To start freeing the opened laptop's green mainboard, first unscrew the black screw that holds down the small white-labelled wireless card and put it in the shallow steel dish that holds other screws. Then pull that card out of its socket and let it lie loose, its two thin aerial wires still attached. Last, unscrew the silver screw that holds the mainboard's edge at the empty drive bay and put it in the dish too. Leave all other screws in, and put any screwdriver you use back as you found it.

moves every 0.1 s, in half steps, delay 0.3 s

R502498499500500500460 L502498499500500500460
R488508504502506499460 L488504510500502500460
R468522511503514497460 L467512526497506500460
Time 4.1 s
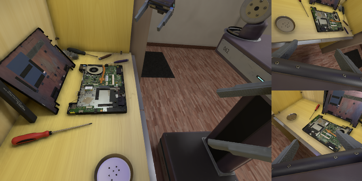C542 R522554420449557435419494558110e589468435 L552559298446568550536465586110e610457286

R441540519505524493460 L446522544494508499460
R420558528507534489460 L427530556493508501460
R414570533509542485460 L421536564492506499460
R417574534507548484470 L420538567490504500470
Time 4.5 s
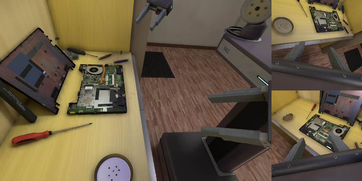C542 R518557421446559440423495564069e587469435 L548561301448569551539466586056e607458286

R428578532508550481500 L422538566487502500500
R441580529508552481500 L425540566487498500500
R455580526508552481500 L425542563484492500500
R468582524506550479500 L424546562482488499500
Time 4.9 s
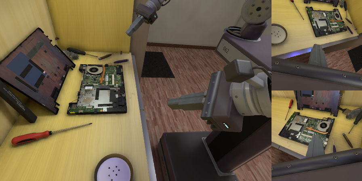C542 R498575428438569463448500585000e575478433 L529570316451573548542472586000e591464294

R478584518506542479500 L423548557480482498500
R485588510506534485500 L425550553479476496500
R488578504504522492500 L434548543477468493500
R488560502 L447544533478464489500
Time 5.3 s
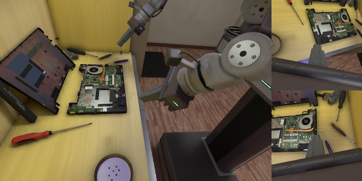C542 R491592433441579486479501598000e566487427 L513580329450579535535482592000e580472307

R492534499502502499500 L464538522482460487500
R499512498 L479534512485456484500
R502500499 L491542508489462483500
L497556503496472485500
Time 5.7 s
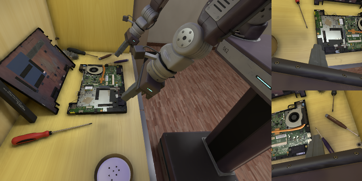C542 R488605433443582493489501599000e561496426 L502590336450586513515493599000e575479319

L496560498498482491500
L493552498
L496534498
hold
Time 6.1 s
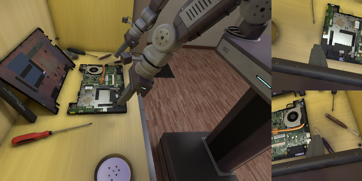C542 R488606433443582493489500599000e561497426 L500600338459591497490499600000e570490328

hold
hold
hold
R503498497
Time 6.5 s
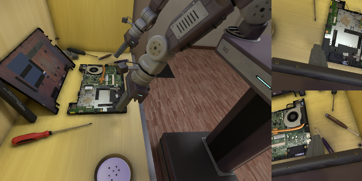C542 R488606433443582493489500599000e561497426 L499606338460592495488500599000e567497329

R505496496 L502496496
hold
L503498497
hold
hold
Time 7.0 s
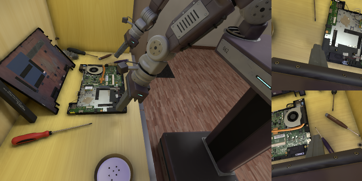C542 R488606433443582493489500599000e561497426 L499606338460591495488500599000e567496329

R502500499 L502500499
R502516496 L502516499
R502532493 L501534502
R501546492 L501546502
R501548492 L500548503
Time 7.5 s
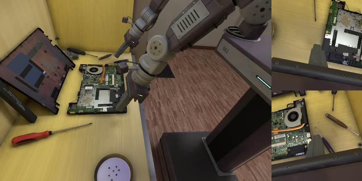C542 R488606433443582493489500599000e560498426 L499606338460591496489500599000e567497329

R502532490 L499534506
R503514487 L500516510
R503502485 L500502513
R506500485 L503500513
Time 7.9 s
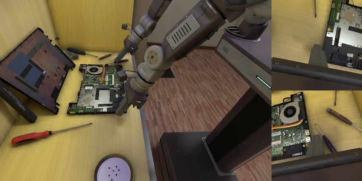C542 R488616432443582493489500599000e558506425 L498616338460592495488500599000e565505330

R508498491 L510498510
R512498493500496500500 L523498512501498502500
R519498495500492500500 L538498515501494502500
R526498497498490501500 L551498518503492500500
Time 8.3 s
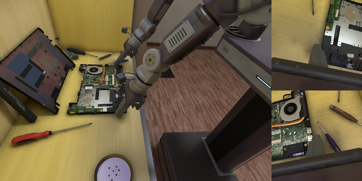C542 R488617430443582494489500599000e558506424 L498617340460591495488500599000e565506331

R532498498497490500500 L558498520503492500500
R533498499499488498500 L560498521504492499500
R532498498499488498500 L563496521504490499500
R533498496499488498500 L565496520504490499500
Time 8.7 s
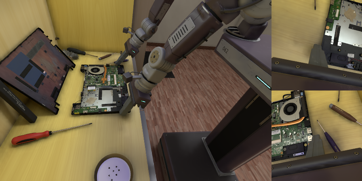C542 R490617431443582492485499599000e558505426 L503617341460591492484501599000e567504334

R533498496497488500500 L563496518503490500500
R535498495497488500500 L562496519503490500500
R533498494499488498500 L562496519502490499500
R533498494499488498500 L559496519502490499500
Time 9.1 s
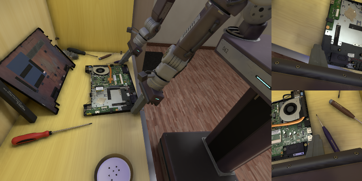C542 R496617433444582488477499597000e561503431 L517618345460591490476501597000e571498340

R531498493499488498500 L553496519503490500500
R529500495497490500500 L549496519503492500500
R525500493497492500500 L538496515503494500500
R522500492499494498500 L528496513504496499500
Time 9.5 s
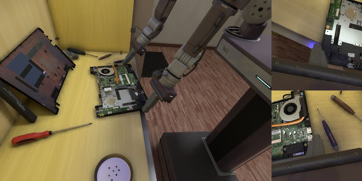C542 R501617434445582484470499595000e562502434 L528618348461591486469502595000e575496346

L518496509
hold
hold
hold
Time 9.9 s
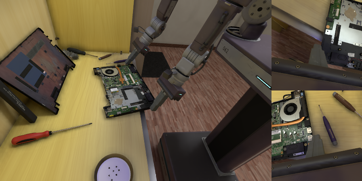C542 R504617434445582481466499594000e563502435 L535618350462591485465501594000e578495348

R506494498 L505492496
R502484506 L507486489
R501456507 L507466487
R501432504500496500540 L505450491
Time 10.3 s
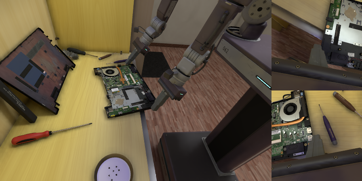C542 R504617434446582481466499594000e563502435 L536618350462591485465501594000e578495348

R500426503511480504500 L503448495
R499438506524460511500 L502460496
R498464507538438515500 L503478497
R496488508548424521500 L503492497
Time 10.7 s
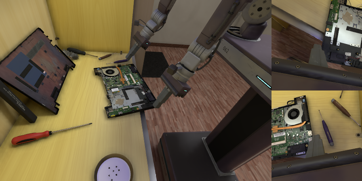C542 R504605436446582480460496592006e567493435 L536609348462591486465500594000e580486345

R495500509553416524500
R498502510553416524500
R499500508554416523500
R501500507556416524500
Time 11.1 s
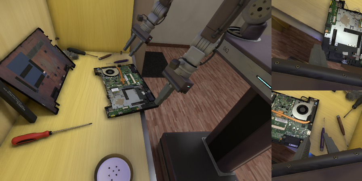C542 R503601438445581479428468562040e568491435 L537606348462592486465500594000e581484344

R499500508556416524500
R500500510554416526500 L502498499
R500500510554416526500
R502502509555416527500
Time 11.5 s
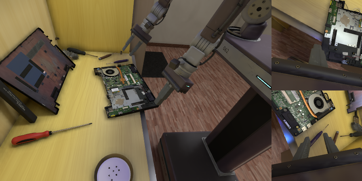C542 R502602440445580477419442494040e569492437 L537606348462592486465500594000e581484344

R502502509557416526500
R502500509557416526500
R502500509555418527500
R503502510555418527500
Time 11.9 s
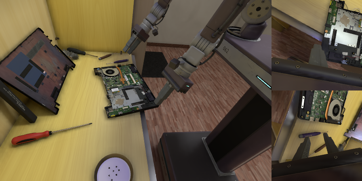C542 R502603442445579475454446430040e569495440 L536606348462592486465500594000e581484344

R503502510554420526500
R503502507547428524500
R504512505534452516500
R504520502518476509500
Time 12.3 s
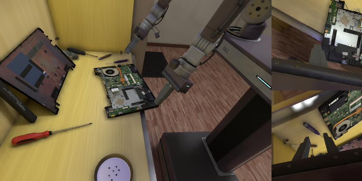C542 R502603445445579473515478404040e569496442 L536606348462592486465500594000e581484344

R503514500
R502504499501498502500
hold
hold
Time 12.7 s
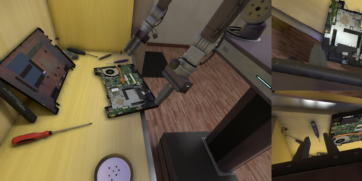C542 R503606446445579472545500411040e569499443 L536606348462592486465500594000e581484344

hold
R496512495
R491530495
R487540493
R488538494
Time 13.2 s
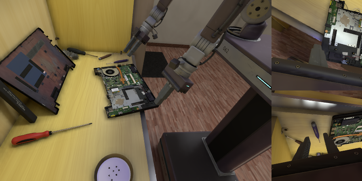C542 R503607446445579472545500411040e569500443 L537606348462592486465500594000e581484344

R492530493
R496522495
R500512497
hold
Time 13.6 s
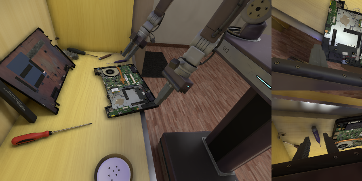C542 R500614445445579472545500411040e567508443 L536606348462592486465500594000e581484344

R502498499
hold
R502498499500500500460
hold
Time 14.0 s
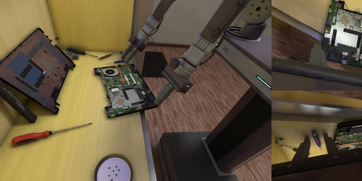C542 R499618444445579472545500411040e566511443 L536606348462592486465500594000e581484344

hold
hold
hold
hold
hold
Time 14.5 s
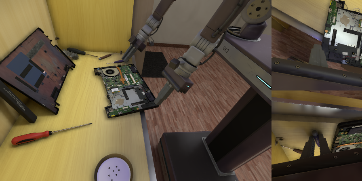C542 R499618444445579472545500411015e566511443 L536606348462592486465500594000e581484344

hold
R502476499 L507498499503508495536
R500452497 L513496500507518489500
R501426492496504498500 L518492501513528484500
R499416483489508496500 L521488504518536481500
R491428461472522487500 L516480507522540482500
R484452439452536479500 L512474511524540486500
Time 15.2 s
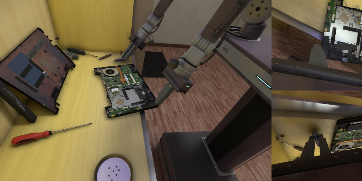C542 R499613444445579472545500411015e566507443 L537606348465593490471499596006e581483342

R482470424445546473500 L502468512527538491500
R486480422441550468500 L493460513529538497500
R490484418441550462500 L480450511532536505500
R496484418440548458500 L471442508533534509500
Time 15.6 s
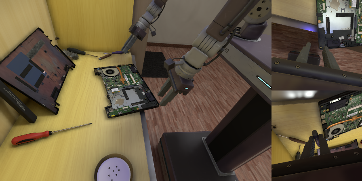C542 R497600437447578466529479407015e567497439 L540602350476596512497487599036e580478332

R500484420444546456500 L460436501531532516500
R503486421445546452500 L456436497528528519500
R506486421450546448500 L461446493522520518500
R509486426452544444500 L471460493515514516500
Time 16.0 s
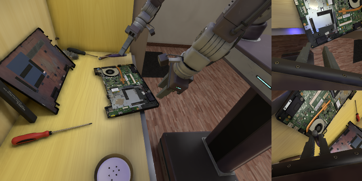C542 R495596418454574450480437425015e563498433 L535590353481589541526464590036e579474318

R513484427455542441500 L483478495
R516486428458542439500 L496492498503502503500
R520486430463542435500 L502498499
R523486433466540432500
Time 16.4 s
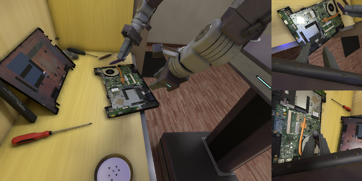C542 R496594402464570438435434462015e561499428 L528581352478580556543457579036e579473312

R526486433470540431500
R528488436473538429500
R529488438478538428500
R536490440481538423500
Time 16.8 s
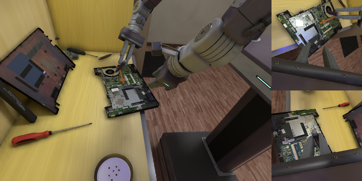C542 R500591388477567430405468500015e559500422 L527580352478580556543457579036e579473312

R540488442483536419500
R535488451490534424500
R522492470495522453500
hold
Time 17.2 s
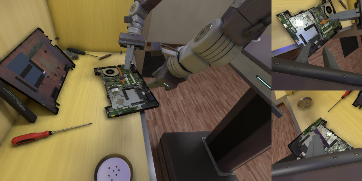C542 R505589377490565425404514525000e557501418 L527580352478580556543457579036e579473312

hold
R503498500500500500500
R503498497501498502531 L505498496
R503500495508494504500 L511498481
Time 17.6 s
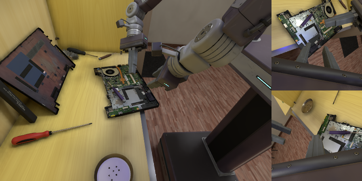C542 R509588370500563423420547538000e556502415 L527580351478580556543457579036e579473312

R504500492515486506500 L519496459
R504502486525478508500 L530494435
R505504483532472510500 L539494417
R503504485534470511500 L543492406
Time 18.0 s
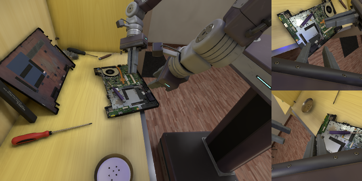C542 R509588370502566425418544537031e556501413 L529580349478580556543457579036e580472309

R501504489536470512500 L545494402
R499504493534470514500 L543494406
R499504493534470514500 L540494416
R498504494535472515500 L531494434
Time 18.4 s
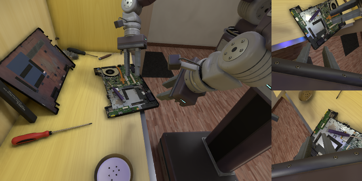C542 R510589367510581443409531528031e557498403 L536579332477579556543457579036e584469298

R495502497535472515500 L524496453
R495502497535470515500 L514498476
R495504497535470515500
R493504498535470515500 L501500502
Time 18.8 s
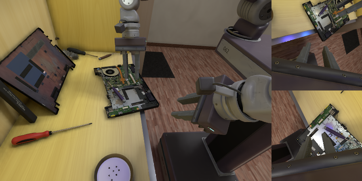C542 R509590365511593464403517515031e558496396 L543578317477579556543457579036e588468291

R492504496535470515500
R492504496535470515500
R492502496535470515500
R493502495535470515500
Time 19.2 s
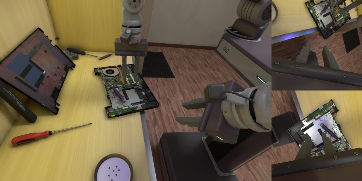C542 R507591365504600494400504494031e560496383 L544578314477580556543457579036e588468289

R492502493534468514500
R492504493534468514500
R492504491535468515500
R493504488534468516500
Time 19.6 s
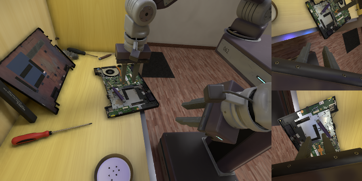C542 R505592363494599516403498475031e563497376 L544578314478580556543457579036e588468289

R494508487533468515500
R494522489527472511500
R495536494520480509500
R496544501512488506500
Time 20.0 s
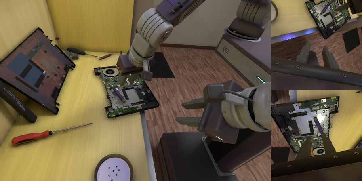C542 R503593361477591536412497452031e566500366 L544578314478580556543457579036e588468289

R497542505
R499526506
hold
R501500502
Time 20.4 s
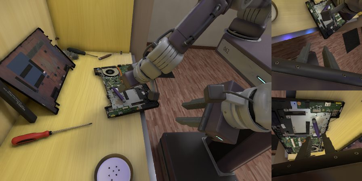C542 R502600359466582545421501439031e568508360 L544578314478580556543457579036e588468289

hold
hold
hold
hold
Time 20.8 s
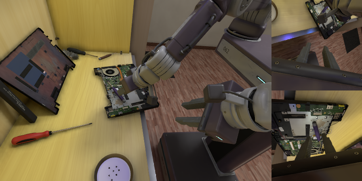C542 R502604360465582545421500439031e568511360 L544578314478580556543457579036e588468289

R501498504 L501498504
R502498506
L501498504
hold
R501498502
hold
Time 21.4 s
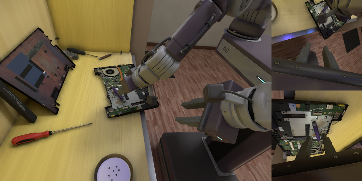C542 R502604360465582545421500439031e567511360 L544578314478580556543457579036e588468289

R499508506
R498524510
R494536512
R493540513
R492536512
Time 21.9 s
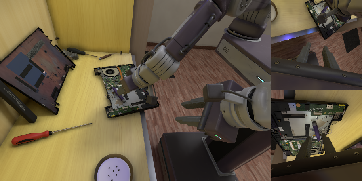C542 R501604360465582545421500439031e567511361 L544578314478580556543457579036e588468289

R496528508
R499518506
hold
R501500502
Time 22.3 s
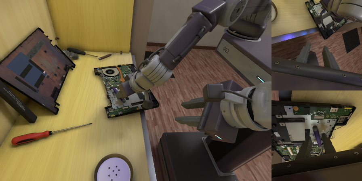C542 R500612363465582546421501439031e566519361 L544578314478580556543457579036e588468289

hold
R501498502500500500469
hold
hold
hold
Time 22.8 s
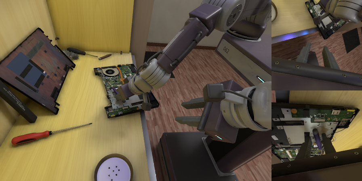C542 R499615363465582545421500439031e566521362 L544578314478580556543457579036e588468289

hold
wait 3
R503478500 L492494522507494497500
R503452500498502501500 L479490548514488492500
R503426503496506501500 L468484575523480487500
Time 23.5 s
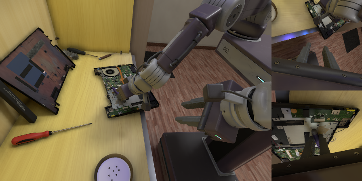C542 R499615363465582545421501439014e566521362 L544578314478580556543457579036e588468289

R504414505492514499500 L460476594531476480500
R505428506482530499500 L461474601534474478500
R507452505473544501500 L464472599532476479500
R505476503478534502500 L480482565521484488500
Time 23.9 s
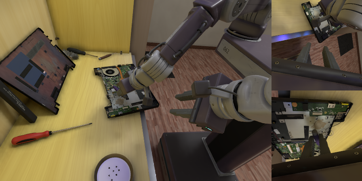C542 R499606363465582545420499440015e566513362 L540576323477575562534447578036e586469292

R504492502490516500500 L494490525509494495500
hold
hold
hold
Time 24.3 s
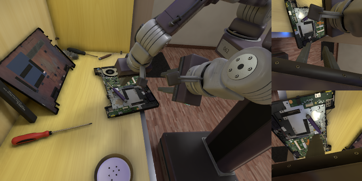C542 R500595363474589539409491461000e565504366 L532572341477565572514429569036e581472298

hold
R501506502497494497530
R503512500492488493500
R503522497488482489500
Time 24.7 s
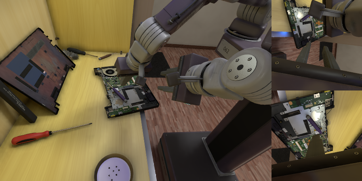C542 R500595363475589538408491462000e565504366 L533571341477564573513428568036e581473298

R503528497487476484500
R503532497485472481500
R505532496482470481500
R505532496483470483500
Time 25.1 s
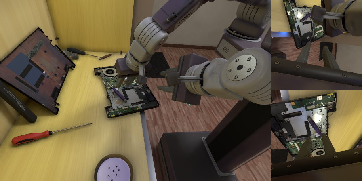C542 R500598363477592533411493456030e564504368 L533571341477564573513428568036e580473298

R506534498485474484500
R504544499488482489500
R503550500495490494500
R503544500
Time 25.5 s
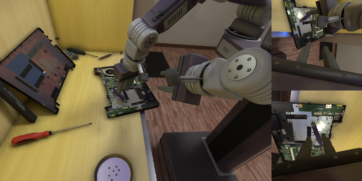C542 R501605362484597518421499438030e561506373 L532571341477564573513428568036e580473298

R503530500
hold
R503502500
hold
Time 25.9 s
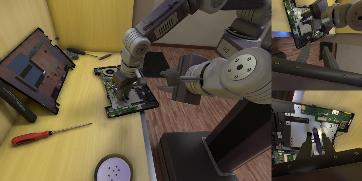C542 R501615362489599513427501432030e559514375 L532571341477564573513428568036e581473298

R501500502498500501470
hold
hold
hold
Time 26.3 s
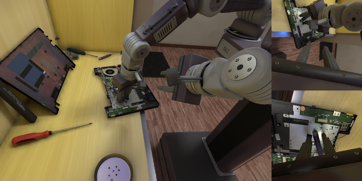C542 R501617362489599513427500432030e559516374 L533571341477564573513428568036e581473298

hold
hold
hold
R501492502
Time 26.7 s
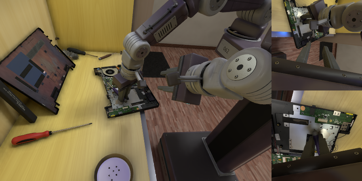C542 R501617362488599512427500432013e559515375 L533571341477564573513428568036e580473298

R501484502
R503478500
R503474500
R503468500
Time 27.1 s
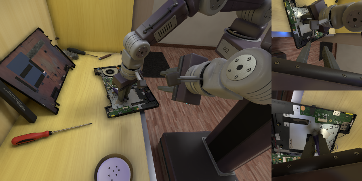C542 R501616362488599512427500432013e559515375 L532571341477564573513428568036e580473298

R501464502
R501464502
R501468502
R504482502
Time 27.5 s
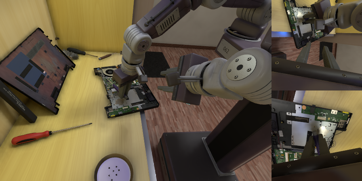C542 R501611362488599512427499432013e559510375 L533571341477564573513428568036e581473298

hold
R501498502
hold
hold
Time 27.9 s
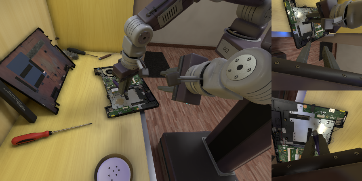C542 R501606362488599512427500432013e560506375 L533571341477564573513428568036e580473298

R503478500500502500500 L508500481504486492500
R504458499499506498500 L512502457506472482500
R509450492492522496500 L520506435511458473500
R517454483487542493500 L523506427513450469500
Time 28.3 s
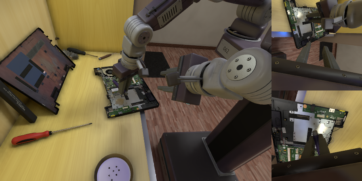C542 R501605362488599512427500432013e560505375 L533572340476564573510427568036e581472297

R523462474480558488500 L522506438513456472500
R526470469477564485500 L517504458509468480500
R526474466476566483500 L509502480504482489500
R527474463478566482500
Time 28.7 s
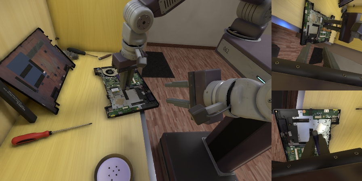C542 R503596359494600507414498449013e561501376 L537573327467564570478423560036e584472291

R529474459480564478500
R530476455480560475500
R534478452480558472500
R534478452482556471500
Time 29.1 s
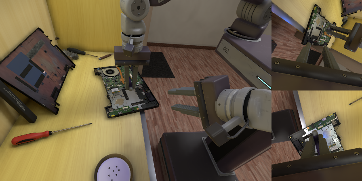C542 R509590350508599489400508500013e560500379 L538573323463564568466423554036e586471287

R534478452484554467500
R534480452487554464500
R535482451489552460500
R535484451489550460500
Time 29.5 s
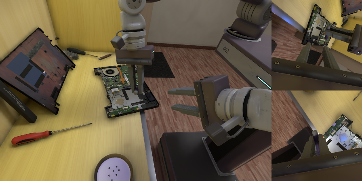C542 R515586341519595473410527533013e560501380 L538573323464564568466423554036e586471288

R535486454491544461500
R534488460494538461500
R529492469496530470500
R521494481498520478500
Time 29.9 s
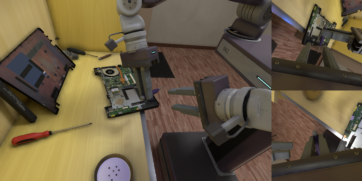C542 R522583331531585457439552559013e558505380 L538573323464564568466423554036e586471288

R511496491498510488500
hold
hold
hold
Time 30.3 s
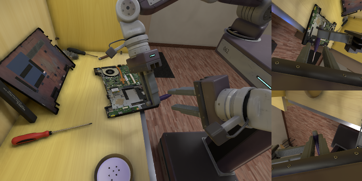C542 R527581325538577449463563568013e558508380 L538573323464564568466423554036e586471288

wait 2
R504498502
hold
R504498502
hold
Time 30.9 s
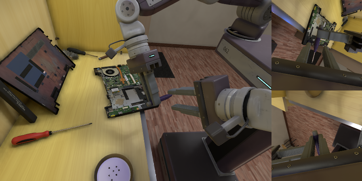C542 R527582324539576448464564568013e558508380 L538573323464564568466423554036e586471288

hold
L497508513
L490520523
L484530534
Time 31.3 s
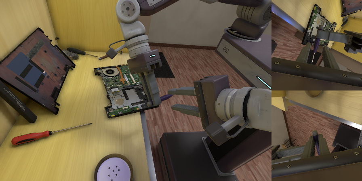C542 R527582324539576448464564568013e558508380 L538573323464564568466423554036e586471288

L482532538
L486528534
L490520526
L496510514
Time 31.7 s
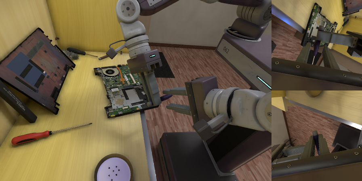C542 R527582324538577448464564568013e558508380 L535578328464564568466423554036e582474289

hold
hold
L501498502500500500464
L501498502
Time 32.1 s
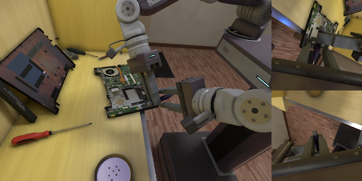C542 R527581325539576448464564568013e558508380 L533582332464564568466423554036e577478292

hold
hold
R501498502500500500513
hold
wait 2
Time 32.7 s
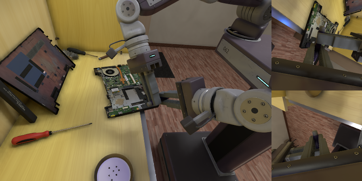C542 R527582325539576448464564568013e558508380 L533582332464564568466423554015e577478292

R504498502 L503498500498502501500
R507496505 L501498502493512513500
R508494509 L501498502484528531500
R508488514 L501498502475546549500
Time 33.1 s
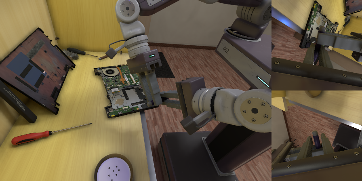C542 R527581325539576448464564568026e558508380 L533582332464564568466423554015e577478292

R507484518 L501498502466558563500
R509480521 L503498500464566570500
R513482523 L503498500463568571500
R518484522 L501498502463566571500
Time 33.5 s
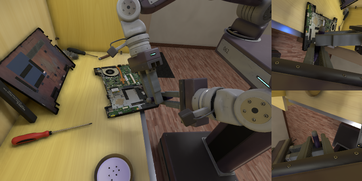C542 R528580326538576448464564568026e558504381 L533582332464564568501428569015e577478292

R521490519 L503498503464564570500
R520494515 L503498503470554558500
R516496510 L503500500479540540500
L502500499488522523500
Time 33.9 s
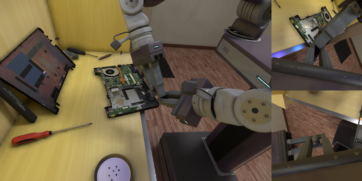C542 R530577330538576448464564568026e559498383 L533582332464564568558459570015e577478292

hold
L501498502
hold
hold
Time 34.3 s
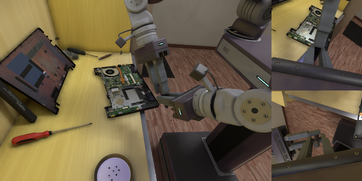C542 R533576332538576448464564568026e561494384 L533582332464564568585492553015e577478292

R503498503500500500474
hold
hold
hold
L503498500500500500519
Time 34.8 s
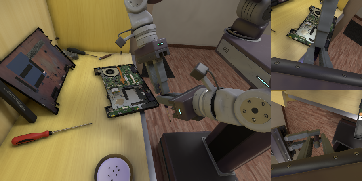C542 R533576332539576448464564568015e561494384 L533582332464564568585493552015e577478292

hold
hold
hold
R503498500
hold
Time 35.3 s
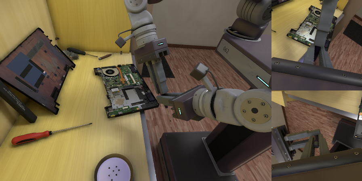C542 R533576332539576448464564568014e561495384 L533582332464564568585493552016e577478292

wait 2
R487494513505500506500 L508486488
R471490528510498512500 L517470471
R454486545517498517500 L522458451
R441486558522500521500 L517458438501500502506
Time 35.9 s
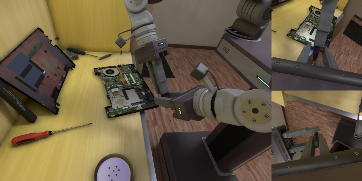C542 R532576333538578449463563569014e561494384 L534581331464564568585493552034e578477292

R432488565526502523500 L494486433505502506500
R428492571529504523500 L469522430506502511500
R428498571529506523500 L458548436507502512500
R427502569529508523500 L460556445506502513500
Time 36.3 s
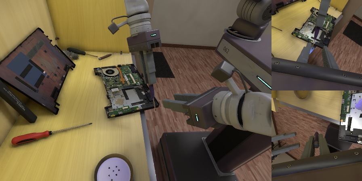C542 R522574342528587459456549575014e561493385 L536574321463563568585494553037e584473287

R430506569530508525500 L472548459504500512500
R433510570532508523500 L483534473502500509500
R438516566529508523500 L493518488501500504500
R442524559525508521500
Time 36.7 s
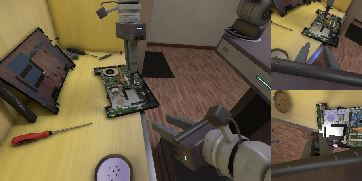C542 R504574358509597480453522586014e559496387 L528585307459556572586498550040e579489273

R461536541517504515500
R482548522509502508500
R493548508505502503500
R500538503
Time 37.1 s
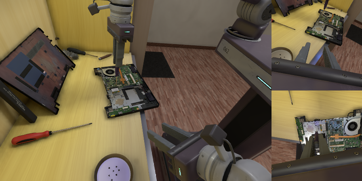C542 R493579370496600496456501590014e557502387 L527588306458554573586500550040e578493272

R503522500
hold
hold
hold
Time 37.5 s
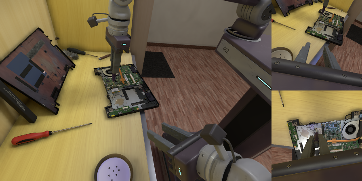C542 R491587370494600499457499590014e556506386 L527588306458554573586500551040e578493272

R504508502
R506516501
R503518500
R503512500500492500500
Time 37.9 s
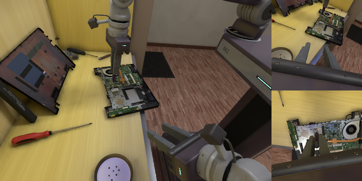C542 R492588370494600499457499590013e556506386 L527588306458554572586500550040e578493272

R501506502501454502500
R501506502504410502500
R501506502507388502500
R501506502507384502500
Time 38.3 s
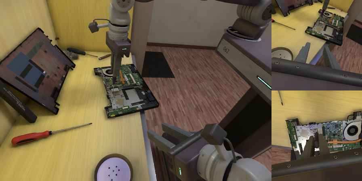C542 R492590370494600499452498588013e556508386 L527587306458554572586500550040e578493272

R501506502506384501500 L501498502
R501506502506382501500
R501506502506382501500
R501506502506384501500
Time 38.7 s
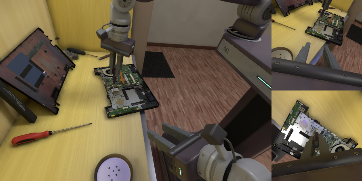C542 R492590370494600499404494528013e556507386 L527588306458554573586500550040e578493272

R501506502506384501500
R503506500506382501500
R503506500507382502500
R503506500507384502500
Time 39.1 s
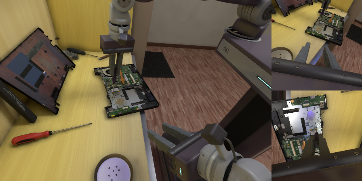C542 R491590370494600499415494448013e556508386 L527588306458554572586500551040e578493272

R503506500506384501500
R503506500507384499500
R503508500508382501500
R503508500507382502500
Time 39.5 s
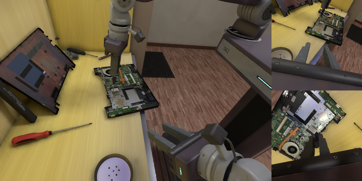C542 R491590370493600499482497402013e556507386 L527587306458554572586500550040e578493272

R504508502507384502500
R504508502506384501500
R504508502508382501500
R504508502508382501500
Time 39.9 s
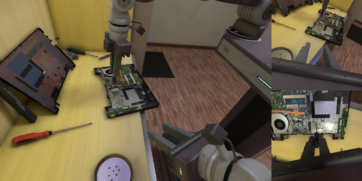C542 R491590370493600498561503421013e556508386 L527587306458554573586500550040e578493272

R503508503508384501500
R503508503507384499500
R503508503507384502500
R503508503507384502500
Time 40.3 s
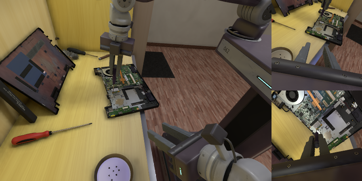C542 R492590370494600499600506493013e556507386 L527587306458554573586500550040e578493272

R503508503507382502500
R503508503507382502500
R501508504507384502500
R500506503507392502500
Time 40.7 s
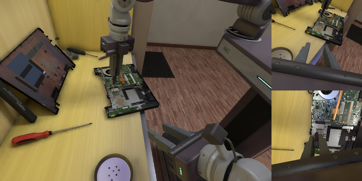C542 R492590370494600499572505569013e556507386 L527587306458554573586500550040e578493272

R501500502504430502500
R501494502501478502500
R501492502497536500500
R503492503494582499500
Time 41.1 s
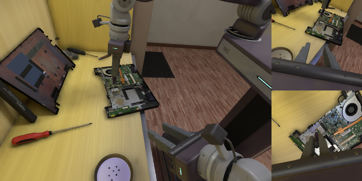C542 R492590370494600499503502600013e556507386 L527587306458554573586500550040e578493272

R504496502493602498500
R503498500493606498500
R503498500493606498500
R501498502493606498500
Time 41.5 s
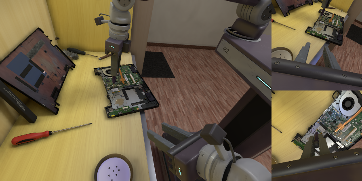C542 R492589370494600498536504593013e556505386 L527588306458554572586500550040e578493272

R503498503493606498500
R503500503493608498500
R503498500494608499500
R503498500496608498500
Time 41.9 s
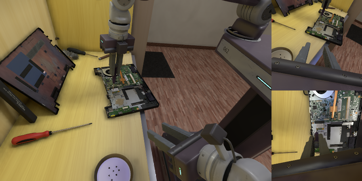C542 R492589370494600498594506533013e556506386 L527588306458554572586500550040e578493272

R501498502493606498500
R503502503493606498500
R503500503493608498500
R503498503494600499500
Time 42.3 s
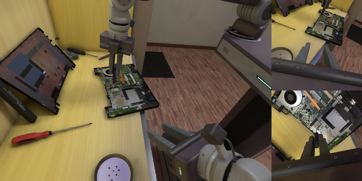C542 R492589370494600499594505466013e556506386 L527587306458554572586500550040e578493272

R504498502496564501500
R504498502497524500500
hold
R501498502500500500500
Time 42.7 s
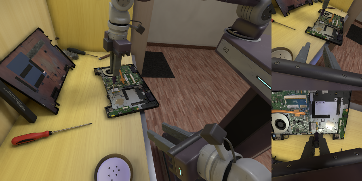C542 R491589370494600499548502412013e556507386 L527588306458554572586500550040e578493272

R501498502
hold
R504498502497524500500
R503498503496566498500
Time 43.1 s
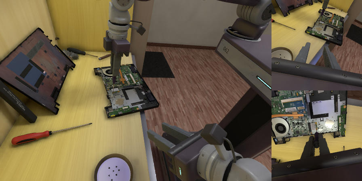C542 R491589370494600499544501410013e556507386 L527588306458554572586500550040e578493272

R503498503494596499500
R503498503494606499500
R503496503494608499500
R504498502493608498500
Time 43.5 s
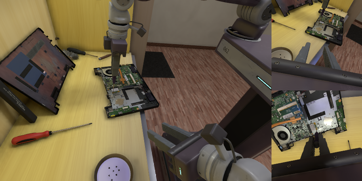C542 R491589370495600499514499401013e556507386 L527588306458554572586500550040e578493272

R504500502492608499500
R504498502493608501500
R503498500494608499500
R503498500493608498500
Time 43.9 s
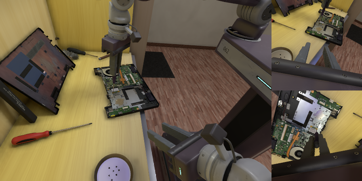C542 R492589370494600499441496420013e556507386 L527588306458554572586500550040e578493272

R504500502493608498500
R503498503494608499500
R503498500494608499500
R503498500493608501500
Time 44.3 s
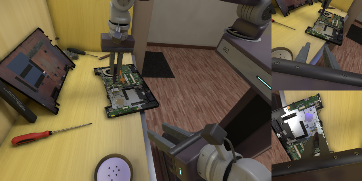C542 R492589370494600499401494485013e556507386 L527588306458554572586500550040e578493272

R503498500493608501500
R503498500493608498500
R503502500494584499500
R503510503497542500500
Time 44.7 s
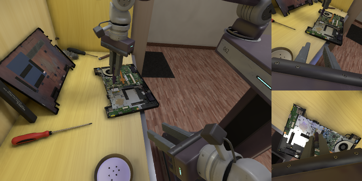C542 R492589370494600499420496559013e556506386 L527588306458554572586500550040e578493272

R501510502500486500500
R503506503504432502500
R503508503507398502500
R503508503508384501500
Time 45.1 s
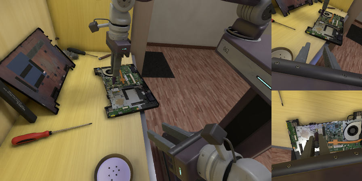C542 R492590370494600498451498587013e556507386 L527587306458554572586500550040e578493272

R500506503508382501500
R500508503508382501500
R501508504507382502500
R501508504507382502500
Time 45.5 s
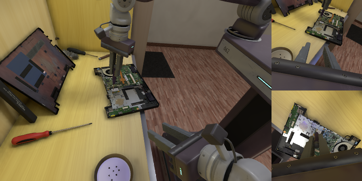C542 R492590370494600499408495538013e556507386 L527587305458554573586500550040e578493272

R500508503507382502500
R498508501508382501500
R498508501508382501500
R500508503507382502500
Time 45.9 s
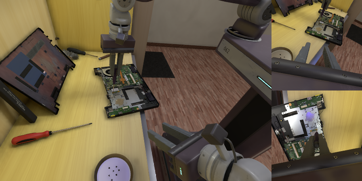C542 R492590370494600498415494448013e556507386 L527587306458554573586500550040e578493272

R500508503507382502500
R500508500507382502500
R500508500507382502500
R500508500507382502500
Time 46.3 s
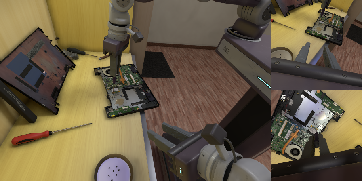C542 R492590370494600498472497404013e556509386 L527587306458554573586500550040e578493272

R500508500507382502500
R500508500507382502500
R500508500505382503500
R501508502505382503500
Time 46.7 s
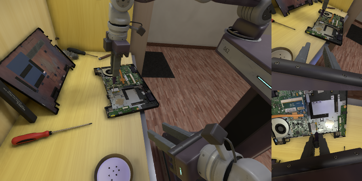C542 R491590370494600499552502415013e556509386 L527587306458554572586500550040e578493272

R500508500507382502500
R502508499507382502500
R503508500506382501500
R503508500506382501500
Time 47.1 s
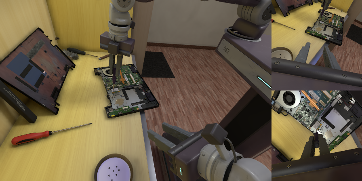C542 R492590370494600499598506482013e556508386 L527587306458554572586500551040e578493272

R503508500506382501500
R503508500506382501500
R504508502506382501500
R504508502506382501500
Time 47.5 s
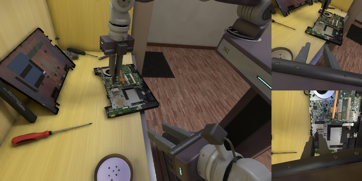C542 R492590370494600499573505569013e556508386 L527587306458554572586500551040e578493272

R503504503504406502500
R504496502503450500500
R504492502499510498500
R501492502496566498500
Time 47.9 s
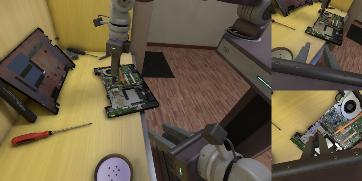C542 R492590370494600499510502600013e556508386 L527587306458554572586500551040e578493272

R501496502494602499500
R503498500494614499500
R503498500492614499500
R503498503492614499500
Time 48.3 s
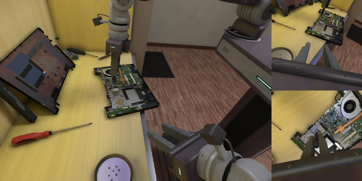C542 R492589370494600499529503596013e556507386 L527588306458554573586500550040e578493272

R503498503493616498500
R501498502493616498500
R501498502493614498500
R503498503493614498500
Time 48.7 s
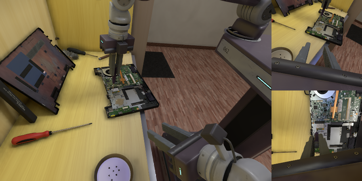C542 R492589370494600498590506543013e556506386 L527587306458554572586500551040e578493272

R503498503493616498500
R503498503493616498500
R504500502493616498500
R504500502493616498500
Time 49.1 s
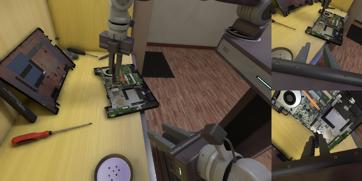C542 R491589370494600499592505462013e556508386 L527588306458554572586500550040e578493272

R504498502494616499500
R503498503493614501500
R503498503492614499500
R503498503492616499500
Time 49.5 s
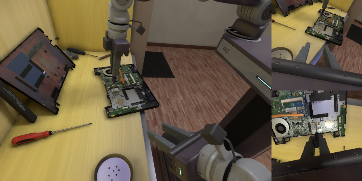C542 R491589370495600499533500406013e556508386 L527588306458554572586500550040e578493272

R504498502493616498500
R504498502493616498500
R504498502493616498500
R504498502493616498500
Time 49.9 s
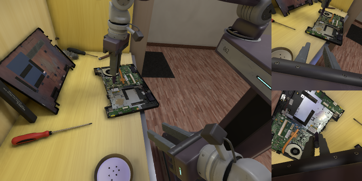C542 R491589370494600498444495417013e556507386 L527588306458554572586500550040e578493272

R504498502494614499500
R504498502494614499500
R503498500494590499500
R503498500496546501500
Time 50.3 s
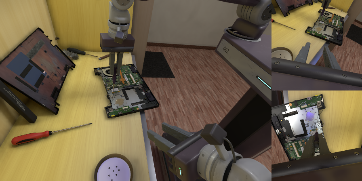C542 R492589370495600498403494477013e556507386 L527588306458554572586500550040e578493272

R504500502498514501500
hold
R501498502
hold
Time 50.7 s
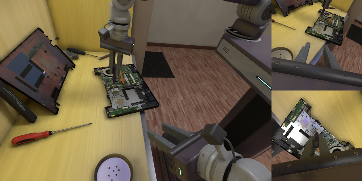C542 R492589370494600498404495528013e556506386 L527588306458554572586500550040e578493272

hold
R504500502497546500500
R504500502494594499500
R503498500493614498500
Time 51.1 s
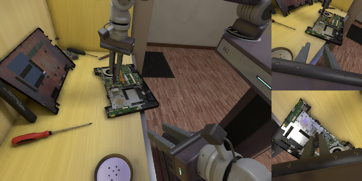C542 R492589370494600498404495528013e556506386 L527588306458554572586500551040e578493272

R503498500493606498500
R503498500496568498500
hold
R503498503500504500500
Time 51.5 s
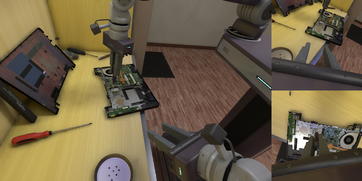C542 R492589370494600498439498579013e556506386 L527588306458554572586500550040e578493272

R503498503
hold
R503502500
R503508500
R501510502501476502500
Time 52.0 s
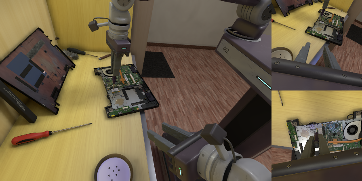C542 R492589370494600499456499590013e556507386 L527588306458554572586500550040e578493272

R503508503504432502500
R501508504507398502500
R500508503507386502500
R500508503506384501500
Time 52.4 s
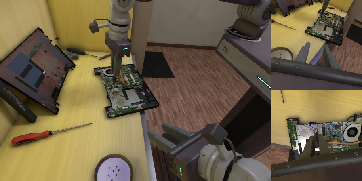C542 R492590370494600499445498584013e556507386 L527587306458554573586500550040e578493272

R500508503506382501500
R500508503507382502500
R501508502507384502500
R501508502507384502500
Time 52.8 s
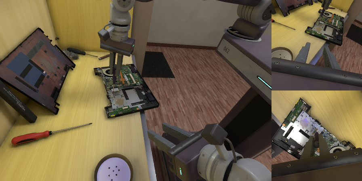C542 R492590370494600499402495518013e556507386 L527588306458554573586500550040e578493272

R498508501507382502500
R500508500506382501500
R500508500506384501500
R501508502507384502500
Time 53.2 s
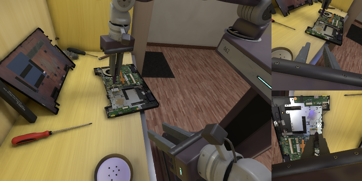C542 R492590370494600499428495431013e556507386 L527587306458554573586500550040e578493272

R501508502507382502500
R501508502507382502500
R501508502507384502500
R503508500507384502500
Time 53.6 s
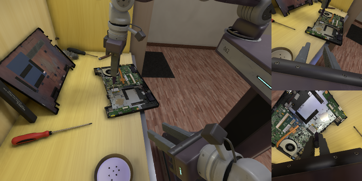C542 R491590370494600499492498400013e556508386 L527587306458554572586500550040e578493272

R503508500508382501500
R503508500508382501500
R501508502506384501500
R501508502506384501500
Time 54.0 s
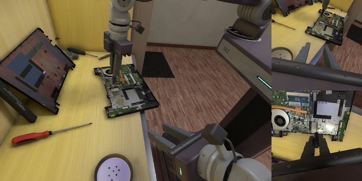C542 R491590370493600498569503427013e556507386 L527587306458554572586500550040e578493272

R504508502507382502500
R504508502507382502500
R504508502507384502500
R503508503507384502500
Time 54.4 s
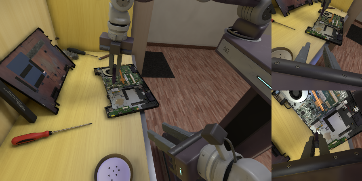C542 R491590370494600498600506503013e556509386 L527587306458554572586500550040e578493272

R503508503507382502500
R503508503508382501500
R503508503507384502500
R503504503507408502500
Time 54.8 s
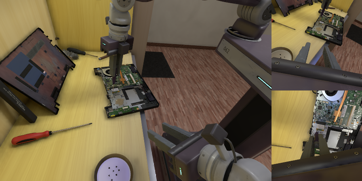C542 R492590370494600498556505583013e556507386 L527587306458554573586500550040e578493272

R503496503503452500500
R501492502500510500500
R501492502496568501500
R504494502494602499500
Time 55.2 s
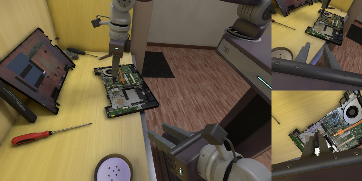C542 R492590370494600499499501600013e556507386 L527588306458554573586500550040e578493272

R504498502493612498500
R501498502493614498500
R501500502493616498500
R501500502493616498500
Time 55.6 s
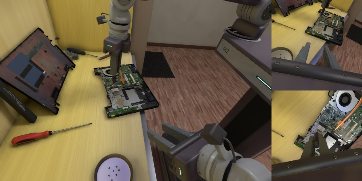C542 R492589370494600499548504588013e556506386 L527587306458554572586500550040e578493272

R503498503493616498500
R503498503494614499500
R503498503493614501500
R503498500492616499500
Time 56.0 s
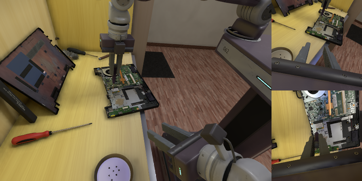C542 R491589370494600499597506523013e556507386 L527588306458554572586500551040e578493272

R504498502493616498500
R503498503493616498500
R503498503493616498500
R503498503492616499500
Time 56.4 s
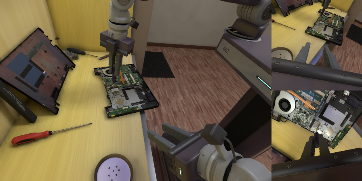C542 R491589370494600498582504443013e556507386 L527587306458554572586500550040e578493272

R504500502492614499500
R504498502493614498500
R503498503493616498500
R503498503493616498500
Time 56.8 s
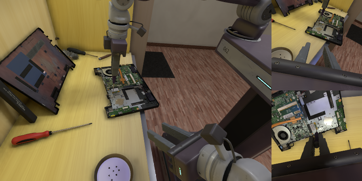C542 R491589370494600498513499401013e556507386 L527588306458554572586500550040e578493272

R504498502493616501500
R504498502494616499500
R504498502493614498500
R504500502492614499500
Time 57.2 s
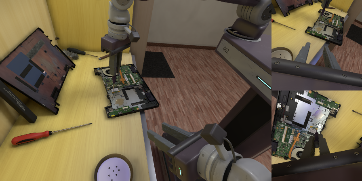C542 R491589370495600498435495424013e556507386 L527588306458554572586500550040e578493272

R504498502492616499500
R503498500493616498500
R503500500494616499500
R503500500494616499500
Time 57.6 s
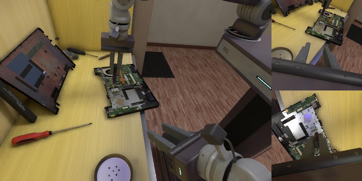C542 R492589370494600498400494497013e556506386 L527588306458554572586500550040e578493272

R503498500493616498500
R503498500494590499500
R504500502497546500500
hold
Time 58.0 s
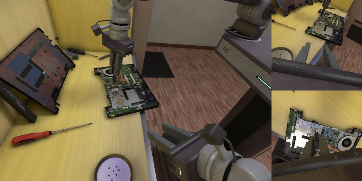C542 R492589370494600499439498579013e556506386 L527588306458554572586500550040e578493272

hold
R501498502
hold
hold
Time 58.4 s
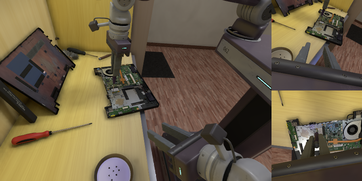C542 R492589370494600499457499590013e556506386 L527588306458554572586500550040e578493272

R503504503
R503510503500492500500
R503508503503454500500
R501508502504412502500
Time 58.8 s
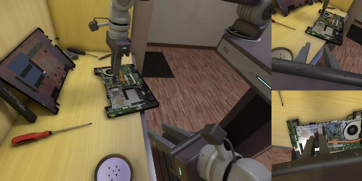C542 R492589370494600499456499590013e556506386 L527588306458554572586500550040e578493272

R501508502507390502500
R501506502507384502500
R501506502507382502500
R501508502506384501500
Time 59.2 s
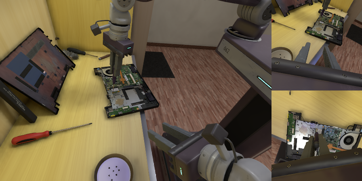C542 R492590370494600499418496557013e556507386 L527587306458554572586500551040e578493272

R501508502506384501500
R501508502507384502500
R501508502507382502500
R501508502508382501500
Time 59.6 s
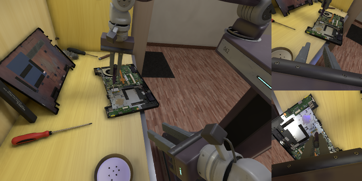C542 R492590370494600498401494487013e556507386 L527588306458554573586500550040e578493272

R501508502508384501500
R501508502508384501500
R501508502507382502500
R501508502506382501500
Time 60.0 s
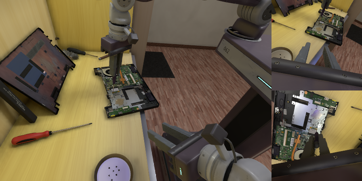C542 R492590370494600499444495417013e556507386 L527587306458554572586500551040e578493272

R501508502507384502500
R501508502508384501500
R501508502508382501500
R501508502507382502500
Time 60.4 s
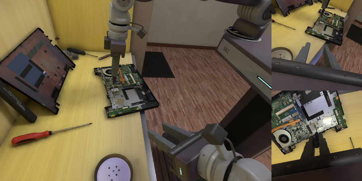C542 R491590370494600498524500403013e556508386 L527587306458554572586500550040e578493272

R504508502507384502500
R504508502507384502500
R501508502507384502500
R501508502507382502500
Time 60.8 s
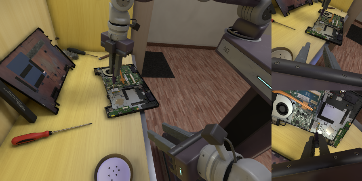C542 R491590370494600498588504453013e556508386 L527587305458554573586500550040e578493272

R501508502507382502500
R504508502507384502500
R503508503507384502500
R503508503507382502500
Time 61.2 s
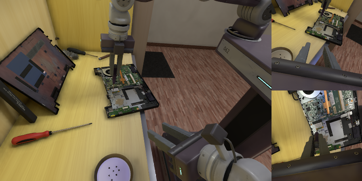C542 R492590370494600498594506534013e556508386 L527587306458554573586500550040e578493272

R503508503507382502500
R503506503507390502500
R501500502504430502500
R501494502503480500500
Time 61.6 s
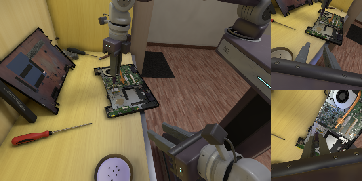C542 R492590370494600498528503596013e556507386 L527587306458554573586500550040e578493272

R503492500497540500500
R503494500494588499500
R504496502493610498500
R503498503493614498500
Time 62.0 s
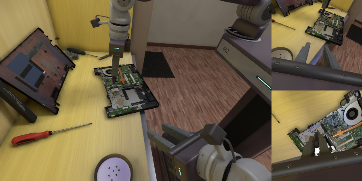C542 R492589370494600499510502599013e556506386 L527588306458554572586500550040e578493272

R501498502493616498500
R501498502493616498500
R503498500494614499500
R503498503494614499500
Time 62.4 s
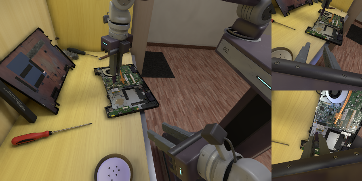C542 R492589370494600498572505569013e556506386 L527587306458554572586500551040e578493272

R503498503493616498500
R503498503492616499500
R503500503492616499500
R503498503493616498500
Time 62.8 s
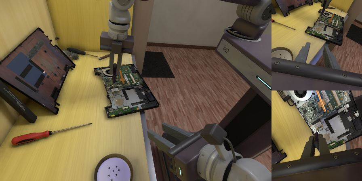C542 R491589370494600499600506493013e556507386 L527587306458554573586500550040e578493272

R504498502493614498500
R504498502493614498500
R504498502493616498500
R503498503493616498500
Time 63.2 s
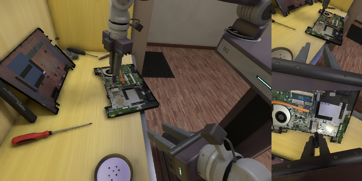C542 R491589370494600499552502415013e556507386 L527588306458554572586500550040e578493272

R503498503493616501500
R503498503493616501500
R504498502492614499500
R504500502493614498500
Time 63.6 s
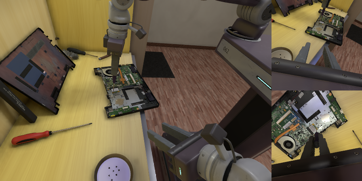C542 R491589370495600499482498402013e556507386 L527588306458554572586500550040e578493272

R504500502493616498500
R503500500493616498500
R503498500492616499500
R504498502493616501500
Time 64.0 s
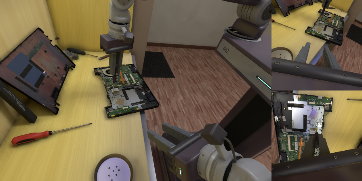C542 R492589371494600499415494447013e556506386 L527588306458554572586500550040e578493272

R504498502494616499500
R503498500493614498500
R503500500493614498500
R503500500494608499500
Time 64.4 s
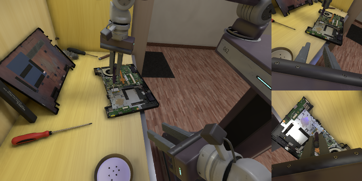C542 R492589371494600498404494529013e556505386 L527588306458554572586500550040e578493272

R503498500497570500500
hold
R503498503498504501500
hold
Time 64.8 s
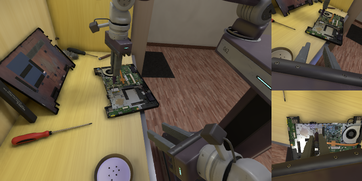C542 R492589370494600499452498588013e556506386 L527588306458554572586500550040e578493272

hold
R503498500500500500500
hold
hold
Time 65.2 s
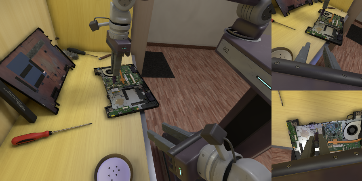C542 R492589370494600498456499590013e557505386 L527588306458554572586500550040e578493272

R503504503
R503510503500494500500
R503508503503454500500
R503506503506412501500
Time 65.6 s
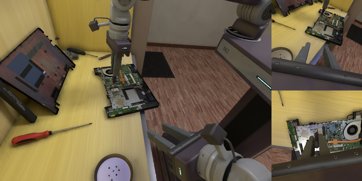C542 R492589370494600499456499590013e556505386 L527588306458554572586500550040e578493272

R503506503506388501500
R503508503507384502500
R503508503507384502500
R501506502508384501500
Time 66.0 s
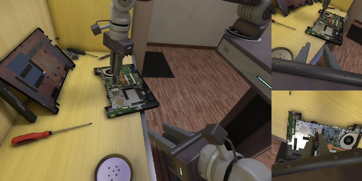C542 R492590370494600499424496565013e556506386 L527587306458554572586500551040e578493272

R501508502508382501500
R501508502508382501500
R503508503506384501500
R503508503506384501500
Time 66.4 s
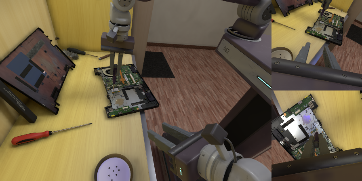C542 R492590370494600499401494487013e556506386 L527588306458554573586500550040e578493272

R501508502508384501500
R503508500508382501500
R503508500508382501500
R501508502507384502500
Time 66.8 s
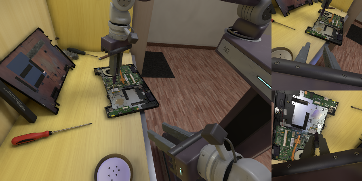C542 R492590370494600498444495418013e556507386 L527587306458554572586500550040e578493272

R503508503507384502500
R501508502507382502500
R503508500508382501500
R503508500508384501500
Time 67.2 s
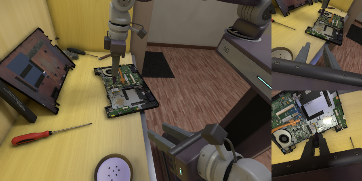C542 R491590370494600498523500403013e556507386 L527587306458554573586500550040e578493272

R503508500507384502500
R504508502507384502500
R503508503507382502500
R501508502508382501500
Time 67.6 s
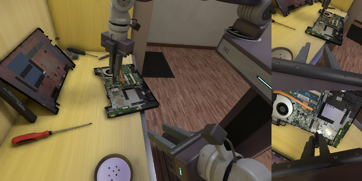C542 R492590370494600498592505462013e556507386 L527587306458554573586500550040e578493272

R501508502508384501500
R504508502507384502500
R503508503507382502500
R503508503507382502500
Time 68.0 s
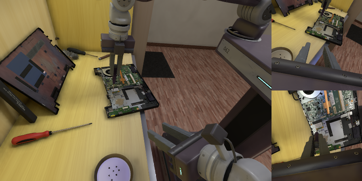C542 R492590370494600499590506543013e556508386 L527587306458554572586500551040e578493272

R503508503507384502500
R503506503506392501500
R503500503504430499500
R504494502502478499500
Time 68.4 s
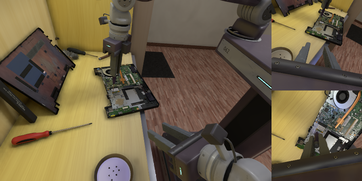C542 R492590370494600498538504593013e556507386 L527587306458554573586500550040e578493272

R504492502497538500500
R503494500494584499500
R503496500494604499500
R501498502494608499500
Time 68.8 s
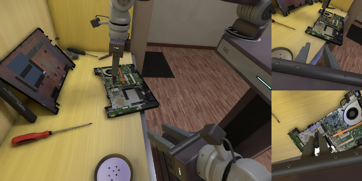C542 R492589370494600498502502600013e556506386 L527588306458554572586500550040e578493272

R501498502494610499500
R501498502493610498500
R501498502493608498500
R503500503493610498500
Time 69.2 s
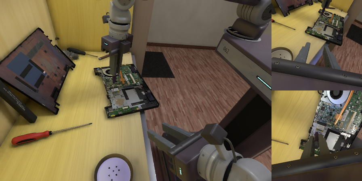C542 R492589370494600499569505572013e556506386 L527587306458554572586500551040e578493272

R503498503493610498500
R503498503493610498500
R504498502493610498500
R504498502494610499500
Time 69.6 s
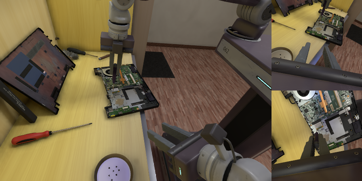C542 R491589370494600499599506490013e556507386 L527588306458554572586500550040e578493272

R503498503494610499500
R503498503493608498500
R503500503492608499500
R504500502492610499500
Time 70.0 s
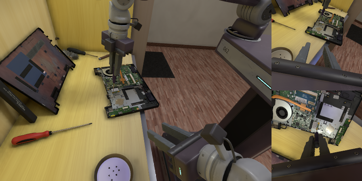C542 R492589370494600499570503429013e556507386 L527588306458554572586500550040e578493272

R504498502493610498500
R504498502493610498500
R504500502494610499500
R503500503494610499500
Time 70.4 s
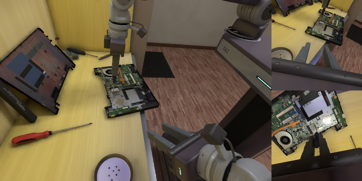C542 R492589370494600498498498400013e556506386 L527588306458554572586500550040e578493272

R503498503493610498500
R504498502493602498500
R503498500496566501500
R503498500
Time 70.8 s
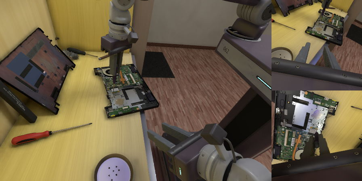C542 R492589371494600499427495431013e556506386 L527588306458554572586500550040e578493272

R503498500500504500500
hold
hold
R503500503
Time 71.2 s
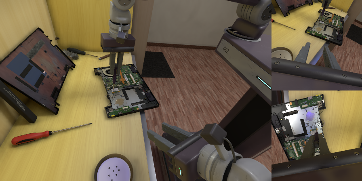C542 R492589370494600499407494465013e556505386 L527588306458554572586500550040e578493272

hold
hold
R501504502
R501510502500494500500
R501508502501456502500
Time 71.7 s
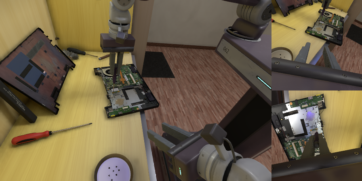C542 R492589371494600499407494464013e556506386 L527588306458554572586500550040e578493272

R501506502504416502500
R500506503507394502500
R498506501507390502500
R501506502507390502500
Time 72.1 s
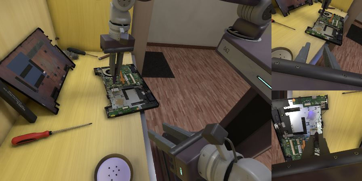C542 R492590371494600498416494446013e556507386 L527587306458554572586500550040e578493272

R501506502507390502500
R501506502507388502500
R500506500508388501500
R501506502508388501500
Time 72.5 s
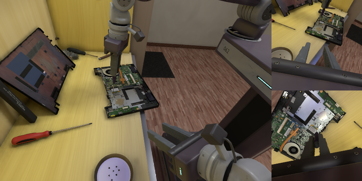C542 R492590371493600498478497402013e556507386 L527588306458554573586500550040e578493272

R503506500507388502500
R504506502506390501500
R503506500508390501500
R503506500508390501500
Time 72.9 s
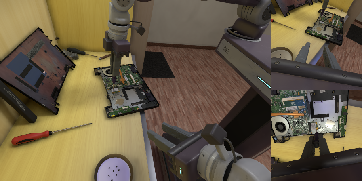C542 R491590370494600498555502417013e556508386 L527588305458554573586500551040e578493272

R504506502507388502500
R503506503506388501500
R503506503506388501500
R504506502507390502500
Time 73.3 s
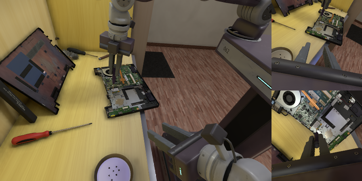C542 R491590370494600499598506481013e556508386 L527588306458554573586500550040e578493272

R505506503508390504500
R504506505508388501500
R504506505508388501500
R504506505507390502500
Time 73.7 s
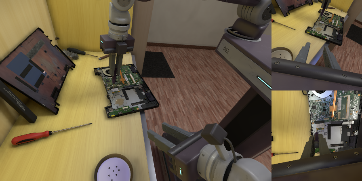C542 R492590370493600498576506564013e556506386 L527587306458554573586500550040e578493272

R504504505507396502500
R503498503506432501500
R503492503
R503490503
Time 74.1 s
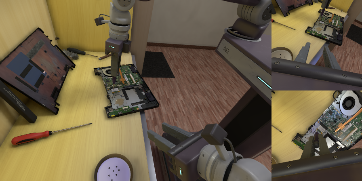C542 R492590370494600498517503598013e556506386 L527587306458554573586500550040e578493272

hold
hold
hold
hold
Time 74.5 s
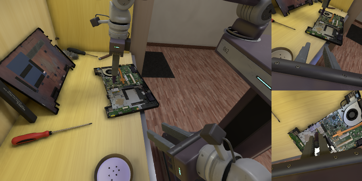C542 R492589370494600499497501600013e556506386 L527588306458554573586500550040e578493272

R504478502500502500500
R507460505500508500500 L501498504498502501479
R510462512497538500500 L495496517492512506500
R514478520494572499500 L485496533484524513500
R513490526494592499500 L476496550475538517500
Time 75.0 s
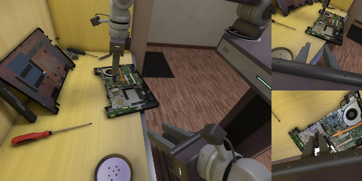C542 R492587370494600499498501600013e557505386 L527588306458554572586500550040e578493272

R514496527494600499500 L472496561469548522500
R515498529494604499500 L472496567465554526500
R515496529494606499500 L473498568466556528500
R514496527493606501500 L472498567464556529500
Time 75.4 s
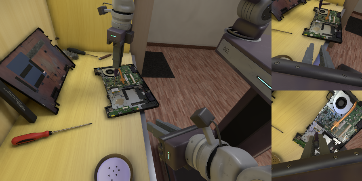C542 R494582373494600498540504591013e558497388 L524587311465559573593511535019e575492277

R514496527493606501500 L472502564464556529500
R514496527493606501500 L472502564465556530500
R514496527493604501500 L472506564467556532500
R515496529493604501500 L471506562465558533500
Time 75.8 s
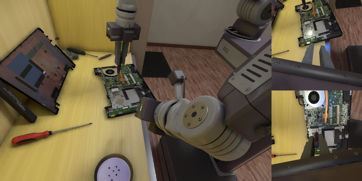C542 R496582380492600499595508529013e561490392 L516587327483574565592535485019e569489295

R515496529492606499500 L468508562465558536500
R516496526492606499500 L465508559465556536500
R516496526491604502500 L465510559465556536500
R514496527491604502500 L464512557465558536500
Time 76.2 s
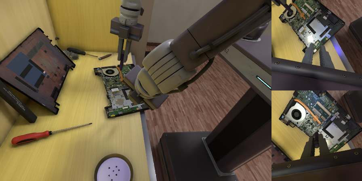C542 R499581385491600500593508463013e562487394 L511589338489584552571543445019e567490306

R514496527490606500500 L462512559466558538500
R516496526490606500500 L462514559466556538500
R517496527491606502500 L461516560466556538500
R516496526491604502500 L464520560468556536500
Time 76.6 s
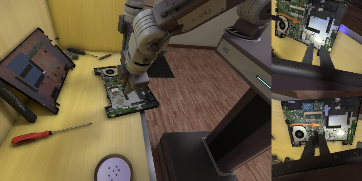C542 R501581391490600500542504409013e564483396 L503591351485593534529537412019e567493319

R516496526490604500500 L466526556469554535500
R516496526488606502500 L471544544477542526500
R517496525488606502500 L477562529485524517500
R516496523490604503500 L484562513495510509500
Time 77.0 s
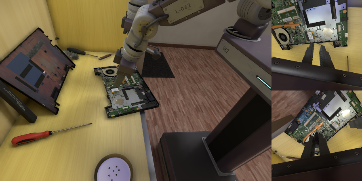C542 R504580397489599500458496409013e566479400 L493595365470593519477512403019e567503334

R516496523488604502500 L491548502
R516496523488606502500 L497526497
R516496523488606502500
R516496523488604502500
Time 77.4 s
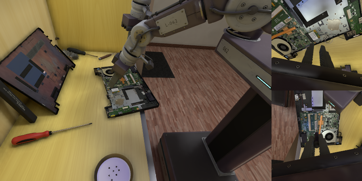C542 R507580402489599500411490455013e568477402 L489606371463592516461500408019e566514338

R514496524490604503500 L503498497500500500500
R514496524488606502500
R516496523487604503500
R515496521488600504500
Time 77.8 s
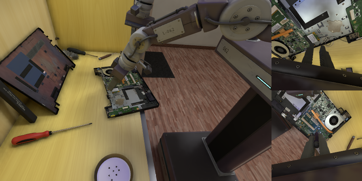C542 R510580407488599500405488530013e570475405 L488609371462591516461500408019e566518338

R514496520490592503500
R510496515491574502500
R509498511493552501500
R505498506497528500500
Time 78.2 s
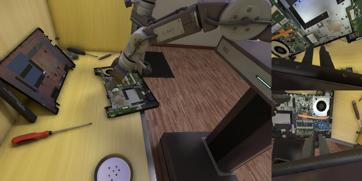C542 R512579412486599501451492587013e572472407 L488609371463591516461500408019e566518338

hold
hold
hold
hold
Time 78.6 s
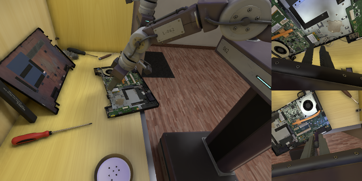C542 R514579415486599501490497599013e573472409 L488609371463591516461500408019e566518338

hold
R502496493 L502496496
L503496495
hold
hold
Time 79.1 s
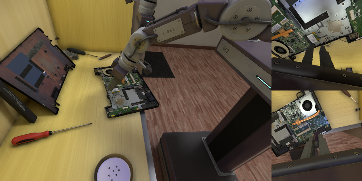C542 R514579415486599502490497599013e573472408 L488609371463591516461500408019e566518338

hold
L500512500500500500496
L500526500
L500526500
L502518499
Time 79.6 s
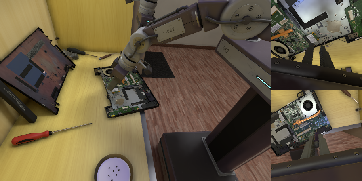C542 R514579415486599502490497599013e573472408 L488609371463591516461500408019e566517337

hold
L502500499
L502500499500500500485
hold
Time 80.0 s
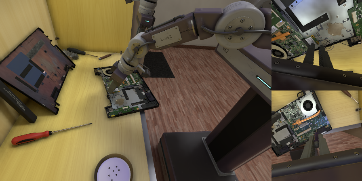C542 R514579415486599502490497599013e573472408 L488614371463591516461500408015e566523338

hold
hold
L503498497
R502498499 L502494499
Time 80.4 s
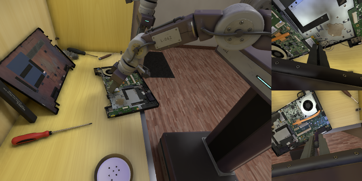C542 R514579415486599502490497599013e573472408 L488614371463591516461500408003e566524338

L502488499
L502482499
L503476497
L503472497
L503474497
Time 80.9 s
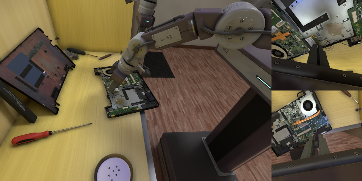C542 R514579415486599502490497599013e573472408 L488613371463591516461500408003e566523338

L504486499
hold
hold
hold
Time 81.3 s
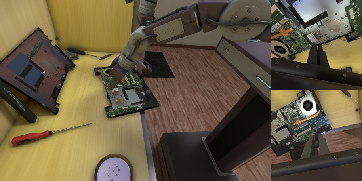C542 R514579415486599502490497599013e573472408 L488608371463591516461500408003e566518338

L502478496
L504462489500496500500
L509464460500486500500
L515482429500474500500
L517494407501466502500
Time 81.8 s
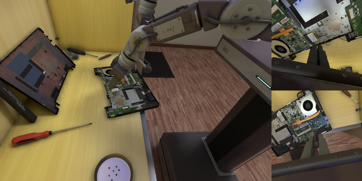C542 R514579415486599502490497599013e573472408 L488607371463591516461500408003e566516338

L518500398498464501500
L518502395498462501500
L518502395498462501500
L520502397498462501500
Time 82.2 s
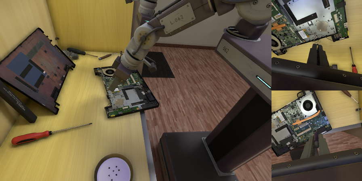C542 R514579415486599502490497599013e573472408 L490603358460591510476500403003e567504333

L521502396498462501500
L520504394498462501500
L520504394498460501500
L520504394498460501500
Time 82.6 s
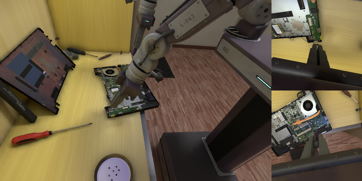C542 R514579415486599502490497599013e573472408 L494603337458591499503500400003e567497326

L521502396498462501500
L521502396498462501500
L521504398498462501500
L520512410498466501500
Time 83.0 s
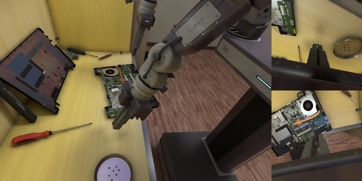C542 R514579415486599502490497599013e573472408 L498604315459590487530500405003e566494318

L515520426498472501500
L509530457498482501500
L505534483
L503522497
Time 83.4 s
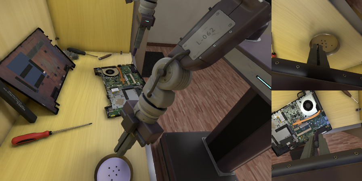C542 R514579415486599502490497599013e573472408 L502607293464590476556500417003e565495308

hold
hold
hold
hold
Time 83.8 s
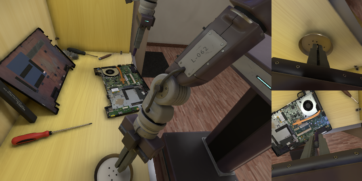C542 R514579415486599502490497599013e573472408 L503612289465590473560500420003e564499308

L501508502
L503518500
L503522500
L502518499
L502510499
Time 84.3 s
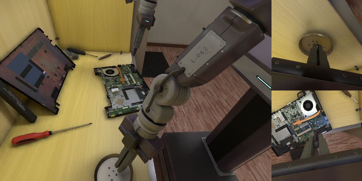C542 R514579415486599502490497599013e573472408 L503613289465590473560500420003e563500308

L503502500500500500512
hold
hold
hold
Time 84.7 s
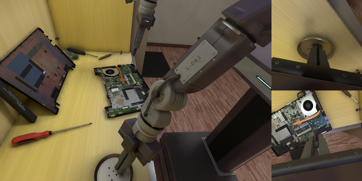C542 R514579415486599502490497599013e573472408 L503617289465590473560500420003e563503308

L503496500
L503484500
L503468500
L502462499
L503466497
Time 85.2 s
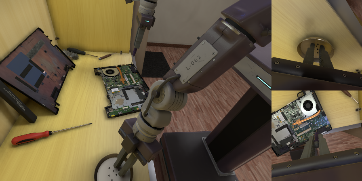C542 R514579415486599502490497599013e573472408 L503617289465590473560500420015e563503308

L504480499
hold
hold
hold
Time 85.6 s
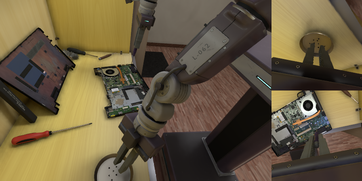C542 R514579415486599502490497599013e573472408 L503609289465590473560500420015e565497308

hold
R503478500 L500490503507486502525
R502460496 L498482510514470504500
R496460475500494497500 L497476525523452507500
R487476449499488493500 L500476541531442506500
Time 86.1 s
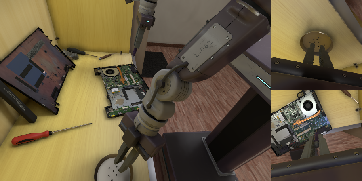C542 R514579415486599502490497599013e573472408 L503609289465590473560500420015e565496308

R478500425500482490500 L498478558538440503500
R472518412500478487500 L498482574543442499500
R472526405500476487500 L498486587544450498500
R474528410498478488500 L497490592544456498500
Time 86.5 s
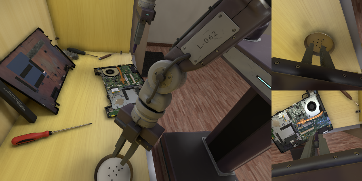C542 R512572410489599501486497599013e574470406 L502605294469592477581513443036e565494309

R483534434497484493500 L497490595545462495500
R491542463497490497500 L497488598545468495500
R496542485 L494488600545472495500
R499536496 L492488602543476493500
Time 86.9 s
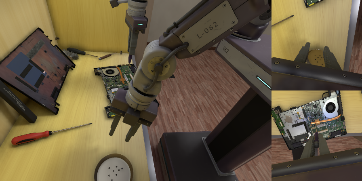C542 R506577391498600501470498595013e565481396 L501602311475597496596524483040e566494312

R503522500500500500500 L491490600543480493500
L491490600542482495500
L491490597542482495500
L491492594543484493500
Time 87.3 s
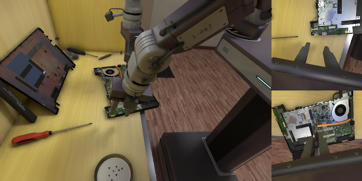C542 R505586386500600500466500594013e561488394 L499600331478595520597520511040e565496314

L493500593542488495500
L493508590540490496500
L491526582529494497500
L488542568517496499500
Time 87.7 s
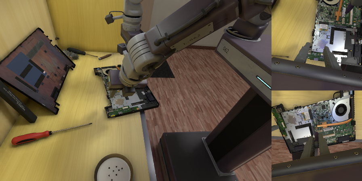C542 R505587386500600500466500594013e561489394 L496598352478587545595510529040e563502316

L492544550
L494534533503500500500
L497520515
hold
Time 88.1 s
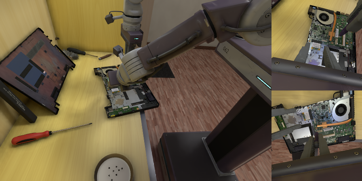C542 R505587386500600500466500594013e561489394 L494604371477576561594500535040e561518321

L502500499
hold
R502498499
hold
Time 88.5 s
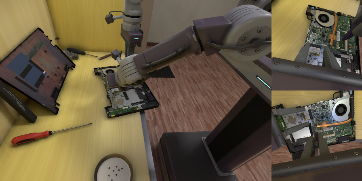C542 R505587386500600500466500594013e561489394 L493608374478576561594500534040e561522322

R502500499 L504500499
R502510499 L501510502
R500520497 L499522506
R500522497 L498526507
R502518499 L499522506
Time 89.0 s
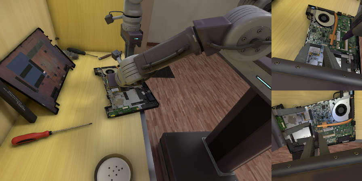C542 R505587386500600500466500594013e561489394 L493608374477576561594500534040e561522322

R503510500 L501520502
L503516500
L500510500
hold
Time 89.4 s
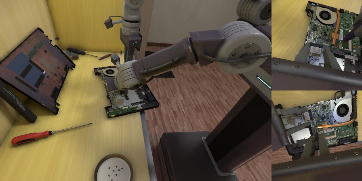C542 R505591386500600500466500594013e560491393 L492614375478576561594500534040e562530323

hold
hold
L502498499500500500460
hold
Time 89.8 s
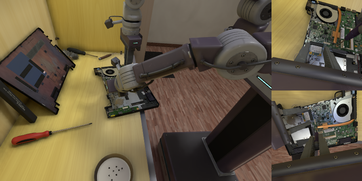C542 R505591386500600500466500594013e560492393 L492616375477576561594500534040e563534323

hold
hold
hold
hold
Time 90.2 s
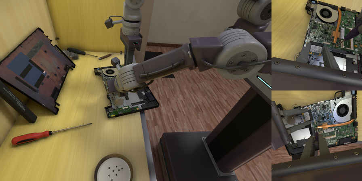C542 R505591386500600500466500594013e560492393 L492616375477576561594500534033e563534323

L502498499
R501508502 L504498492
R501508504 L506498488
L507498484
R503508503 L510498477
L510498474
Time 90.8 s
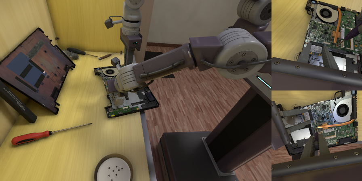C542 R505591386501600500466501594013e560492394 L492616375477576562594500534033e562533323

L510498474
hold
hold
hold
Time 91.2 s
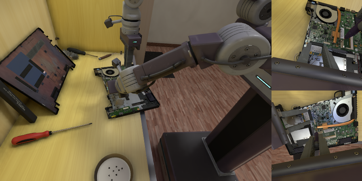C542 R505591386501600497466503594013e560492394 L493615374477575562594500535033e562530322

L502498499
R499508508 L501500502500500500500
R498508510 L501500504
hold
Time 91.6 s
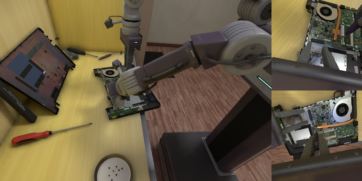C542 R505591385501600498466502594013e559492394 L493615371477576561594500535033e562529321

R498508507505500503500 L500500500
L502500499
hold
R499508508
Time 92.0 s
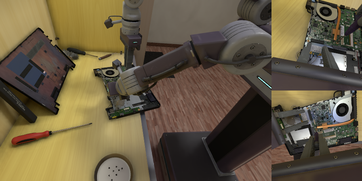C542 R505591385501600497466503594013e559492394 L493615371477576561594500535033e562529321

hold
hold
hold
hold
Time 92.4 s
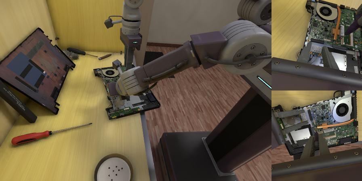C542 R505591385501600497466503594013e559492394 L494615371477575562594500535033e562529321

L500500503
L498500504
hold
hold
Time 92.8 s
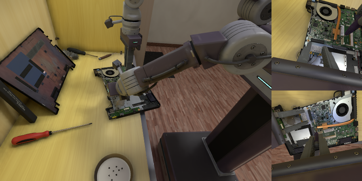C542 R505591385501600497466503594013e559492394 L494615371477575562594500535033e561529321

L501500502
hold
R499508506 L503498500
R503506500 L507496497
R505504493 L514494492
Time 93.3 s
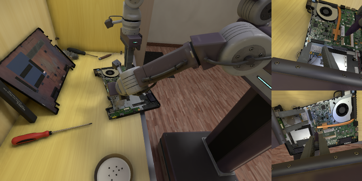C542 R505591385501600497466503594013e559492394 L493616371477575562594500535033e562530321

R505504493 L522496495
L532498505
L536502510
L533506512
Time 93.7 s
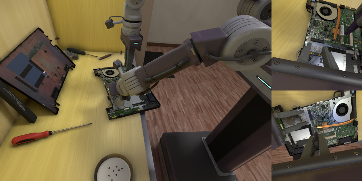C542 R505591384500600500466500594013e560491393 L494615370476575561594501535033e561527321

L527508511
L524508511502504493510
L522508511502504493508
hold
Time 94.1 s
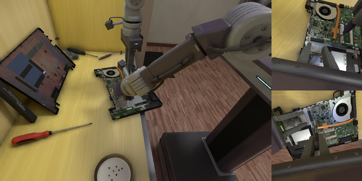C542 R506591384502600501466500594013e560491392 L497615370474575560593503536033e561521321

hold
hold
hold
hold
hold
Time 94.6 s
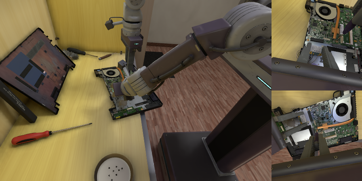C542 R506591384502600501466500594013e560491393 L498616371475575561593502536043e561521322

L513502507
hold
L517494505
L519474498
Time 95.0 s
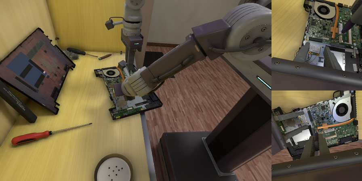C542 R506591384502600500466500594013e560491393 L498616371475575561593501536043e561521321

L523452481
L521436450
L529434425502504499500
L536434414507506499500
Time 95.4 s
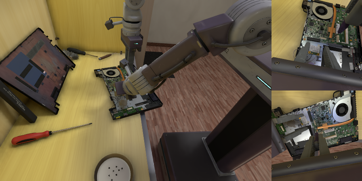C542 R506591384502600500466500594013e560491393 L500612370477575561594501535041e561518321

L541440410510508500500
L543446406514506501500
L543454404517504502500
L542462402518500503500
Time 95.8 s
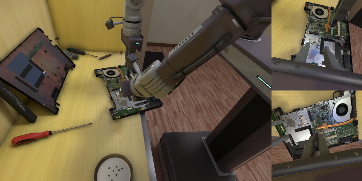C542 R506591384502600500466500594013e560492393 L506599355478573564594500533041e563502312

L542470399517494505500
L542478396515488506500
L542486396515484506500
L541492398512480506500
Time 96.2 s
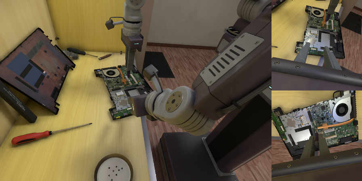C542 R506591384502600500466500594013e560492393 L516589332475564573594499533041e568493292

L537496409509480505500
L530500429505482503500
L522502457504488502500
L511502481
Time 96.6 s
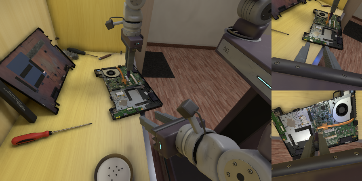C542 R506591384501600501466500594013e560492393 L523587314463556574590500544041e573493279

hold
hold
hold
R501500502
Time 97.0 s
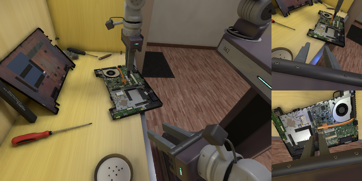C542 R506591384501600501466500594013e560492393 L527588306457554573586500551041e578493272

R507494502
R507486502
R506476501
R504482502
L503498500
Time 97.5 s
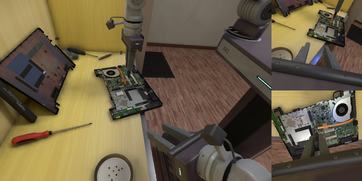C542 R506591384500600500466500594013e561490393 L527588306458554573586500550041e578493272

hold
hold
hold
hold
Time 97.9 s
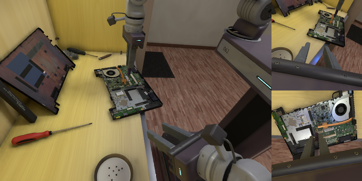C542 R507588384500600500466500594013e562488393 L527588305458554573586500550041e578493271

hold
R503498503
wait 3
R501508502
R500518503
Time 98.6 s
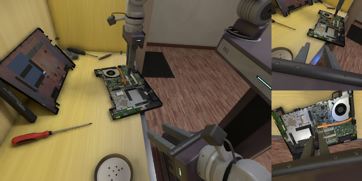C542 R507588385500600500466500594013e562488393 L527588305458554573586500550041e578493271

R500520503
R501516502500492500500
R502508499500454500500
R503508500500410500500
R503508500500388500500
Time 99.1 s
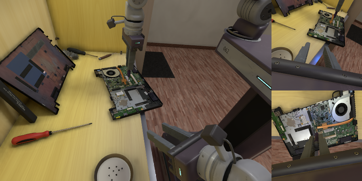C542 R507591385500600500466500594013e561490393 L527588305458554573586500550041e578493271

R503508500500384500500
R506508501500384500500
R504508502500382500500
R505508503499382498500
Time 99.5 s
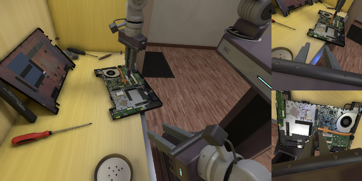C542 R507591384500600500423500564013e561490393 L527588305458554573586500550041e578493271

R505508503499382498500
R505508503500382500500
R505508503500382500500
R504508505502384499500
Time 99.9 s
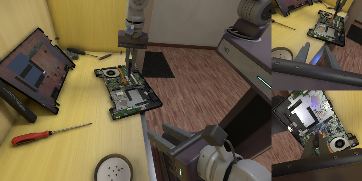C542 R507591384500600500401500486013e561489393 L527588305458554573586500550041e578493271

R502508506502384499500
R502508506500382500500
R502508506501382502500
R502508506501382502500
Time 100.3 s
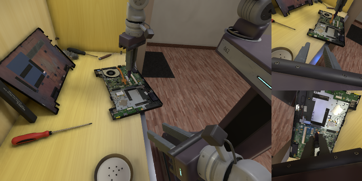C542 R507591384500600500453500412013e561489393 L527588305458554573586500550041e578493271

R499508506503384500500
R499508506501384502500
R499508506501382502500
R499508506501382502500
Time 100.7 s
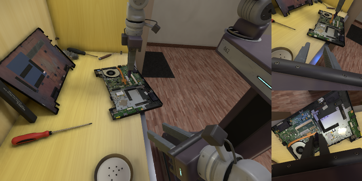C542 R508591385500600499525499403013e561489394 L527588305458554573586500550041e578493271

R498508504501382502500
R498508504501382502500
R498508501501382502500
R498508501501384502500
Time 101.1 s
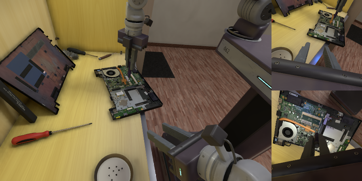C542 R507591385501600499593499463013e561490394 L527588305458554573586500550041e578493271

R498508501500384503500
R498508501500382503500
R500508500500382503500
R500508500500382503500
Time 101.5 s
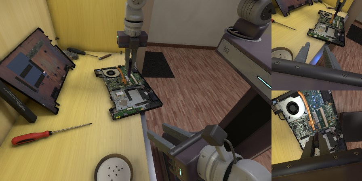C542 R507591385501600500594499534013e560490393 L527588305458554573586500550041e578493271

R500506500500390503500
R500500500500430500500
R500494500500478500500
R501492502500536503500
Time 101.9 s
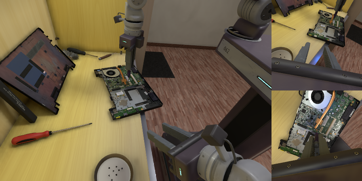C542 R507591385500600500537500593013e560490393 L527588305458554573586500550041e578493271

R503494503500582503500
R505496503500604500500
R504498502500606500500
R503500503500606500500
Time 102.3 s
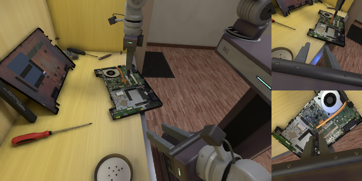C542 R506590385500600500519500598013e561489393 L526588305458554573586500550041e578493271

R503500503500606500500
R504498502500608500500
R504498502500608500500
R504498502499606498500
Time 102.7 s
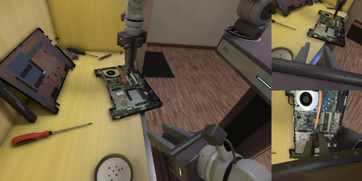C542 R507590385500600500581500559013e561489393 L527588305458554573586500551041e578493271

R504498502499606498500
R504500502500608500500
R506500501500608500500
R504500499500608500500
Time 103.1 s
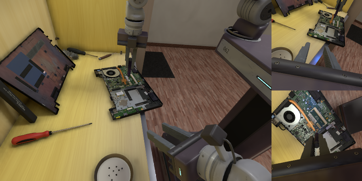C542 R507590385500600500597500476013e561489394 L527588305458554573586500550041e578493271

R502498499500600500500
R503498500500564500500
hold
hold
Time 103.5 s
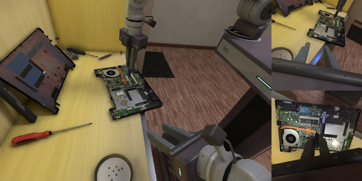C542 R507590385500600500560500420013e561488393 L527588305458554573586500550041e578493271

R501498502500500500500
hold
hold
R503498500500544500500
R504498499500588500500
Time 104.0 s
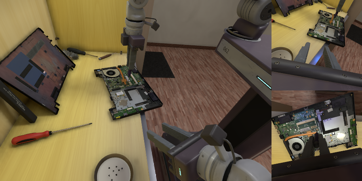C542 R508590385500600500535500406013e561489393 L527588305458554573586500550041e578493271

R503498497500606500500
R503498497498608501500
R502498499498608501500
R500498500500608500500
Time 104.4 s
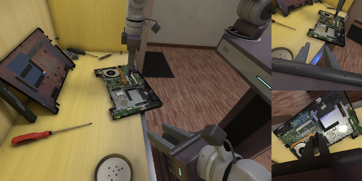C542 R508590385501600500495500400013e561488393 L527588305458554573586500550041e578493271

R500498500500608500500
R499500498500608500500
R500498500500608500500
R500498500500608500500
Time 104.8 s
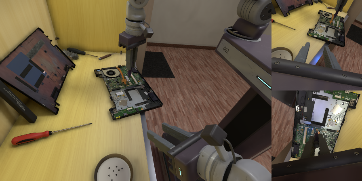C542 R508590384500600500420500440013e561488393 L527588305458554573586500550041e578493271

R500498500500608500500
R498500501500608500500
R500500503501608502500
R500500503501608502500
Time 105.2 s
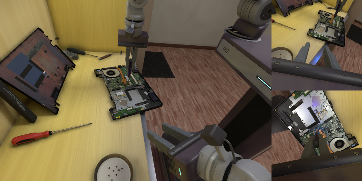C542 R507590384500600500400500504013e561489393 L527588305458554573586500550041e578493271

R500498503500608500500
R501498504500602500500
R501500504500566500500
R501500502500526500500
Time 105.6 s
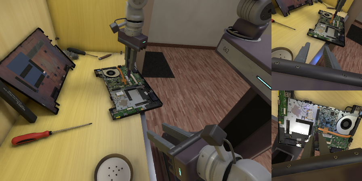C542 R507590384500600500432500573013e561489393 L527588305458554573586500550041e578493271

hold
hold
hold
R503504500
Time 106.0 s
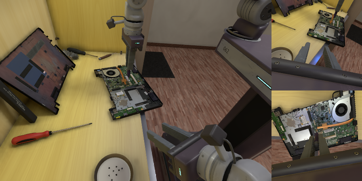C542 R506590385500600500466500594013e561490393 L527588305458554573586500550041e578493271

R503508500500492500500
R503506500500454500500
R504506499500412500500 L501498502
R504506499500388500500
R506506501499384498500
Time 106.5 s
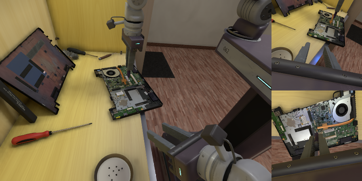C542 R506591384500600500460500592013e561490393 L527588305458554573586500550041e578493271

R504506502499382498500
R504506502499382498500
R505506503500382500500
R505506503500384500500
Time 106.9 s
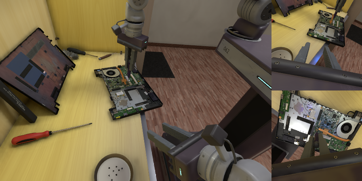C542 R507591384500600500412499547013e561490393 L527588305458554573586500550041e578493271

R505506503500384500500
R504506505500382500500
R504506505500382500500
R504506505500382500500
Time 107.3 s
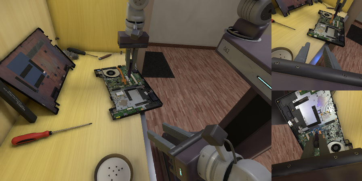C542 R507591384500600500410500456013e561489393 L527588305458554573586500550041e578493271

R504506505500382500500
R501506504502384499500
R501508504502384499500
R501508504500382500500
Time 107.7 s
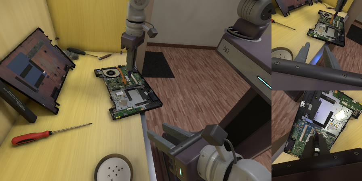C542 R508591385500600500473499404013e561489393 L527588305458554573586500550041e578493271

R501508504498382501500
R501508504500382500500
R500508503500382500500
R500508503500384500500
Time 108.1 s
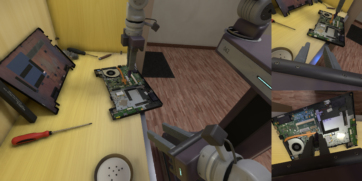C542 R508591385500600500553500415013e561489393 L527588305458554573586500550041e578493271

R500508503500384500500
R498508501500382500500
R500508500500382500500
R500508500498382501500
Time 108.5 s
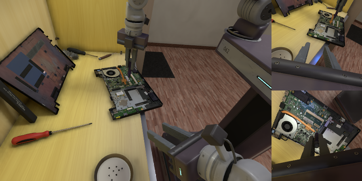C542 R507591385500600500596500472013e561489394 L527588305458554573586500550041e578493271

R500508500498382501500
R500508500500382500500
R502508499500384500500
R502506499498390501500
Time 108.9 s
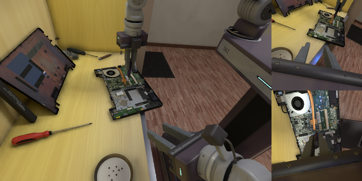C542 R507591385500600500585500553013e561490393 L527588305458554573586500550041e578493271

R503500500498428501500
R503494500500480500500
R501492502500542500500
R503494503500588500500
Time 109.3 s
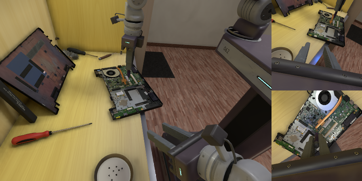C542 R506591385500600500519500598013e561490393 L527588305458554573586500550041e578493271

R504496505500610500500
R504498505500614500500
R504498502500614500500
R504500502500614500500
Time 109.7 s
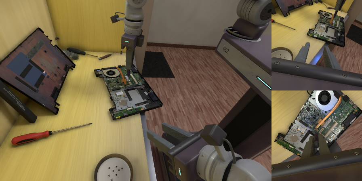C542 R506590385500600500538500592013e561489393 L527588305458554573586500550041e578493271

R504498502500616500500
R504498502500616500500
R506498501500616500500
R506500501500616500500
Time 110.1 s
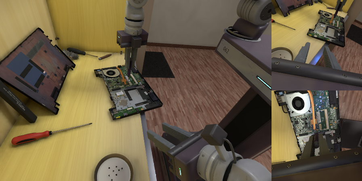C542 R507590385500600500594500534013e561489393 L527588305458554573586500550041e578493271

R503498500500616500500
R503498500500614500500
R504498499500614500500
R504498499500616500500
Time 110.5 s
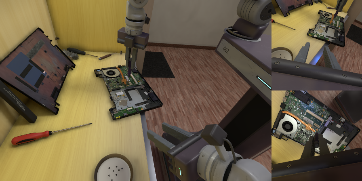C542 R508590385500600500588500453013e561488393 L527588305458554573586500550041e578493271

R502498499500616500500
R502498499498616501500
R502500499498616501500
R502498499500616500500
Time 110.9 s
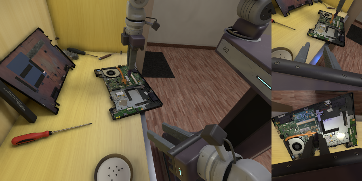C542 R508590385500600500514500401013e561488393 L527588305458554573586500550041e578493271

R502498499500616500500
R500498500500616500500
R500498500500616500500
R500500500500616500500
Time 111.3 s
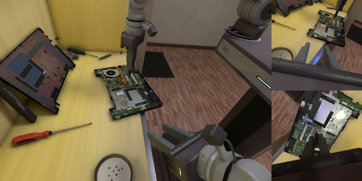C542 R508590384500600500444500417013e561488393 L527588305458554573586500550041e578493271

R500500500500614500500
R498498501501614502500
R500498503501616502500
R500500503500616500500
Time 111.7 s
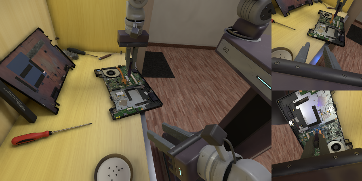C542 R507590384500600500400500497013e561489393 L527588305458554573586500550041e578493271

R500500503498616501500
R500500503500608500500
R501498502500570500500
hold
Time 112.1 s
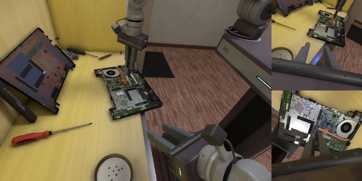C542 R507590384500600500423500564013e561489393 L527588305458554573586500550041e578493271

hold
R501498502500500500500
hold
hold
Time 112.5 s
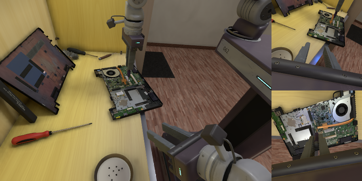C542 R507590384500600500465500594013e561489393 L527588305458554573586500550041e578493271

R503506503
R503512503500492500500
R504508502500454500500
R504508499501412502500
R504508499500390500500
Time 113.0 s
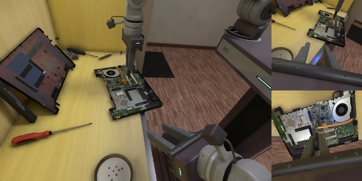C542 R506591385500600500465500594013e561490393 L527588305458554573586500550041e578493271

R503508500500384500500
R504508502499382498500
R504508502500382500500
R504508502500382500500
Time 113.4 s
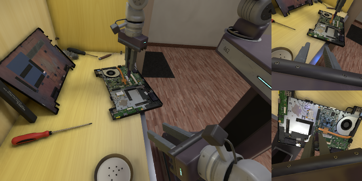C542 R507591384500600500417500556013e561490393 L527588305458554573586500550041e578493271

R505508503500382500500
R505508503500384500500
R505508503500384500500
R504508505502382499500
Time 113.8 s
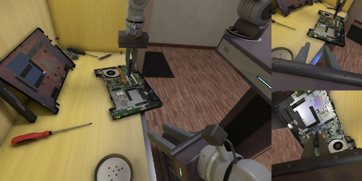C542 R507591384500600500403500476013e561489393 L527588305458554573586500550041e578493271

R504508505502382499500
R504508505500382500500
R502508506500384500500
R502508506500384500500
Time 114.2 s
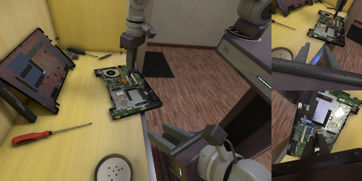C542 R508591384500600500463500407013e561489393 L527588305458554573586500550041e578493271

R501508504502382499500
R501508504502382499500
R501508504500382500500
R501508504500384500500
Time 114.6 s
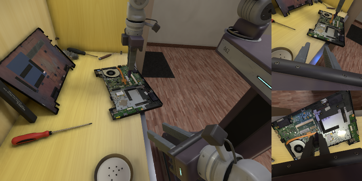C542 R508591385500600499534499406013e561489393 L527588305458554573586500550041e578493271

R501508504501384502500
R500508503501382502500
R500508503501382502500
R498508501500382500500
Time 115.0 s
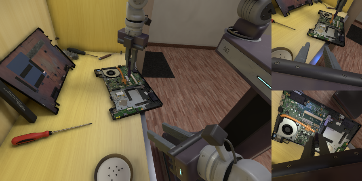C542 R507591385500600499596500472013e561489394 L527588305458554573586500550041e578493271

R498508501500382500500
R500508500501382502500
R502508499501382502500
R502508499501382502500
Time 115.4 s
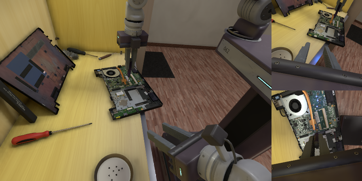C542 R507591385501600499585500553013e561490394 L527588305458554573586500550041e578493271

R500506500500390500500
R501500502500430500500
R501494502500480500500
R503492503500540500500
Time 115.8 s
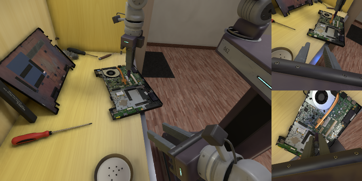C542 R507591385500600500528500596013e561490393 L527588305458554573586500550041e578493271

R503494503500588500500
R504498505500610500500
R504498505500614500500
R504498502500616500500
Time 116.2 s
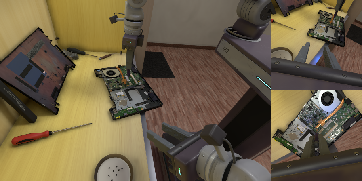C542 R506590385500600500538500592013e561489393 L527588305458554573586500550041e578493271

R504498502500616500500
R504498502500614500500
R504498502500614500500
R506500501500616500500
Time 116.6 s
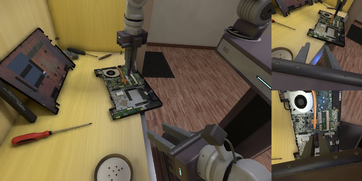C542 R507590385500600500590500543013e561489394 L527588305458554573586500550041e578493271

R506500501500616500500
R504498499500616500500
R503498500500616500500
R503498500500616500500
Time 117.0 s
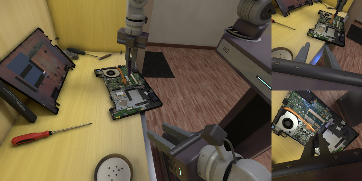C542 R508590386500600500588500453013e561488394 L527588305458554573586500550041e578493271

R504498499500616500500
R503498497500616500500
R502498499500616500500
R502500499498616501500
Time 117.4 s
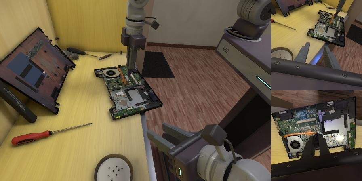C542 R508590385500600500534500406013e562488393 L527588305458554573586500550041e578493271

R502500499498614501500
R500498500500614500500
R500498500500616500500
R500498500500616500500
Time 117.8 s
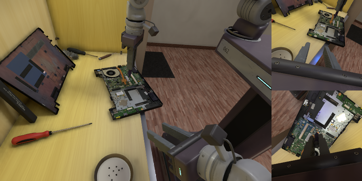C542 R508590385500600500444500417013e562488393 L527588305458554573586500550041e578493271

R500498500500616500500
R498498501500616500500
R498500501501616502500
R500500503501616502500
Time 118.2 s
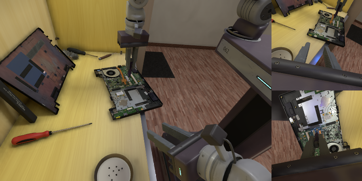C542 R507590384500600500403500476013e561488393 L527588305458554573586500550041e578493271

R501500502500616500500
R501500502498616501500
R500498503500608500500
R500498503500568500500
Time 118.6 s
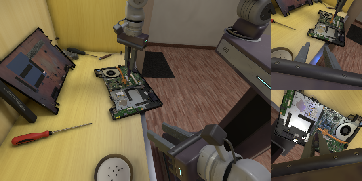C542 R507590384500600500417500556013e561489393 L527588305458554573586500550041e578493271

R501498502500526500500
hold
hold
R503498503500500500500
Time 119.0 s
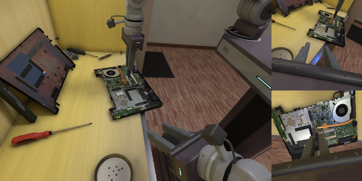C542 R507590385500600500465500594013e561489393 L527588305458554573586500550041e578493271

R501502502
R501508502
R503510500500476500500
R504508499500432500500
R504508499500396500500
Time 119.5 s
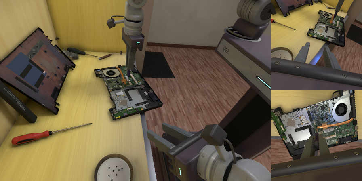C542 R506591385500600500465500594013e561490393 L527588305458554573586500550041e578493271

R504508499500384500500
R506508501499382498500
R504508502499384498500
R505508503499384498500
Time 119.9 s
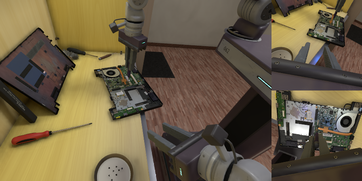C542 R507591384500600501423499564013e561490393 L527588305458554573586500550041e578493271

R507508502500382500500
R507508502500382500500
R505508503502382499500
R504508505500382497500
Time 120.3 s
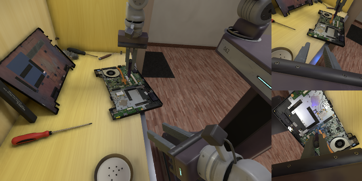C542 R507591384500600500401500486013e561489393 L527588305458554573586500550041e578493271

R504508505499384498500
R505508506500384500500
R504508505500382500500
R502508506502382499500
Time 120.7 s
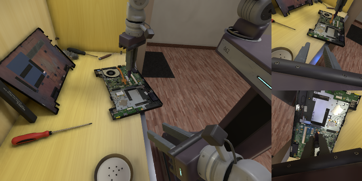C542 R508591384500600500444500417013e561489393 L527588305458554573586500550041e578493271

R502508506502382499500
R502508506500384500500
R501508504501384502500
R501508504501382502500
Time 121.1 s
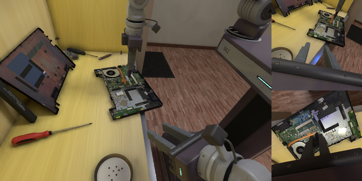C542 R508591385500600500524500403013e561489393 L527588305458554573586500551041e578493271

R500508503503382500500
R498508504502382499500
R500508503500382500500
R500508503501384502500
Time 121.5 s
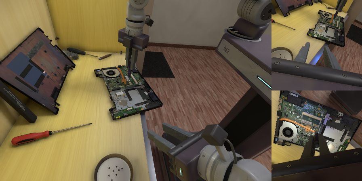C542 R507591385500600500593500462013e561489394 L527588305458554573586500550041e578493271

R501508502501384502500
R498508501500382500500
R498508501500382500500
R500508500500382500500
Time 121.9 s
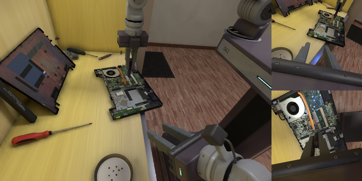C542 R507591385500600500594500534013e561489394 L527588305458554573586500550041e578493271

R502508499500382503500
R503504500498408501500
R501496502500452500500
R501494502500510500500
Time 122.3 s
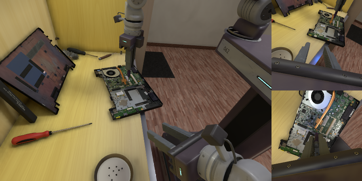C542 R507591385500600500537500593013e560490393 L527588305458554573586500550041e578493271

R501492502500566500500
R505494503500602500500
R504498505500614500500
R504500505500616500500
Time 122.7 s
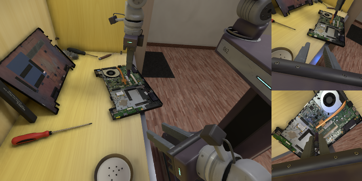C542 R506590385500600500520500598013e561489393 L527588305458554573586500550041e578493271

R504500502500616500500
R504498502500614500500
R504498502500614500500
R504498502500616500500
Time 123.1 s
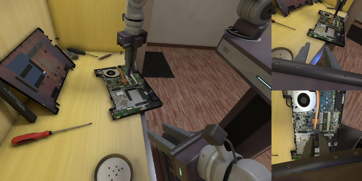C542 R507590386500600500585500553013e561489394 L527588305458554573586500551041e578493271

R506498501500616500500
R504498499500616500500
R504498499500616500500
R503498500500616500500
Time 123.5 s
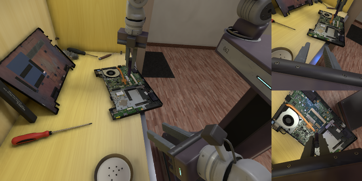C542 R507590386500600500596500472013e561488394 L527588305458554573586500550041e578493271

R503498500500616500500
R504500499500616500500
R503500497500614500500
R502498499498614501500
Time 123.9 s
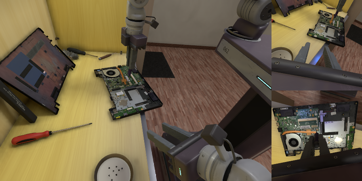C542 R508590385500600500544500410013e562488393 L527588305458554573586500550041e578493271

R502498499498616501500
R500498500500616500500
R500498500500616500500
R500498500500616500500
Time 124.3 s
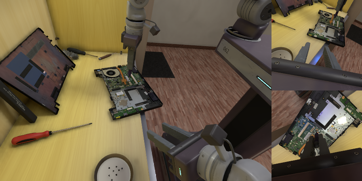C542 R508590385500600500463500407013e562488393 L527588305458554573586500550041e578493271

R500498500500616500500
R500500500500616500500
R500500500500616500500
R498500501501616502500
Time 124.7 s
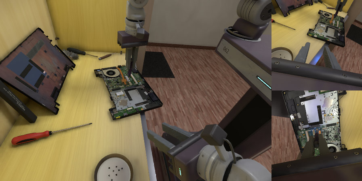C542 R507590384500600500403500476013e561488393 L527588305458554573586500550041e578493271

R500500503501616502500
R500500503500614500500
R500498503498614501500
R500498503500590500500
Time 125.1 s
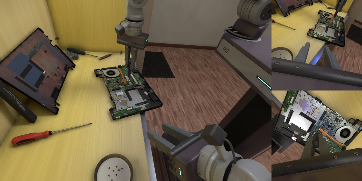C542 R507590384500600500412500547013e561489393 L527588305458554573586500550041e578493271

R501498502500546500500
R503498500500514500500
hold
hold
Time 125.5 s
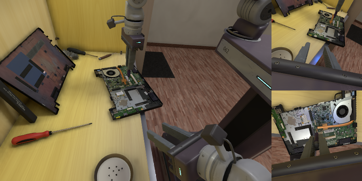C542 R507590385500600500464500593013e561489393 L527588305458554573586500550041e578493271

R503506503
R503512503500492500500
R501508502500454500500
R503508500500412500500
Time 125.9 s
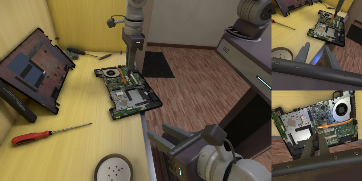C542 R507590384500600500465500594013e561489393 L527588305458554573586500550041e578493271

R503508500500388500500
R503508500500384500500
R504508502500382500500
R504508502500382500500
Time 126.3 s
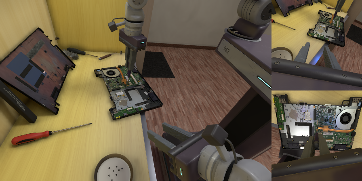C542 R507591384500600500431500572013e561490393 L527588305458554573586500550041e578493271

R504508502500382500500
R504508502500384500500
R505508503500384500500
R505508503500382500500
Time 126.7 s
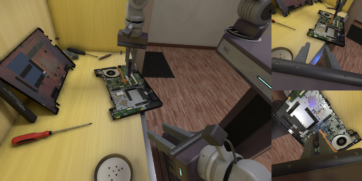C542 R507590384500600500400500496013e561489393 L527588305458554573586500550041e578493271

R504508505499382498500
R504508505499382498500
R504508505500382500500
R504508505500382500500
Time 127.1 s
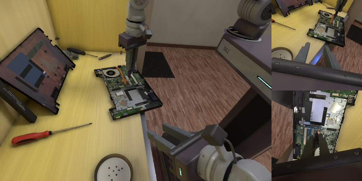C542 R508590384499600500436500423013e561489393 L527588305458554573586500550041e578493271

R504508505502384499500
R502508506502384499500
R502508506502382499500
R501508504502382499500
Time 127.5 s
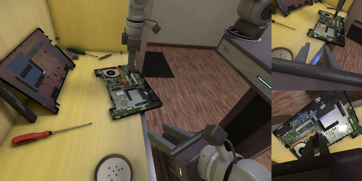C542 R508590385500600499514500401013e561488393 L527588305458554573586500550041e578493271

R501508504502382499500
R501508504501382502500
R501508504501382502500
R500508503501384502500
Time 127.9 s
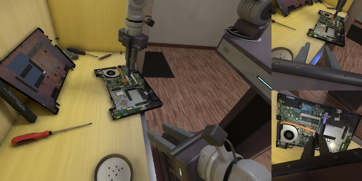C542 R507590385500600500583500444013e561489394 L527588305458554573586500550041e578493271

R500508503502384499500
R500508503503382500500
R501508502501382502500
R501508502501382502500
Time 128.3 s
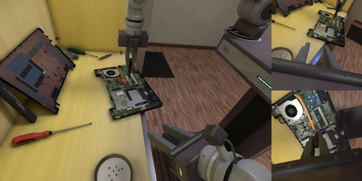C542 R507590385500600499597500524013e561489394 L527588305458554573586500550041e578493271

R500508500500382500500
R500506500500390500500
R501500502501428502500
R501494502501478502500
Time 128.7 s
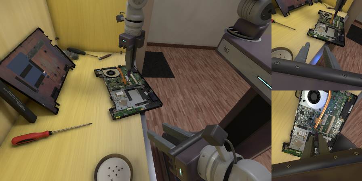C542 R507590385500600500547500588013e561489393 L527588305458554573586500550041e578493271

R501492504500538500500
R503494503500584500500
R504498505500606500500
R504498502500610500500
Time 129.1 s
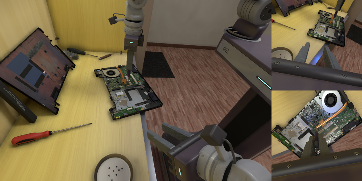C542 R506590385500600500512500599013e561489393 L527588305458554573586500550041e578493271

R504498502500612500500
R504498502500612500500
R505500503500610500500
R505498503500610500500
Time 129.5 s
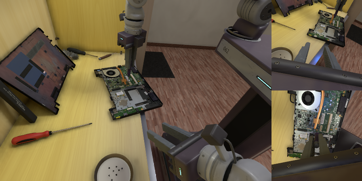C542 R507590385500600500577500564013e561489394 L527588305458554573586500550041e578493271

R504498502500612500500
R503498500500612500500
R504498499500610500500
R504498499500610500500
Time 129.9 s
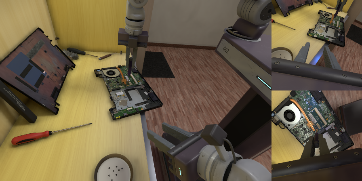C542 R507590386500600500599500489013e561488394 L527588305458554573586500550041e578493271

R504498499500612500500
R504500499500612500500
R503500500500612500500
R502498499500610500500
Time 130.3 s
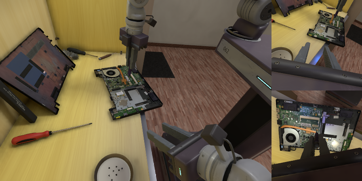C542 R508590385500600500553500415013e562488393 L527588305458554573586500550041e578493271

R502498499498610501500
R502498499498612501500
R500500500500612500500
R500500500500612500500
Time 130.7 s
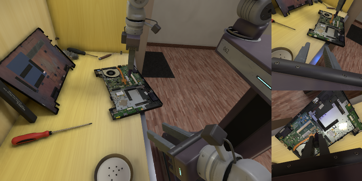C542 R508590385500600500485500401013e562488393 L527588305458554573586500550041e578493271

R500500500500612500500
R500498500498604501500
R500498500498566501500
R503498500500526500500
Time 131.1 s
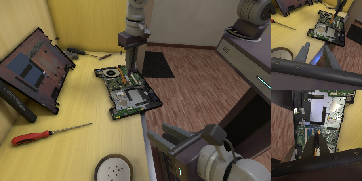C542 R508590384500600500418500443013e561488393 L527588305458554573586500550041e578493271

hold
hold
hold
R501506502500494500500
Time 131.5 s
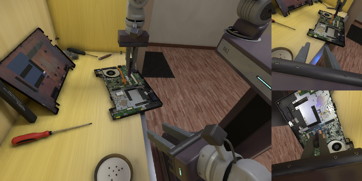C542 R508590384500600500402500479013e561488393 L527588305458554573586500550041e578493271

R498510501500482500500
R501508502500448500500
R501508502500412503500
R503508503498394501500
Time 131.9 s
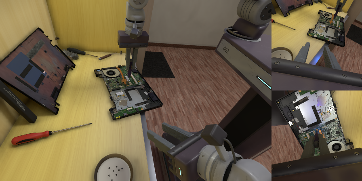C542 R507590384501600500403501476013e561489393 L527588305458554573586500550041e578493271

R501508504500390500500
R501508504500388500500
R503506503498388501500
R501506504498388501500
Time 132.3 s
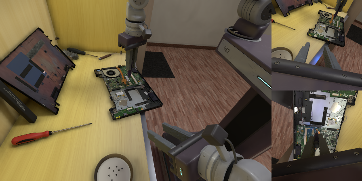C542 R508590385500600500435500424013e561489393 L527588305458554573586500550041e578493271

R501506504500388500500
R501506504500388500500
R503506503500390500500
R500506503500390500500
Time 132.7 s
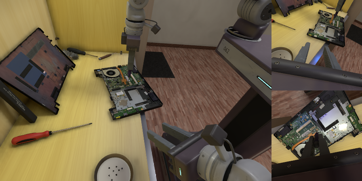C542 R508590385500600500509500400013e561489393 L527588305458554573586500550041e578493271

R500506503500388500500
R500506503500388500500
R501506502501388502500
R501506502501388502500
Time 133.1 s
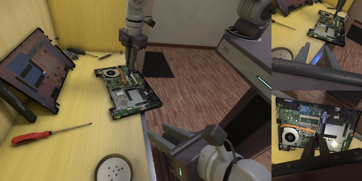C542 R507590385500600500583499444013e561489394 L527588305458554573586500550041e578493271

R500506503500388500500
R500506503500390500500
R501506502500390500500
R501506502501388502500
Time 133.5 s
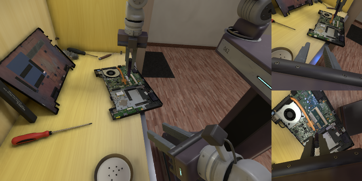C542 R507590385500600500599500511013e561489393 L527588305458554573586500550041e578493271

R501506502501388502500
R501506502501388502500
R501504502501396502500
R501498502501432502500
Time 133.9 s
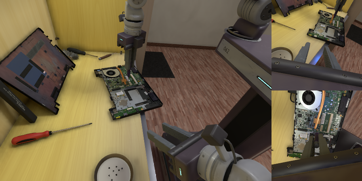C542 R506590385500600499562500579013e561490394 L527588305458554573586500550041e578493271

R500492503
R500490503
hold
hold
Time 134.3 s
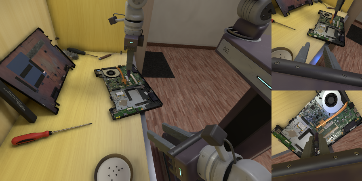C542 R506590385500600500507500600013e561489393 L527588305458554573586500550041e578493271

hold
hold
R503482500 L496498527500506500478
R504468505500502500500 L488496556499512498500
R512466524499518506500 L483494583496516498500
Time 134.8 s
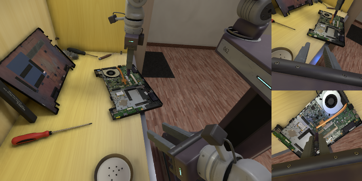C542 R506589385499600500507500600013e561489393 L527588305458554573586500550041e578493271

R521476548498534510500 L479494602496520498500
R528486560497546513500 L480496612496520498500
R527494563497548515500 L480500612494518499500
R523498551497540513500 L480504609494514499500
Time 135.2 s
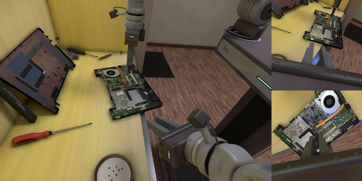C542 R507585386498600500512500599013e563485394 L524587315464555575590499544019e574492278

R518500535498528507500 L480508609494510499500
R509500518500514503500 L480512609494506499500
L479516607493504498500
L477520606493498498500
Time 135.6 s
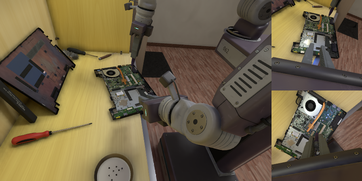C542 R512583398488599499542506591013e570475401 L519588338475559577595500532019e568493294

R502498499500500500500 L476522604492494499500
L475528603492488499500
L475536597492484499500
L477552580493484498500
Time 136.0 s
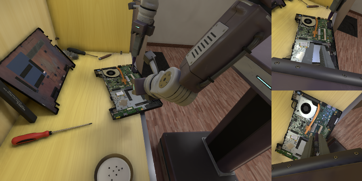C542 R513583401487599500548507588013e570474402 L514592364478564574596499529019e565496314

L480562558494488499500
L485558535
L492544519501496502500
L498524507
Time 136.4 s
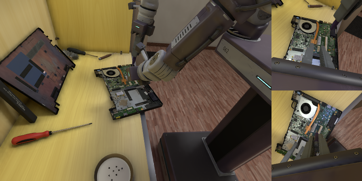C542 R513583401487599500548507588013e570474402 L509599381473568568593499537019e565502325

L500508500
hold
hold
L502498499
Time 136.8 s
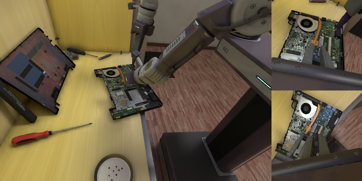C542 R513583401487599500548507588013e570474402 L507609387471568567592500539019e564512330

hold
hold
R503498497 L503496497
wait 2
L502498499
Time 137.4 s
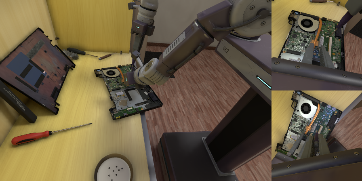C542 R513583401487599500548507588013e570474402 L507609387471568567592500540019e564512330

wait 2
L502512499500500500496
L502524499
L502526499
L502518499
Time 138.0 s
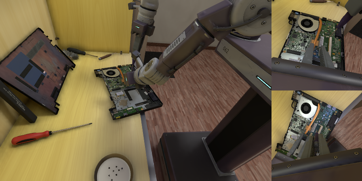C542 R513583401487599500548507588013e570474402 L507609386471568567592500540019e564512330

L502508499
hold
hold
L502500499500500500485
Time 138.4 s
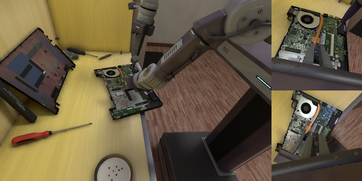C542 R513583401487599500548507588013e570474402 L506614386471568567592500540015e563517330

hold
hold
hold
R502498499 L502496499
L502492499
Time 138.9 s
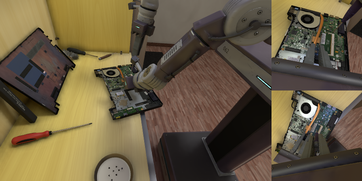C542 R513583401487599500548507588013e570474402 L507614386471568567592500539004e563517330

L502486499
L502482499
L502478499
L503472500
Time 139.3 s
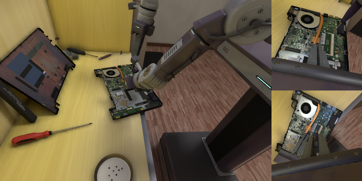C542 R513583401487599500548507588013e570474402 L506614386471568567592500540003e563516330

L503474500
hold
hold
hold
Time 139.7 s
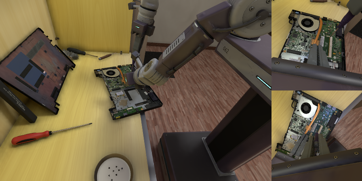C542 R513583401487599500548507588013e571474402 L506609386471568567592500540003e564512329

L502478496
L501460489500498500500
L499466457497494500500
L496482421496490498500
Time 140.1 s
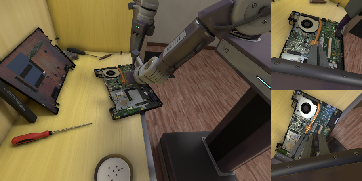C542 R513583401487599500548507588013e571474402 L506608386471568567592500540003e564511329

L492494398496486495500
L492502388493484495500
L492504385493484495500
L492504385493484495500
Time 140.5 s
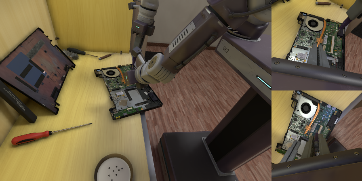C542 R513583401487599500548507588013e570474402 L505602375468570564590500545003e564504325

L492504385493482495500
L492504385493482495500
L494504384493484495500
L492502385493484495500
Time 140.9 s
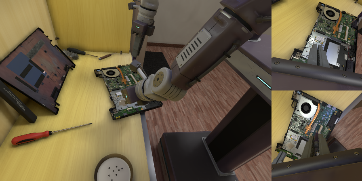C542 R513583401487599500548507588013e571474402 L503603349463574557583499556003e564499310

L492502385492482496500
L492502385492482496500
L492502385493484495500
L492504385493484495500
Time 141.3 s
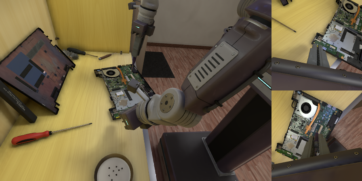C542 R513583400487599500548507588013e571474402 L502604324459577549575498566003e565498298

L492504385493482495500
L493504390493482495500
L495510401493486495500
L496518418493488498500
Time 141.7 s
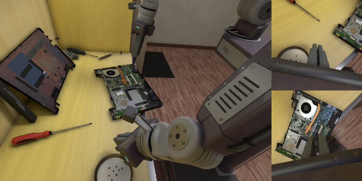C542 R513583400487599500548507588013e571474402 L500605303457580541568499573003e567499289

L497530451
L499534483497496500500
L500524500
hold
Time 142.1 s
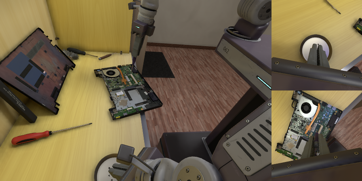C542 R513583400487599500548507588013e571474402 L499609283455583534560500580003e569506279

hold
hold
L503498500
L503504500
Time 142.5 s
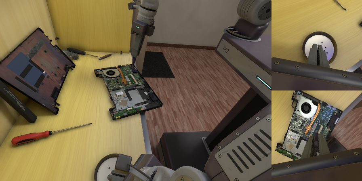C542 R513583400487599500548507588013e571474402 L499612283455583533560500580003e568508279

L503512500
L501518502
L500518500
L503514500
hold
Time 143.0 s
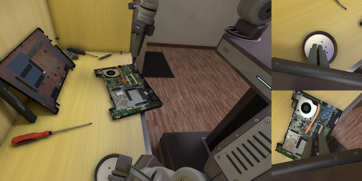C542 R513583400487599500548507588013e571474402 L499614283455583533560500580003e568510279

L501498502500500500512
L501498502
hold
hold
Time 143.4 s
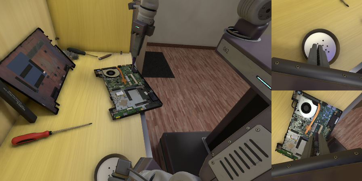C542 R513583400487599500548507588013e571474402 L499617283455583533560500580003e568512279

L503488500
L503474500
L501464502
L501464502
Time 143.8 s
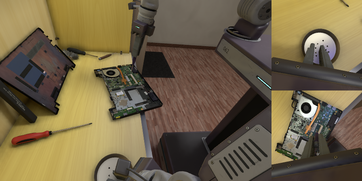C542 R513583400487599500548507588013e571474402 L499617283455583533560500580015e568513279

L501470502
hold
hold
hold
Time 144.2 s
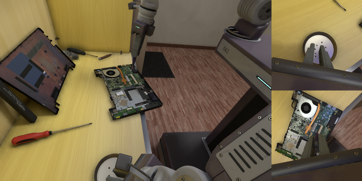C542 R513583400487599500548507588013e571474402 L499611283455583533560500580015e568507279

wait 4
L503498503
hold
hold
hold
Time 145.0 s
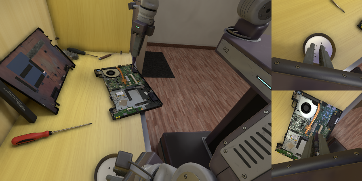C542 R513583400487599500548507588013e571474402 L499609283455583533560500580015e569506279

R503478500498502501500 L497492528503504503521
R501460502496510501500 L489486560505510506500
R500464503490538500500 L485478589506516511500
R498482504482568497500 L485474605507518512500
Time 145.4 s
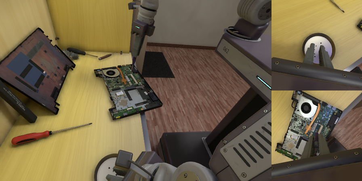C542 R513583400487599500548507588013e571474402 L499609284455583533560500580015e569506279

R497494503477588493500 L486472614508518514500
R495500504474596493500 L489472614508518514500
R495500504474598490500 L494470613508518514500
R498500504474598487500 L496470613508518514500
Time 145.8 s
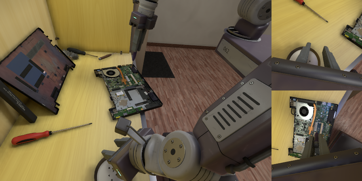C542 R512577401487599495575513565013e573471403 L495605303454578542568501573036e566504286

R498500501476598486500 L501470612507518515500
R497502503475598484500 L505468611507516515500
R497502503475598482500 L511468612507516515500
R497502503475598479500 L514468612508516517500
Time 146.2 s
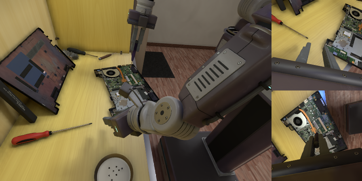C542 R511577401488598486599512498013e572473407 L493599326453571552577505564036e564501296

R497502503476596476500 L517468610507514518500
R497502503474596475500 L523468608504514517500
R498502501475596472500 L529468605501514517500
R497502503475594469500 L533468604501514517500
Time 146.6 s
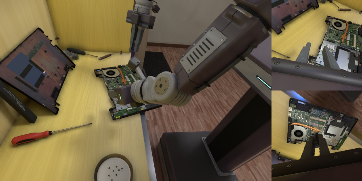C542 R510578402488597477573492433013e570475410 L495593350451563560583511555036e564498308

R496502501475594466500 L540470604502512519500
R496504501477594465500 L542472600499512518500
R497504500477592462500 L543476586497510518500
R497502500476592460500 L541478570495508517500
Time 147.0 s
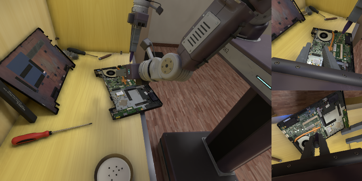C542 R509579402490594467510468406013e568478414 L500587373450557565586522547036e567494320

R497502500477590459500 L533486548497506513500
R497504500478590456500 L522490531498504507500
R496504498478588454500 L514494514500502503500
R496504498478588451500 L505498503
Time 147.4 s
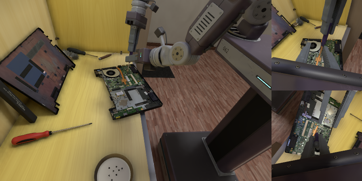C542 R508580403491590458441461429013e566482418 L509582390447552567585533541036e571490332

R497504500479586448500
R497506500479586448500
R494504499479584445500
R494504499479582442500
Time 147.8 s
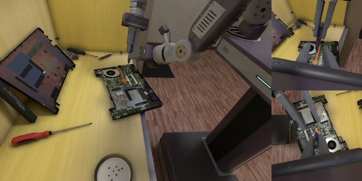C542 R507581403492586450402483486013e564487421 L511582393447552567585535540036e573490335

R497506500480578444500
R499506498483572447500
R499504498486556454500
R499502498490540469500
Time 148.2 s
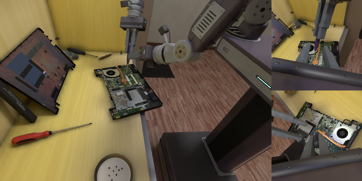C542 R505583403493580441418529549013e561495425 L510582393447551567585535540036e573490335

R500500497495522484500
hold
hold
hold
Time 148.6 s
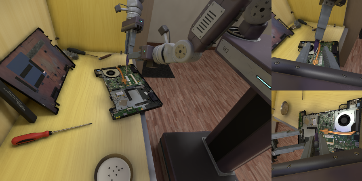C542 R505584403493577437446551567013e561499427 L510582393447551567585535540036e573490335

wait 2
L502498496
R502498499502500499500
hold
R503498497
hold
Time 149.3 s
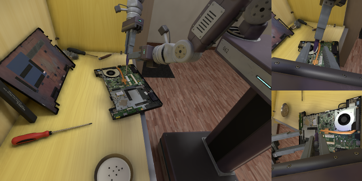C542 R505584403493577437447551567013e561499427 L510582393447551567585535540036e573490335

hold
L493506511
L483516524
L475524533
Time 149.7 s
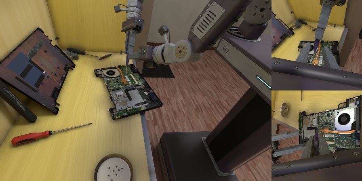C542 R505584403494577437447551568013e561499427 L510582393447551567585535540036e573490335

L470526537
L475524533
L482516525
L492508512
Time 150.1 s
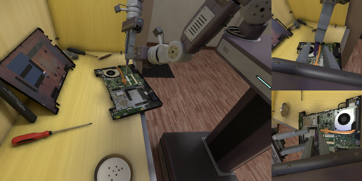C542 R505584403494577437447551568013e561499427 L506586398447552568585535539036e572495338

hold
hold
L503496497500500500464
hold
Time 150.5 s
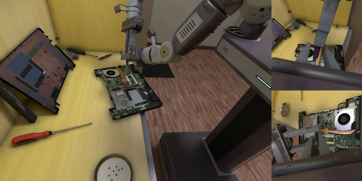C542 R505584403494577437447551568013e561499427 L502589403447551568585535540036e570501341

L502498499
hold
hold
hold
R503498497500500500513
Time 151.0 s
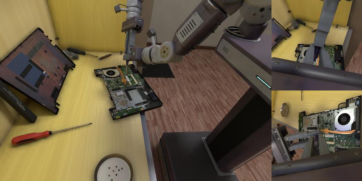C542 R504584403494577437447551568013e561499427 L503589403447552568585535539015e571501341

hold
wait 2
L502498499498502504500
R506498501 L502498499490510516500
R510500502 L503498497480522529500
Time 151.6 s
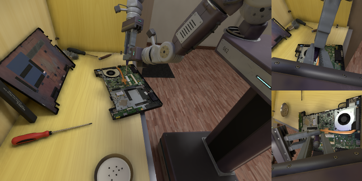C542 R505584403494577437447551568026e561499427 L502589403447552567585535539015e571501341

R517504505 L503498497465534546500
R519508505 L503498497454544558500
R523512502 L502498499448550566500
R522516498 L502496499447552568500
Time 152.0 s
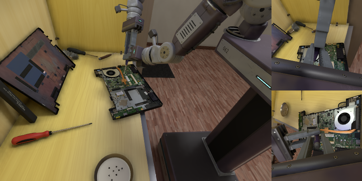C542 R505584404494577437447551568026e561498427 L502589403447551568583547530015e570501341

R516518495 L502498499449550567500
R511516491 L503498497450548566500
R505512491 L503498497459542554500
R504508492 L503498497470530539500
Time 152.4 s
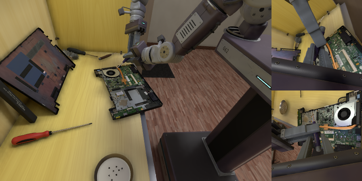C542 R510588404494577437447551568026e562497428 L502589403447551567549583475015e571501341

L502498499484516521500
hold
hold
hold
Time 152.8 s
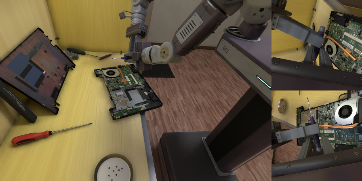C542 R510591403494577437447551568026e561498428 L502589403447551568509583444015e570501341

R500498497500500500474
hold
hold
hold
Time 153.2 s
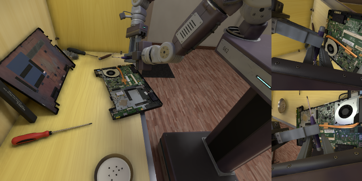C542 R510590403494577437447551568026e561498428 L502589403447551567507582443015e570501341

L502496499501500502519
hold
hold
L503498497500500500500
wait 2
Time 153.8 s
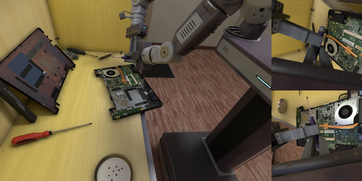C542 R510590403494577437447551568013e561498427 L502589403447551568507582443023e571501341

L502498499
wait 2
R497498518507502502500 L515486483
R490502539514504501500 L526474466
R485506561524506501500 L541460449500500500500
R479512576530508502500 L549454440497500497466
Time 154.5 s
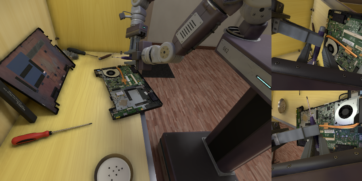C542 R510591403494578437447551568013e561498428 L503589403447551567507582443034e571500340

R477516586535508502500 L548460445493498488500
R479522589537508501500 L543474458485496479500
R481528588538508503500 L540492463479494474500
R481534585538506503500 L537504463473492473500
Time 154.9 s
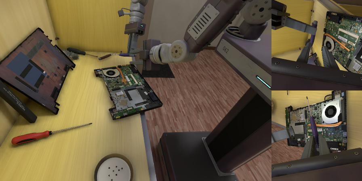C542 R507592415491586449450540576013e562498429 L510582394447552567508582443032e573490336

R480540578538504503500 L537514457470490475500
R481546569538504503500 L538518451468488480500
R488560548528502503500 L538522446468486482500
R494572525517500502500 L540526442466486484500
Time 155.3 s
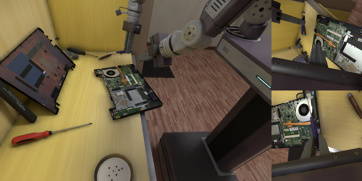C542 R502598433488595473453519586013e561501430 L518580385455569556524570433000e579479333

R498566510 L538526439466486489500
R501550502 L538528436464486493500
R502534499 L540530435462488497500
R503522497 L540530435462490500500
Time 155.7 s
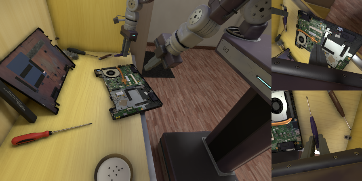C542 R499611444487599492454501589013e559510429 L525584375461585535539550422000e584474334

R503510497 L535528435461492506500
L534528437461496509500
L533530442459502513500
L532532451461506516500
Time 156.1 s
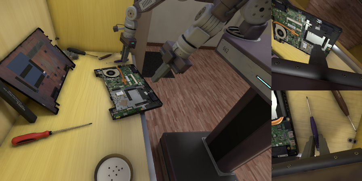C542 R499620444486599493454500589013e558517429 L533591360461592505548525416000e588474340

L526538466470510517500
L521542478477512513500
L508544488488508507500
L501540494495504504500
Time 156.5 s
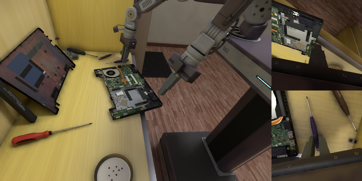C542 R499620444486599493454500589013e558517429 L539597351454587483545507411000e589478347

L499524496
hold
hold
R502500499501500502519
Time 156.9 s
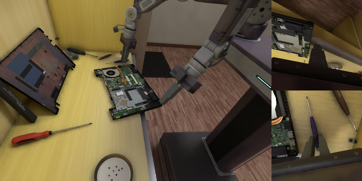C542 R499620444486599493454500589013e558517429 L541606348447582477540500408000e587488354

hold
R502500499500500500500
hold
R502496496
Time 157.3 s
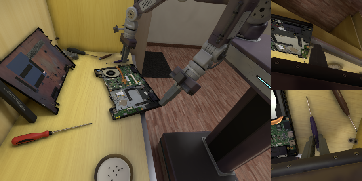C542 R499620444486599493454500589013e558517429 L541607348447582477540500408000e586489354

R503478497
R502458499498500501468
R502438499497496505500
R502434496493492511500
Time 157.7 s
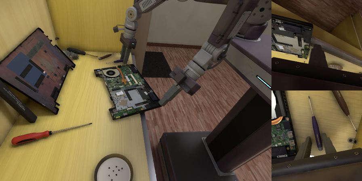C542 R499619444486599493454500589032e558516429 L541607348447582477540500408000e586489354

R502450490487490518500
R503472485483488527500 L502500499
R506482482483492529500
R508482481484500531500
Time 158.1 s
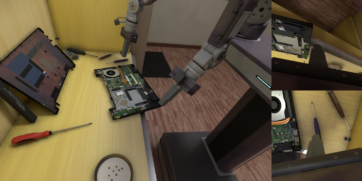C542 R499609444483598490452500588000e560506430 L541607348447582477540500408000e586489354

R511482478485506530500
R515486477489512524500
R518490478489518519500
R516498482493520513500
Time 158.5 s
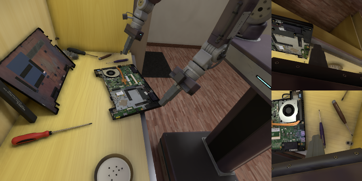C542 R500605441464591477448501585000e564498434 L541607348447582477540500408000e586489354

R508512488496514508500
R501524492
R499518496
hold
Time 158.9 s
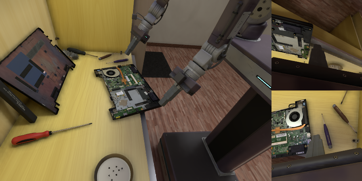C542 R503603437448583477459500591000e567493435 L541607348447582477540500408000e586489354

R502498499
hold
hold
R502516496 L500514500
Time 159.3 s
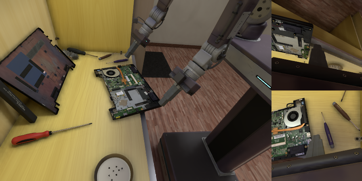C542 R503607436448582477460500592000e566495436 L541607348447582477540500408000e586489354

R503534495 L498532501
R503544495 L498544501
R502542493 L497542503
R505530491 L498528507
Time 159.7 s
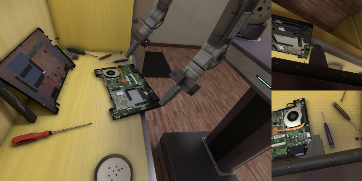C542 R503609436448582477460500592000e565498436 L541609348447582477540500408000e585492355

R506512488 L498514510
R507502487 L499504511
R507498487 L496500511
R501498489500502500500 L488498504500502500500
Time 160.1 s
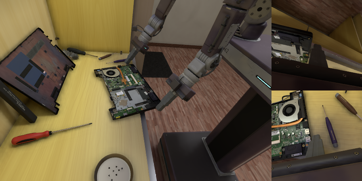C542 R503617434448582477460500592000e563503436 L540616349447582477540500408000e584498357

R497498490498504501500 L477498500502506499500
R490498488498506501500 L459498494503508500500
R484498487499508498500 L448496490503510503500
R479498486499510498500 L440496489503512503500
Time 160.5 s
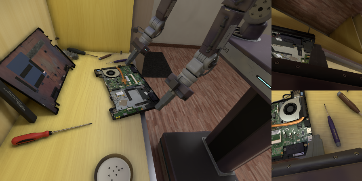C542 R504617433447582478461500592000e563503435 L539617350448582476540499408000e584499357

R479498486498512501500 L436496490503514503500
R479498486498512501500 L433496490501514502500
R479498486497512500500 L433496490501514502500
R477498485497512500500 L433494490503514503500
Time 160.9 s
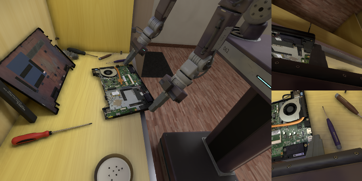C542 R500617432446582482468499595000e561504432 L529617347447582481533499406000e577499350

R476498483498512501500 L433494490503514503500
R476498483500512500500 L433494490501514504500
R476498483500512500500 L434494492501514504500
R478498482498512501500 L440494492501514502500
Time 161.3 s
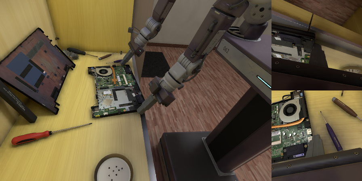C542 R496617431445582486475500597000e560504430 L518617344446583485525499403000e573501344

R481498482497510503500 L444494494501512502500
R485498484498508501500 L455494498503510503500
R487498487498506501500 L467494501503508503500
R493496488 L480494504
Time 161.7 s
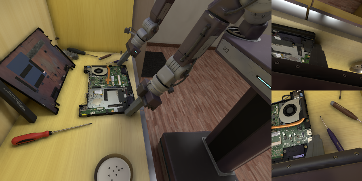C542 R491617430444582492485499599000e558505425 L504617340444582490516499401000e567504336

hold
hold
hold
R500494500 L499490498
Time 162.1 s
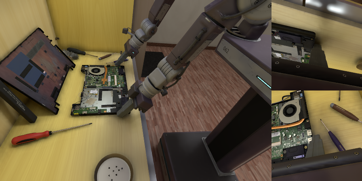C542 R489617429443582494489499599000e557506423 L499617339444582492512499401000e566505334

R498486507 L501482492
R500462510 L503460487
R505440506500500500540 L507442492500500500540
R521422504500500500540 L520424496500500500540
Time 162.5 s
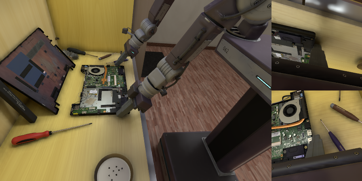C542 R489617429443582494489500599000e558506424 L499617339443582493512499401000e566505333

R537416504500500500540 L537416501500500500540
R549420504500500500539 L548418502500500500540
R551430503 L552430504500500500520
R542446502 L542448502
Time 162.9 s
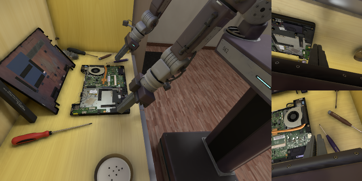C542 R489606431443582494489500599021e561496424 L500606338443582493511500401015e569495332

R531464500 L530466499
R516482497 L517482499
hold
R502498499
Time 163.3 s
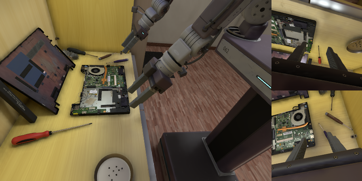C542 R499592432443582494489500599060e569481424 L509591339443582494511500401060e577480332

hold
hold
hold
hold
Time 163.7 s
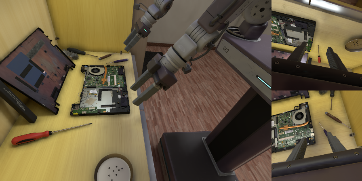C542 R501590432443582494489500599060e570479424 L511589339443582493511500401060e579478332

hold
hold
hold
hold
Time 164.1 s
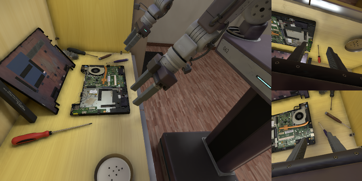C542 R501590432443582494489500599060e570479424 L511589339443582493511500401060e579478332

hold
hold
hold
hold
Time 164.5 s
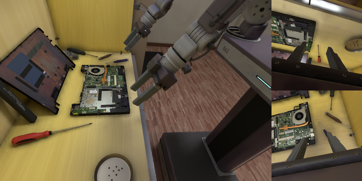C542 R501590432443582494489500599060e570479424 L511589339443582493511500401060e579478332

done
